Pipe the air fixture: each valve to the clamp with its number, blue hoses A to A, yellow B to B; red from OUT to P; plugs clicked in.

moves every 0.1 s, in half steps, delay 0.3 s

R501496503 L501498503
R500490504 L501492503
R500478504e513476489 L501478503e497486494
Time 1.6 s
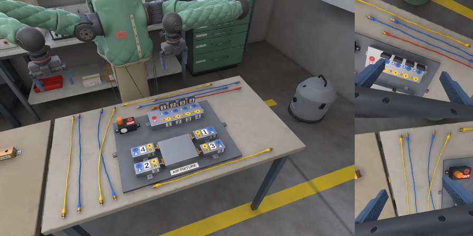C546 R364635432500600500591500542110e258560501 L492645482500600500590500543110e584606567

R501460503e513458489 L501462503e499468495
R502446504e513448489 L500448504e497458494
R501446505e512452491 L501448505e497462494
R501452503e513454489 L502450504e497464494
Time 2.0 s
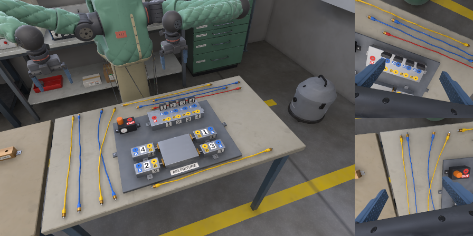C546 R364632432500600500591500542110e258559501 L492642482500600500590500543110e584605567

R501460503e511456488 L501458503e498466492
R501464503e512456486 L501466503e498468492
R501474503e511462485 L501476503e500474493
hold
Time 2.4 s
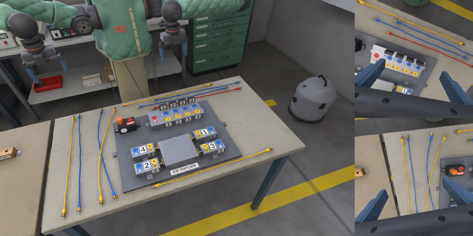C546 R364622433500600500591500542110e258549501 L492632482500600500590500543110e584595567

hold
hold
hold
hold
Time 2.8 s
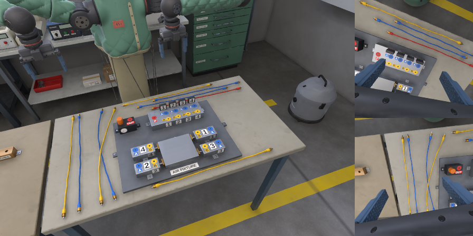C546 R364618432500600500591500542110e258543501 L492628482500600500590500543110e584589567

B501502500
B504510498
B509521495
B514533492
B519542491
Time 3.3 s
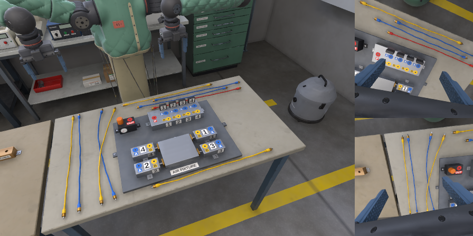C546 R364618432500600500591500542110e259543501 L492628482500600500590500543110e585589567

B522550490
B524555488
B526559487
B526559487
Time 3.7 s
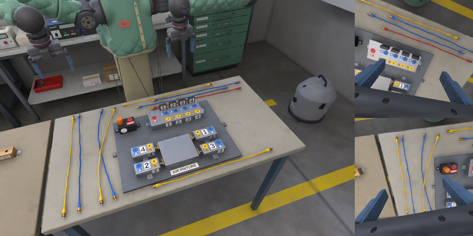C546 R374618434500600500591500541110e272541503 L503628481500600500591500541110e598590565

B524556488
B523552490
B519543491
B515535493
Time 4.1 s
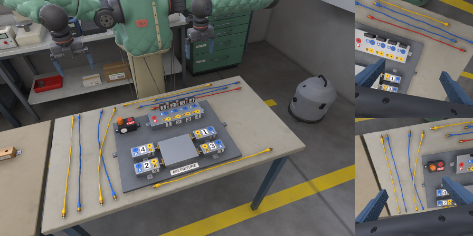C546 R395618435500600500593500537110e293543509 L526628477500600500593500537110e622589557

B510523495
B505511498
hold
hold
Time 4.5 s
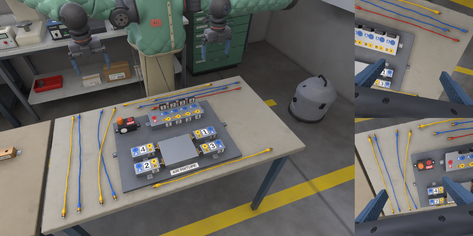C546 R411618436500600500594500535110e310543513 L543629475500600500594500535110e641589551

hold
hold
hold
hold
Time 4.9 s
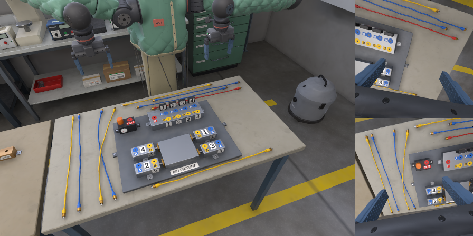C546 R412618436500600500594500534110e313544514 L544628474500600500594500534110e644589550

hold
hold
L498496503
hold
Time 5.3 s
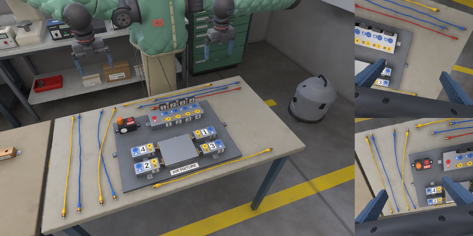C546 R413618436500600500594500534110e314543513 L545628474500600500594500535110e644589550

R501496503
R500496500498502499500
R497494498499506497500
R490494497500508496500
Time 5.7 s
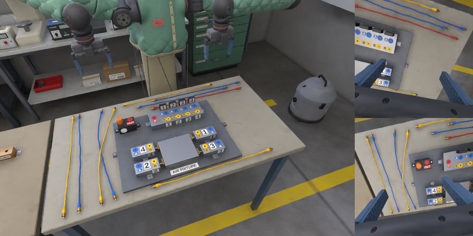C546 R412618436500600500594500534110e313543513 L544628474500600500594500534110e644589550

R486496496499508495500
R482496494499510495500
R482494492500512493500e495508501
R481492489498514492500e492510502
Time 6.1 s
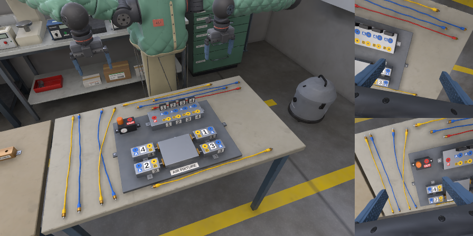C546 R411618435502600500595498531110e312544514 L545628474500600500594500534110e644589550

R480494491499514490500e489518503
R476496489499514490500e486522504
R473498487498518487500e484528504
R472498484499520486500e481530505
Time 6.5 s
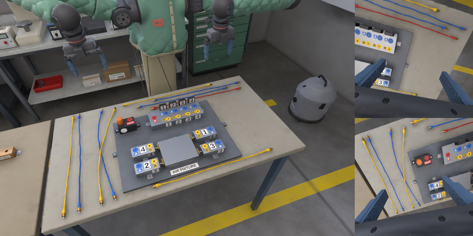C546 R407618432507600499597493523110e308549517 L544628474500600500594500534110e644589550

R472500484499520486500e484530504
R472500484499520486500
R472502481500522484500
R472504481501522482500
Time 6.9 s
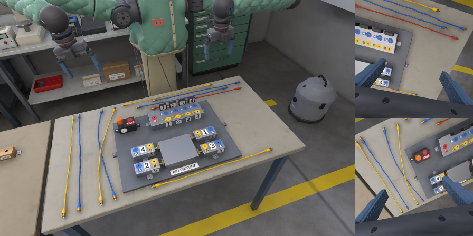C546 R401618429517599497598484510110e302556520 L545628474500600500594500534110e644589550

R472506481501522482500e485542503
R473508480504522481500
R474510478504524481500
R476516477503524479500
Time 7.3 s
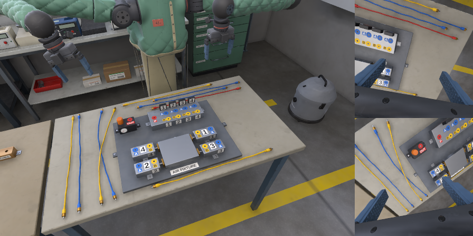C546 R395619424528596494596472495110e296568523 L545628474500600500594500534110e644589550

R479518476504524477500e489554498
R483520477507524476500e493546496 L501498503
R489520475508524479500e496550491
R494524474509522477500e496574484
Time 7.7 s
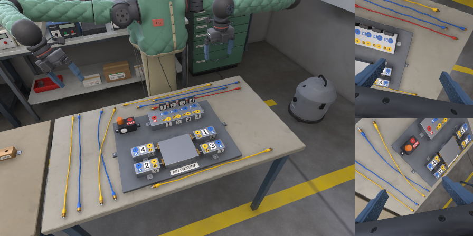C546 R390622419540591490589459478110e291582525 L545628474500600500594500534110e644589550

R502526473510520475500e499588478
R508528470510522475500e504594477
R515534470511520474500e508620466
R523530467511518474500e517634459
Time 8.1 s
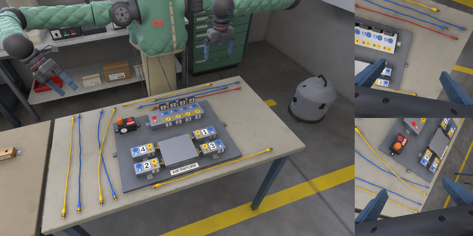C546 R388627412553584487575446461110e289593525 L545628474500600500594500534110e644590551

R534526464513518473500e525632452
R544528463515516474500e534624446
R554524462514514476500e542614443
R562524460516514477500e549604438
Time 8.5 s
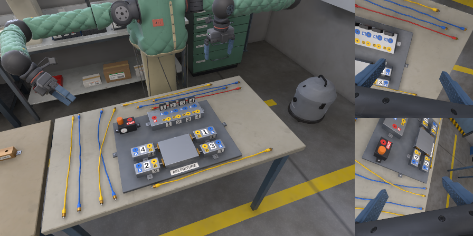C546 R391634403566573485557437447110e290608520 L545628474500600500594500534110e644589550

R567526460519514479500e553586436
R576530461520512481500e561584431
R580528461521510484500e563570430
R585530464526510487500e569562429
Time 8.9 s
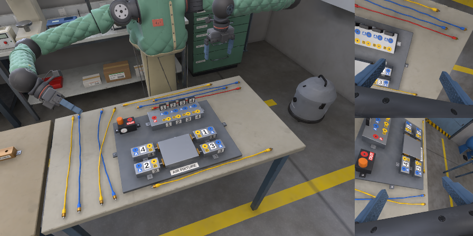C546 R401640394577562485539436434110e297628511 L545628474500600500594500534110e644589551

R589532466528510491500e574556427
R594536469528510495500e580550426
R599538472528510500500e582538425
R605540475530508504500e585528424
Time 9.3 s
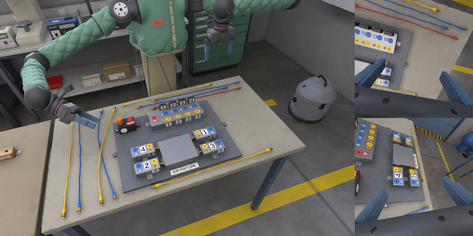C546 R418647385583555489526445421110e308642498 L545628474500600500594500534110e644589550

R607536479531508506500e591522423
R609534480529510510500e594518425
R609528482528510512500e595508428
R606522488525508512500e596500430
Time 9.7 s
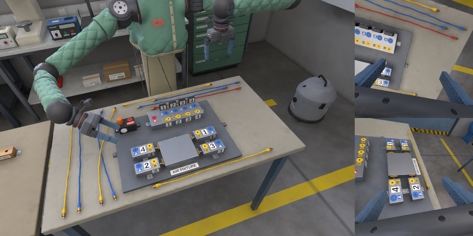C546 R439656378583555496520463409110e323649484 L545628474500600500594500534110e644589551

R604518491523508516500e596492433
R603514493520508518500e598484434
R602512494517508519500e600476435
R594510497514506520500e595472444
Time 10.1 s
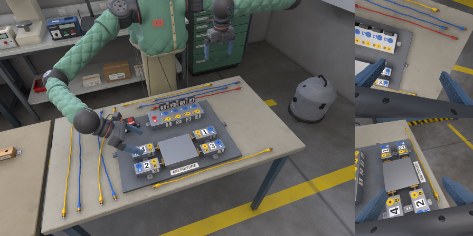C546 R462663374578562503516485402110e341650470 L545628474500600500594500534110e644589550

R584506498510504519500e593468447
R574506499507502520500e591464451
R564506500504500521500e585460457
R557504498501496522500e585458461
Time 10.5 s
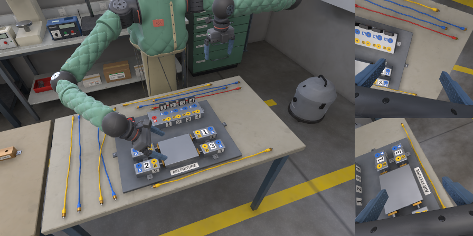C546 R484667372570571509512501401110e358644458 L545628474500600500594500534110e644589550

R544504495497496521500e577456466
R537502496497494521500e572454472
R528500495497494521500e571454474
R523498492495494520500e569456477
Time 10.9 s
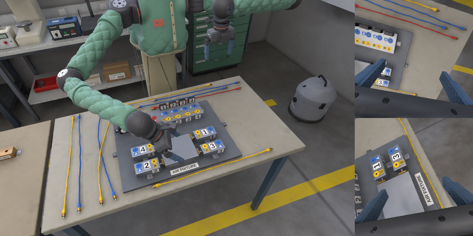C546 R498669371558581512512507401110e372635450 L545628474500600500594500534110e644589550

R515496490493494519500e565456480
R510492490494494518500e564456481
R507488488494496518500e562460485
R505486487494496518500e560462488
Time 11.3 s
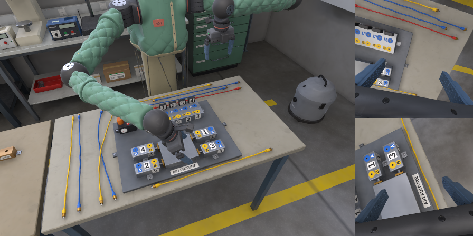C546 R505670369544589512515506401110e383624445 L545628474500600500594500534110e644589550

R501486487494496518500e560460488
R500484488495498516500e556464491
R497480485494498515500e555468493
R496478486494498515500e554470494
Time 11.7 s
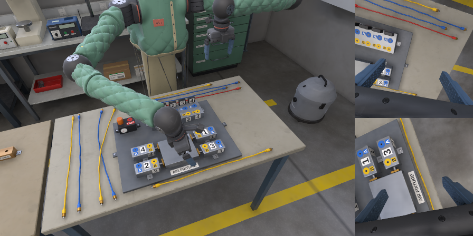C546 R507669366532594510518505402110e391614443 L545628474500600500594500534110e644589550

R494482487495498513500e548476497
R494480487494500510500e547482495
R494478490494500510500e543480497
R493482492496500511500e545486498
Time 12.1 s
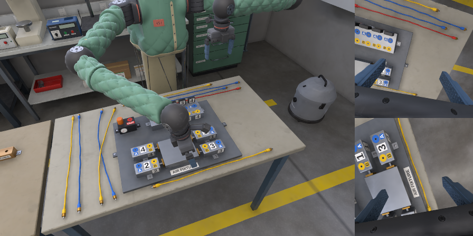C546 R506666363521597507519503402110e397604442 L545628474500600500594500534110e644589550

R492484491497500510500e543494497
R493484492496500507500e539496497
R496488495e537496496
R497488498498500503500
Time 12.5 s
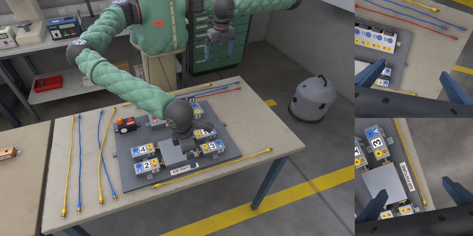C546 R505663360513599504519501402110e401598441 L545628474500600500594500534110e644589550

R496490500
R497494501
hold
hold
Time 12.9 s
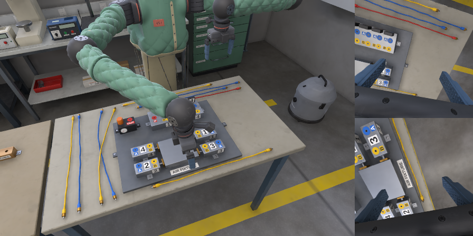C546 R504660358509600502519500402110e403595442 L545628474500600500594500534110e644589550

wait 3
R498494503
R497494505
hold
R498496503
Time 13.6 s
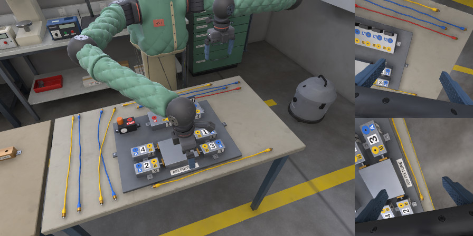C546 R504660358509600502519500402110e404594442 L545628474500600500594500534110e644589550

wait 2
R499500502499500502460 L505504491498494499460
R499504502498500503460 L512514479498488499460
R499508502497500505460 L522524466496482500460
R499512502498500508460 L528534456494476499460
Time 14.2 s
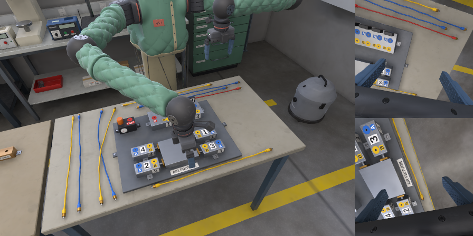C546 R504660358509600502519500402110e403594442 L545628474500600500594500534110e644589550

R498514503499500509460 L535542444493468496460
R498518503498500511468 L541546433491464495464
R496520502497500510500 L544550428492462493500e487524474
R498520503497500510500 L544552428492462493500e483520469
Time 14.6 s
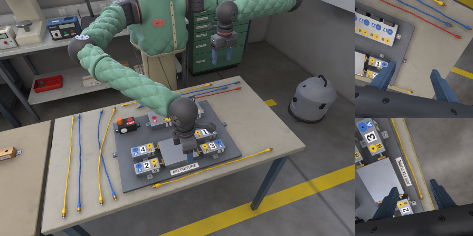C546 R504662358505600501519500402055e405594441 L549634467501600498589500546064e644592550

R496518502498500511500 L544552428492462493500e483522469
R498520503497500512500 L547554426492462493500
R499522502497500510500 L547554426493464492500
R499520502497498510500 L547554426493462492500
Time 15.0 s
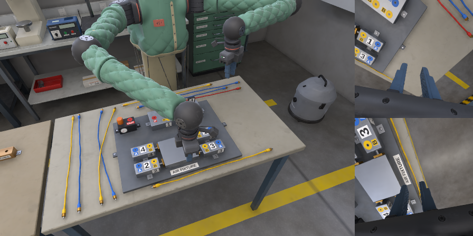C546 R504667358498600499519500402023e408595441 L558645452506600494573500568028e643595547

R496522502497500512500 L546556425493462492500
R498522503497500512500 L545554427495462493500
R499522502498500511500 L546552428496462491500
R499522502498500511500 L545550429496462491500
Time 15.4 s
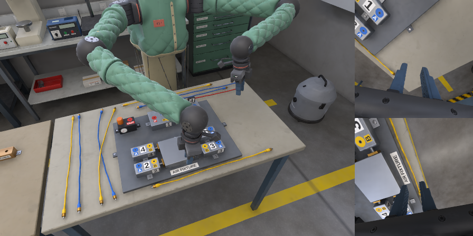C546 R504672358490599497520499402023e412596441 L569657436513599493551500586028e639600540

R498522503497500510500 L543546430496462491500
R496520502497500510500 L543546433496462491500
R496520502498500511500 L541542436497462489500
R498524503497500512500 L541542436499462490500
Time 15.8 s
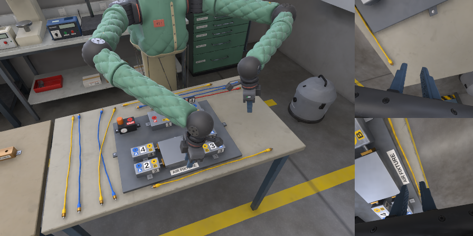C546 R504677358481598496520500402023e417598441 L579669420521598495526499597028e633605532

R498528503496500511500 L540544435501462491500
R499530502497500510500 L540546435501464491500
R499532502498500508500 L534544446499468490500
R498532503499500506500 L527544458500474493500
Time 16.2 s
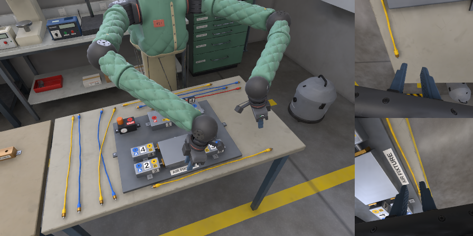C546 R504683358473596495520500402023e422599441 L588679405528596501497499600028e623610521

R498526503500500504500 L517536475500484496500
R498522503 L507526488499492497500
R500512504499500502500 L502514497
hold
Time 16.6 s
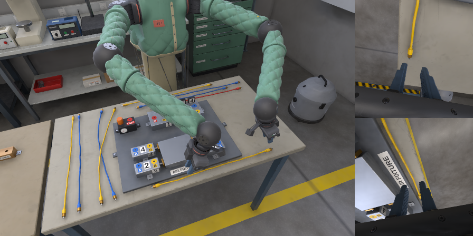C546 R504690358468594493520500402023e426603441 L596690393532594510474499596028e611616511

hold
hold
hold
hold
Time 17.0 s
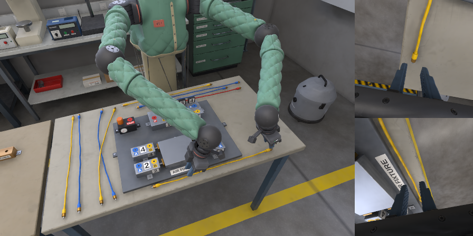C546 R504694358466594493520500402023e427605441 L597694391533594511470500595028e608618509

L498494503
hold
L500494504
hold
hold
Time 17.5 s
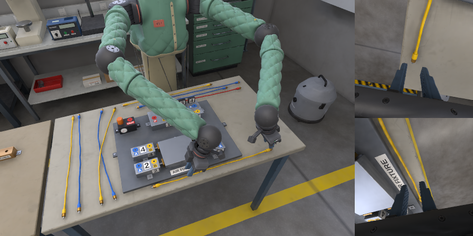C546 R504694358466594493520500402023e428605441 L597694391533594510470500596028e608618509

hold
L502502504501498494500
L504508505505498484500
L507516504507500476500
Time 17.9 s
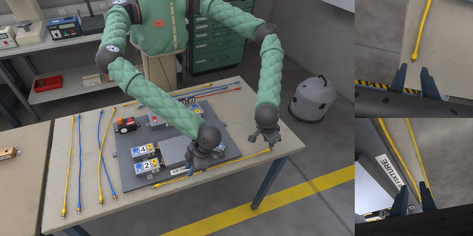C546 R504694358466594493520500402023e428605441 L597694391533594510470500596028e608618509

L509522505507500472500
L512528507509498468500
L510532506510498467500
L509530505510500471500
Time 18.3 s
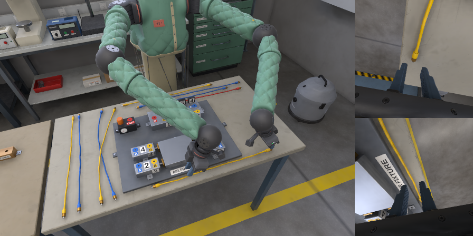C546 R504694358466594493520500402023e428605441 L599697392544589514470500595028e605618506

L504528505507500476500
L502520504506500482500
L500518504504500489500
L500512504
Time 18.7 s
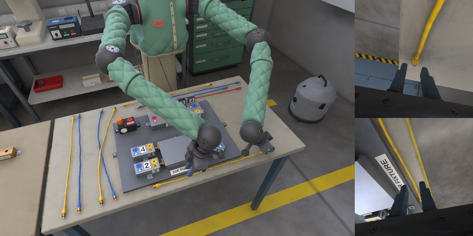C546 R504694358466594493520500402023e428605441 L601704392562576520469500595028e596621501

L501508505
L502502504
hold
L501500503500500500472
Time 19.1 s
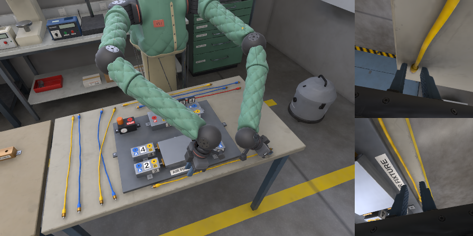C546 R504694358466594493520500402023e428605441 L601708392567571522469500595028e591625499

hold
hold
hold
hold
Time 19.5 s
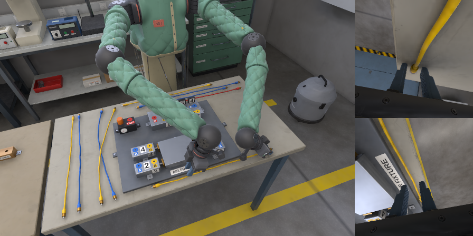C546 R504694358466594493520500402023e428605441 L601708392567571522469500595020e591625499

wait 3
L501488498
L504474493
L509456484498502499500
L515444478499504497500
L523432472500506496500
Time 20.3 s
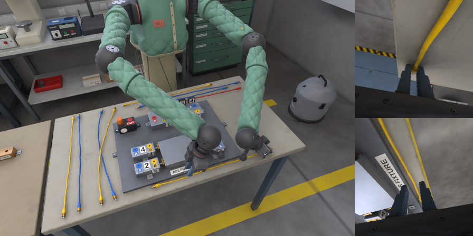C546 R504694358466594493520500402023e428605441 L601708392567571522469500595012e590625498

L535424467501508494500
L552420470502510492500
L563428479502510492500
L574440492502508492500
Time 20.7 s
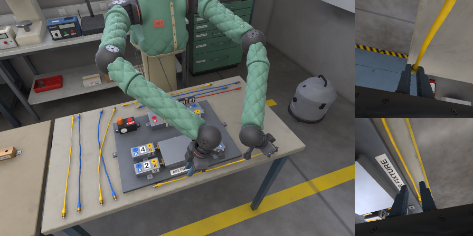C546 R504694358466594493520500402023e427605441 L604697387569570520471500596012e588620497

L579454507501506494500
L573468514500504496500
L560476516500502496500
L540488514
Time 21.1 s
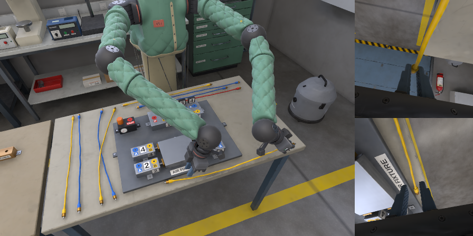C546 R504694358466594493520500402023e428605441 L617683381574565517477500597012e588613496

L528490512
L512494507
hold
hold
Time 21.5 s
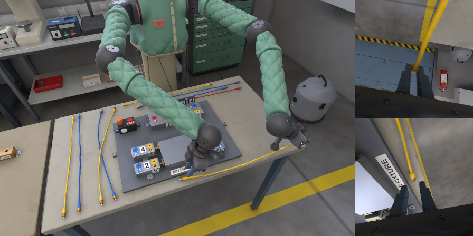C546 R504694358466594493520500402023e427605441 L630678383576563516479500598012e594610499

R496502502498500508500
R495510501497500517500
R496518502496500523500
R495520501493502528500
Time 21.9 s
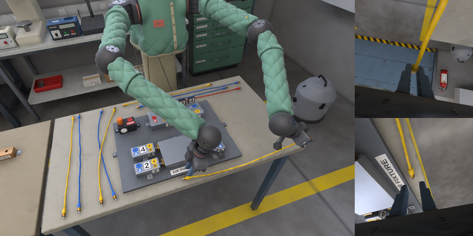C546 R504694358466594493520500402023e427605441 L632678384576563516479500598012e595610500

R494526503493502533500
R494532503494502534500
R494532503495500529500
R495528504495500525500
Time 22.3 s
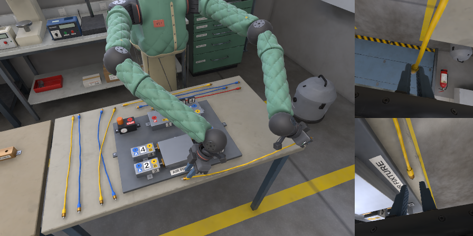C546 R503698358452587491519500402023e436607442 L632678384576563516479500598012e595610500

R494522503494500518500
R495516504496500511500
R495510504
R497508505
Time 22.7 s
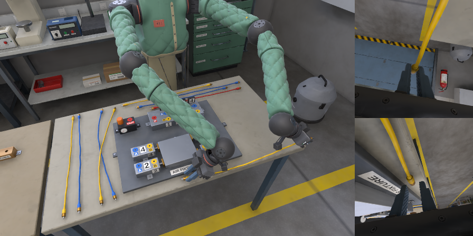C546 R502705358434575488518501402023e450615446 L632678384576563516479500598012e595610500

R496502502500500500500
R496500502
hold
R496500502500500500477
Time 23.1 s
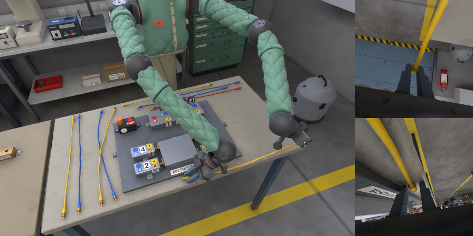C546 R502708358431571487518500402023e453618447 L632678384576563516479500598012e595610500

hold
hold
hold
hold
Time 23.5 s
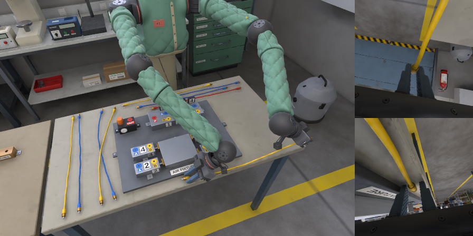C546 R502708358430570487518500402022e454619447 L632678384576563516479500598012e595610500

hold
R500488504500500496500 L487494511498496503500
R502474504501500491500 L475494520498492508500
R504460505503500488500 L461492531496488514500
R506452510505500484500 L449490540496484519500
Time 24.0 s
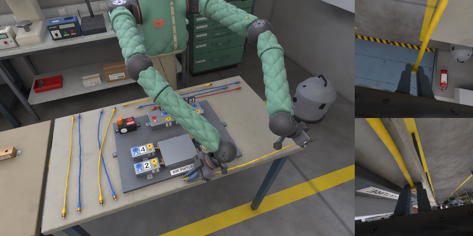C546 R502708358430571487518500402012e454619447 L632678384576563516479500598012e595610500

R502444513503502479500 L438490547493480524500
R496444514505502475500e470476492 L430492554491478527500
R491448516506502473500 L424490556488476528500
R487454518506504473500 L422490555488476528500
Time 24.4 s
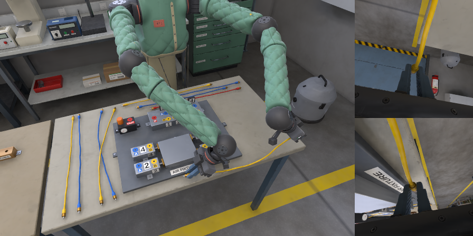C546 R503700359438577488519500402012e448612445 L623677390567572521470500595012e600607503

R476460521504504472500 L423492553488474528500
R470462524504504472500 L423490553487474527500
R462468526505506471500 L424488551485476526500
R458472529505506471500 L423486553485476526500
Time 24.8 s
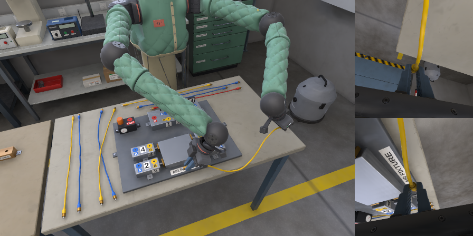C546 R502690362453588492516500401012e433602442 L608675402547585523454501589012e611606511

R455472530505506471500 L424486551483476525500
R455474530504504472500 L424488551482476524500
R455474530504504472500 L425488549482474524500
R458474529504506472500 L428488549480476523500
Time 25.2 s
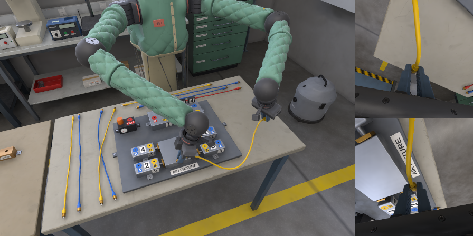C546 R494684367472596496513500401012e411597441 L592673412527594520439501580012e621608519

R458476529503506471500 L429490547479476520500
R460476530503504471500 L429494547479476520500
R458474529504504472500 L429494547477476519500
R460474525503504474500e433514519 L434494547476476518500e526526536
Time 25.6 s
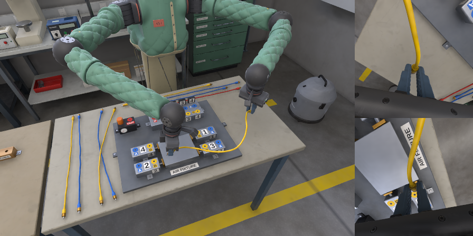C546 R485679373492600499509500400012e388596444 L577671422509599509426501568012e630612529

R462476526502504473500 L434496547476476518500e522524534
R463478527501504475500 L435496545477476517500
R462484526502504476500 L436500546475476516500
R463486525502502476500 L437500545473478515500
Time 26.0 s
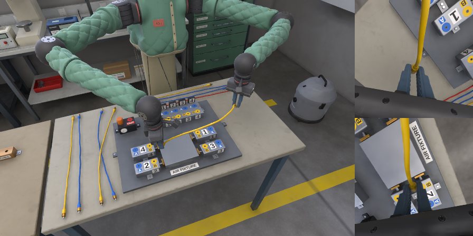C546 R476674379512599501506500400012e368597449 L563670432496600492415501553012e638617539

R464488526502502476500 L439502546472478512500
R465490524501504475500 L436502546473476510500
R465496524501504475500 L439502546473476510500
R463498525502504473500 L442506545472476509500
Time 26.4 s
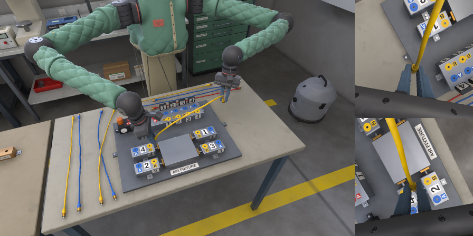C546 R468671384530595501504500400012e351601456 L549670441489595472407500538012e643621547

R459504527500504472500 L441510542471476506500
R459506527501504470500 L442514540472476505500e483540486
R456518528501504470500 L439522541472476505500
R460526525499506469500 L444526537471478502500
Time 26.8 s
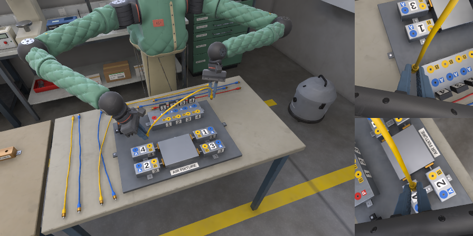C546 R460671389547588500501500400012e336606465 L536671450490587452402500521012e644628550

R473540523499504474500 L456536528477482500500
R485548519499504481500 L467540518483486502500
R497544512502502489500e503522499 L482536508490492501500
R503534506500500496500 L494528503496496500500
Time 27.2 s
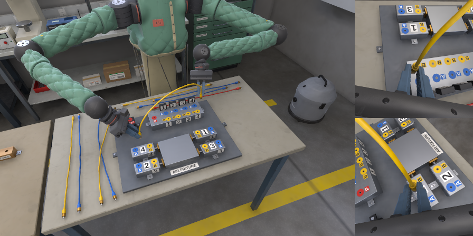C546 R451676394565576498497500400012e322613476 L523677458498575434400500504012e640638547

R505514503 L502512501
hold
hold
R501496503
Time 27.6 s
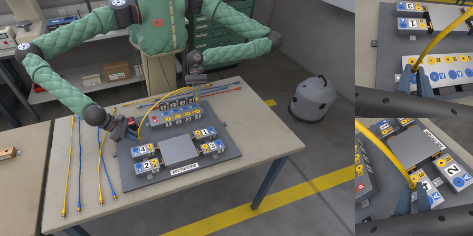C546 R450685395570571498496500400012e319617480 L520684459501571430400500498012e636647546

hold
R503498502
R506496501 L503498502
hold
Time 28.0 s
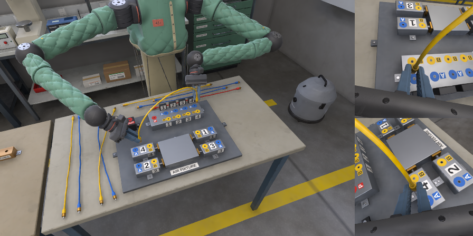C546 R450685396570571497496500400012e319618480 L520684459501571430400500499012e636647545

hold
hold
R504496505 L501498498
R510498503498500499500 L502498492497500501500
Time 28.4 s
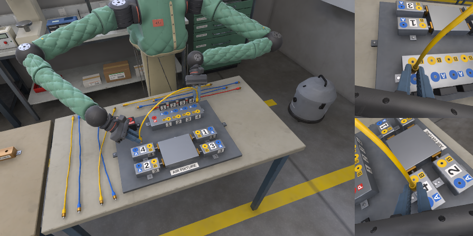C546 R451685395570571498496500400012e320618479 L520684459501571430400500499012e636647546

R517498503 L503500488
R523500504 L503500483e496496491
R526502503500502500500 L503504479
R526506503 L501506478
R524510502 L499510481
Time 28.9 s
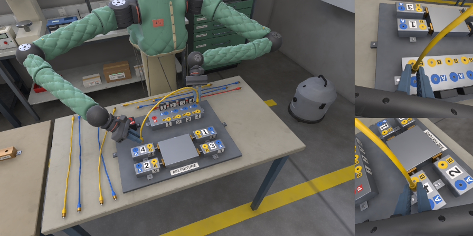C546 R453686395570571497496500400012e320618478 L520684457501570429400500499012e636648546

R519512504 L502512485
R511512502 L502512492
R505510503 L501512498
R502508504 L501510503
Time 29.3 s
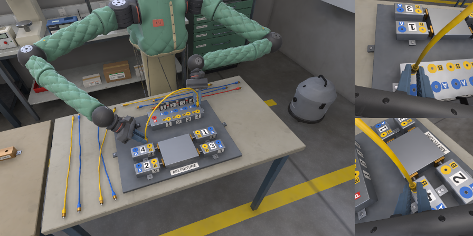C546 R458688395570571497496500400012e323619476 L520686452501570429400500499012e634648544

R501508503 L501510503
R502510501 L502512501
R503514502 L502514501
R502518504501500503500 L502518501503500499500
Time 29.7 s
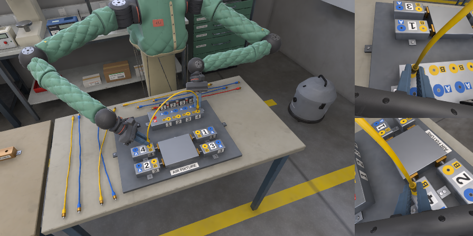C546 R459691396570571497495500400012e325620475 L520689451501570429400500499012e634650544

R501526503501500505500 L502526501507500500500e495502493
R501532503500500507500 L502532501509500501500
R501538503501500510500 L502538501509500501500
R501538503 L502540501
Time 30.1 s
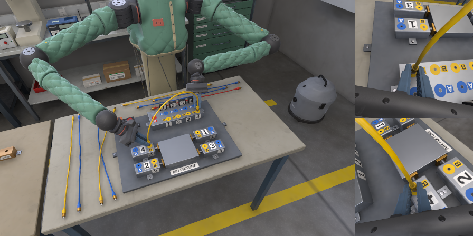C546 R460693395571571496495499400012e325621474 L520691450501570428400500499012e633651544

R501534503 L502540501512500500500
hold
R501532503
R501520503501500505500e509498492 L501522503507500500500
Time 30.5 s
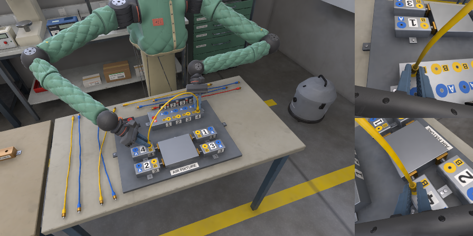C546 R460694395570571496495499400012e326622473 L520693450501570428400500499012e633651544

R499508502502500501500e506494494 L501510503504500500500
R498500503502500501500e505500496 L501502503502500501500
R498494503500500500500e504504498 L501496503500500500500
Re504502498 L502494504
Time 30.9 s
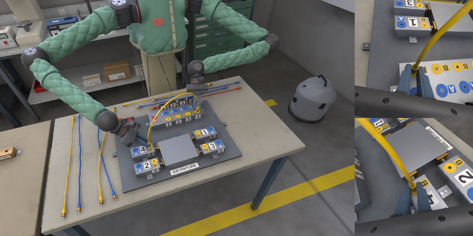C546 R460694395570571496495499400012e326622473 L520693450501570428400500499012e633651544

R500492504
hold
hold
R498492503498500499510 L501494503498500499510
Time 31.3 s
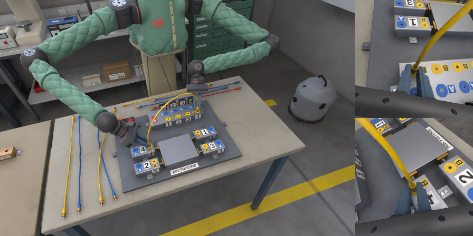C546 R460694395571570498496501400012e325622474 L520693450501570429400500499012e634651544

hold
hold
hold
R496494502 L501494510
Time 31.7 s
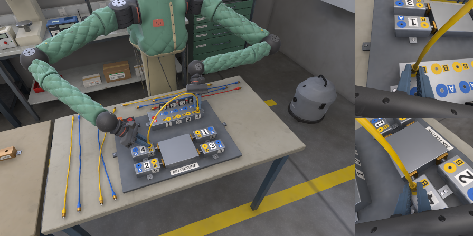C546 R460694395571570497496500400014e325621474 L520693450501570429400500499012e634651544

R487486502499500502500 L501486519
R471472502 L500472532
R457460503501498503500 L496456544502500501500
R455460495500490507500 L483448541507500500500e497476482
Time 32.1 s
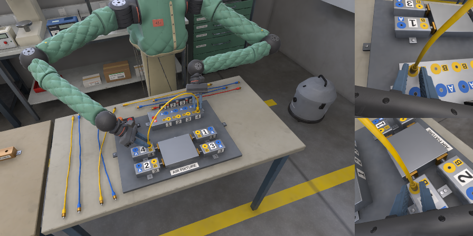C546 R459693395571570497496500400022e325621475 L520692451501570428400500499022e634651544

R467472481498478515500 L466446522514498499500e478468450
R479488472500470521500 L454450504519496499500e461470431
R488498468500466521500 L451456493521496500500e451476428
R490498469497468521503 L452458491522496501503e452474431
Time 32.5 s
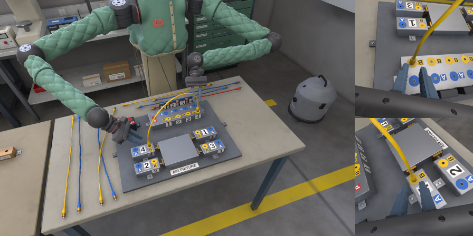C546 R451686395569572499499499400022e320618478 L519684458501571430400500499022e635648544

R491498472495468520500 L454458492520498502500
R493496473493468519500 L451456493520498502500
R495498472491468520500 L451460493520496502500
R495502472491468520500e565488455 L450466490521496500500
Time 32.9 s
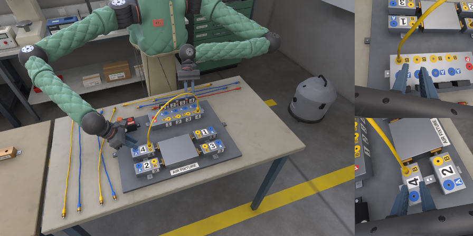C546 R447686388557581513522500402022e329617471 L509675457502581441400500496022e626641530

R497502468491468520500e566490457 L449472492521498500500
R497500466489468519500e564494461 L447476492520498502500
R497502466487468518500 L447480495520496502500
R498500464486468517500 L446488497520496502500
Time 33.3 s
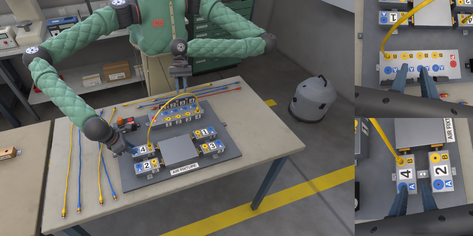C546 R446686381541589520544500410025e339614463 L498667455503589454400500494025e615637518

R499500465486470517500 L444494498520496502500
R501500462487468515503 L440500500520498502500e444486461
R502502460485468514500 L441508503520498502500e446466462
R503502458483468513500 L440514504520496502500e442482464
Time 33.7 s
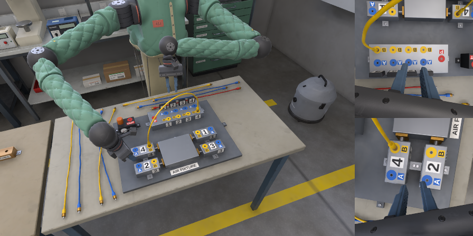C546 R445687373524595520564500423025e349612457 L487663453503595468400500491025e603635508

R502502460481468512500 L439524506521496503500e439512469
R504502456481468512500 L435530509520496505500
R505504455482468511500 L435536509519496504500
R510504455481468510500 L432540509520498502500
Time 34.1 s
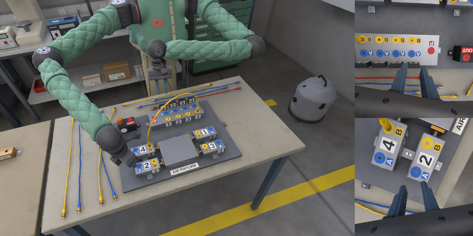C546 R445688364510599514580500440028e358610453 L474665453502598482401500489025e591630500

R507502456480470507500 L434538510520498502500
R509500457480468507500 L433538512520496505500
R509502457480468507500 L436538511519496504500e438516483
R512502456478468506500 L436538511520496505500e444496481
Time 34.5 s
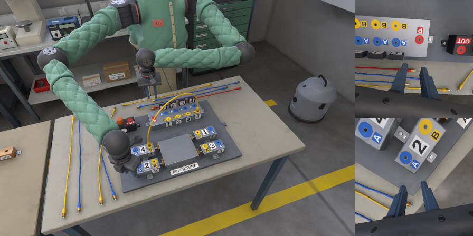C546 R446690354501600502592500461028e365609450 L460673454501600497401500487025e578636495

R512504456477468503500 L436536511520496505500
R511504458478468501500 L438536511519496504500
R511504458479468500500 L440536512519498504500
R510502462479470500500 L445532512519498504500
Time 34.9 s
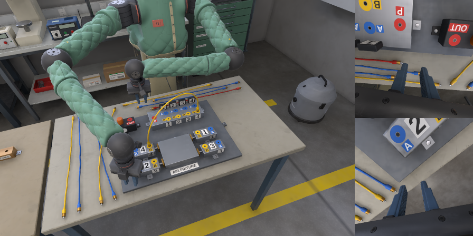C546 R447691344498599487599500484028e369609448 L446682456498599512401500484025e565639491

R511502469484476500500 L453526510514498504500
R509498477487482499500 L464518507511498504500
R509496484489486498500 L475512507508498502500
R504496493494492499500 L487506506504498500500
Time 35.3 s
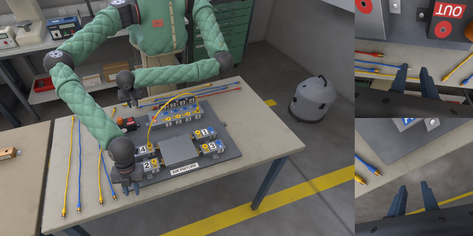C546 R450693334502596473600500507028e371611448 L433690458495596527402500482025e552645490

R504496498
hold
R501496503
hold
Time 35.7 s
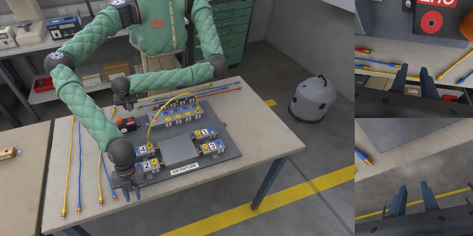C546 R451694330506594466598500518028e371612447 L427694459494594533402500481025e547649490

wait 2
R500494504
hold
R500494504
hold
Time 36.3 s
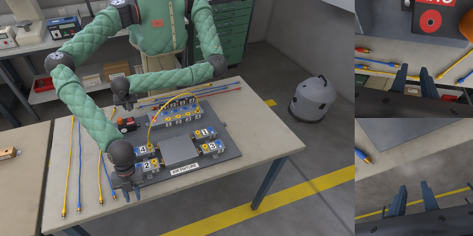C546 R451694330506594466598500518028e371613447 L427694459494594533402500481025e546649490

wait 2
B499498501
B497493501
B495487502
B493482502
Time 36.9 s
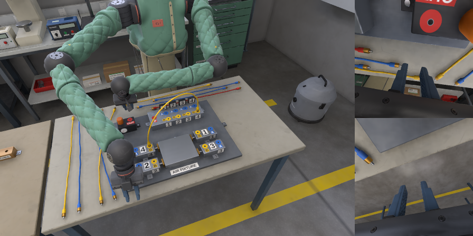C546 R451694330506594466598500518028e371613448 L427694459494594533402500481025e546649490

L496498502 B491477503
B490472504
B488467505
B487464504
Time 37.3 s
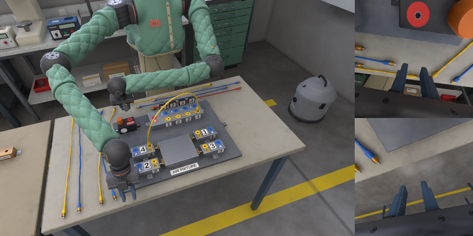C546 R446694330506594466598500518028e366613447 L421694459493594533402500480025e541649490

B485461505
B484457505
B483455506
B483454506
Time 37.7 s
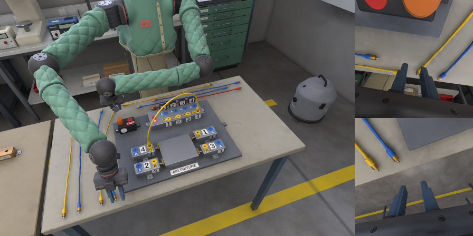C546 R434694330507594466598500520028e354613446 L408694458493594533402500479025e529649491

B482452506
B482451506
B482451506
B482452506
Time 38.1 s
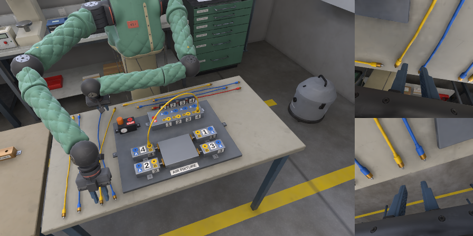C546 R419693329508594466598500522028e337613444 L390694457492594533403500477025e511649492

B482453506
B483456506
B484458505
B485461505
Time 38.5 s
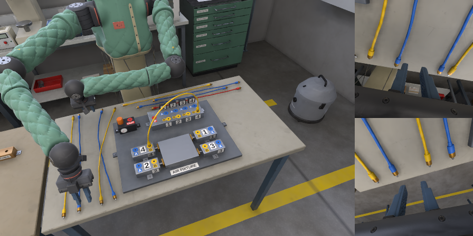C546 R402694329508594467597500523028e319613442 L371694456492594533403500475025e491649493

B487464505
B489469504
B490474503
B492479502
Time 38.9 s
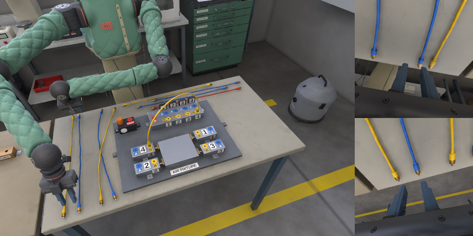C546 R389693328509594467597500525028e302612440 L355694454491594532404500474025e475649494

B494483502
B496489502
B497494501
hold
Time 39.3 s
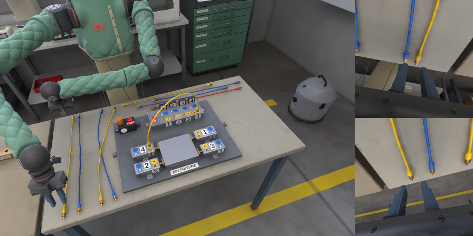C546 R380694327509594467597500526028e292613438 L345694453491594532404500473025e464649494

hold
hold
hold
hold
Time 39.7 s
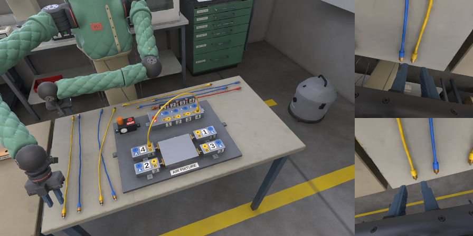C546 R378694327509594467597500526028e289612438 L343694453491594532404500473025e460649494

R499502502492500498500 L499502506508500502500
R503508499484500495500 L499510509516500505500
R505516496476500493500 L499518513524500507500
R508522493472500493500 L498522515527500509500
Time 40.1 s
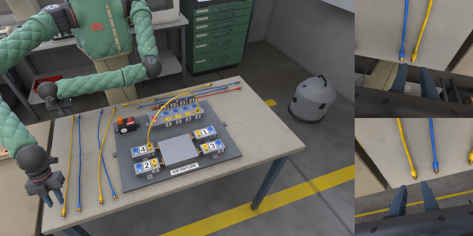C546 R378694327509594466597500526028e289613438 L343694453491594533404500473025e460649494

R504530493467498493500 L498530515532500509500e475530507
R504530493466498492500 L498532515532500509500e475514499
R504530498470500492500 L497532512529500510500e474518501
R503530502476500493500 L499528509524500507500e469528505
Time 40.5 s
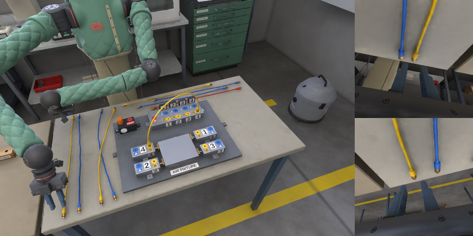C546 R379699325513586450597500526028e284615439 L343698456486586549404500473025e458655496

R502522501482498494500 L500524507516500505500
R502516504490498497500 L500518504510500503500
R502510504495500497500 L502512504
R501506503 L501506503502500501500
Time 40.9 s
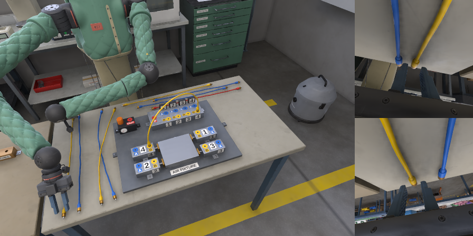C546 R379706324518573434596500526028e280620440 L342705457482573566404500473025e455659497

hold
hold
hold
R501498503499500502472 L501502503498500499475
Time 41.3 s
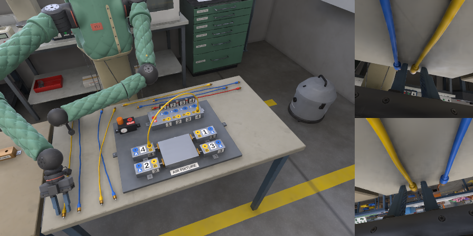C546 R379708324519571432596499527028e280623441 L342708457481571568404500473025e453662498

hold
hold
hold
hold
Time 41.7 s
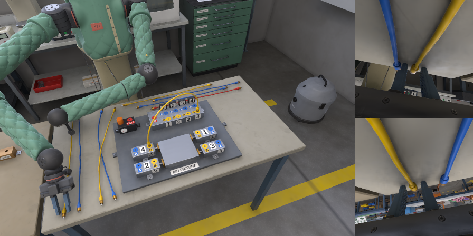C546 R379708324519570431596500527025e280623441 L342708457481571568404500473017e453662498

hold
R499482506506502501500 L503486499494500499500
R497464512512502503500 L507468495490500497500
R502444520516504505500 L518446489484500495500
R507432527522508506500 L528434488478502494500
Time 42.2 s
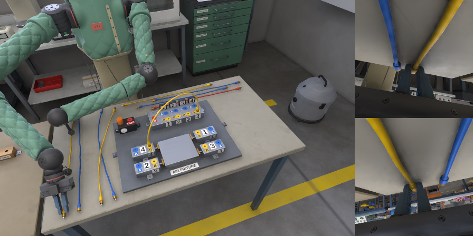C546 R379708324519571432596500527012e280623441 L342708457481571568404500473012e453662498

R517422535527514506500 L543424490473502494500
R521422535528520507500 L558424492472502493500
R527428534529526505500 L569428492474504492500
R530438531526528503500 L575438495476504493500
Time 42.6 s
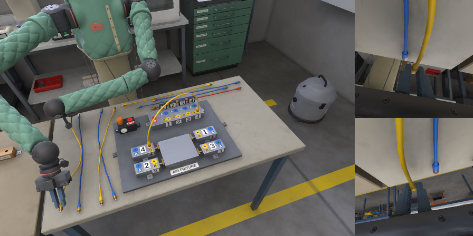C546 R380697328514580441598499522012e280616440 L346697455484580558404500474012e458654495

R533446531524530502500e570480483 L577446498478504494500e534474501
R532450528522532501500e572482484 L580450502478504494500e565462515
R536452530522532499500 L580456505480504495500e571456518
R538456531523532497500 L586456503480504495500
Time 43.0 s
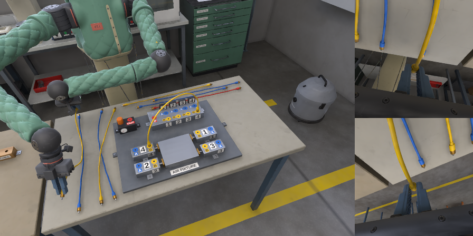C546 R386684334502590457600500504012e287608438 L361683453489590542403500476012e473641495

R539456529521532496500 L583460504480504495500
R540460530521532496500 L586458503480504495500
R540462530519530495500 L585460505480504495500
R544460532520530493500 L590460504478504494500
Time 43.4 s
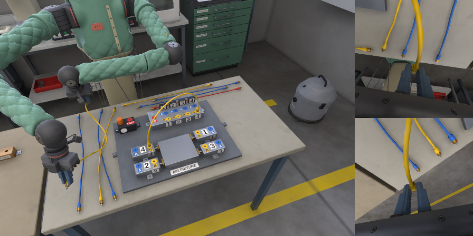C546 R393674340495596473598500480012e297603436 L378674453494596528402500479012e489632500

R546460533521530491500 L589462505477504496500
R547462534520532489500 L590462504477504496500
R551462536519532488500 L593464503477504496500
R549464535519530488500 L593466503477504496500
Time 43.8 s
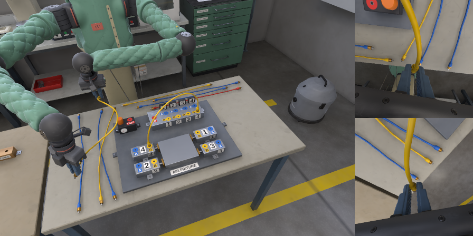C546 R402667346495599488591500458012e306601435 L397667453498599512402500481012e505624508

R553466535520528486500 L598466501475504495500
R555472536521528484500 L597470503475504495500
R555478536517530482500 L596478502475504495500
R554484534517530482500 L596484502474504497500
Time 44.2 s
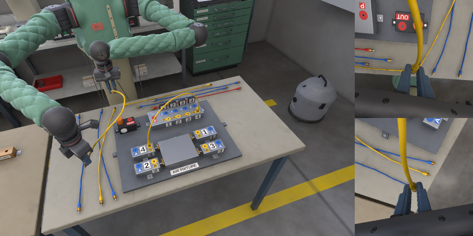C546 R413659353503600503579500438012e313600434 L417660453501600495401500484012e521618519

R551490532515530481500 L593490503474504497500
R551498532514530480500 L590498504476506498500
R548506530514530480500e519528499 L586506503477506496500
R549512528512530479500 L586510503477504496500
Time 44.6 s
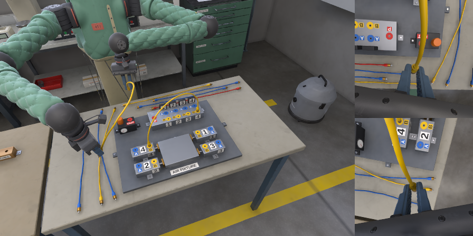C546 R425656359517597514564500423012e316603434 L437656453503597476401500487012e537616535

R546514524510530478500 L585516505476504498500
R543520525510530478500 L583520504476504498500e542522587
R542526524509530477500 L583526504476504498500
R543528522506530478500 L577530503478504499500
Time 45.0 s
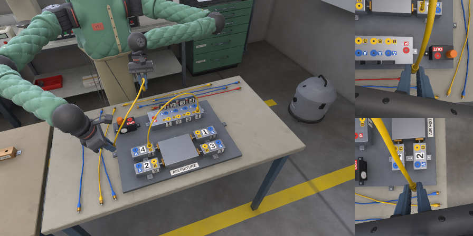C546 R435658365534592517545500411012e315607434 L456658453504592460400500491012e549618553

R541536521506530478500 L577534503479506500500
R541540521504532477500 L581540500478506499500
R544546521502532476500 L579546499478504499500
R545552522501528478500 L573552498478504499500e515528571
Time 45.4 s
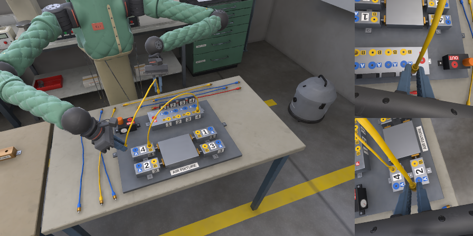C546 R444664370552585513524500403012e310615434 L473664453503584445400500494012e557623572

R537556517501522482500 L559554495482504499500
R528554512501518487500 L542552494487502499500
R518544506500510493500 L522544494
R510530503499504497500 L507532495497500501500
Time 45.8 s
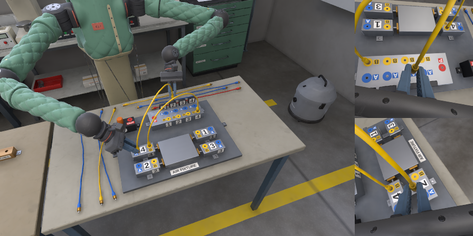C546 R454675374566575502503500400012e307624435 L490675453502574433400500498012e562629591

R502514501 L498514496
R498504503
hold
hold
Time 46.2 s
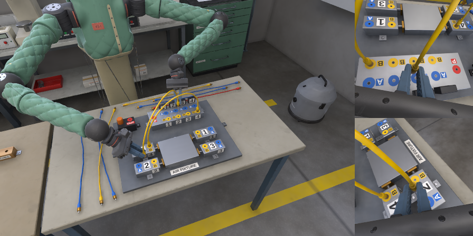C546 R458684374569572497496500400012e308630436 L495684451501571430400500499012e562634596

hold
hold
R496496500 L496498500
R492496498 L494498499
hold
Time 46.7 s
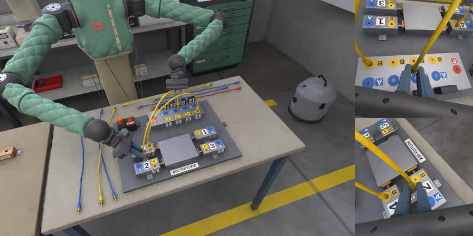C546 R458685375569572497496500400012e308630436 L495684451501571430400500498012e562634596

L495496501
hold
L497496501
hold
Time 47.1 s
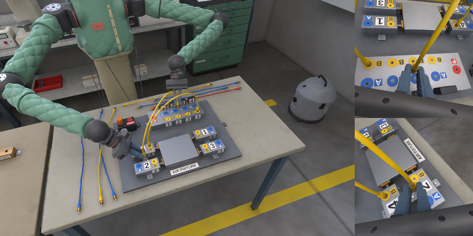C546 R457685374569572497496500400012e307631436 L494684451501571430400500499012e562634596

R502498501499500497500 L498498496
R508498502 L498498492498502499500
R515500502 L499500486
R520498502 L499500481498500499500
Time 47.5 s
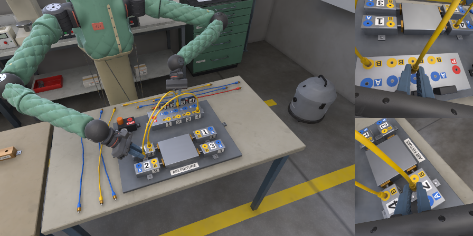C546 R457685374569572497496500400012e307631436 L494684451501571430400500499012e562634596

R522502501 L498504476
R523504500499500497500 L496506475
R522510501 L497510477e491506467
R516512500 L497510485
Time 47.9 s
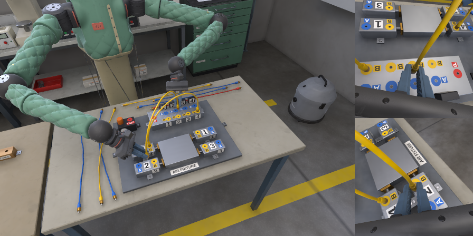C546 R461685374570571497496500400012e310631436 L494685447501570429400500499012e561635593

R509512501 L497510489
R503510502 L498512496
R498510503 L498510499
R498510503 L497510501
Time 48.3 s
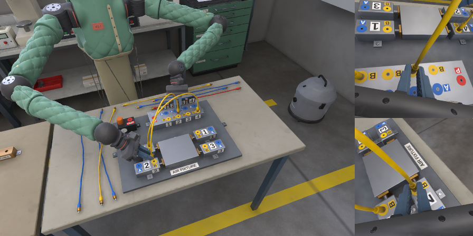C546 R466688374571571497496500400012e315633436 L494688443501570429400500499012e560636589

R497510501 L497510501
R497510501501500503500 L497512501
R497516501 L497516501503500499500
R499524502501502505500 L498524499507500500500
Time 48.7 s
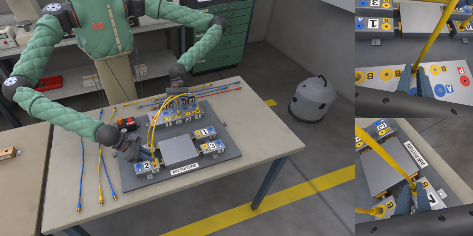C546 R467691374571570497496500400012e316635436 L494691442501570429400500499012e560638589

R497532501500500507500 L498530499
R499538502502500508500 L498538499509500501500
R499542502 L498540499
R499540502502500508500 L498536499
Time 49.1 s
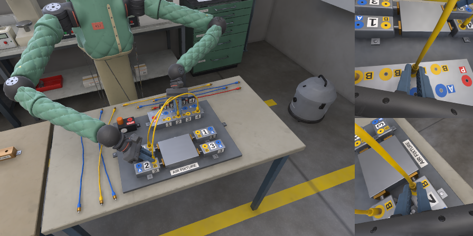C546 R467692374570571496495499400012e317636437 L494692442501571429400501499012e559639588

hold
hold
R499524502501500505500 L498524499506500501500
R497512501502500501500 L497512501503500502500e500498493
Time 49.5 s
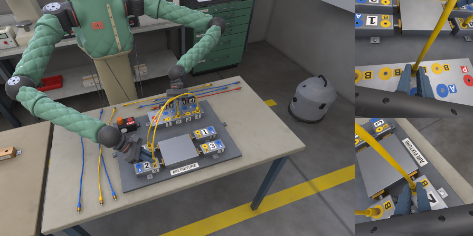C546 R467694374570571496495499400012e319637437 L494693442501571429400501499012e559640587

R496502502501500498500 L497502501500500500500
R496496502 L497496501
R496494502498500499500 L497494501498500499500
L497494501498500499500
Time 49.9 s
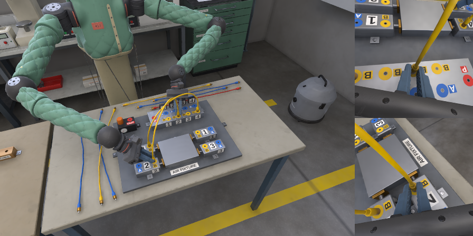C546 R467694374571571497496500400012e319637437 L494693442501570429400500499012e559640588

hold
hold
hold
hold
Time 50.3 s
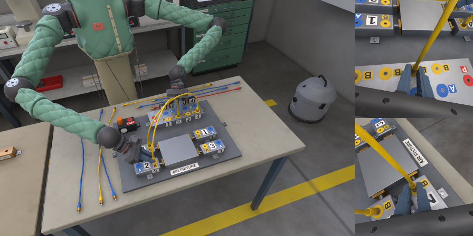C546 R467694374571570497496500400012e317637437 L494693442501570429400500499012e559639588

R496492502500500500510 L497494501498500499510
hold
R496494502
hold
R495496501 L499494506
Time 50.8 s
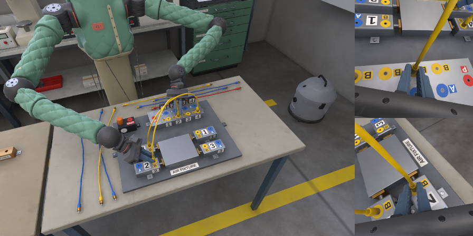C546 R467694374571571497496500400018e317637437 L494693442501570429400500499016e559639589

R484486500 L498486515
R468474503 L497474529
R456460509 L498458543502502501500
R444456525500498507500e464472498 L508444551507508500500
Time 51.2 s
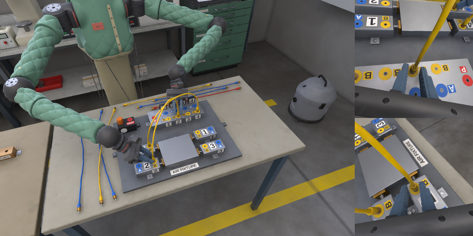C546 R466693374571571497496500400022e316636437 L494692442501570429400500499022e559639589

R447468555502494517500e470456496 L523434544514518499500
R452482579500492523503e477456496 L540432535522524499503
R461494588500492528500 L548436525527528497500
R468498588501492531504 L544444521526530494504
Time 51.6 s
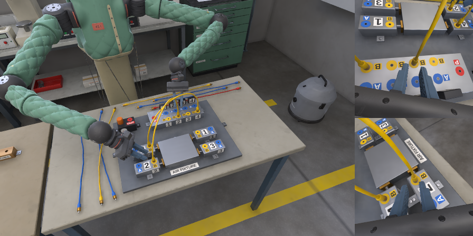C546 R458686376569572497496500400022e307631436 L495685450499571430400500502022e562634596

R470500589501492531500 L545448522526530494500
R469502590500492528500 L543458529525528493500
R468500592498490527500 L539466536526528492500
R468498592498490527500 L537480544524530491500e500478493
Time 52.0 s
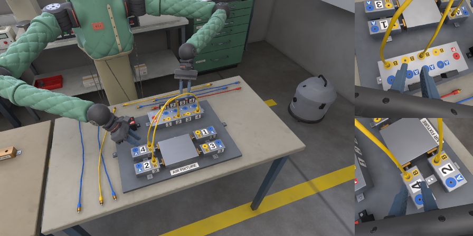C546 R450684393555584500502499400026e301621436 L504672456489582444402501521026e565621601

R469500593498492527500 L537492552525528489500
R470500591499494525500 L536504562524528486500
R468502592499492525500 L535516571522528485500
R469498590498492524500 L535524576522526485500
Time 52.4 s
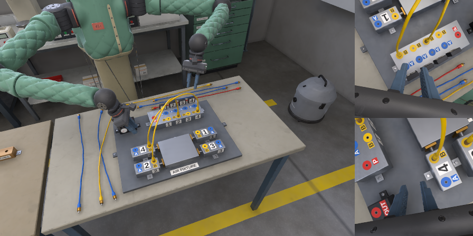C546 R443685412537593502508499400026e299613436 L514665463484591463409500542026e565614603

R469500590498492524500 L531530578523526483500
R466502591498492524500e534470497 L532532581522528482500
R466500587497494526500e539470497 L528532579520528481500e499498518
R466500587497494526500e546480496 L530530575518528480500
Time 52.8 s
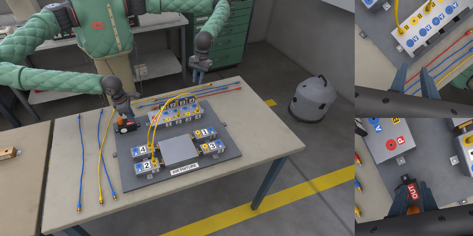C546 R437685431520598502513499401026e301608435 L522668478488598482419501559026e566612609

R467500585495492525500 L530524573518528480500e501494519
R463510585495492525500 L529534574519528479500e501504519
R466500582495492525500 L530524568516528477500e500500521
R464508583497492526500 L529530570514528476500e500504528
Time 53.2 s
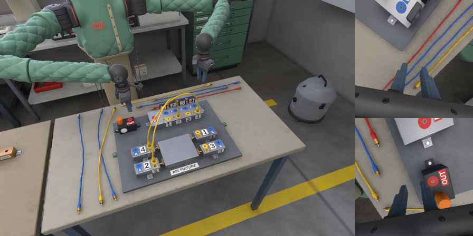C546 R431685450503600500518499402026e307601435 L529675494499600497433501575026e567612617

R465508581494492527500 L529530570513528477500
R466514575495492525500 L528534564512528479500
R472516565495494520500 L522534554509524480500
R477522552495496516500 L515534541506518485500
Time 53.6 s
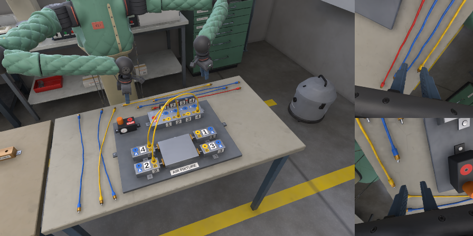C546 R424687467485599496524499403026e316596434 L536682509515599508450501587026e567612624

R485524530497496510500 L508530526503510490500
R491518516500498504500 L504522514501506494500
L499510506
R496502502
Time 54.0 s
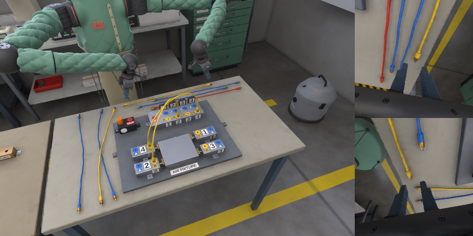C546 R418691481470595490528499404026e327597434 L541690521530595510466500594026e566613632

hold
L497496501
hold
hold
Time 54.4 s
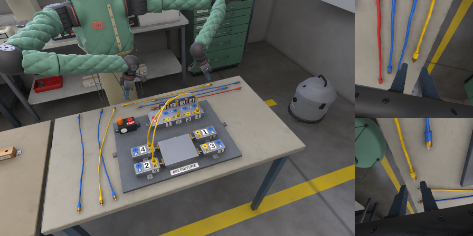C546 R417694483468594490529500404026e329598434 L542694522533594510469501595026e566614633

R495502501499500506500 L499502502503500495500
R493508500496500514500 L501508503505500487500
R489514498492500521500 L505514503508500479500
R489520496491498527500 L507520504509500473500
R488526497491498532500 L509526505511500469500
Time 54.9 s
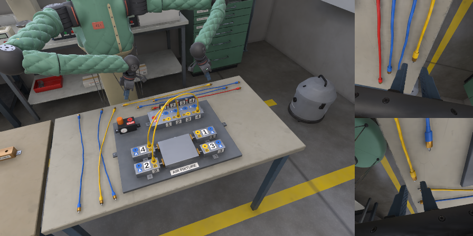C546 R417694483466594490529500404026e330598434 L542694523534593511469500595026e566614632

R487530499490500533500 L506530506512502468500e500516436
R488532497489500531500 L503532506511502469500
R489530498490500525500e564520514 L502528504508500474500
R494524499493498517500 L499522502507500481500
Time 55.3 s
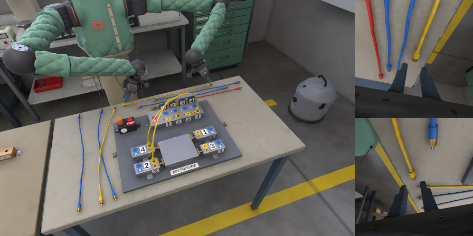C546 R415699482450585485530501405026e342600436 L544699523550585516469500595026e566617625

R496518502496498511500 L498518503504500486500
R497510501499500506500 L497510501
R496510502 L499508502
L497502501
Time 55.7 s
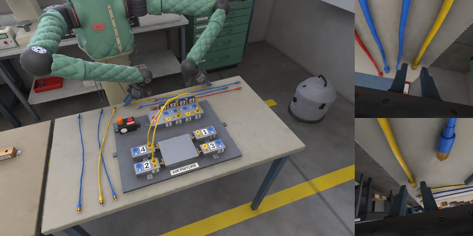C546 R413706482435573479530500405026e354603438 L545706524565573521469499595026e566621616

hold
R499500502500500500500
R499500502500500500474 L497500501500500500474
hold
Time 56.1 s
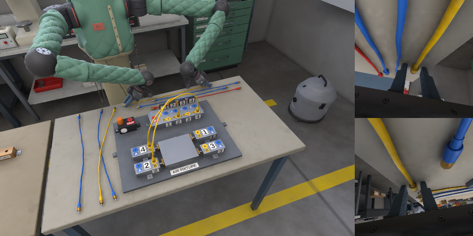C546 R413708482432571479530500405026e357605439 L545708524567571522470500595026e566622614

hold
hold
hold
hold
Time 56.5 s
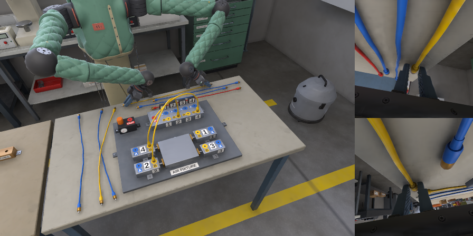C546 R413708482432570479530500405013e357605439 L545708524568570522470500595013e566622614

R502486501501500494500 L494486499499500506500
R508468502503502488500 L490468497496500511500
R514446504506504482500 L484444491494498518500
R520432502506506478500 L478432483492498521500
R526424499507510472500 L476422470491496527500
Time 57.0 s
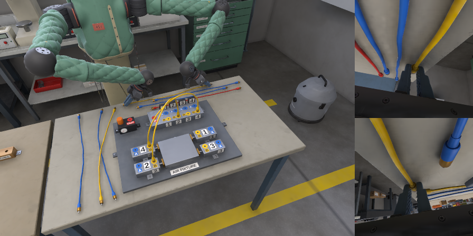C546 R414706482434572479530500405012e356604438 L545707523566572521470500595012e566622614

R533422496508516470500 L478420457489496531500
R536428490508520470500 L481426450490494529500
R536436486505524471500 L482434443490494529500
R535442483503526471500e458484497 L487440439489494526500e497482468
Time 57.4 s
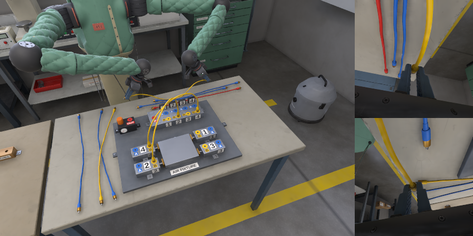C546 R419692482447584486524500403012e347597437 L541692518552584518468500595012e566617618

R533446482503526471500 L489446438489492524500
R535448483503526471500 L489448436489492524500
R533452482500526472500 L487450435490492525500
R537452480497526473500 L487450430488492525500
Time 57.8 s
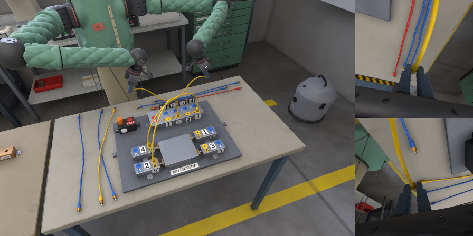C546 R428679479464593497507499400012e336592436 L538679506533593513463500593012e567613616

R538452478497526473500 L488452429488494525500
R544452477495526472500 L487452426488494525500
R546454473494526471500 L487454423488492525500e494494443
R548454470492526470500 L485456418485492526500
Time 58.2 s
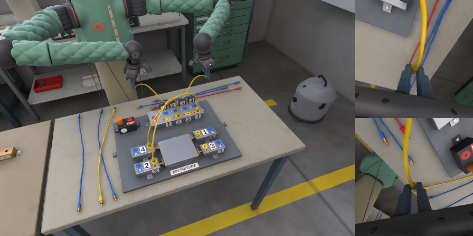C546 R436669474483599502488500401012e327590435 L536669491515599507458500591012e566611609

R549456468491524472500 L485456413485494526500
R550464469491524472500e506496501 L485464413485494526500
R549476471488524472500 L486474416484494523500
R545486470486524471500 L488486421483494525500
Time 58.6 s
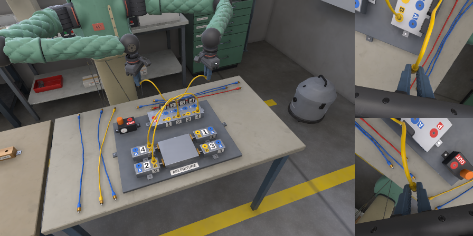C546 R446660468504600498469500405012e323588435 L534660474495600498453499589012e565609600

R542496471485524473500 L487496423483494525500
R539506472485526473500 L487508426483492525500
R536514474484526475500 L488516429484492523500
R535524476482526476500 L489526431484492523500
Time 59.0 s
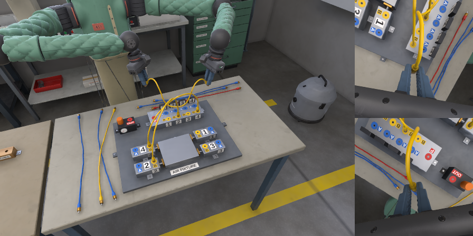C546 R456656461522597488452500412012e323587436 L532656456477597487450499586012e563612590

R535530476481524477500 L488530433484492523500
R532536477481524477500 L489538436483492522500
R530542476480526479500e540544498 L489544436483492522500e479550456
R529552473479526481500e547548499 L488554437483494522500
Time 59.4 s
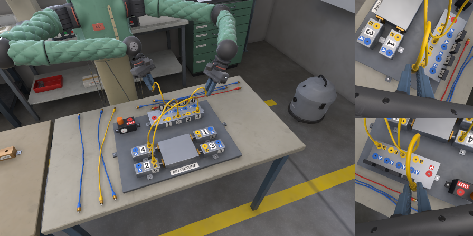C546 R465660455535589471436500423012e325590435 L530661441462589476445499584012e561618582

R531560474478524483500e553560500 L485562438484494521500
R526562476483520486500e546560501 L484566447487494515500
R518556480489514491500 L485556461491494511500
R510546487494508494500 L488544481494496506500
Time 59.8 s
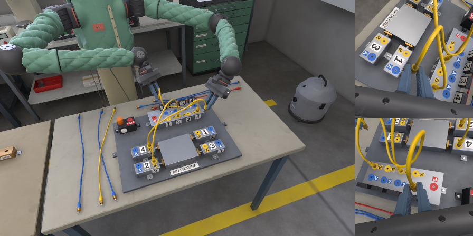C546 R472671450540578452423500436012e333598435 L528672427449578464441499581012e558628575

R503532495497502498500 L491530492
R498514499498500499500 L494512499
hold
hold
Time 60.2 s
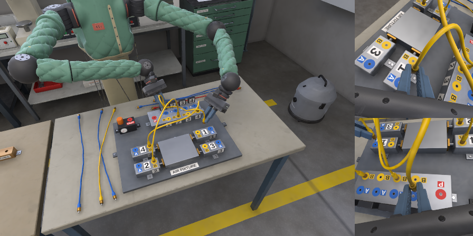C546 R476683446540572443418500443012e340608435 L526684419445572458439500579012e554637571

hold
hold
hold
R499496502
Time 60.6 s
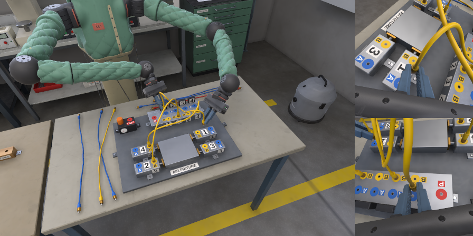C546 R476684446540571442418500443012e340610435 L525685419445572457439500579012e554638570

hold
R497496501 L497496501
hold
hold
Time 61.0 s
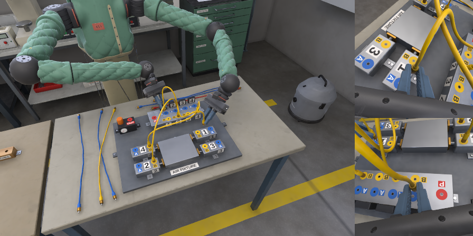C546 R476684446540571442418500443012e340610435 L525685419445572458439500579012e554638570

hold
hold
hold
hold
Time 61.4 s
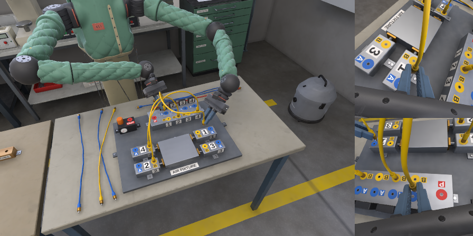C546 R476684445540571442418500443012e340610435 L525685419445572458439500579012e554638570

hold
hold
hold
R499498497 L492496498499500502500
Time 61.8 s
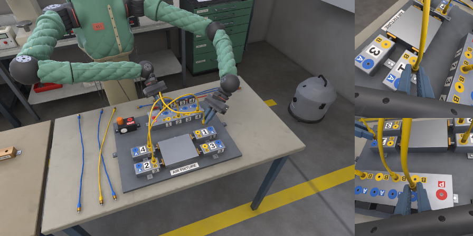C546 R476684445540571442418500443012e340610435 L525685419445572458439500579012e554638570

R502498492 L487496495
R508500486 L482498492
R510500483498500499500 L479500488
R511504481e517508503 L476502486
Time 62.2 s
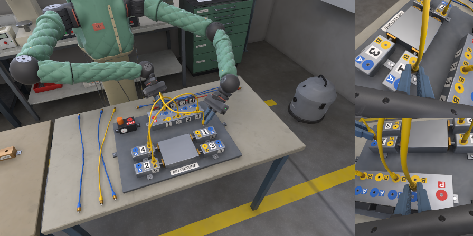C546 R477684445540571442418500443012e340610435 L525685419444571457439499579012e553639570

R511506481e517508503 L476504486498500499500
R509510484e519514504 L479508488
R507512488 L484510491
R504512493 L489512496
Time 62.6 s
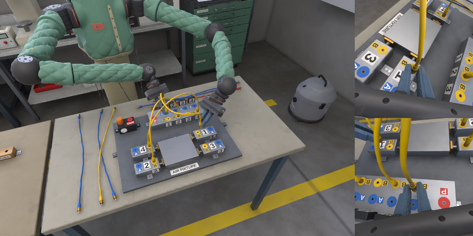C546 R479685441540571442418500443012e341610435 L521686416444571457439499579012e552640567

R501512498 L492514498
R498510499 L496508500
R497510501 L497508501
R497510501 L499510502
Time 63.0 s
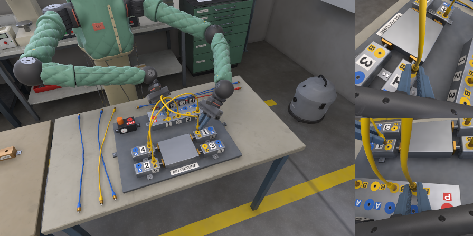C546 R481688438540571442418500443012e343612436 L518690414444571457439500579012e551641565

R497512501502500501500 L497512501
R497518501503500502500 L497518501502500497500
R497524501505500503500 L497526501505500496500
R497530501507500504500e512516503 L497536501506500494500
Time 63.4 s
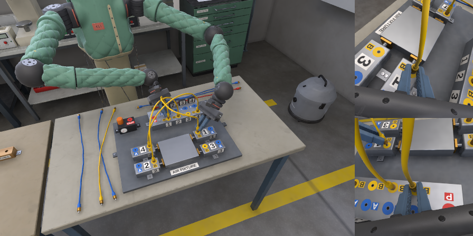C546 R481691438540571442418500443012e343614436 L518692414444571457439500579012e550642565

R497536501 L496542500
R497532501506500506500 L496542500506502494500
R497532501 L496544500507502495500
hold
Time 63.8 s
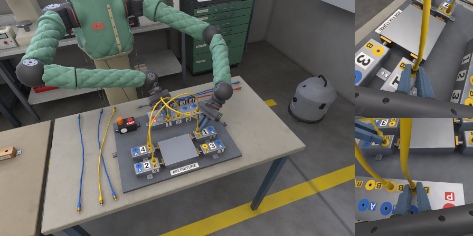C546 R481693438540571442418500443012e344615436 L518693414445572457439501579012e550643564

L496534500
R497520501505500503500 L496522500504500498500
R497510501502500501500 L497510501503500499500
R496502502500500500500 L497502501500498500500
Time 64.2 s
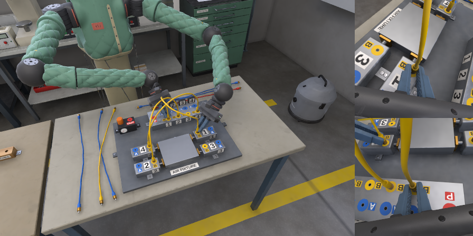C546 R481693438540571442418500443012e344616436 L518694414445572457439501580012e549644563

R496494502 L496496502498498499500
R498494503498500499500 L496494502
hold
hold
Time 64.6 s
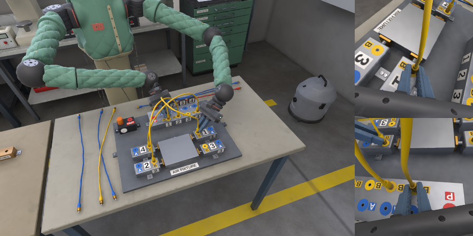C546 R481693438540571442418500443012e344616436 L518694414443570457439499580012e549645564

R496494502501500498510 L497494501498500499510
hold
hold
hold
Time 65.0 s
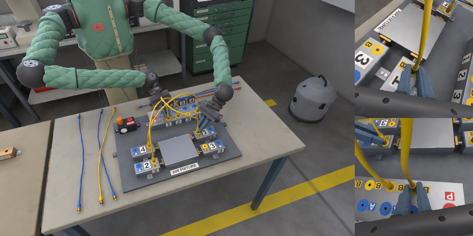C546 R481693438539571441417499444012e344616436 L518694414444571457439500579012e550644565

R496496502 L498496503
R492490509 L505488507
R485478519502498501500e500492500 L514478515
R474464529e492476498 L526462527501498498500
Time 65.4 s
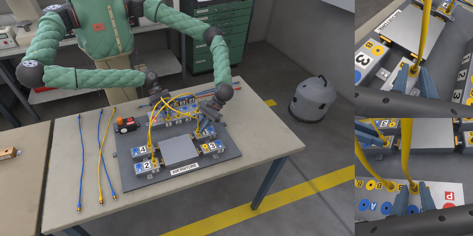C546 R481692438540571442417500444022e343615436 L518693414444570457439500579022e550644565

R469454530502494501500e479474497 L532452537502498497500e513476517
R463458511504482505500e456476493 L528446548506494494500
R461462484508470507500 L517444551509490489500
R461476468511466509500 L507454552511488488500
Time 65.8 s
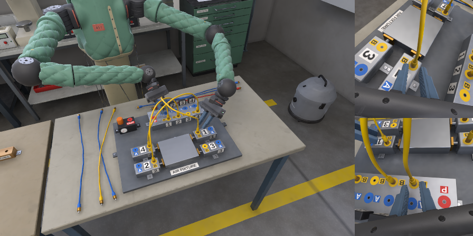C546 R478687442540571443418500442022e341612435 L522688418445571457439500579022e552642568

R465478461510464510503e441466498 L504458549511488488503
R470478460510464510500e453464501 L505460547511488488500
R470480460508464509500e461462503 L504462549511486488500
R470480460507464511500e466466503 L503460550513486489500
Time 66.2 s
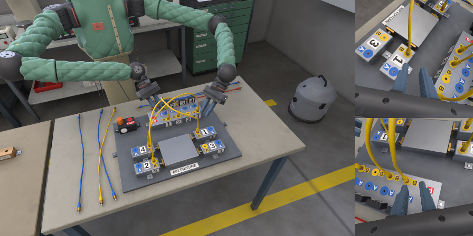C546 R470681439547577456432500427022e328605434 L526678428453577458433500574022e558632578

R468480459506464513500 L497460549513488489500
R468482459506466513500 L495462545513488489500
R468484456505464512500 L489466542513488489500
R468488456505464512500 L485470542513488489500
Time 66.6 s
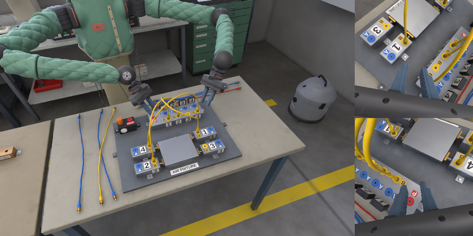C546 R464677430549583474453500411025e317595435 L528670439464584461426500567025e562624586

R468488456504464514503 L479474541513488489503
R468490456503464515500 L474476538512490491500
R466492455501464514500 L468480535512490491500
R466496455499464513500 L460484533513490494500
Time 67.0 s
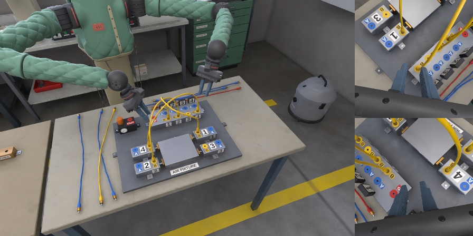C546 R458674421546588489477500403025e310592435 L525664447474590466420500560025e563618591

R465496452499464513500 L452488530513488494500e495486476
R467498453499466513500 L446492526511488493500e493486468
R466500450498466515500 L438496524511490493500e491492463
R464504449496464514500 L429504524513492494500e490498457
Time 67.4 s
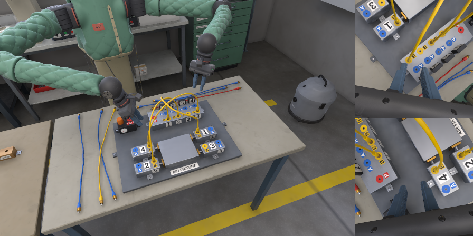C546 R451673411538593501504500400028e308594435 L519661455482594472416500554028e564614592

R466502450495464513500 L423504518512492495500e489496452
R464506449495466513500 L414510513510490494500
R463510448494466515500 L405516512510490494500
R464508449492466514500 L406514511510492494500
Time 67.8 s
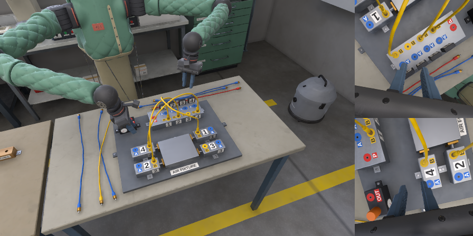C546 R445674400527596509529500404028e310596435 L506661459489597479412500547028e563611588

R466508450491464511500 L408518512512492495500
R466508450491464511500e539512497 L409518510511490497500
R468510451491466511500e540508498 L409518510511490497500
R471508453490466510500 L412518509512492495500
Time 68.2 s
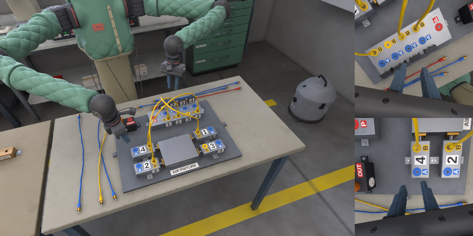C546 R437676389515598510553500415028e314598434 L487665462494599486409500541028e560611577

R471508453490464510500 L412518509512492495500
R471508453488466509500 L413518507512490495500e460508421
R473508454488466509500 L416518509512490495500e455508421
R475506455486466508500 L417518508511492497500e455512426
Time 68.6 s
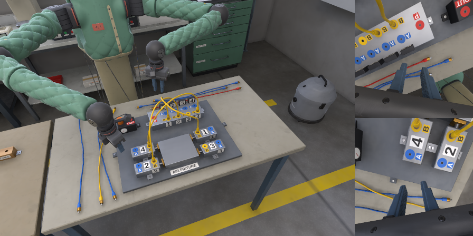C546 R431679378505600506573500432028e317597434 L468669463498600494406500535028e554611563

R476508458487466506500 L419518509513492498500e452514426
R477506459487466506500e523516500 L422518508513490498500
R477508459487466506500 L423518509514490496500e448522431
R480502458486464504500 L424514507514492496500e445520431
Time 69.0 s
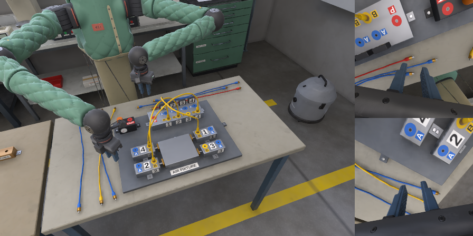C546 R426681368499600497588500453028e319598434 L450674465501600503404500528028e546612548

R478510462486464504500 L423522509513492498500
R481508461485466503500 L425518505511490497500
R482506459486466501500 L423520509513490498500
R481510461486464501500 L423522509513490498500
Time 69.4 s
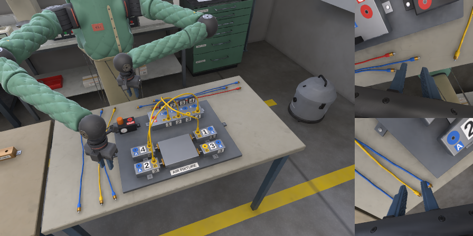C546 R421684359497599488597500477028e319598434 L434678466503599513402500521028e535614534

R481510461484464500500 L424524507514490499500
R481512461485464498500 L424526507514492499500
R483514462488466497500 L429526507512492500500
R484518468488470497500 L438526508510492499500
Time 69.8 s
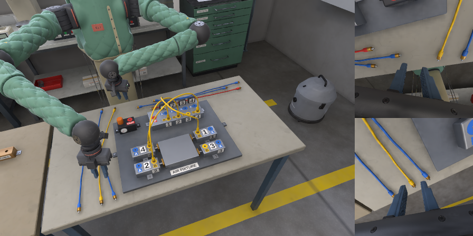C546 R417686350500597477600500503028e316600434 L417683467503597523401500514028e524618522

R489518475489476498500 L449526508509492501500
R493518484492484498500 L465526505506496501500
R495516493496490500500 L479522504503498499500
R498508499 L491512504
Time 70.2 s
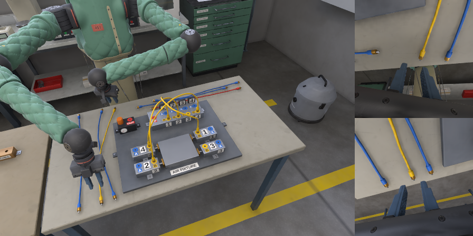C546 R413690341508595470596500527028e311604434 L403690468503595532400500508028e512623512

R499500502
hold
hold
hold
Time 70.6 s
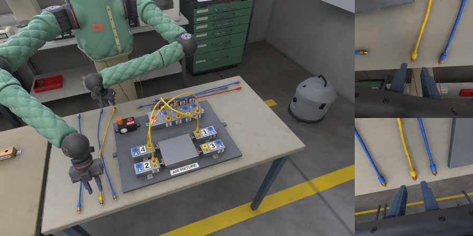C546 R412694339511594468595500533028e310606434 L399694468502594534400500506028e508627510

hold
R502496504 L502498504
R506494506 L504498505
hold
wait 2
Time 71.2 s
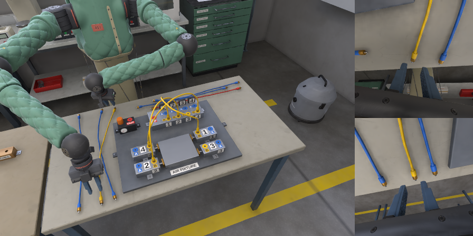C546 R412694339511594468595500532028e310607434 L399694468502594534400500507028e508627510

R500502500492500498500 L501502505509500501500
R502508497483498493500e508514498 L501508510516500500500
R501516494475498490500 L500518512523500500500
R502520492471500490500 L500522512529500498500
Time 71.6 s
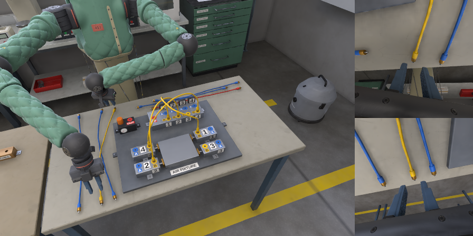C546 R413694339511594467595500532028e310606434 L399694468502594534400500507028e508627510

R504530493469500489500 L501530514533500498500
R506530494468500488500 L502530513533500498500e464524482
R504532498471500490500 L501532510532500497500e461500475
R503530499477500491500 L499530509524500498500e465506480
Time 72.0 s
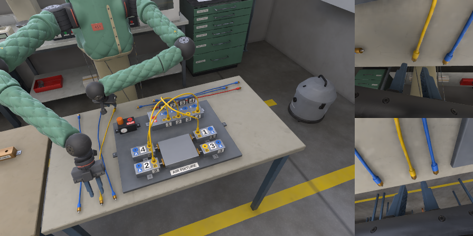C546 R413698338517586451594500533028e306607435 L399698471503586551400500507028e505631508

R502520501483500493500 L500522507517500498500e471510486
R502514504489498496500 L501518505512500500500e476506489
R501510505494498499500 L501510503e478490485
R501506503 L502508501e484490488
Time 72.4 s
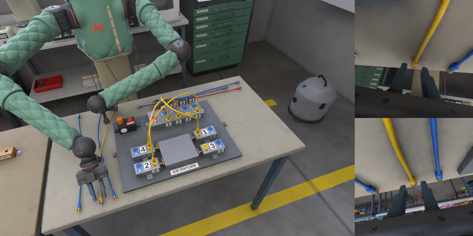C546 R414706336523574436594500533028e303612435 L399706472504573568400500506028e499633505

R501502503 Le490498494
hold
hold
R501498503500500500472 L501500503500500500472
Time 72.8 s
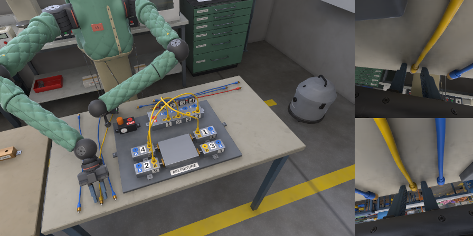C546 R414708336524571433594500534028e302615435 L399708472504570571400500506028e496631503

hold
hold
hold
hold
hold
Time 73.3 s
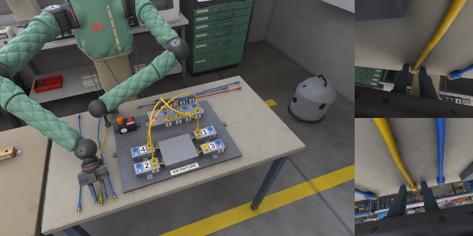C546 R414708336524571433594500534027e302615435 L400708472504570571400500506012e496631503

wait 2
R501482510504502500500 L501484498493500500500
R500466516510502503500 L502468492487500502500
R502444524515506506500 L511446488483502502500
R503436534519512507500 L521436487478504501500
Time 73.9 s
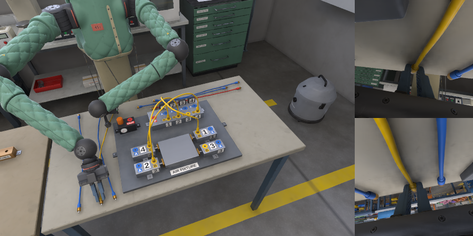C546 R414708336524571434594500534012e302615435 L400708472505570571400500506012e496631503

R511430545524520507500 L536428482476506502500
R515436555527524506500e541466496 L549428480476506502500
R521442556525528505500 L560434479477508503500
R524448555523532504500 L564440481477510503500
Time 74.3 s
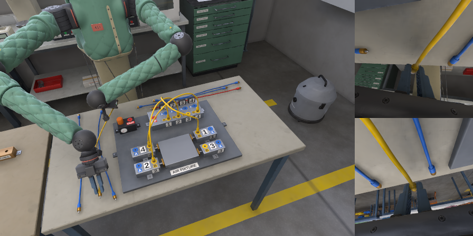C546 R414697341517579441596499527012e302608435 L403697469505580560400500509012e500623504

R525456556521532503500 L563446483480510502500
R525458556520534502500 L565450484480510502500
R524462558518534501500 L568454486482510503500e544466537
R525466556517534498500e549496498 L567456488485510503500
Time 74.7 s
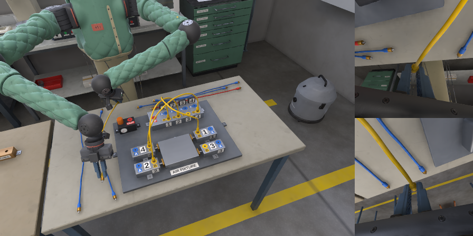C546 R418686353504588453600499506012e307599435 L415684464506589546401499515012e511611511

R528468555515534497500 L567458488485510503500
R529466554515534497500 L568460491485510503500
R529474558516534496500 L570462490484510504500
R530470556515534495500 L570460487484510504500
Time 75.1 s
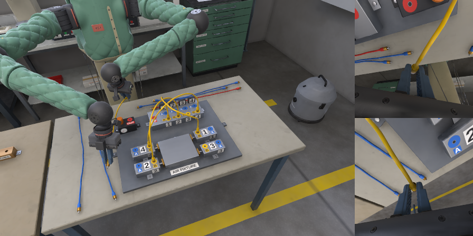C546 R424679364494594466598499481012e314595435 L429675460507594534402499522012e521602519

R529472558515534495500 L570462487486510504500
R531470559516534493500 L572462486486510504500
R530472561515534490500 L571462485485510505500
R530470561515534490500 L572462484484510504500
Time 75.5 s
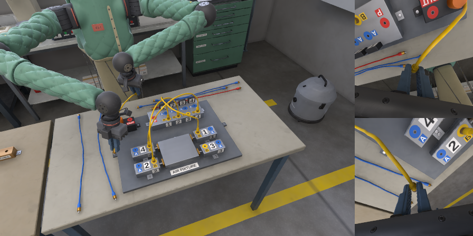C546 R430673375490597478590500457012e319592435 L444667457506597522404499530012e531597529

R530472561513534489500 L571466485485510505500
R530472564514534487500 L571464485485510505500
R532474565512532486500 L572464484485510505500
R532474565513532485500 L572466484487508506500
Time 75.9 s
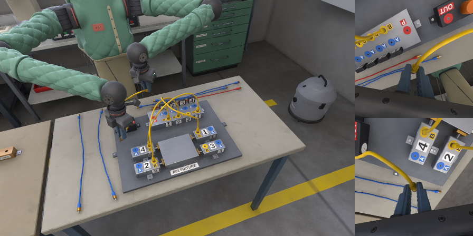C546 R437668388493599491577500436012e321592435 L459660454504599512407500537012e540595541

R533474567513532485500e510508499 L574466480487508506500
R533474567512532484500 L574466480485508505500
R537472572511532481500 L575468478485508505500
R535476571511532481500 L574472480487508506500e515506527
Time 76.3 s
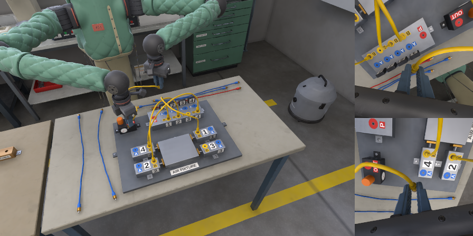C546 R444663401502600501559499419012e321592435 L475653450500600502410499543012e547595552

R535478571509532480500 L571472476487508506500
R534482566507532481500 L568478474487508506500
R535488559507532481500 L560486472487508506500
R537490556507532481500 L558492471486510508500
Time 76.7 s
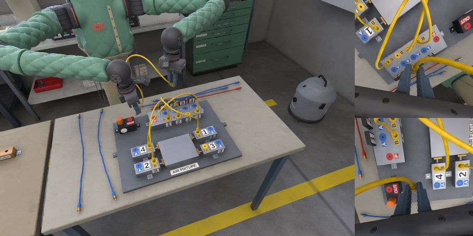C546 R452658416516599506538500407012e318591435 L492647445495600492413499549012e552595561

R538494554504532481500e514508499 L553496468486510508500
R538496550501532482500e519502499 L549502468486508508500
R539498548501534482500 L545508466486508508500
R540502544499534481500 L543512465485510510500
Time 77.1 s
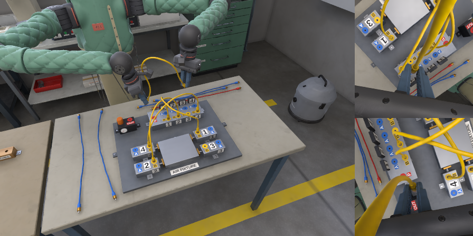C546 R460656429531595505515500401012e317592435 L505645439488598483416499555012e555597567

R541508542498534483500 L538518462485510510500
R541512537497536485500 L535522460485510510500
R542514536497536485500 L531524458485510510500
R541514533497534485500 L528530459485510510500
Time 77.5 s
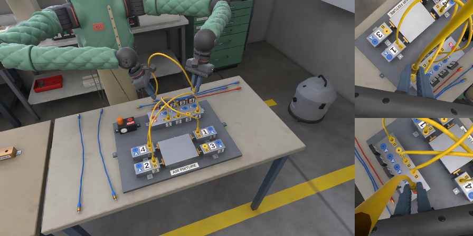C546 R469657438543590495490500400012e319591435 L516647431480595475420499561012e556602569

R541518528495536485500 L527534458486510513500
R541520526494536487500e565518503 L524536458486510513500
R542522527494534487500 L521540456486510513500e480544463
R542524524494536487500 L519544455487510511500
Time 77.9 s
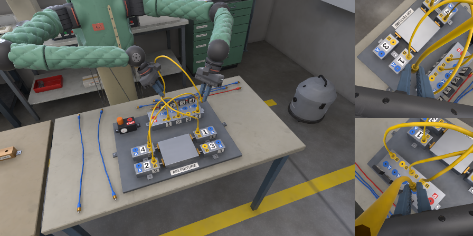C546 R479660445549585482465500406012e327592435 L523654422470590467425500567012e556610567

R542528524493536489500 L519546455486510513500
R543532522491536488500 L519550455486510513500
R545536522490536490500 L517554454488510514500
R544544521490536490500e592546521 L515560453488510514500
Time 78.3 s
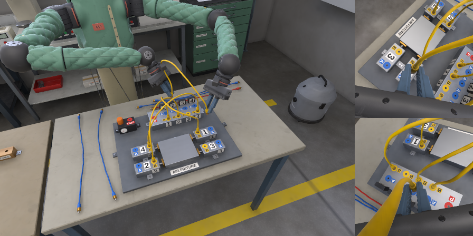C546 R488666450549580465442500419012e340595436 L528663412459583462431499572012e553618562

R537546517491528492500 L510562459490508510500
R527544509491520495500 L505556471493504508500
R516534505492514493500 L499546481495502504500
R505522503 L497532489
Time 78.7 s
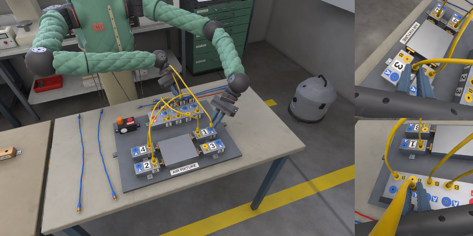C546 R498676454543574448423500436012e358604439 L532676402447574458437499578012e548630554

R497506501 L496516495
hold
R495492504490502497500
hold
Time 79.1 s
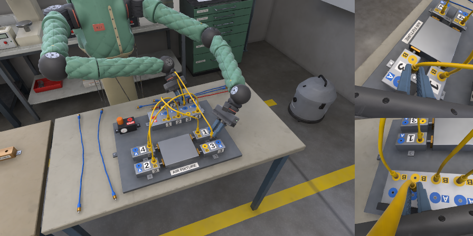C546 R502684454539574446418501442012e366611441 L532685399444571457439500579012e543637549

R495490504
hold
R494490503491500495500
R497488498490500494500 L494496494503498499500
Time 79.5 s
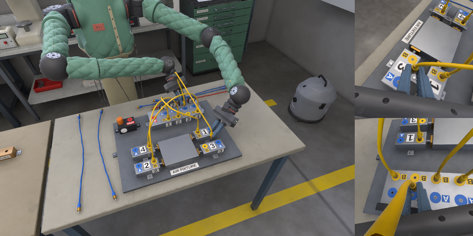C546 R502685454539574445418500443012e367611442 L532686399444571457439500579012e543637549

R501488494488500493500 L488496489
R504488489488500493500 L484498484
R506490485488500493500 L482500483
R508494482e511504504 L479502481
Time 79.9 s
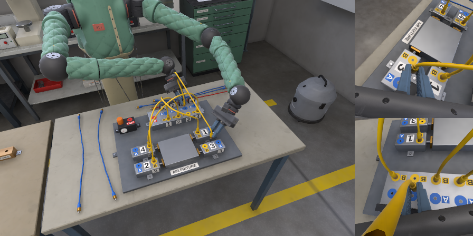C546 R503684453539573444418500443012e366611441 L532686398444571457439500579012e543637549

R509500480490500494500 L474506481
R508504482 L478508485
R505508487 L484510491
R502508492 L488510493
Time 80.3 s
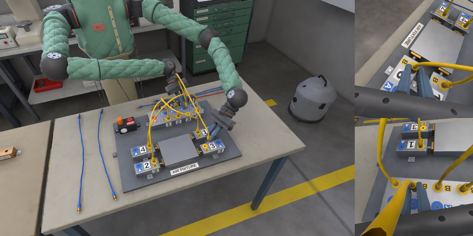C546 R505684449541570441418500443012e367611442 L528687394444571457439500579012e540638545

R499508497 L490510497
R497508498 L496510500
R497508498 L497508501
R498510499 L497510501501500498500
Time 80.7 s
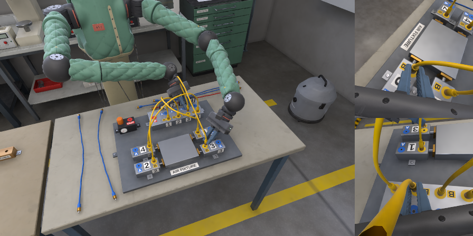C546 R507687447542568440418500443012e368613442 L525690392444571457439500579012e538639542

R497510501500502500500 L496512502
R497516501502502501500 L496522502504500498500
R498520499503500502500 L497530501506500494500
R498524499504500505500 L498538499
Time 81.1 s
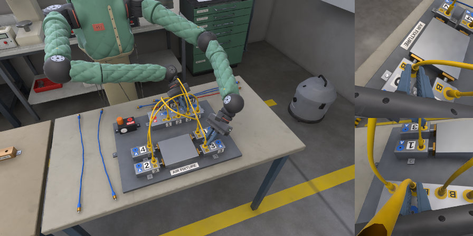C546 R507690446542568440418500443012e368615442 L525692392445571457439500579012e538640542

R497530498504500505500e515514506 L498542499506498494500
R498530499e509516505 L500544500506498494500
R498528499e507518504 L498538499
hold
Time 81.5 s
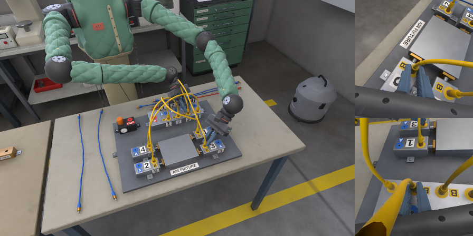C546 R507692446541569440418500443012e369617443 L525693392445572458439500579012e536641540

R497522498 L498536499
R497510498502500504500 L500524500505500496500
R496500500500500500500 L500512500501498498500
R496492500498500499500 L500504500500498500500
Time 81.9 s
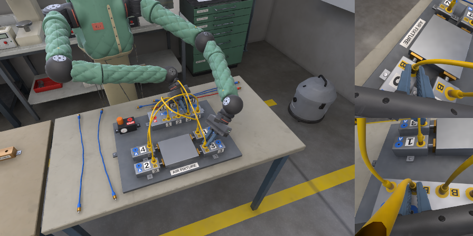C546 R507693446541569440418500443012e370617443 L525694392445572458439500579012e535641540

R496486502497500498500 L500498500
R495484501 L500496500499498497500
hold
hold
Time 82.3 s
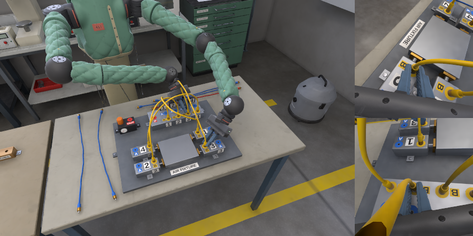C546 R507693446541569440418500443012e369617443 L525694392443571458439498579012e536642540

R495484501497500498510
hold
R495484504497502501500
R493492508502504504500
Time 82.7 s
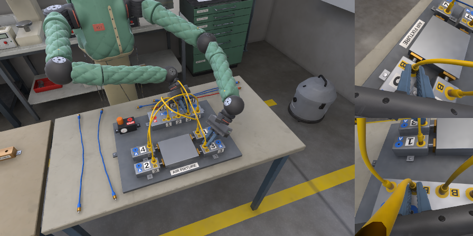C546 R507693446541569440418500443012e369617443 L525694392443571458439498579012e537642541

R494492510509506505500
R493492512514510508500
R491492516521514512500
R490492517524516514500e526502511
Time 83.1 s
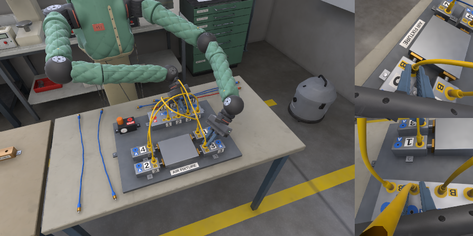C546 R507692446539571441417500445022e369616443 L525694392444571458439498579012e537641542

R487494518526520515500
R488494516525522512500
R489494512523526509500
R486494508519530507500
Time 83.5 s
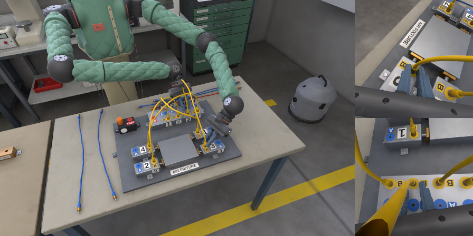C546 R505691449526583450411500453022e372615444 L525694392444571458439499579012e537641542

R481494505516534505500
R478496501511536502500
R477496500507534500500
R476496498504532500500
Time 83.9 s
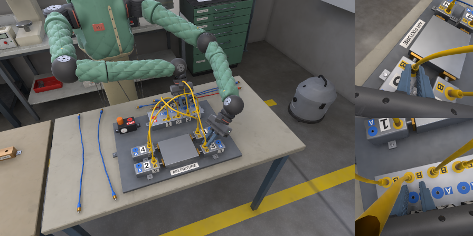C546 R503690451511591461404500472022e375617445 L525694392444571458439499579012e537642542

R475496495503528499500
R479496497503524499500
R485496498500516500500
R489496498500510500500
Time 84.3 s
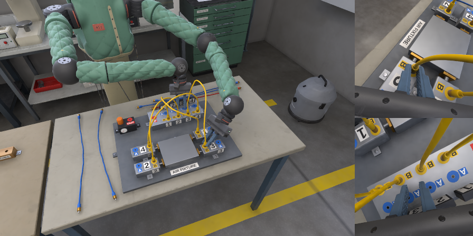C546 R499690451502593464400501497022e375619445 L525694392444571458439499579012e537642542

hold
hold
hold
hold
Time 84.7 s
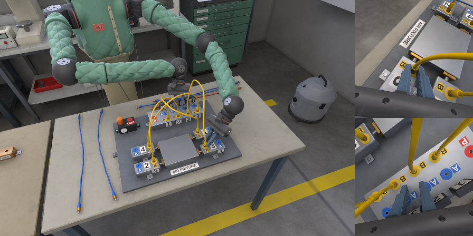C546 R496690450498593464400501508022e374620445 L525694392444571458439499579012e537642542

hold
R496498500
hold
R496498500
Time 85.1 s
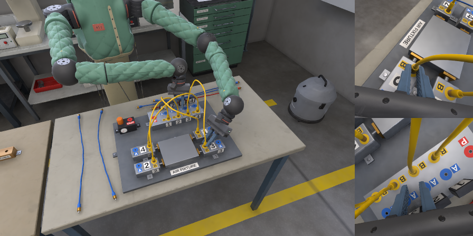C546 R496690450498593464400501508022e374620445 L525694392444571458439499579012e537642542

hold
hold
L500496500498498496510
R497494501 L500494500496498495500
R495484501500496500500 L506488506
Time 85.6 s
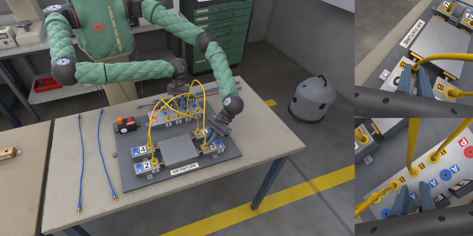C546 R496690450498593464400501508022e373620445 L525694392444571458439499579012e537642542

R489472503500490500500 L512480511e494490490
R481464505500482500500 L513474514e494488490
R475460507502476501500 L510474515499500497500e493496489
R469460505502470501500 L510480515
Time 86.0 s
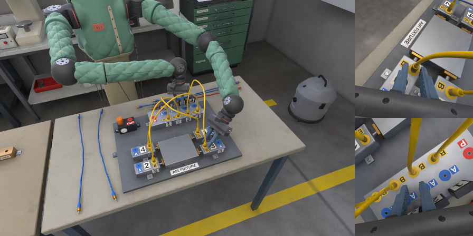C546 R495688450499593464400501505022e373620444 L526693393445571456438501579022e538641543

R466458503502464501503 L511480513
R466462506503462502500 L510480510
R465464505503462502500 L509482512
R466464506502462501500 L507484516500498500500
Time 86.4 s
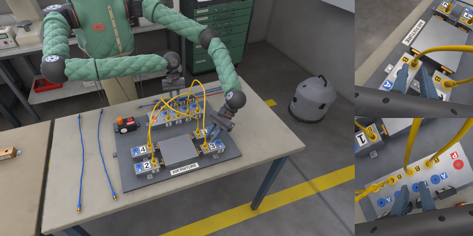C546 R490681451505594465401500486022e366614441 L529689396446572456438502579022e541638546

R465464505502462501500 L508484523501496498500
R465466505503462502500 L509482528501494498500
R464468502503462502500 L509482533501492498500
R465472501503462502500 L509482540501492498500
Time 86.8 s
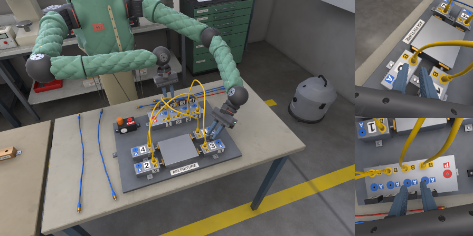C546 R484673451513594470409500459025e355610438 L531687398446572456438502578022e543637549

R464474495502462504500 L510482547501490498500
R464478491502462504500e457494494 L511480557503488499500
R463480488502462504500 L512480563504486498503
R462484482502462504500 L514478572505482496500
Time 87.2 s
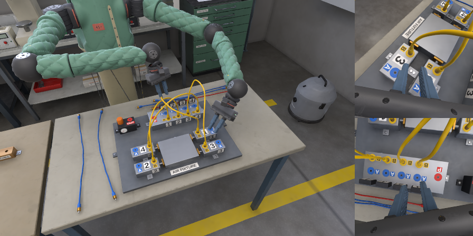C546 R476668452519595476424499435025e344607436 L534683406450573453433502574022e548635557

R461488480502462504503 L511478578505482496500
R461492475502462504500 L512478588504480498500
R460494470502462504500 L511480594505478496500
R460500465501464505500 L506478594506476497500
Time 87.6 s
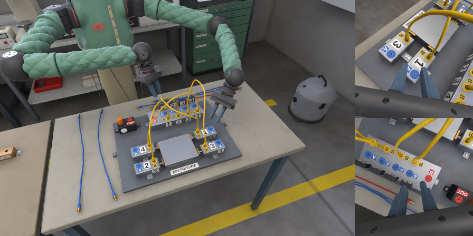C546 R469664448522596484445499416025e334605434 L537680420458575450425502566025e556631573

R460502461501464505500 L496478590506478497500e518470568
R458508453501462505500 L483482589507478495500e514474564
R460510449500462507500 L470484580509480496503e509480549
R457514443500462507500 L455488573512482495500
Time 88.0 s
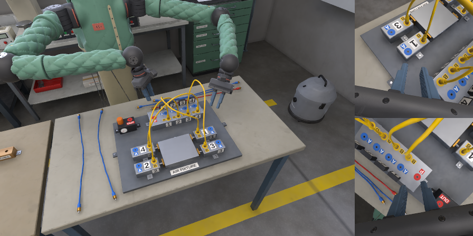C546 R461664442522597491470498405028e323606434 L539676439468578446415502552025e563626593

R460518442500462507500 L443492567512484495500
R461518440499464506500e492510498 L430494557512484495500
R463518440498464508500 L424496548512486495503
R465516441498462508500 L414498541514490496500
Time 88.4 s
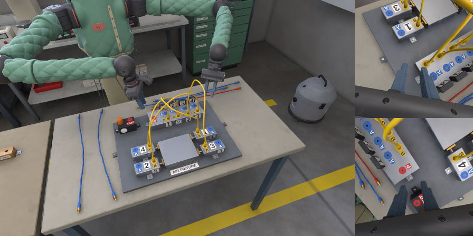C546 R453667430519598498498499400028e316608434 L532674456479583448408502540025e566619608

R467516442497462510500 L407500534514490496500
R468514443497462510500 L399502527514492496500
R470514444495462509500 L395502522514494496500
R474512446495462509500 L398504517514494496500e491500428
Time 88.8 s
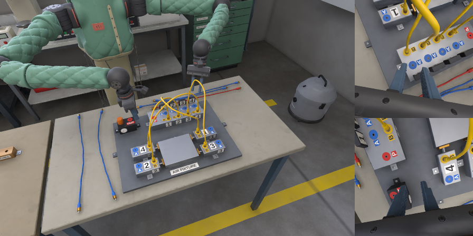C546 R446671418514599502525499403028e312609434 L516674465487587453405502531028e566617611

R475510447495464509500 L399506515514494496500e487498419
R477508448493464508500 L402506513513494498500e483502417
R477510448493464508500 L402504510513494498500e481506413
R478508446493462508500 L403506509514494496500e476506405
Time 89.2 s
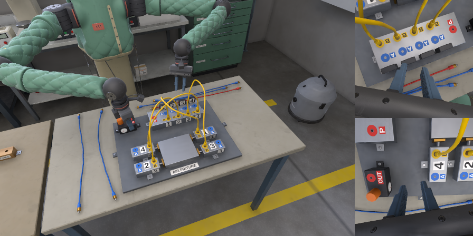C546 R440674405506600502551498414028e313609434 L495675470492592461403502525028e565617601

R479508449493464508500 L406508506515492497500e473506403
R482506448492464507500 L407506504515492497500
R482508448490464506500 L407506502515494497500
R483506449490464506500 L409508501515494497500
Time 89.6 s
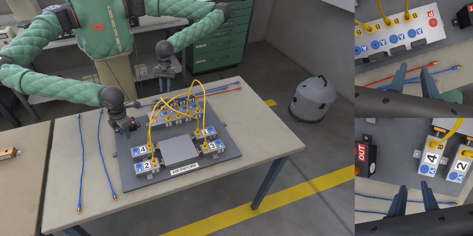C546 R436677394500600499573499431028e315609434 L475677471495595470402502521028e562617584

R484504452490462506500 L412508500515494497500
R486504453491464504500 L415508499515494497500e451504405
R486504453489464503500 L413508498514492499500
R487506451489464503500 L412508496515492497500
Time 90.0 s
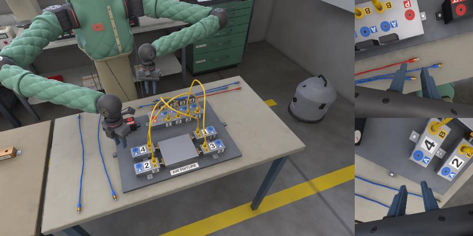C546 R433679382497600492588499453028e316609434 L456679472499598481401502516028e555618565

R489506452489462503500 L411510495517492498500
R489506452489462503500 L407512490519492499500
R488506454487464502500 L402514490519492499500
R489506452488464500500 L398514489520492498500e417520408
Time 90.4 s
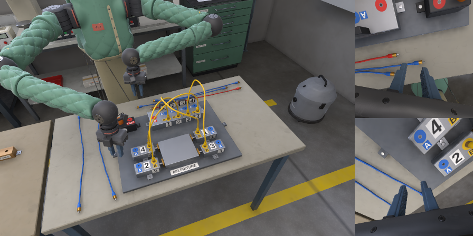C546 R430681371498599484598499479028e316609434 L438681471501600492401502511028e544618546

R488506454488464500500 L398514489522490499500e410518411
R488508454488464500500 L394516487522490501500
R489510455489464498500 L396518488522490501500
R490512453489464498500 L396520488521490500500
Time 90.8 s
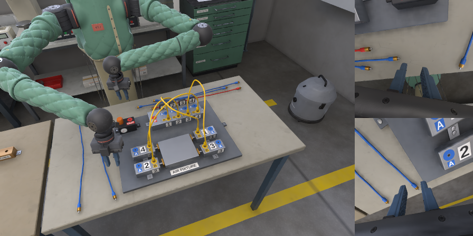C546 R427683361502597476600499506028e315610434 L417685468502600508400502505028e528621526

R491512456490464497500 L400522489521490500500
R493512464490468497500 L413524491518492501500
R495514472492476498500 L432524493513494501500
R498514483494484499500 L455522497508496502500
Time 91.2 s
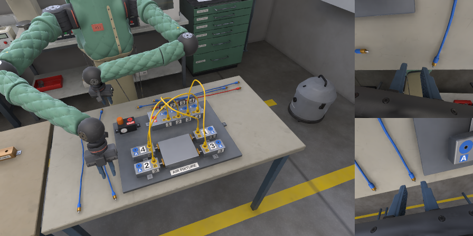C546 R425687350510595471595500533028e313612434 L394690465501597524400502497028e508626510

R499512490497490498500 L475520499503498502500
R499506497 L490510501502498501500
hold
L501498503
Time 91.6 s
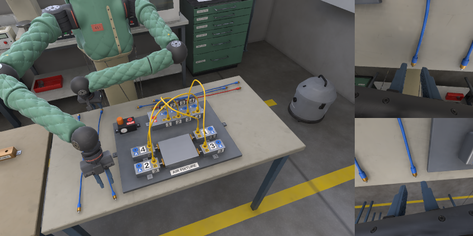C546 R424690344517593469588500548028e312616434 L381695463499594533400502493028e494633502

hold
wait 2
R504496505
hold
hold
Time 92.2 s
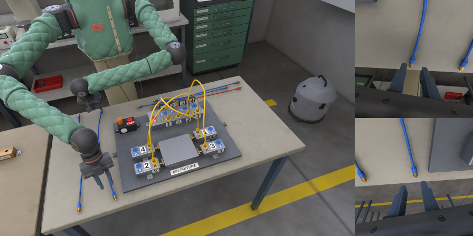C546 R423691343517593469588500548028e311617434 L380696463499594534400502493028e493634502

hold
R502498504497500498500 L501500505506500501500
R503504502492500498500e516512500 L500502507513502505500
R504510498487500495500e512514500 L501504510520502505500
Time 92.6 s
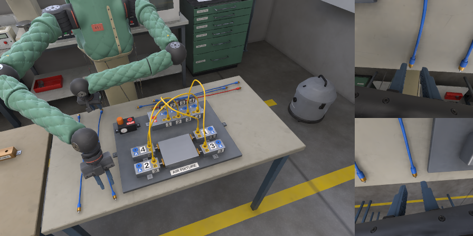C546 R424691344517593469588500548028e312617434 L380696463499594534400501493028e493634502

R506512497486500492500 L502504513524500502500
R505516499484500491500 L502506513529500503500
R504520498483500490500 L501510514531502502500
R505522499481500489500 L501512514531502502500e469514489
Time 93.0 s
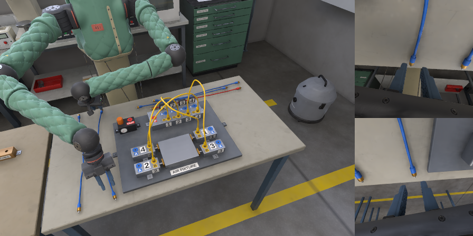C546 R424693343520590463588501548028e310617434 L381697464497590544400500494028e492637502

R505522499481500489500 L501512514531502502500e468494484
R505522499480500491500 L503514511531500502500e467486481
R504526498480500491500 L503518511531500502500e464492482
R503526499483500490500 L501520510527500502500e463490481
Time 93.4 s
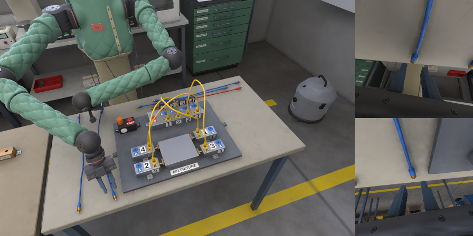C546 R426699342527583452588500548028e307620435 L381700467496577563400500495028e488641501

R503522502486500492500 L502520508521502500500e465492484
R502520504490500494500 L501516505513500501500e470502487
R502514504493500496500 L502512504509500501500e476514493
R501508503495500497500 L502510504e481518496
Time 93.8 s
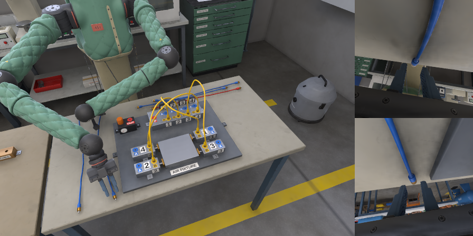C546 R426704341532574441588500548028e304625436 L381705468496562578400500495028e483637498

R502504504 L501506503e485518498
L501502503
hold
R499496502500500500472 L501500503500500500472
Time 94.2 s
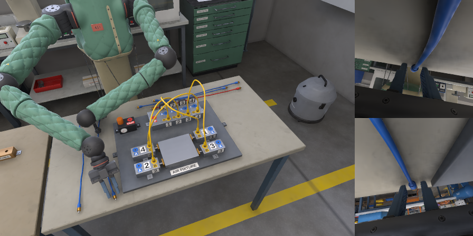C546 R426708341534571438588500548028e303629436 L381708469496557582400500495028e480637497

hold
R501496503
hold
hold
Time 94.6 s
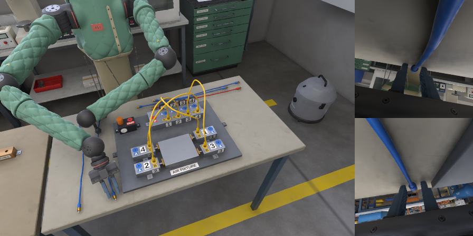C546 R426708341534570438588500548022e303629436 L381708468496557582400500495014e480638497

hold
R498480508505500503500 L501484498493500500500
R496462511510500506500 L504466493487500499500
R494442518516504509500 L512444491482500499500
R495432525521508512500 L521434491478498499500
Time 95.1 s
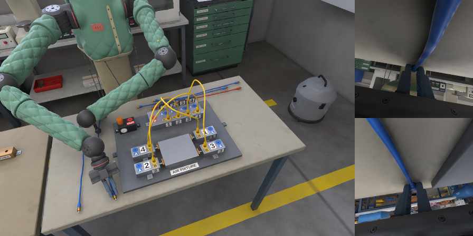C546 R426708341534570438588500548012e303629436 L381708468496557582400500495012e480638497

R495424529524514514500 L537424491473496498500
R496422530527518513500 L551422492469496498500
R496426530530524513500 L562426497469496498500
R497434529529528510500 L569434501471496497500
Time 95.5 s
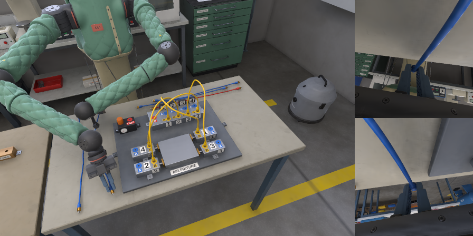C546 R425698344528579445589500545012e303621435 L383698466496567574400500495012e485629497

R499442525527530509500 L573444505476496498500
R502446524526530508500 L575448506476496498500
R504452525525530505500 L578452508476494498500
R503452527523530504500 L580452509476494498500
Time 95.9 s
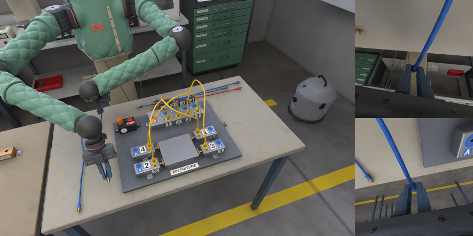C546 R424684349513590459595500530012e307611434 L396683465495582558400500492012e501614504

R502454529524530502500 L582454510477496496500
R504456530525532501500 L585456510477496496500
R505458528526530499500 L587458509476494498500e567468568
R506458529526530499500 L590458508474494497500
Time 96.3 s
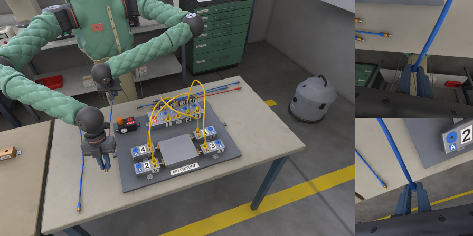C546 R425674354502597474600500509012e314606434 L412674466494591542401500488012e517603515

R507460532525530496500 L590460508475496495500
R506458534526530494500 L593462507473496494500
R507464536527528493500e530504501 L595464507471496495500
R509466537526528492500 L597466508471496495500
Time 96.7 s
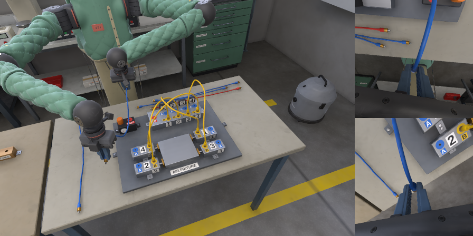C546 R426665360499600493599500486012e319604434 L431665467495597525401499484012e532594531

R510474536524528491500 L595472507473496494500
R508482535527528490500 L595480507473494494500
R508492530525528489500 L591488506473496494500e543508582
R508500530524530486500 L594494506472496493500e541510586
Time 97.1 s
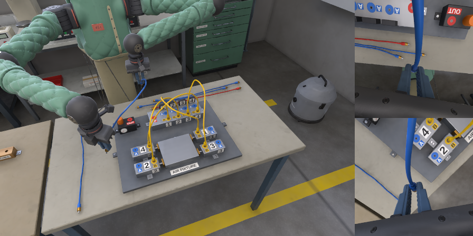C546 R427658367504599511594500465012e320603434 L451658468499600505402500481012e545590549

R506508529522530485500 L588500507473496494500e535518580
R506514529521528484500 L586506508474494492500e530526575
R506524529520528481500 L586514508474494492500e528528576
R507530525518530480500 L584520507474496492500
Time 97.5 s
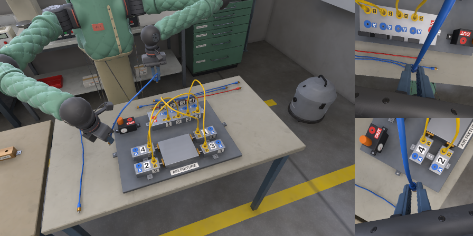C546 R430656373517595527584501446012e317607434 L471655469503599485402500478012e555590570

R507538525518530480500 L582524506474496492500
R507544525518530480500 L583530504474494492500
R507554525516530479500 L583540504474494492500
R509558524515528478500 L579548504476496493500e512538560
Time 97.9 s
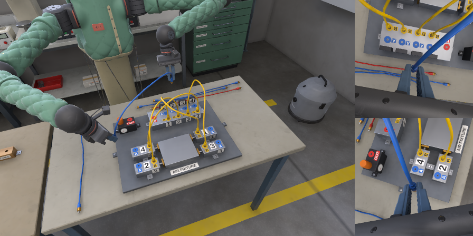C546 R431661379534587534571500429012e308616434 L490658470509594467403500475012e562595588

R510564522510524483500 L563552499480498495500e506530538
R511560518507516488500 L544552495486498496500
R507550511505510491500 L526546494492498498500
R504536505 L513532494497498498500
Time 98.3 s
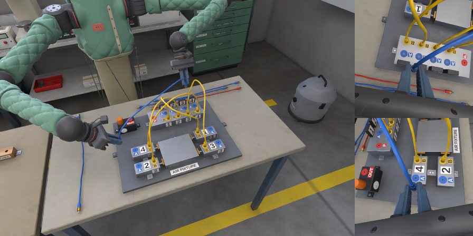C546 R434673384554577535554500416012e298628437 L508667471515586451404500471012e566603605

R501516503 L502514497
hold
L496496502
hold
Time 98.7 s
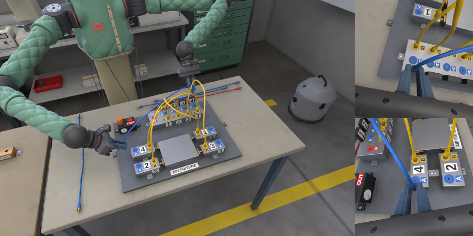C546 R436684386562572533547501411012e296636439 L515677470517582446405500470012e566608608

hold
R497498501
R496500500 L496496500
R494500499 L494496499
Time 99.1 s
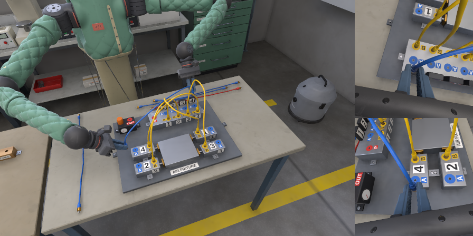C546 R436684387562572533547500412012e296636439 L515678470517582446405500470012e566608608

hold
R496496500
hold
hold
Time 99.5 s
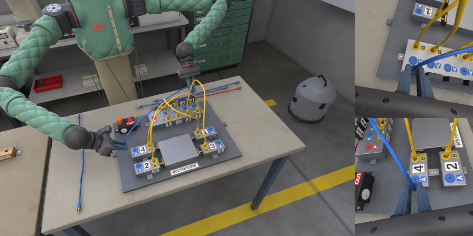C546 R436685386561572533547500412012e296637439 L515678469517582446405500470012e566608608

R502496504 L500496493498500499500
R508498507499500497500 L503498483
R513500510 L507502476
R515500511501502498500 L508504474
R520502514 L505510480497500501500
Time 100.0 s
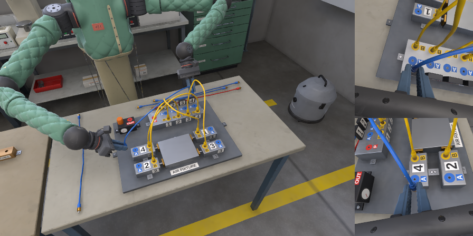C546 R436685386562572533547500412012e296637439 L515678469517582445405500470012e566608607

R522506515 L502516485
R518510513 L501522491e497506473
R513512510e529512498 L500526496
R506514506e526512499 L498526499
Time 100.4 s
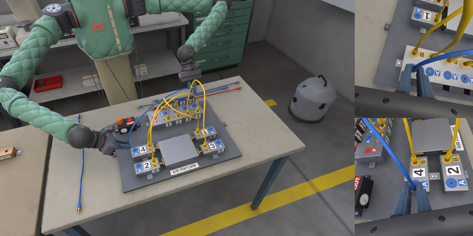C546 R440686388563571532546500411012e298637439 L516680463517582445405500470012e566609603

R502510504e523510500 L497524501
R498512503 L496518502
R496508502 L497510501
R497510501 L497510501
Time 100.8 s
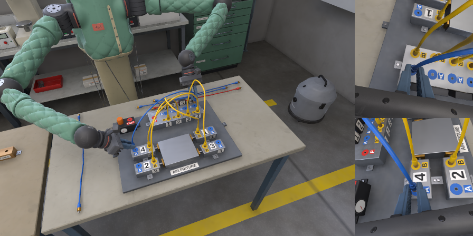C546 R443689390563571532546500411012e300639439 L517686462517581444405499470012e565610601

R497512501499500502500 L497512501503500499500
R499518502 L497516501504500500500
R499524502497500505500 L497522501
R497530501 L497528501505500503500
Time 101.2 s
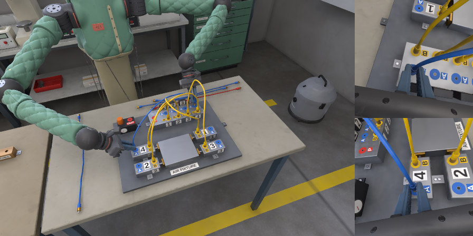C546 R443692390563571532546500411012e301640439 L517689462517581444405499470012e565612601

R497536501499500506500 L497532501507500504500
R497536501499500506500 L497530501
R499534502 L497528501508500502500
hold
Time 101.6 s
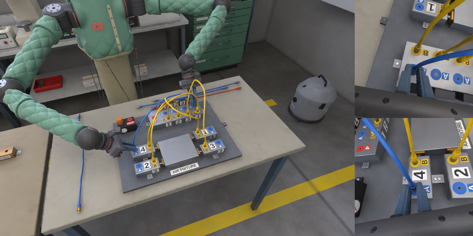C546 R444693390562572531546499411012e302641439 L517691462518581445405500470012e565613599

R499532502
R497522501500500504500 L496518502503500502500
R497510501501500503500 L496508502502500501500
R497500501500500500500 L496500502500500500500
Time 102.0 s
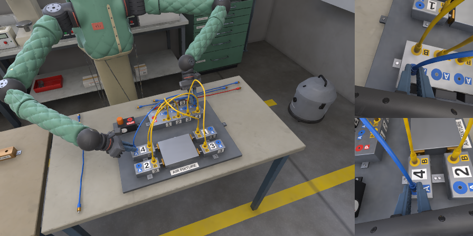C546 R444694390563571531546499411012e303642439 L517692462517582445405500470012e565613599

R496494502 L496494502
R496492502498500499500
L496492502498500499500
hold
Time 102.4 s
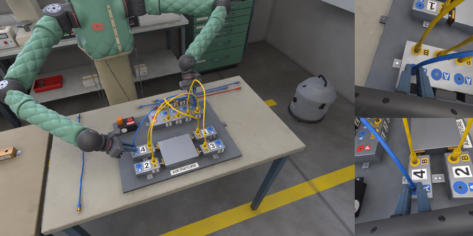C546 R444694390563571533546500411012e302642439 L517692462517581445405500470012e565614600

hold
R495492501500500500510 L496494502498500499510
hold
hold
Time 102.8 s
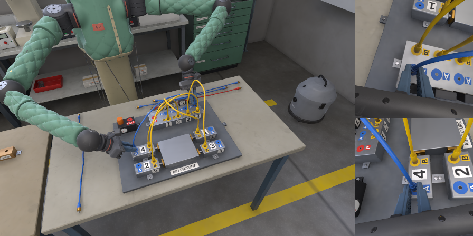C546 R444694390563571533546500411012e301642439 L517692462517582445405500470012e565614600

L498496503
L498496503
R495496497 L497486505
R486488492 L495470509
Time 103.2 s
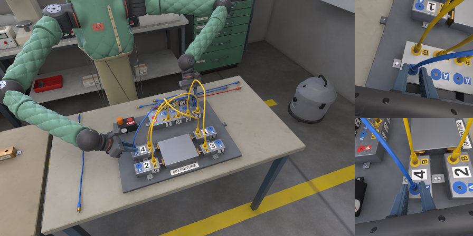C546 R443693390563571533546500411022e300641439 L517691462518581444405500470022e565613601

R470472487 L489454524e502482508
R459462483497498501500 L478444538502500501500e502476513
R450462474494492506500 L447452541508500502500e501482491
R447472467492482514503e521488496 L414468533514500504503e494486455
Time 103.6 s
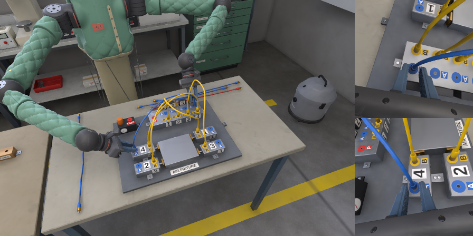C546 R442692389563571533546500411022e300641439 L517688463518581444405500470022e565613602

R451486460490476517500e542470487 L390486515518500506500e486490416
R459498463489474519500 L384496500521498508500e482488395
R464498466487474518500 L387500492521498508500
R464502470485472519500 L381500494521498508500
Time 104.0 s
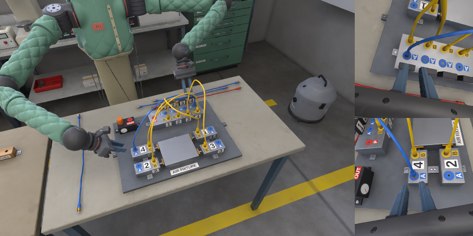C546 R433685384557575534552499414023e297636439 L506679470516584448405500470025e566608603

R462498469483472518500 L383500495521498508500e460500378
R464498470484474516500 L386500494519498507503e459494384
R465500468482474515503 L385502491519500507500e451498381
R468498468482474515500 L388502491518500506500e446502386
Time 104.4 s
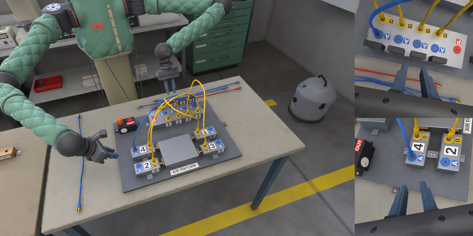C546 R425685376540584536567500426025e304628436 L482679469512591461405499468025e561606581

R468502468480472514500 L385508491518500506500e442510388
R468504468481474512500 L386508490518498506500e439516393
R467498465480474511500 L387504488515498506500e433514397
R467500465480474511500 L385508491515500506500
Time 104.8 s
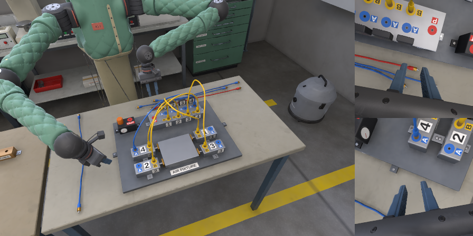C546 R418686369523592531581500441028e308623435 L459680468509596475405500468028e552604558

R470496464481476510500 L388508491515500506500
R471502467480476507500 L389510492515498506500
R472498465478474506500 L391506488513498505500
R472498465477474508500 L390508490515500506500e419522421
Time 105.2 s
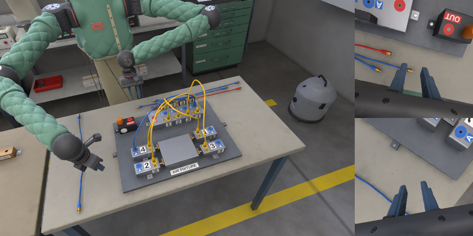C546 R411686361510597521591500458028e310618435 L434682465505599487406500467028e538606537

R474498464478474506500 L390506490515500506500
R476498465478474506500 L390504490517500507500
R474494464477472503500 L388502491517500507500
R475498467476472502500 L389506492517500507500
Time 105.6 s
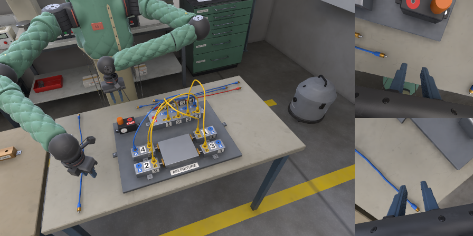C546 R404687353502600507597499475028e309617434 L410685462501600498406500466028e521610519

R474498464474472501500 L388506491518498508500
R479496465475472499500 L389506492518498508500
R478500466476472498500 L392506491518500508500
R479504469478474499500e492512502 L394510492518500508500
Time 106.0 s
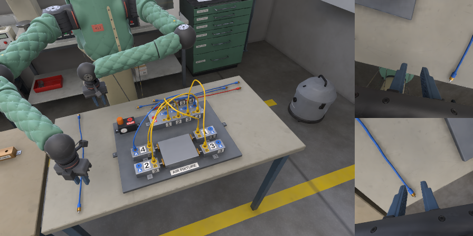C546 R399688345500600491600500496028e304616435 L387686460497599511406500466028e502615505

R481510473480476498500e497512501 L407516493517500507500
R487514479483480497500e499520502 L427518495513500505500
R492518486489488496500 L455520497507500504500
R497518494494494499500 L474520501
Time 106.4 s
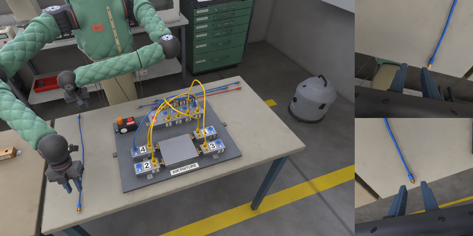C546 R394689337504597475599500516028e298615436 L363688457491596525406500465028e482623495

R500508500 L492512502501498503500
hold
L501496503500500500500
hold
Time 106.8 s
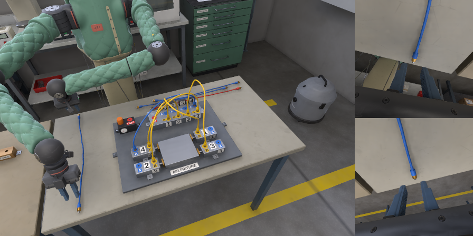C546 R391693333509594467596500526028e294617437 L352693456489594532406500465028e472628492

hold
hold
R502496504 L503498502
R504494505 L504498505
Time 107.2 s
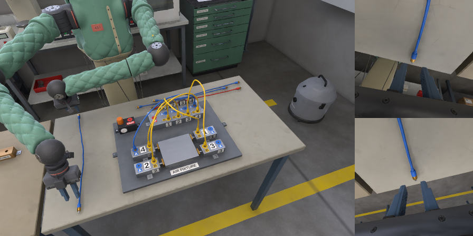C546 R391694333509594467596500526028e294618437 L351694456488594532406500465028e471629492

L504496505
L502496504
hold
hold
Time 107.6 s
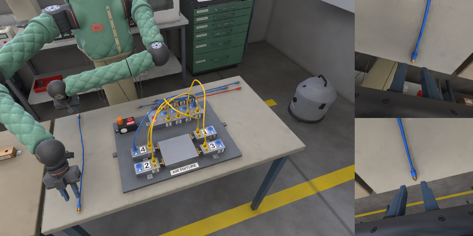C546 R392694333509594467597500526028e294618437 L351694456488594532406500465028e472629492

R502500501495500497500 L500500504505500503500
R503502499490500497500 L499504506513500505500
R501506498486500496500 L499508506519500507500
R504508498484500495500 L498510508523500509500
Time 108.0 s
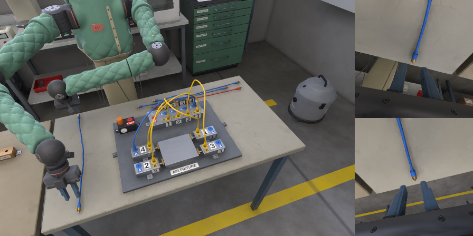C546 R392694333509594467597500526028e294618437 L351694456488594532406500465028e472629492

R502514497481498496500 L499512509526500511500
R505514496478498494500 L498516511530500513500
R505516496478500494500 L498518511530500513500
R503516495478500494500 L497520510531500511500
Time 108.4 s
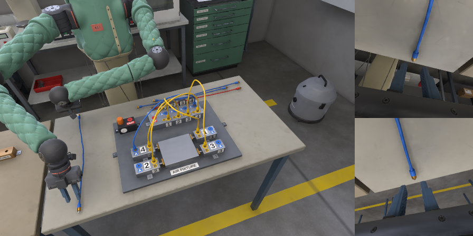C546 R392696332512590457596500526028e292619437 L351696457483587546406500465028e471635493

R502520497478500494500 L498520508529500510500
R502522497479500492500 L498522508526502511500
R503522499481500493500 L500522507523500509500
R502522501484500495500 L500522504519500507500
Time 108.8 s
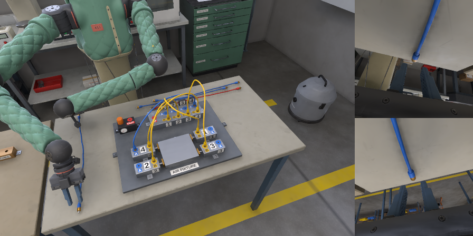C546 R393700330516581444596500527028e288622438 L350700458476573564406500465028e468646495

R503516502488500497500 L501518503513500505500
R502512504492500498500 L500514504509500505500
R501508503494500499500 L502508504
R501506503 L501506503
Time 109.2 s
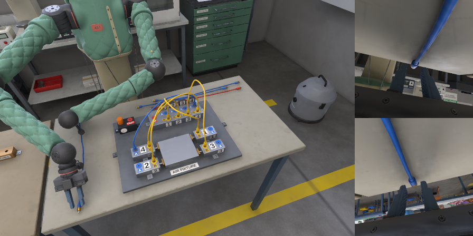C546 R393706329519573434596500527028e286627439 L350706459472560575406500465028e464655497

R501500503 L501502503
L501502503500500500500
R501498503500500500472 L501502503500500500472
hold
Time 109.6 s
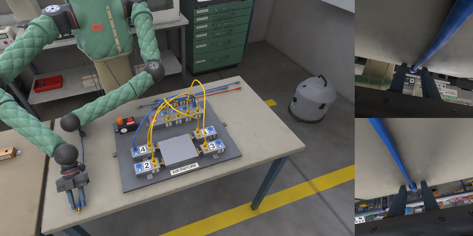C546 R393708329519570431596500527028e286629440 L350708459471558577406500465028e463658497

hold
hold
hold
hold
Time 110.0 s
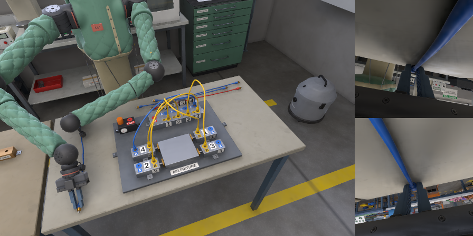C546 R393708329519570431596500527012e286629440 L350708459472557577406500465012e462658497

R500482507506500501500 L500486500494500499500
R499464513512500503500 L505468496489500496500
R501442519518502506500 L517444491482500494500
R502430524522506506500 L528430491477500491500
R509418528527512506500 L545422494474500489500
R513416530533518507500 L561418494469500489500
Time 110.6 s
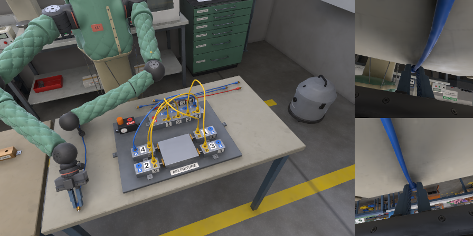C546 R393705330519573434596499527012e285627440 L351705458472560575406500466012e464655497

R520422530533522507500 L573424498471500490500
R523428527532524505500 L581430500472500488500
R523438525530526504500 L585440505474500489500
R524444523529528503500 L586444508475500490500
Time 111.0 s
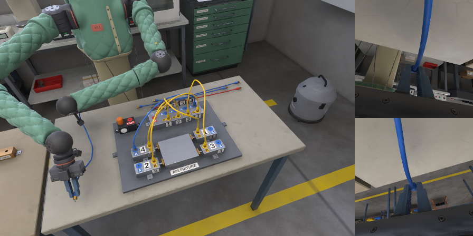C546 R394690335510585448598499519012e288617438 L359690456477575562406500465012e475640496

R528446523526528499500 L588448512475500490500
R530448524526528499500 L592450512475500490500
R532452525527528497500 L593452510475500490500
R533452526528528495500e580492493 L596452509475500490500
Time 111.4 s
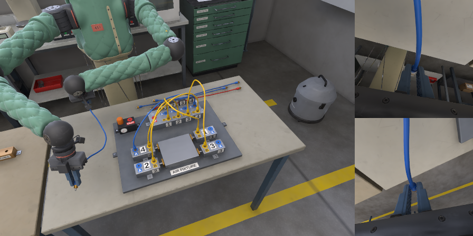C546 R399677340500595467600500500012e298611436 L377677456483587545406500465012e493625500

R535454527527528493500 L599456509474502489500
R537454528527526493500 L599458509474502489500
R539462529527526493500 L600460507474502489500
R542462531527526490500 L603460506474502489500
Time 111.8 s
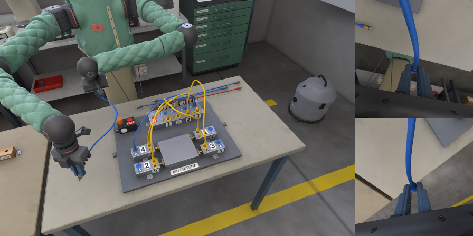C546 R406668344498599487598500479012e309607434 L397668458489595528406500465012e510613510

R544468532526526487500 L605464505472502488500
R542474531524526486500 L600472507471500490500
R540484530524526486500 L599480509471500490500
R540490527525526484500 L601488510474502489500
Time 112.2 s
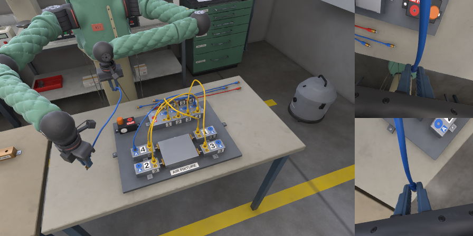C546 R414659350504600507592500460012e319605434 L419659459497600509406500466012e526604524

R541504526523526483500 L599496509474502489500
R537514524522526482500 L597504508473502491500
R535522523521528480500 L598512510471502490500
R533528519521528480500 L593518510474500489500e547520583
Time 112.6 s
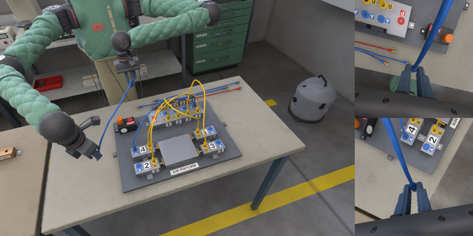C546 R423656356517596523582500443012e323608434 L440655460504599488406500467012e540600541

R533536519519528479500 L591524511474500489500e541524581
R533546519517528478500 L591532511473502491500e540534587
R534558517516528477500 L593544510473502491500e538542591
R534562517515524478500 L587550506474500492500
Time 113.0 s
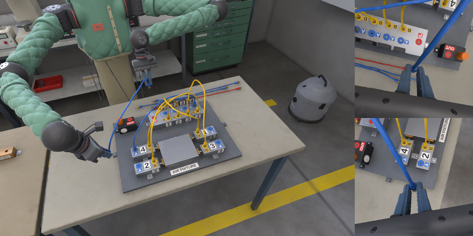C546 R431661360535588533569500427012e322617434 L461658461510594468405500468012e552602560

R530568515510520483500 L571556502481500493500
R524562511507514488500 L550554497487500495500
R514548508504508493500 L526544494490500497500
R506532506502504497500 L509532496e498520496
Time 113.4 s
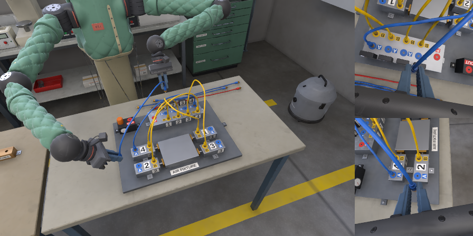C546 R438673363555577534553500415012e318630435 L481667463516586451405500469012e560609579

R501516505 L501516498e497504489
Le495502485
hold
hold
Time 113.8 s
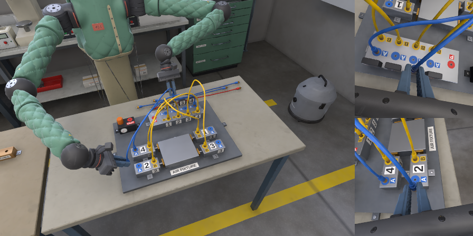C546 R443684365561572533547500412012e318638437 L488677462517582445405500469012e562615586

hold
hold
R496496500 L496496500
L494496499
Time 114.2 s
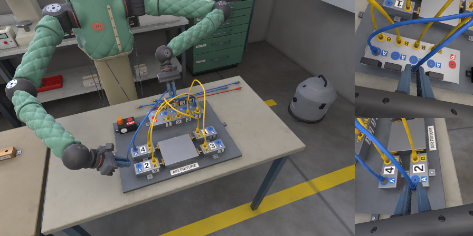C546 R443685365561572532547500412012e318638437 L488678462518582445405500469012e562615585

R495496501
hold
hold
hold
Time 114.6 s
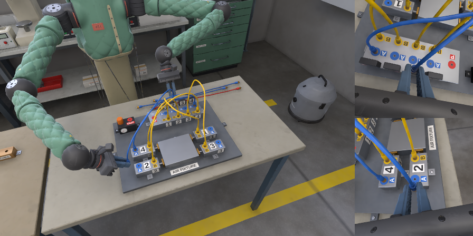C546 R442685365561572532547500412012e318638437 L488678461517582445405500469012e562615585

R502496504 L502498492
R509498505 L505498480
R516500509501502498500 L506500473
R519502511 L506504473498502499500
R522504515 L506510478
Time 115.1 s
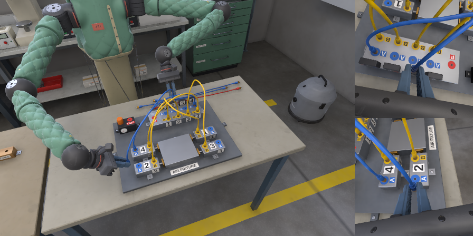C546 R443685365561572532547500412012e318638437 L488678461518582445405500469012e562615585

R522504515 L504516486
R518508513 L502522492
R513512510 L500528496
R508514507 L498528499e492516482
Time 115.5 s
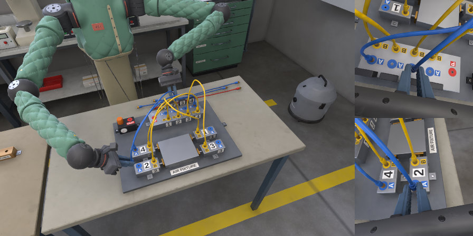C546 R447686367562571532546500411012e320639437 L490680455517581445405500470012e561616582

R502512504 L497524501e492512482
R498510503 L497516501
R496508502 L497512501
R496510502 L499510502503500499500
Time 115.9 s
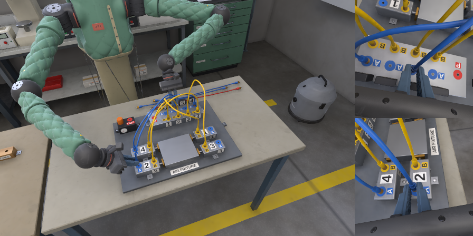C546 R450689369562571532546500411012e322641438 L491686454517581445405500470012e560619580

R499512502 L499512502
R499518502498500503500 L499518502503500502500
R499526502497500505500 L499524502
R499534502499500506500 L499532502508500502500
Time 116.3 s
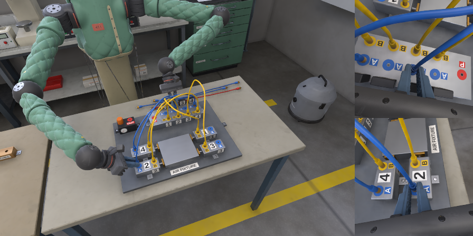C546 R450692369562571532546500411012e322642438 L491689453517581445405500470012e560620580

R500540500499500506500 L500536500
R500542500498500508500 L500538500
R499542502 L500538500
L500536500510500503500
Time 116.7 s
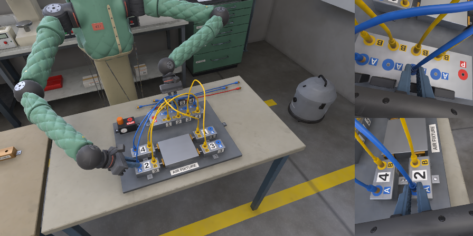C546 R450692369562572531546499411012e324643438 L491690453517581444405500470012e560621579

R499532502
R499520502500500504500 L500518500504500500500
R497508501502502501500 L500510500500500500500
R497500501501502498500 L499502502498500499500e497498494
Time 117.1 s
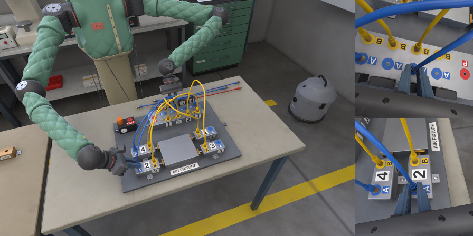C546 R451694369562572531546499411012e326644438 L491692454517582445405500470012e559622579

R497494501 L499494502
R497492501498500499500 L499494502497500498500
hold
hold
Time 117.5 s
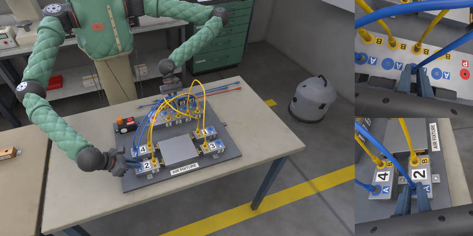C546 R450694369562571533546501411012e325644438 L491692454517582445405500470012e560622579

R497494501 L499502502506500501500
R497496501 L499510502511500504500
R497496501497502501500 L499518502511500504500
L499524502508500502500
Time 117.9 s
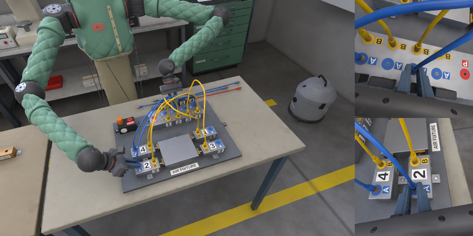C546 R451694369562571533547501412012e324644438 L491692454517582445405500470012e560621579

L499528502
L499530502506498501500
hold
L499528502
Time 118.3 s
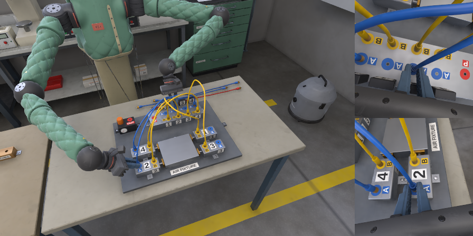C546 R451694369562572532546499411012e323643438 L491692453515585449404500470012e560620578

L498518503504500500500
L498508503503500499500
L498502503500500500500
L498496503498500499500
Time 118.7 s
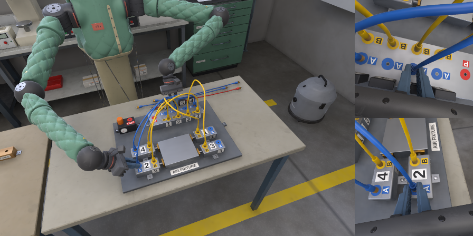C546 R451694369562572532546500411012e324643438 L491692453516585449405500470012e559621578

L498494503
hold
hold
R497496501498500499510 L498494503500500500510
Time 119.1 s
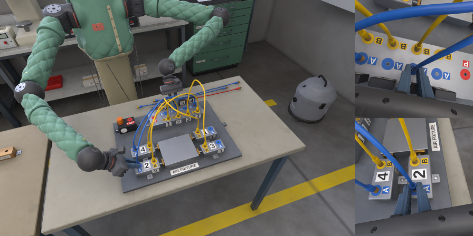C546 R451694369562571533546500411012e323643438 L491692453516585449405500470012e560621578

hold
hold
hold
R493494500 L496490502
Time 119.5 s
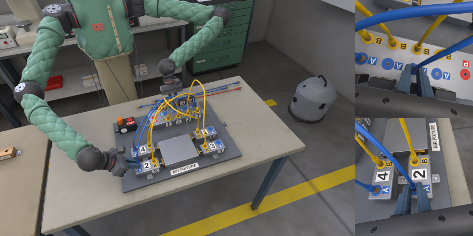C546 R451694369562571533546500411013e323643438 L491692453516585449405500470021e560621579

R488488497 L494478506e497490489
R477476491 L492460518e501478498
R467464485e509484496 L488446532
R455456497498502503500e485474494 L494446550504506500500
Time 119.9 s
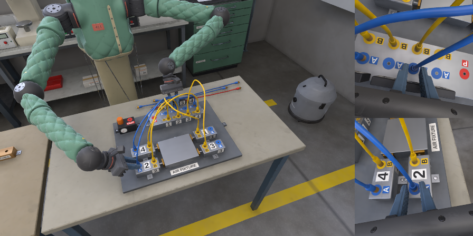C546 R450693368562571532546500411022e323643438 L491690454516585449405500470022e560621579

R451460529493502512500 L510456563511518502500
R455472555491504520503 L528472564517528503500
R463480571489504524500 L540482558519532504500
R471490578489504524500 L546492548519534504500
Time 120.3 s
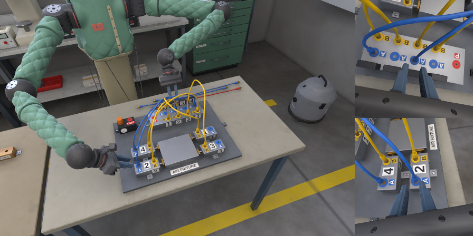C546 R443686367561573531545500411022e317639437 L490681462514586450404500473022e562615584

R476494578489504524500 L549496540520534502500
R478498582490504525500 L550498541521534500500
R481496581490504525500 L549498540520534498500
R484498583490504525500e504488498 L552498542520534498500e501490522
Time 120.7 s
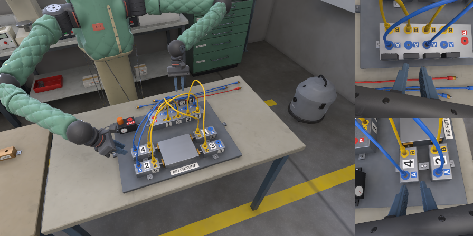C546 R436683383548585522543499410025e302631437 L499677473501592460400500497022e565610599

R488496588490504522500e505470496 L554500543521534496500e502490517
R495498592492504521503 L558502543520534493500e501494514
R499496590492506521500e519482495 L557506542518534492500e499498509
R506500594492506521500e535484492 L562508540518534492500
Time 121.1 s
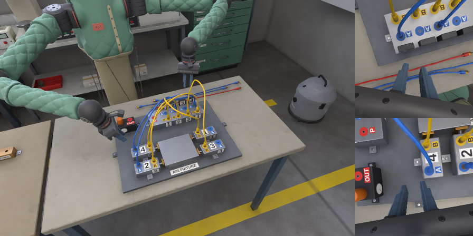C546 R433683400533593514539500408025e295625437 L510678482494597475402500522022e566608609

R511504594492504521500e544480491 L562510540518532492500
R514502596492504521500 L564512541518534489500
R514502596492504521500 L564510541516534488500
R512504592492504521500 L563510539516534488500
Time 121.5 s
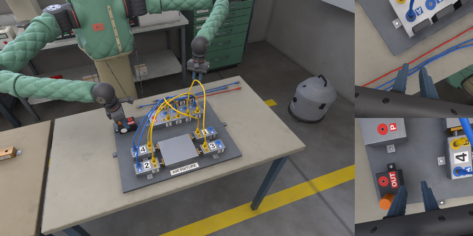C546 R433683419519598507536499407028e297619436 L523680490495599489411500545022e567607615

R511502589492504521500 L560510537515534486500
R510504587495504520500 L559510534515534486500
R508506586494504522500 L559508534513534485500e499496497
R506506582494504522500 L557508533512534484500
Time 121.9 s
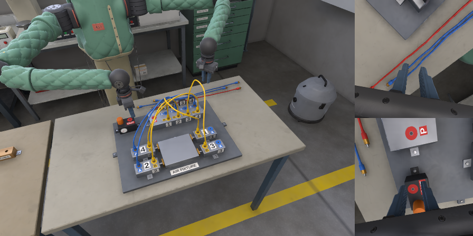C546 R437684439504600500533499406028e307614435 L537683498501600502425500566022e567607619

R506506582494504522500 L555506532512534484500
R505508579494504522500e586492503 L554510531510534483500
R505510579494504522500 L553512528508534482500
R505514572493504519500 L550514526508530482500
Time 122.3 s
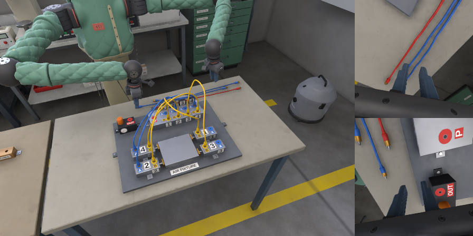C546 R439686456488599496530500405028e321611434 L550685505513599509443500582022e567606622

R503518562494504518500 L542518524506524485500
R501522547496502514500 L529522517504520489500
R500524528498502508500 L517522510502514492500
R498518515500500504500 L507516504
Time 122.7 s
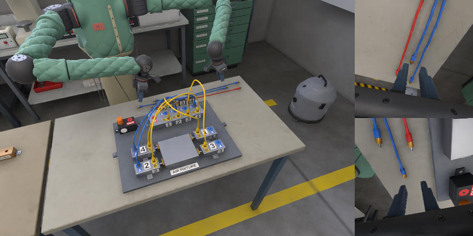C546 R440689472473596492527499404028e337610435 L562689511528595511464500593022e566607627

R496508507 L501508503
hold
hold
hold
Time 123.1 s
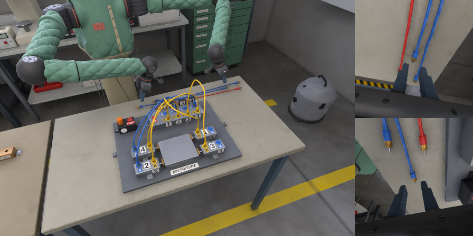C546 R441694478467594491527500404028e345612436 L566694513533594509472500596022e566609629

hold
R497500501497500505500 L499500502502500497500
R494504499496500511500e521504503 L501502503503500490500e502496473
R493508500495500520500e554478510 L503506502504500486500
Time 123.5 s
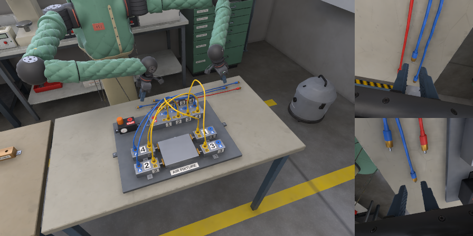C546 R441694478467594491527500404028e345612436 L566694513533594509472500596022e566609629

R491510499493500524500 L502508501505502484500
R491512499491500527500e579448523 L502514504506502482500
R489514498492500530500e591438530 L505514503506500478500e501504459
R491514499491500532500e596446534 L505516503506500478500
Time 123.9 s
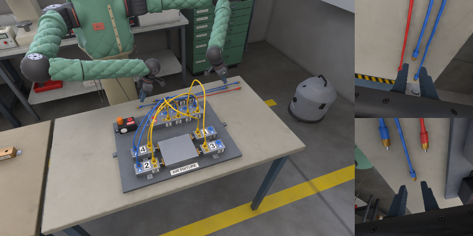C546 R440696477457590488527500404028e350610437 L567695513540591511472500596022e567608627

R491516499491500532500e590466536 L503514502506500478500
R489522498492500530500e582500534 L501522503506500478500
R491522499491500527500e571520529 L501522503506500478500
R493522500493500524500e572512532 L500520500507500481500
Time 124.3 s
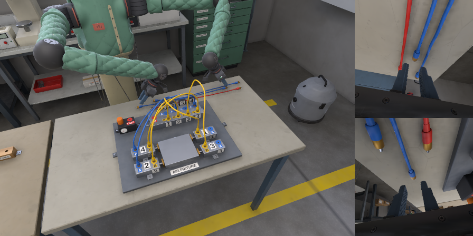C546 R439699477438577483527500404028e367598442 L568699514553584515473500596022e567609622

R493522500493500519500e570500536 L501520503505500484500
R496516500495500513500e555504529 L499516502503502488500
R496514502498500508500e536518518 L500514504502500492500
R497508501 L499506502
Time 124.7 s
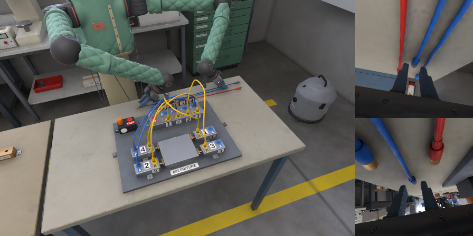C546 R437704476425562479527500404028e381597448 L569705514564574519472500596022e567610615

R497506501500500500500 L496504500501500498500
R497504501
hold
hold
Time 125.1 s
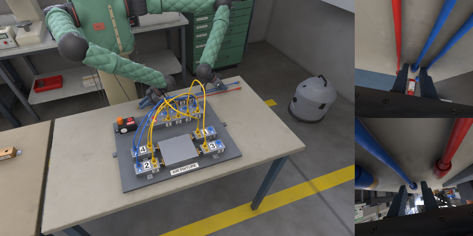C546 R437708476421558478526500404028e388596452 L569708514568571519473500596022e566612612

R497500501500500500472 L497500501500500500478
hold
hold
L499500502
hold
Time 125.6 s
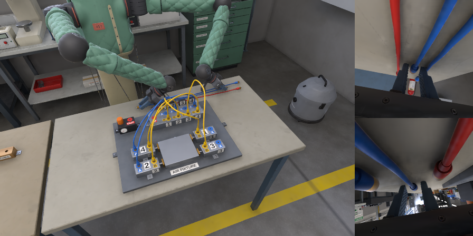C546 R437708476421557478526500404028e388597452 L569708514568570520473500596022e566612611

hold
R502484504501500494500 L493484500499500506500
R507466504503500488500 L489466498496500511500
R511446504504504481500 L484444491494500518500
R514434504506508478500 L478430485494498522500
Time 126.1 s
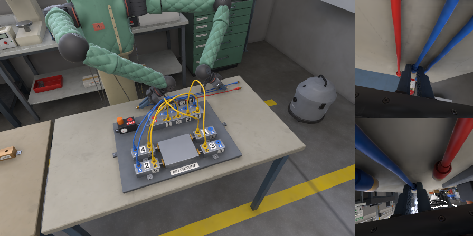C546 R437708476421557478526500404012e388597452 L569708514569570520473500596012e566612611

R520424502506514473500 L473422475492496526500
R522422501506520469500 L473420466490494529500
R522430499506524469500 L478428462490494529500
R521436496504526472500 L483436458491494527500
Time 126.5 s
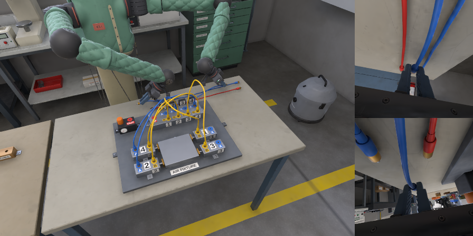C546 R440699477428567482524500403012e381590449 L567699512560578517473500596012e567609616

R518444497503526474500 L484446456493494524500
R516448496501528475500e459482490 L485448454491494523500e501484466
R515452495499530474500 L485450454491494523500
R517454494498532476500 L484450452491492523500
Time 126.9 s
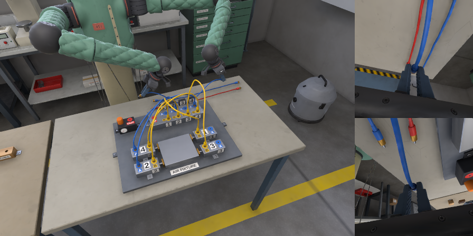C546 R445684477442581495508500400012e368582445 L562684504542590514468500595012e567606617

R516454493496530475500 L483454449490492522500
R517456491495528476500 L484456447490494522500
R519456490493530475500 L484456444489494524500
R522458490492530474500 L481458441489492524500
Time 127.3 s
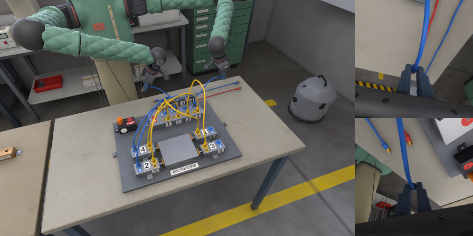C546 R449674475458591506486500401012e357577443 L559674494525596510464500593012e566602612

R522458490490528473500 L480460438489492524500
R523460488490528473500 L479458432488494525500
R524462486489528475500 L480460431487494527500e492502442
R525464484486526476500 L479466428485492526500e491502444
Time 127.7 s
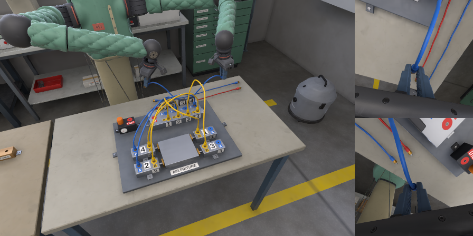C546 R454665473477597508465499406012e348572442 L556665482508600504459500591012e566601606

R524472486485526478500 L481474429486492524500
R524480486483526477500 L479482432486494524500
R522486485483528477500e505482507 L480490435486492524500
R521492487482528478500 L481500436484492523500
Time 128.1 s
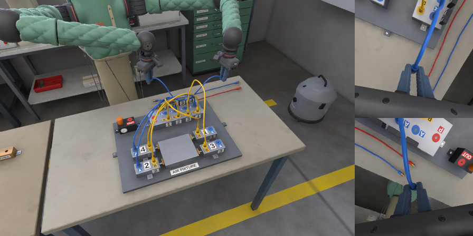C546 R460657470496600502447500415012e342567442 L553658467489599495454500589012e564601597

R519502488481528480500 L485508443485492522500
R519508488480528482500 L484516444485492522500
R517514487478528483500 L484524447484492523500
R517520487477528484500 L483530449485494522500
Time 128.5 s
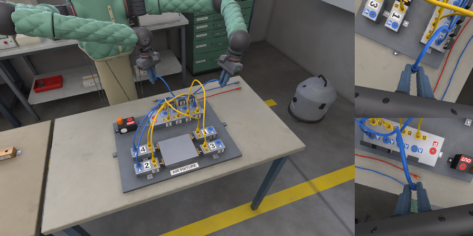C546 R465655466511599490431500428012e341561444 L549657452472595484449500586012e563604589

R516522488478528485500 L484536452486494520500
R514528487478528485500 L485542450485492522500
R513538485477528487500 L485552450484492521500
R514548483476528489500e575526511 L481560450485492519500e480558454
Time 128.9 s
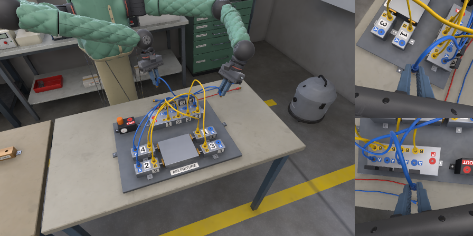C546 R469658463519594472417500444012e346558446 L546662441458587473445500584012e561611583

R514552483479524492500e571532509 L482564459488494516500e479554456
R510552487487516495500e558540503 L484558468491496511500
R503546490492510498500 L488546481494498506500
R500530493 L489528491
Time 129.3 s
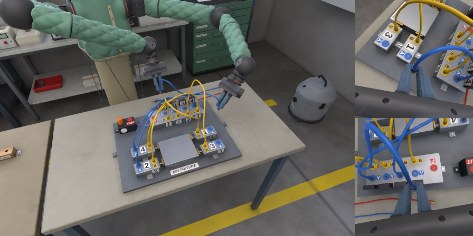C546 R473667460520586453407501462012e357559449 L543674430448576462441500581012e559621577

R497514498 L492512498
R497502501 L495502501
hold
hold
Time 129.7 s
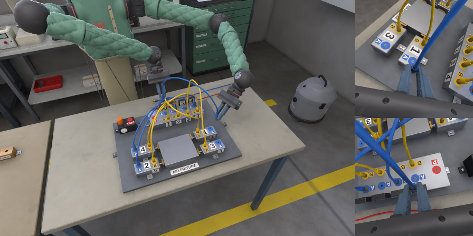C546 R475677457517582445405500470012e364564449 L541684425444571458440500580012e557628574

hold
hold
hold
hold
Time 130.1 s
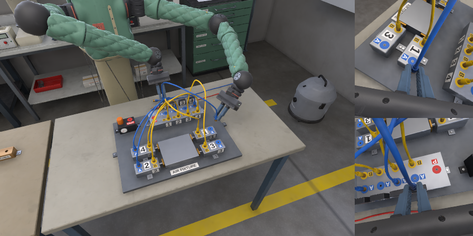C546 R475677457517582446405500470012e365565449 L541685425444572458440500580012e557629574

hold
hold
hold
hold
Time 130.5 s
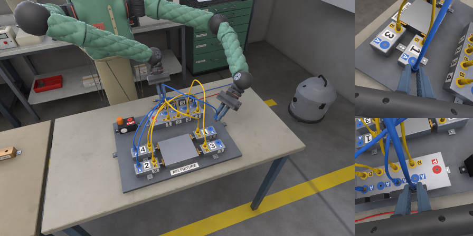C546 R475678457517582446405500470012e365565449 L541685425444572458440500580012e557629574

hold
R501498491 L492496498500498500500
R502500480498500499500 L488496493
R504502472 L484498488
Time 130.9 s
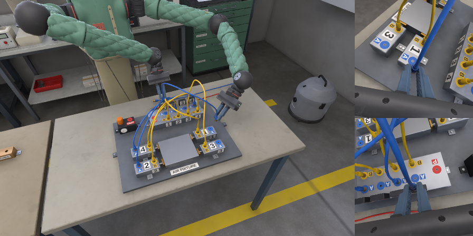C546 R475678457517582446405500470012e365565449 L541685425444572458440500580012e557629574

R506506473 L482500487497500501500
R506510478 L478504485
R502516485e515524497 L477506487
R501522491e515524497 L479508488
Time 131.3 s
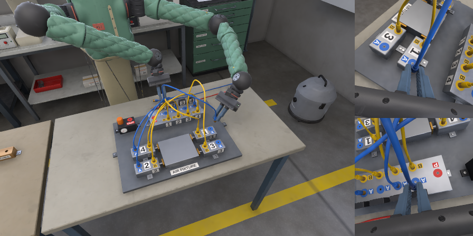C546 R476678453517582445405500470012e364566448 L539685423445572458439500579012e557629572

R500528496 L484510491
R498530499 L489512496
R497526501 L492510498
R497518501 L496508500
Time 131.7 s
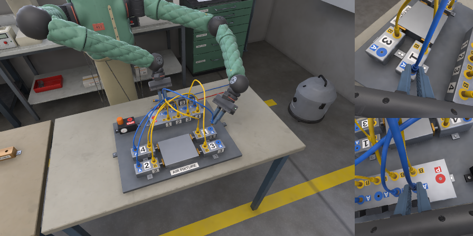C546 R477682449517582445405500470012e365569448 L535687420444571457439500579012e555630570

R497512501 L497508501
R496510502 L497510501501498498500
R496512502 L496512502
R497516501503500502500 L496518502502500497500
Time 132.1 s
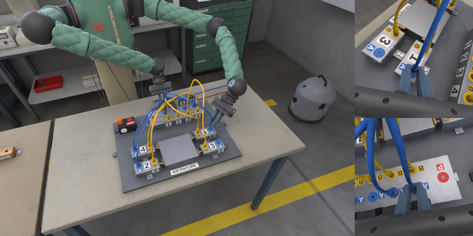C546 R477688449517582445405500470012e367573447 L534691419444571457439500579012e555632569

R497522501e513526498 L496526502505500496500
R497530501508498502500e513528498 L497534501506500494500
R497536501 L497540501
R497538501 L497542501
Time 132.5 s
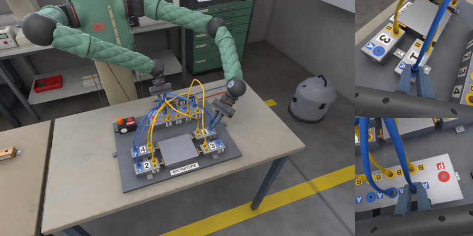C546 R477690449518581445405500470012e367575446 L534692419445571456438501579012e554633569

R498538499507500504500 L498542499507500495500
hold
R498528496 L497534501
R497516498504500500500 L497522501504500498500
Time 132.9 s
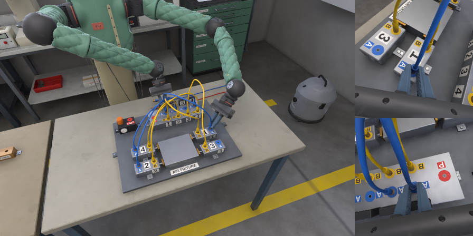C546 R477691450518582445405501469012e368576447 L534694419446572456438502579012e553634567

R497508498502500501500 L497510501502500501500
R497500501500500500500 L497502501500500500500
R497494501497500498500 L499496502498498499500
R497492501 L497494501
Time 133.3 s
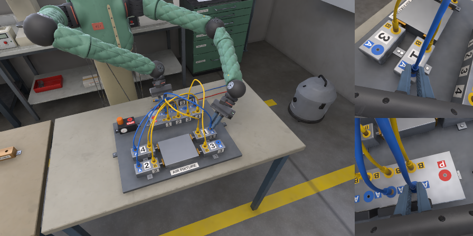C546 R477692449518582446405500470012e368576447 L534694419445571457439500579012e553634567

hold
L497494501
hold
R497492501498500499510 L497494501498500499510
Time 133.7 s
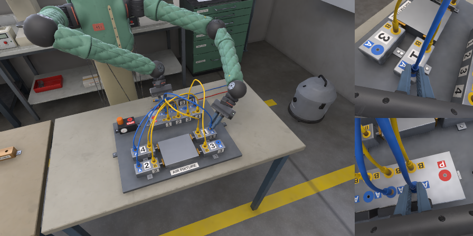C546 R478692449517582445405500470012e368576447 L534694419444570457439499579012e554634568

hold
hold
hold
R496496502 L498494503
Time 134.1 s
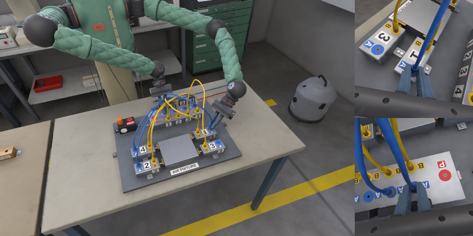C546 R478692449517582445405500470012e368575447 L534694419444571457439500579012e554634569

R495486504503500502500 L503492506501500498500
R494472510508500502500 L510486510
R490454525e494480503 L520472518
R485446538504498500500e496472507 L529462530501500498500
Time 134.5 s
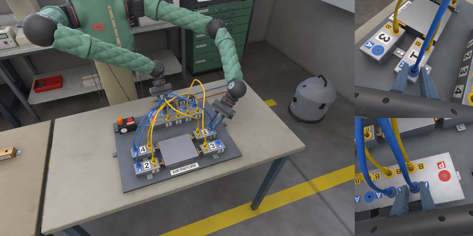C546 R477691449518581445405500470022e367575447 L534693419444570456439500579022e554634569

R482452555507488504500 L538462550504502493500
R482466559513478505503 L542470568510504487503
R483482553517472507500 L540484574513506482500e514468524
R487492539517470507500 L532496572515508481500
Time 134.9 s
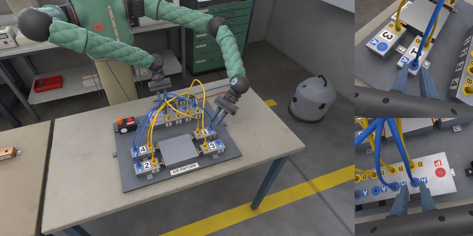C546 R476683454517584448405500469022e365569448 L539689423445571457439500579022e556631573

R491496532517468510500e484512491 L529502570515510481500
R492498530517466510500e488510493 L528504572514508480500
R492500530516466512500e495518493 L528506572514508480500
R491500532515468513503 L527502573514508480500
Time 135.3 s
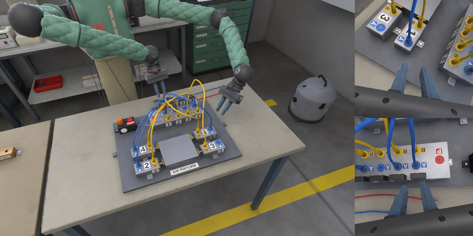C546 R473678464521589461412500452025e358566446 L547686437452580465442500581025e561623582

R489502531515468513500 L529502574514508480503
R490504529514468512500 L529504577512508479500
R488506528513468514500 L530502580512508479500
R488506528512468516500 L532500581512508479500
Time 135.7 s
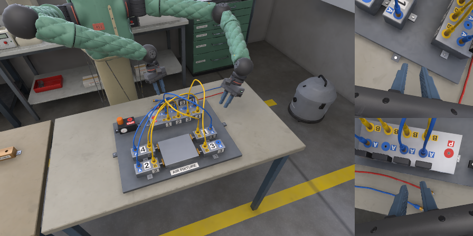C546 R472679471520595477427499432028e355567445 L554687452462589476447500585025e563618591

R488508528511466518500 L534502584512508479500
R488510528511468518500 L534500584512508479500
R487512530508468518500 L535500587512508479500
R487510527508468518500 L534498584513508477500
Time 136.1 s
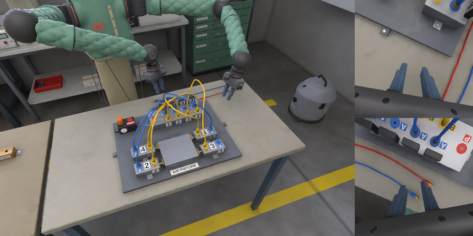C546 R470680477514599490445500417028e355570444 L561688469475596486452501588028e565615603

R487508523506468517500e536524505 L532496581510508478500e504488537
R486510520505468519500e540522507 L532496581510508478500
R486510520503468518500e545522510 L531496578510508478500
R488510521502468520500 L534496577511508476500
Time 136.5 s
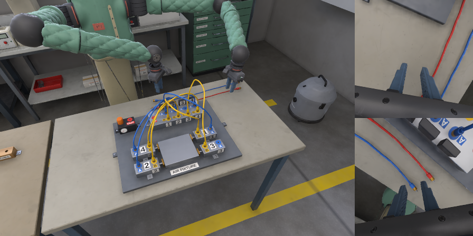C546 R468683482502600499466500406028e359574444 L569689487490599495457500590028e567613615

R487508518502468520500 L533496575511508476500
R487508518501468522500 L531496574510508475500
R488510514498468520500 L530498573510508475500
R488512516498468520500 L529500570509508477500
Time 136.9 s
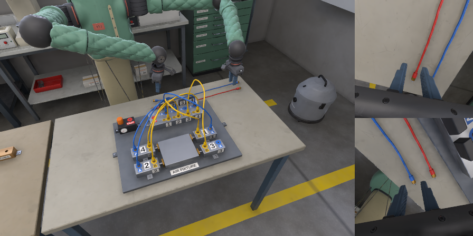C546 R466685486488599501490499401028e365576445 L577689503506600502463500593028e566610627

R489518515497472517500 L526504563508508479500
R490520513496478514500 L521510551506506482500
R493522508498484508500 L513516533504504489500
R495522504500490504500 L507520520503502495500
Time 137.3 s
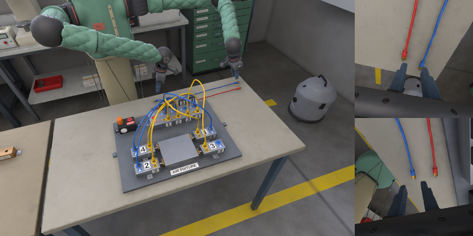C546 R464688490474596496513500401028e374578448 L584689518523597508468500595028e565610639

R496516500 L499512509502502497500
hold
hold
hold
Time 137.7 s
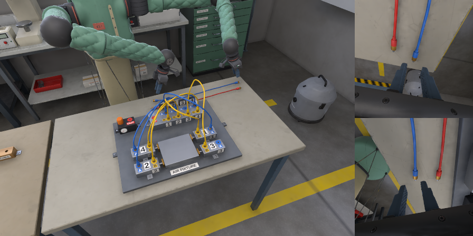C546 R463693492467594491526500403028e379580450 L588693526532594510472500596028e564611644

hold
hold
R497502501497504505500 L499500502500500496500
R494504499495506513500 L502504501502500492500
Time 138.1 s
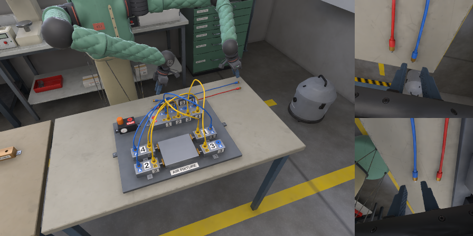C546 R463694491467594491526500404028e380581450 L588694527533594510472500596028e564611645

R494508499495508520500 L503508502504500486500
R492508498495510525500 L503510502505500484500
R490512497493510528500 L503512502506500482500
R490514497495512529500 L505512503505498480500
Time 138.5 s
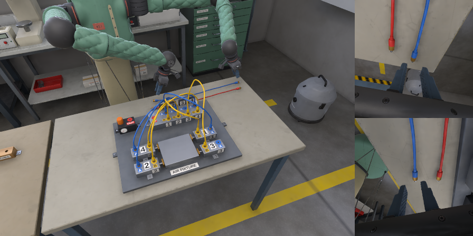C546 R463695491463592490524499403028e382581452 L588695527535593510472500596028e564612644

R492516498495512532500e563538532 L504516505506498478500
R490518497495512532500e562540533 L504518505506500478500
R492520498495510529500 L503518502506500478500e505508459
R492524498495510529500 L503522502508500479500e505506455
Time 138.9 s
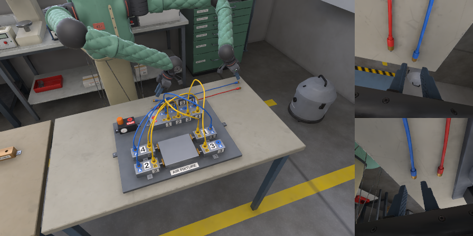C546 R462698491445583491517500401028e391585456 L590698527547587514472500596028e565613641

R492522498497508526500 L502520501507500481500
R494522499499506522500 L500520500506500482500
R496518500498502515500 L499518502504500486500
R497514501498500511500 L497512501502500492500
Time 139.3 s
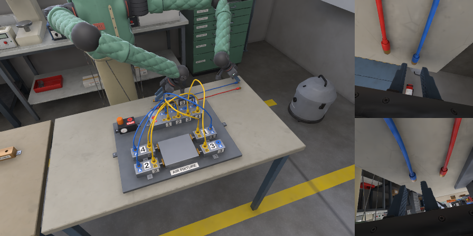C546 R460702490427568493508500400028e401591461 L591703527560578518471500596028e566614636

R497510501 L496508502
R496508502 L496506502501500498500
hold
hold
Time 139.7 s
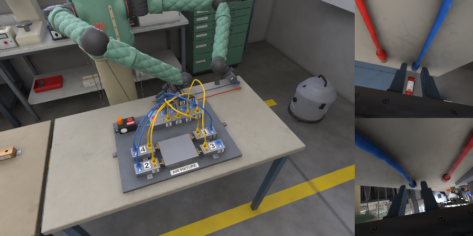C546 R460707489419558495506500400028e407598465 L591707527567571520471500596028e566615632

hold
R497502501500500500472 L499502502499500502472
hold
hold
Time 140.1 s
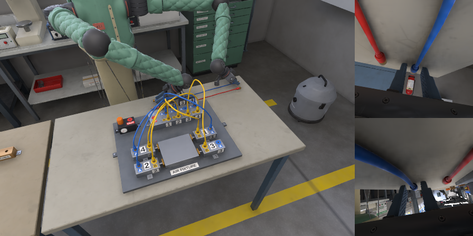C546 R460708489418557495506500400028e407599465 L591708527568570520471500596028e566616631

R496502500499500497500
hold
hold
hold
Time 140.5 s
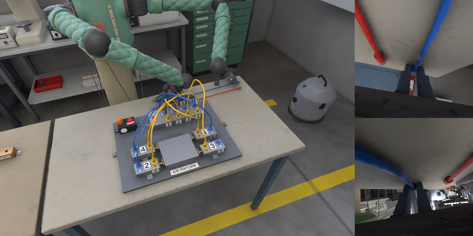C546 R460708490418556495506500400012e408600465 L591708528568571520471500596012e566616631

hold
R501486498500500493500 L495486497497500505500
R508468498500502488500 L490468494496500511500
R512444500499504481500 L482444487494500518500
R517430503501506475500 L474428481492498521500
R521422500501512470500 L469418466492496526500
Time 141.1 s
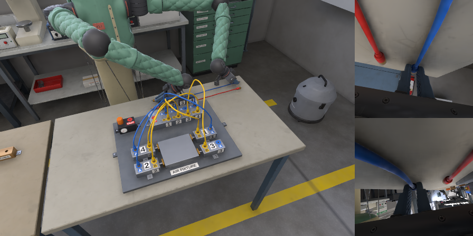C546 R460707490419558495506500400012e407599465 L591708527567572520471500596012e566616631

R525418496500518468500 L466416450490494529500
R526426494499522469500e462460482 L468424435489494531500
R527432493499524469500e462462485 L471432430490494529500
R525440493498526471500e484486491 L472440424491492527500e503482435
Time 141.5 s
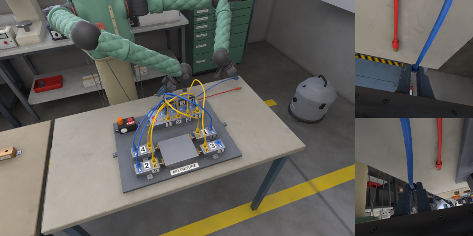C546 R464694489429571499501499400012e399587460 L587695522555582517470500595012e566612634

R521444491495528472500e463478483 L473444422489492526500
R518448492494528474500e466474487 L472446421490492525500
R522446490493528473500 L471446419488492525500
R524452491490528473500 L470450416488492525500
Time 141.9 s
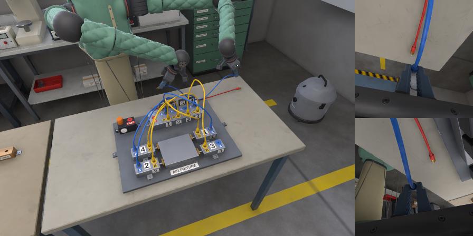C546 R471680488447585508483499401012e388577456 L581681508535593513465500594012e567608626

R525450489490528473500 L472450412488492525500
R526452487488528472500 L469452410488494525500
R525456484487526474500 L470454409488494525500
R528454484484526475500 L467454405485494526500
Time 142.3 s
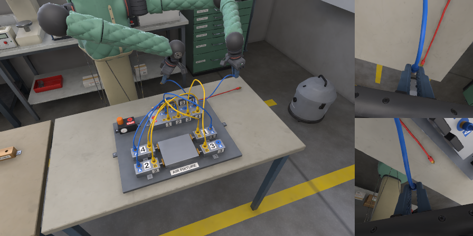C546 R476670485466593512463499407012e379568454 L575670490517598507459500591012e566605613

R528458484484526475500 L467458405485494526500
R529464482483526474500 L467466405485494526500
R527474481482524476500 L467476405485494526500
R526482483481524477500 L468488408485492526500
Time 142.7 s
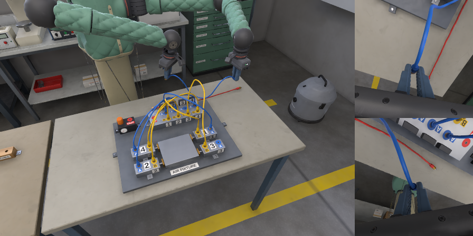C546 R482661482487599508446499416012e372560454 L569661470498600499455500589012e565604598

R525492484480524479500 L470498411484492523500
R523498483479526481500e530472529 L471508414484492523500
R521506484479526481500 L473514415484492523500
R521512484476526482500 L474524418483492525500
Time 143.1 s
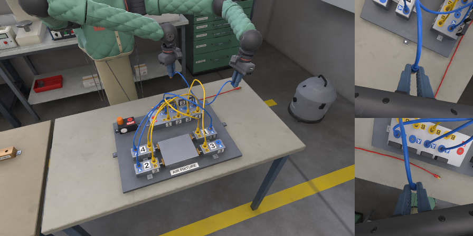C546 R488655478505600495431500428012e370551457 L563656450478597488451500587012e562607583

R519520483475526483500 L473532420483492522500e468548424
R519526483474526485500 L474540421483492522500e465546424
R517530482474526485500 L474544421483492522500e460554421
R515540481475526488500e570524531 L473556422484492521500
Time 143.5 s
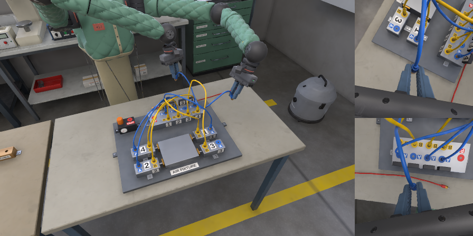C546 R494657474516596478418500443012e375542464 L558660431462590476446499584012e557613570

R516544479476524489500e562558501 L473560427485494519500
R513554482480520491500e550586478 L473564438487494515500
R508550482485514494500e533592466 L479558456490496510500
R504540489492508498500 L483546477494498506500
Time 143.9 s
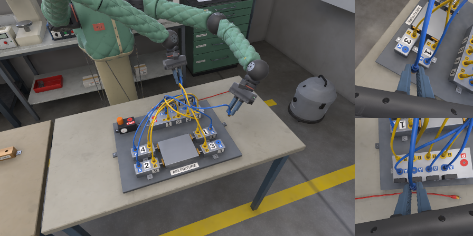C546 R498664470519588457409500459012e387539474 L553670414450579464441500581012e551623558

R500528496 L487528490
R499512502498500499500 L493512500
R496502502 L498498503
hold
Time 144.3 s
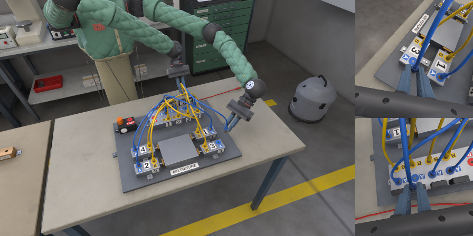C546 R501675466517583446405500470012e393552469 L549683403444571457439500579012e545632550

hold
R498498499
hold
hold
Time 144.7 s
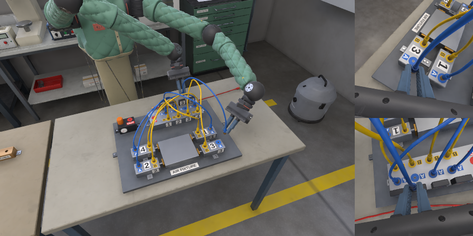C546 R501677466517582445405500470012e394554469 L548685403444571457439500579012e544633550

R497496501
hold
hold
hold
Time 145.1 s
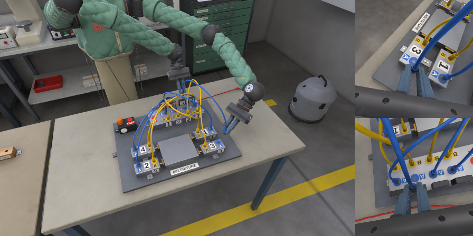C546 R501678465517582446405500470012e394554469 L548685403444571457439500579012e544633549

hold
hold
R501498491 L491496499
R504498481 L486498496
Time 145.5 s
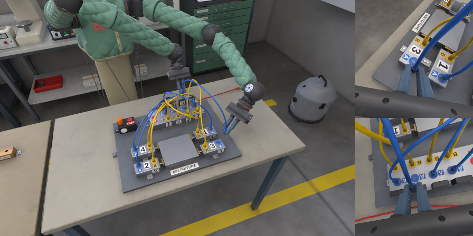C546 R501678465517582446405500470012e394554469 L548685403444571457439500579012e544633549

R506502473 L482500492500498500500
R506504473 L479500488
R503510479 L476502486
R502516485e504554477 L476506486
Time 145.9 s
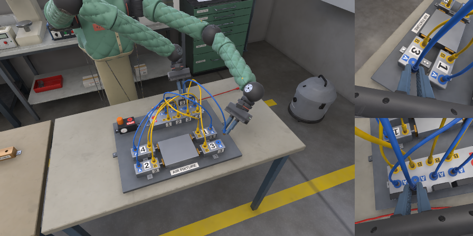C546 R502678463517582446405500470012e394555469 L547685402444571457439500579012e544634549

R501524491e500570468 L481510489
R499528495e505564475 L484512491
R498528499 L487512495
R499524502 L491510499
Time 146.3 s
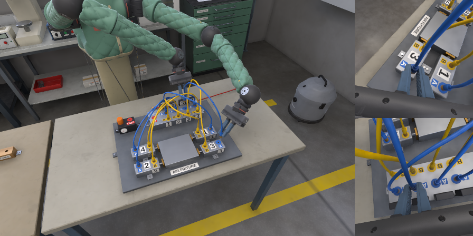C546 R503681458517582446405500470012e393559466 L543687399444571457439500579012e542635547

R498516503 L496508502
R496512502 L496506502
R497510501 L495508501
R497514501 L496512500501500498500
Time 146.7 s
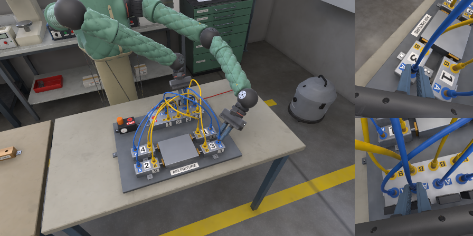C546 R504687457517582446405500470012e394567463 L541690398444571457438500579012e541636545

R497516501503500499500 L497518501502500497500
R496524500506500501500 L497526501503500495500
R498532499 L497534501506500494500
R498534499508500502500 L497538501
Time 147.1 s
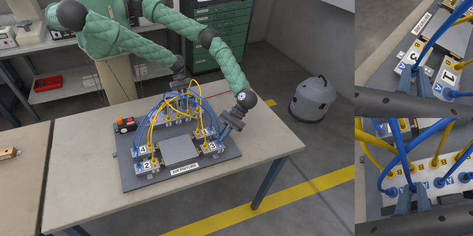C546 R504689458517582445405500470012e394569463 L541692398444571456438500579012e540637545

R498536499 L497540501
R498536499 L496534500506500497500
hold
hold
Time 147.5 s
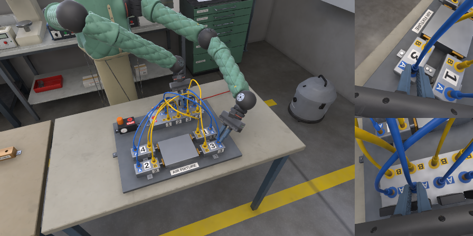C546 R504690458518582446405500470012e395571462 L541694398446572456438501579012e539638543

R498518499503500502500 L496522502504500498500
R497508501502500501500e508510502 L496510502500500500500
R497500501500500500500e507502504 L498502503500500500500
R497494501498500499500 L496494502500500500500
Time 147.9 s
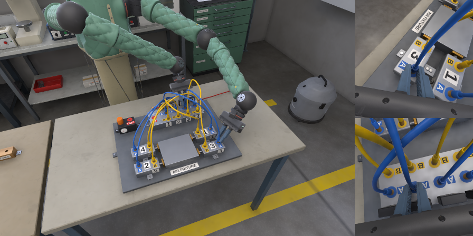C546 R504692458517583446405501470012e395572462 L541694398445572457438500579012e538638542

R497492501 L496494502
hold
hold
R497492501497500498512
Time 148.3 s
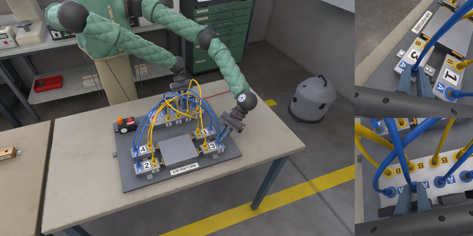C546 R504692458517582446405500470012e395570463 L541694398444570457439500579012e539639544

hold
hold
hold
R496498500
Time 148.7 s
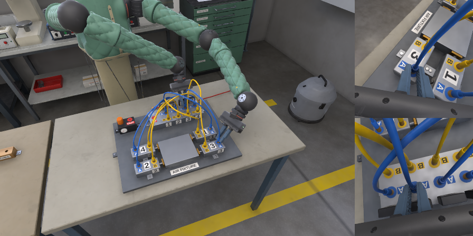C546 R504691457517582445405500470020e395570463 L541694398444570457439500579012e540638545

R499498495497500498500e502534489
R503498488492500498500e501542487
R504498481487500495500e504544489
R505498475482500494500e514538496
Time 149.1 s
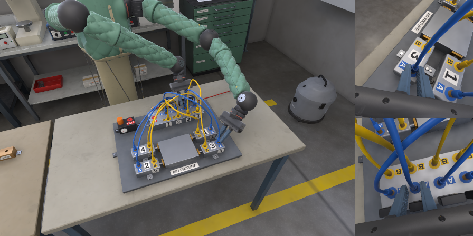C546 R504691457517582445405500470024e395569463 L541694398444571456439500579012e540638545

R507502472479500492500e515542497
R508504470479500492500e513550494
R507504472481500493500e508554491
R503502479487500495500e508546493
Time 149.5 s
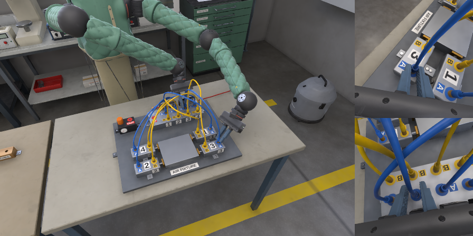C546 R505691453519576438405500470024e395574461 L541694398444571456439500579012e540638545

R501502487492500498500e510532499
R500498493496500500500e511524502
hold
R498498503498500499500
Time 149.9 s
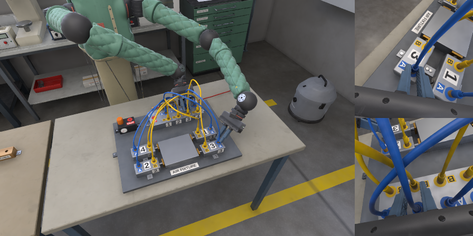C546 R507692447523567429405500470024e395580460 L541694398444571456439500579012e540638545

R496496502498500499476
hold
R497496501
hold
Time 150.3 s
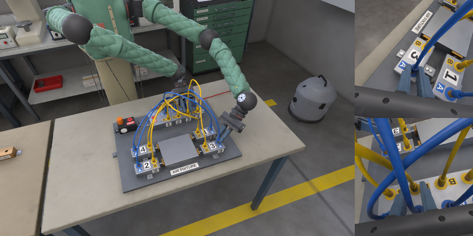C546 R507693446523565427405500470024e396580460 L541694398444571456438500579012e540638545

hold
hold
hold
hold
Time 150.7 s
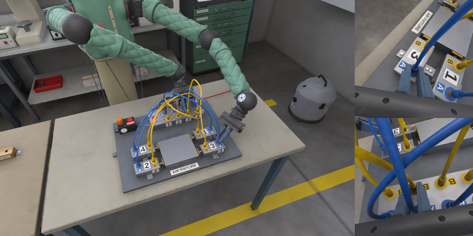C546 R507693446523565427405500470012e396580460 L541694398444571456438500579012e540638545

R496498502
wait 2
R497504501508500502500 L496502502501500498500
R497510501516500505500 L496510502503500495500
R497520501514500504500 L496520500
R497526501510500503500 L496528500505500496500
R497530501 L497532501506500494500
R499532502510498503500 L497534501
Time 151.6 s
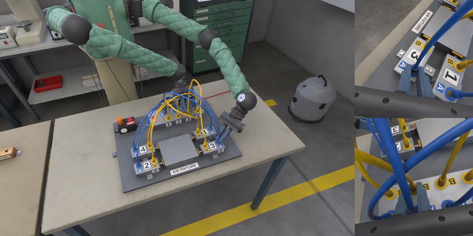C546 R507693446522568430405500470012e394581459 L541694398445571456438501579012e540638545

L497536501
R497530501 L497534501
R496520502505500503500 L497522501504500498500
R496508502502500501500 L497510501503500499500
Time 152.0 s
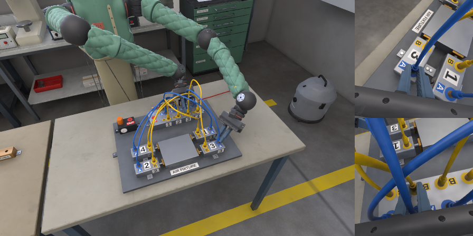C546 R507693446522569431405501470012e394583458 L541694398446572456438501579012e539638543

R496500502502500501500e505502503 L496502502500500500500
R496494502500500500500 L496496502
L496494502
hold
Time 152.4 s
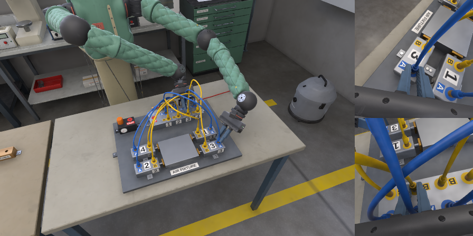C546 R507693446522569431405500470012e394583458 L541694398444571457439500579012e538639543

L496494502498498499500
hold
R498494503498500499510 L496494502498500499510
hold
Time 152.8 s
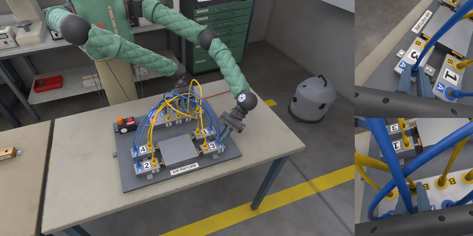C546 R507693446522569431405500470012e394581459 L541694398444571457439500579012e540638544

hold
R496496502 L498496503
R496496502 L501496503
R494488510502500501500 L505490507
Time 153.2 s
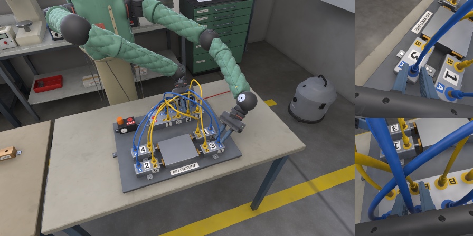C546 R507692446522569431405500470022e394580459 L541694397444571457439500579022e540638545

R490478522 L511482513501500498500
R485464538 L522468522
R482454552 L528460532501500498500
R478446559e501470510 L536464558507502492500
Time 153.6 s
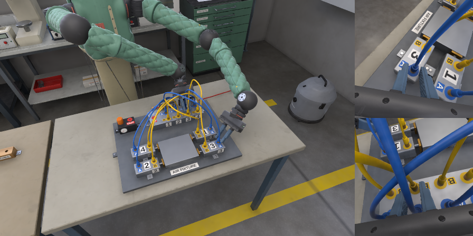C546 R507691447522569431405500470022e394580459 L542693398444571456439500579022e541638546

R476450562502498501500e499472509 L541476581511506485503
R473460558510488503500e481476496 L537490593515508481500
R469476549517478507503 L529502590516508479500
R469484538521472508500 L521506576515508478500
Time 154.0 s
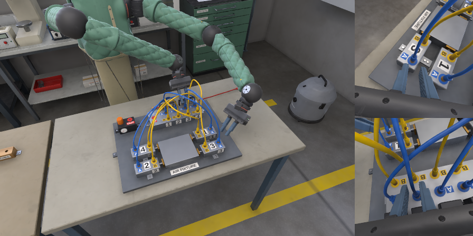C546 R504683457522569431405500470022e393573460 L548687405446573458439500579022e546634552

R470492531520472509500 L517506563512506484500e511484520
R471496527519472511500 L515502555510506487500
R472496528521470512500 L515502555510506487503
R472496528520470514500 L515500555510506487500
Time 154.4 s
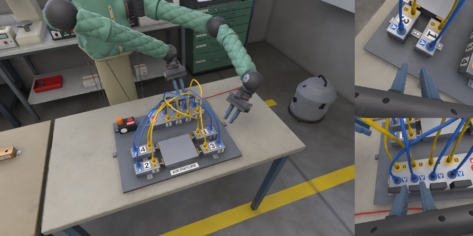C546 R498677468528576442410500457025e384566458 L555687423456584469444501583025e554628565

R472498528520470514500e469508482 L514498552507504488500
R473498523517472514500 L516500553507504488500
R470500520516470516503 L514502559510506487500
R469502517516470516500 L518498561511506485500
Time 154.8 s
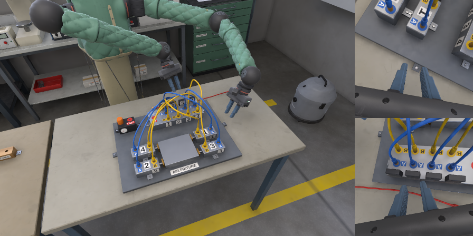C546 R493677473531586460421500439025e375565453 L559688435463590477447500585028e557624573

R469504514515470518500 L519498567510506483500
R468504512514470520500 L522498570510506483500
R469506510512470519500 L522498575510506483500
R467510504512472519500 L524498578511506481500
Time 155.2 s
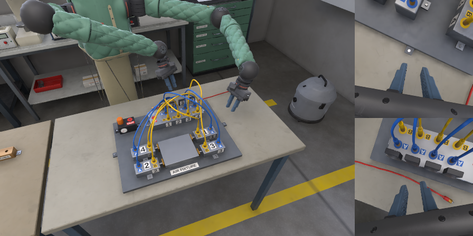C546 R487677478528593477436500423028e368565450 L563689447471594483450500587028e561621581

R466512499511472520500 L527498585513508477500
R467512497509470521500 L526496582511508476500
R465512496507470520500e507528495 L526496582510508478500e505486540
R466512494506470522500 L526496582510508478500
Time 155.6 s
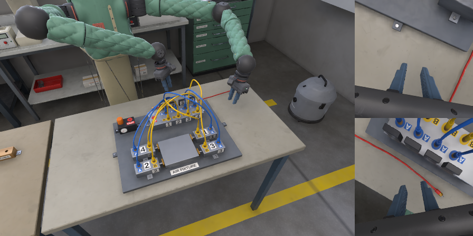C546 R481679479517598491454500411028e363569447 L568689462484598491454500589028e564618593

R467510493506470522500 L526494579510508478500
R469512494503470523500 L525496577510508478500
R471510490501470522500 L525494572510508478500
R473510491501472522500 L523494569509508480500
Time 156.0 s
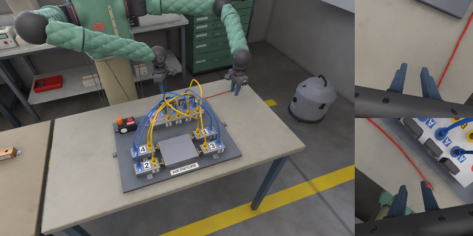C546 R474682478503600499475500403028e362573445 L574689479500600499459501591028e566614606

R472510493500472523500 L520496565509508480500
R470514492498470524500 L520500562507506481500
R473516491499470522500 L518502557506506482500
R476518493498476520500 L515506550506504485500
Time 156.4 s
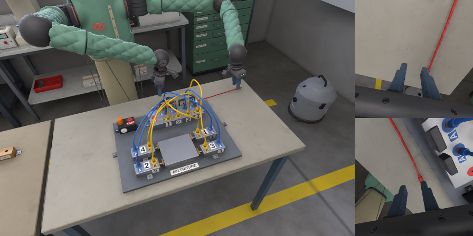C546 R469685476487599501496500400028e365575446 L580689495516599505465500594028e567612617

R481520493496480514500 L512510539505504487500
R485524494497486510500 L509516528503504490500
R490524497499492506500 L502516517
R495514501498496503500 L498508508501500498500
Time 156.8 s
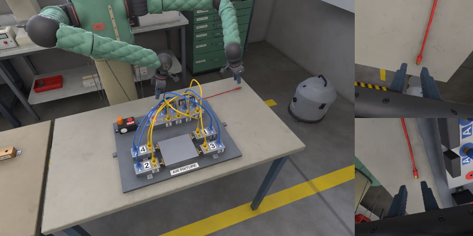C546 R464689475472596496516501401028e370577447 L584690507528596509469500595028e566612627

R496504502
hold
hold
hold
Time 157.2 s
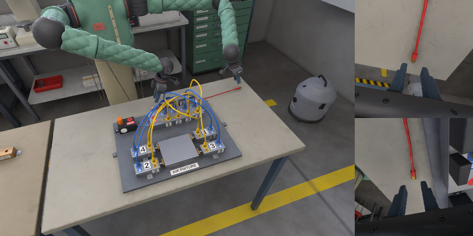C546 R462694474467594492524500403028e373579448 L586694511533594510471500596028e566613630

hold
hold
L497494501
L497494501
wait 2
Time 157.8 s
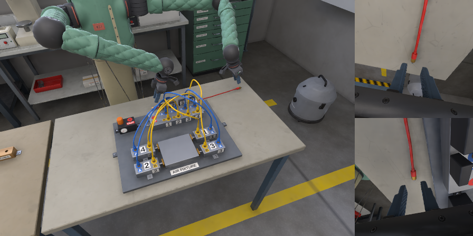C546 R462694474467594492524500403028e373579448 L586694511533594510471500596028e566613630

R494504499499500506500 L502502501502500492500
R492510498498500515500 L505508503505498484500e502502469
R489516498495500525500 L507516504507498476500e501506462
R488522497492500530500 L511522504510498471500e502508457
R486528496491498532500 L511530504511496469500
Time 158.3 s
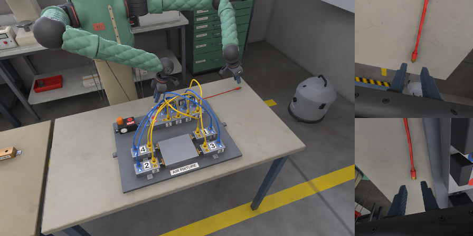C546 R461694474465593491524500403028e374579448 L586694511535593511471500596028e566613629

R486532496491498532500 L509530505510496467500
R489530498493500528500 L505530503510498471500
R490530501493500524500e563542532 L502528504510498475500
R493524500494500518500 L501524503506500482500
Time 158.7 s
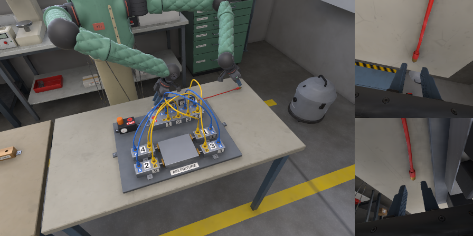C546 R459700473447584487524501403028e385583453 L589699512551584517468500595028e567614623

R497516501497500510500 L499516502503500488500
R496512502497500505500 L498510503
R496506500 L497506501
R497502501
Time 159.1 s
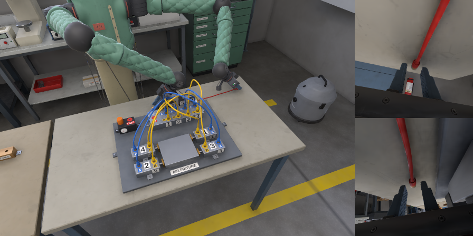C546 R458706473433572484524500403028e396589458 L591706512565572522467500595028e566617617

hold
hold
R497500501501500498472 L497500501500500500472
hold
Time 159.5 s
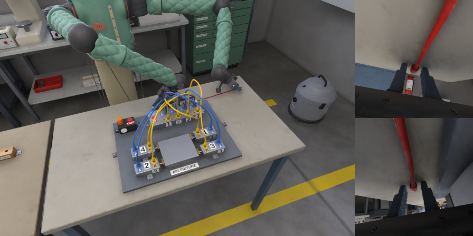C546 R458708473431570483524500403028e398591459 L591708512567570523467500594028e566618615

hold
hold
hold
R497500501
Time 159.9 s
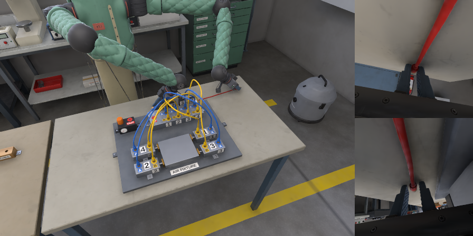C546 R458708473431571483524500403014e398591459 L591708512567570524467500594012e566618615

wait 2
R502484501500500496500 L492484498497500505500
R505468503503500490500 L486468496496500511500
R506448506506502482500 L473448494494498518500
R504438509505504475500 L461436491492496521500
R499430509505508471500 L443430483489490526500
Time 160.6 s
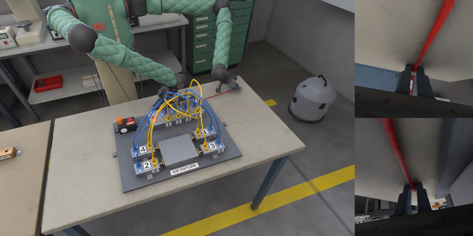C546 R458707473432571483524500403012e397590459 L590708512567571523467500594012e566618615

R492434509506512469500 L430436478488486528500e501482487
R486442508507516467500 L421446473488482528500
R479452509506518469500 L416456470487478527500
R472458509504520470500e419478472 L409466470487476527500
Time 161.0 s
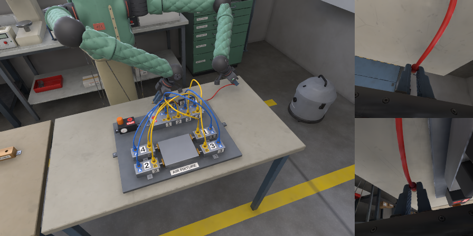C546 R460696474444582487522500402012e387580454 L583696510554582521464500593012e567614619

R467466509504522470500e420482475 L406472471486476524500
R465466505502524469500 L402474469484476523500
R462470501501524470500 L402474466484474523500
R465470496500522472500 L403474465483474522500e498502464
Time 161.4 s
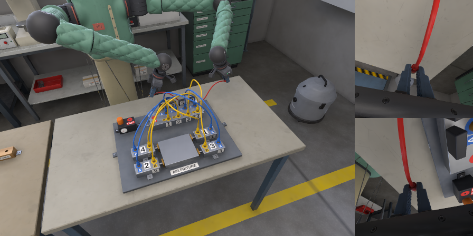C546 R456685476463593496509500400012e368573448 L565687504534592519450500587012e567612616

R468472491498522471500 L402472462481476521500
R469474486497522473500 L405472461479478520500
R469474482495522472500 L403472460478478522500
R470474476494522474500 L406470459478478522500
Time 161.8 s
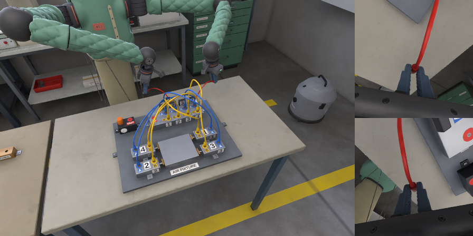C546 R449679476484599501492500400012e348568443 L545682496515598513435500576012e566612612

R469476470494522474500 L405468457477478519500e498504471
R471480467493522475500e430498497 L407472458476478518500
R472482465492524474500 L408476456474478517500e495514469
R473482466489524475500 L410480455475478516500e496518467
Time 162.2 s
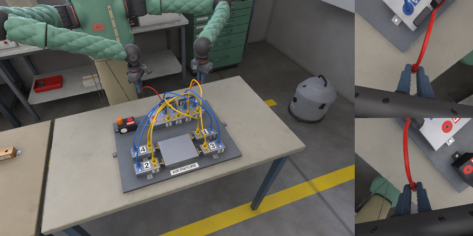C546 R443674472505600499476500403012e329565442 L525676488499600498423500564012e566613608

R471492467487524474500 L410490455475478516500
R473490466487524474500 L414488453473476515500
R473492466486524476500 L416492454472476512500
R473496466483524477500 L416498454472478512500
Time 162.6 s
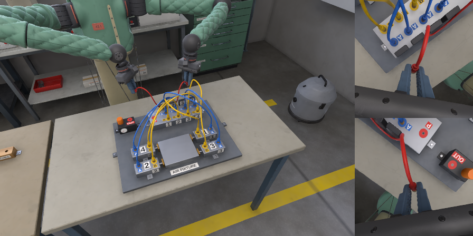C546 R437671464522597491459500409012e313563442 L506672478489597480414500551012e566614603

R472498465483524477500e456532496 L419500453472478509500e491526451
R473500466483524477500e462538494 L422506455473476507500e488530445
R474506469482524478500e467548493 L425510454473476507500e482538443
R476516465480524479500e474562489 L423520453473478507500e475552435
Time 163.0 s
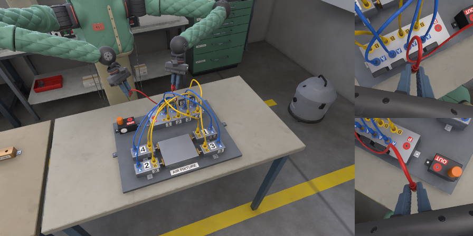C546 R432670457536590476444500417012e301567442 L488671468485590460406500535012e564618597

R479524465480524479500e480568486 L424528452472478505500e472562428
R484532468484518484500e491566488 L437538457478482501500
R491538476488512489500e504558489 L457542466486486501500
R496536486492508493500 L475538479490492501500
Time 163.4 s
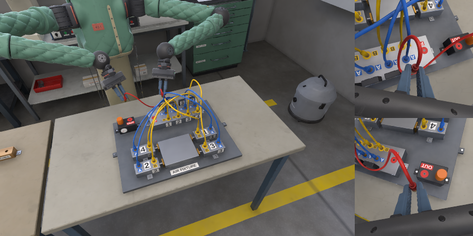C546 R427672449543580458430500428012e292576441 L473674458489580441402500518012e561626586

R500528493 L490528490
R501514498 L497516498
R499502502
hold
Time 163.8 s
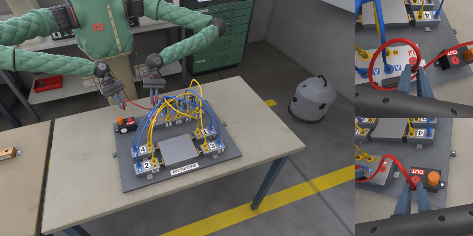C546 R425679444545571447423501436012e291587439 L463682450495572431400500508012e556636576

hold
hold
hold
R501498503 L499498502
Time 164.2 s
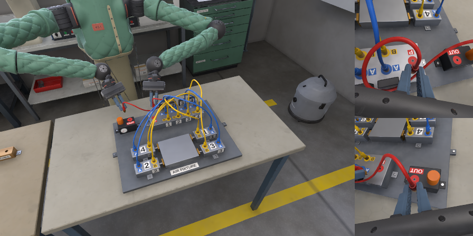C546 R425682443545571446423500436012e291589439 L462684450495572430400500508012e556638575

L501498503
hold
L499498502
hold
hold
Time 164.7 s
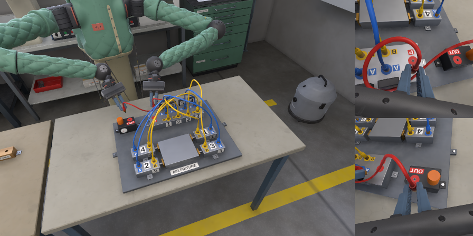C546 R425682443545571446423500436012e291589439 L463685450495572430400500508012e556638576

R502498497498502499500 L498498496
R507498492 L497498489
R510500487498500499500 L497498482
R512502486e516500496 L498500480
R514504483498500499500 L495502476498500499500
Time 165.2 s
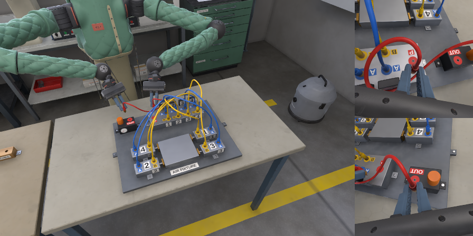C546 R426682443545571446423500437012e291589438 L463685449495572430400500508012e556638575

R515506481 L496506475
R512510486 L496510479
R509512489 L497512485
R504512493 L498512492
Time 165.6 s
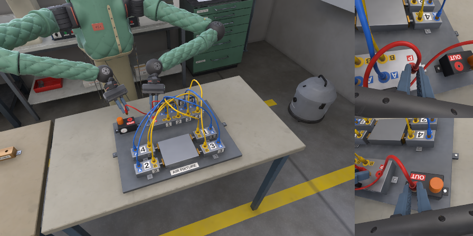C546 R429683439545570445423500436012e294589438 L462686444495571430400500508012e554639572

R502510497 L498512496
R500510500e514508496 L498510499e496504491
R499510502 L499510502
R499512502 L499510502
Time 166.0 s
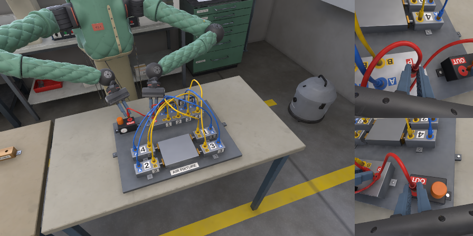C546 R430686436545570445423500436012e296592437 L462689441495571430400501508012e553641570

R499514502502500501500 L499514502502500501500
R499518502 L497520501504500500500
R499524502502500504500 L497526501507500500500
R500530500506500506500e521512496 L497534501
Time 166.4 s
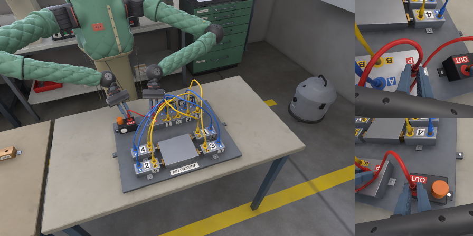C546 R431689436545570445423500436012e297593437 L462691441495571430400501508012e553642569

R500536500e521508496 L497540501509500501500
R500530500e514508496 L499542502
R500532500 L498542499
hold
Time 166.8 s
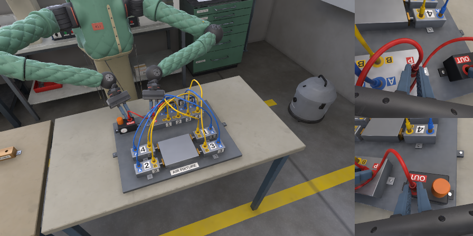C546 R431691436545571445423500437012e298595436 L462692441496571430400501507012e552643569

R500530500
R499520502 L497522501506502501500
R499508502503500502500 L499512502503502502500
R499500502500500500500 L498504503502500501500
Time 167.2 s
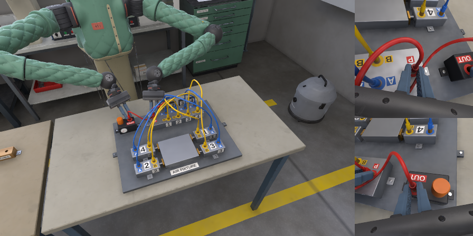C546 R431691436545570445422500437012e298595436 L462693441496571430400501507012e552644569

R499494502 L498496503500500500500e497496494
R499492502 Le499494495
R499492502498500499500
hold
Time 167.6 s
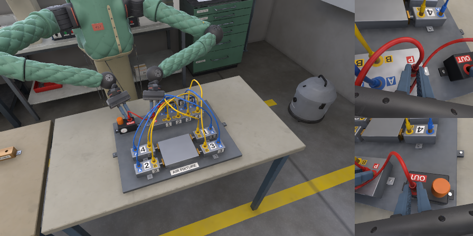C546 R431691436545570445423500437012e297595437 L462693441494571430400499508012e552644570

hold
L498496503498500499500
hold
R499492502498500499510 L498496503498500499510
hold
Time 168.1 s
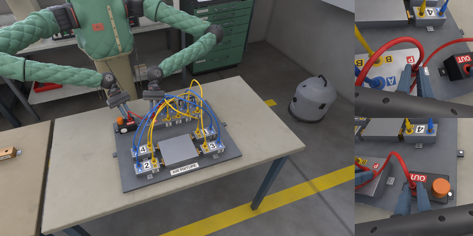C546 R431691436545570445423500437012e297595437 L462693441494571430400499508012e552643570

hold
hold
R494498506 L498496503
R489490512 L499488513
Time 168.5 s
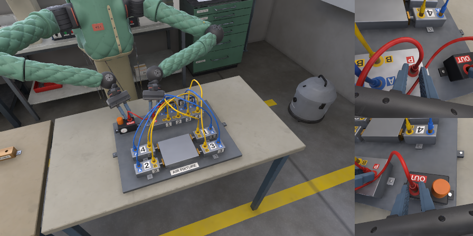C546 R431690436545570445423500437022e297594437 L462693441495571430400500507022e552643570

R481476521e489488503 L500474528
R473464531e481478505 L501462542
R469446538500500500505e476470509 L503452555500500500505
R472430537e477460512 L502448564
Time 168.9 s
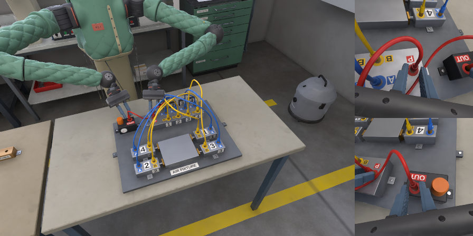C546 R430689437545570445423500437022e296594437 L462692442495571429400500507022e553643571

R476416530500500500511e473452515 L505444567500500500511
R482412524e475448516 L504446569
R484418521500500500505e477452517 L504452565501500498505
R487430515e482460515 L502460552
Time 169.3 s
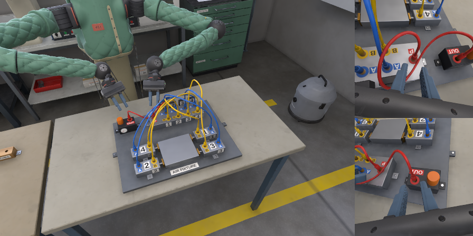C546 R424678444545570445423500437027e290587439 L463683453495571429400500507027e557638578

R489442512e486470513 L501468542
R492458509e492478507 L499476530
R494476506 L499486518
hold
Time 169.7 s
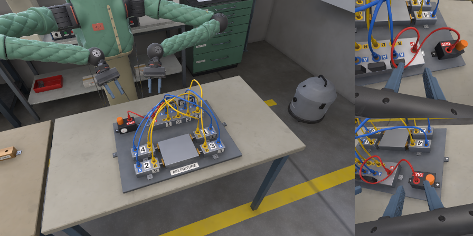C546 R421662449545570445423500437038e284576443 L464673466495571429400501508038e561632588

hold
hold
hold
hold
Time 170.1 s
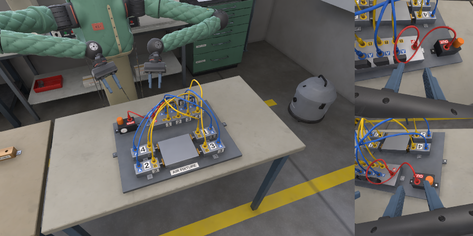C546 R420656450545570445423500437038e283573444 L464670470495571430400501507038e562630591

L498496503
R496496502 L496496502
L496496502
hold
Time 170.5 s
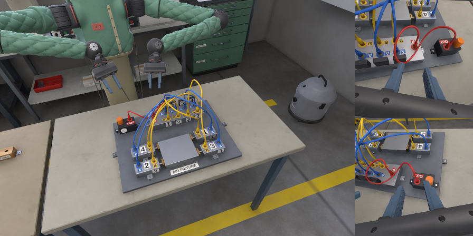C546 R420656450545570445423500437038e283573444 L464670470495571430400501508038e562630591

hold
hold
hold
hold
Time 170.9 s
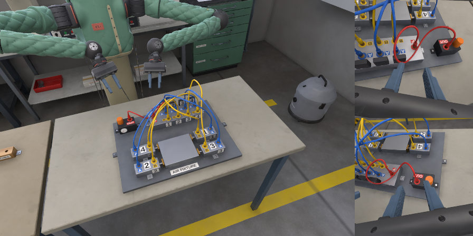C546 R420656450545570445423500437038e282573445 L464670470495571430400501508038e562630591

hold
hold
hold
hold
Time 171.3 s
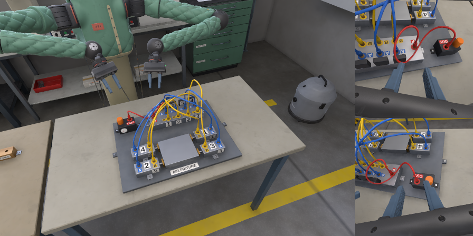C546 R420656450545570445423500437038e282573445 L464670470495571430400501508038e562630591

hold
hold
hold
hold
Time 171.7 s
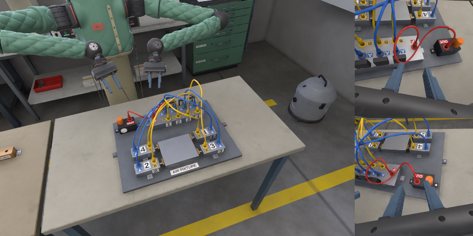C546 R420656450545570445423500437038e282573445 L464670470495571430400501508038e562630591

done
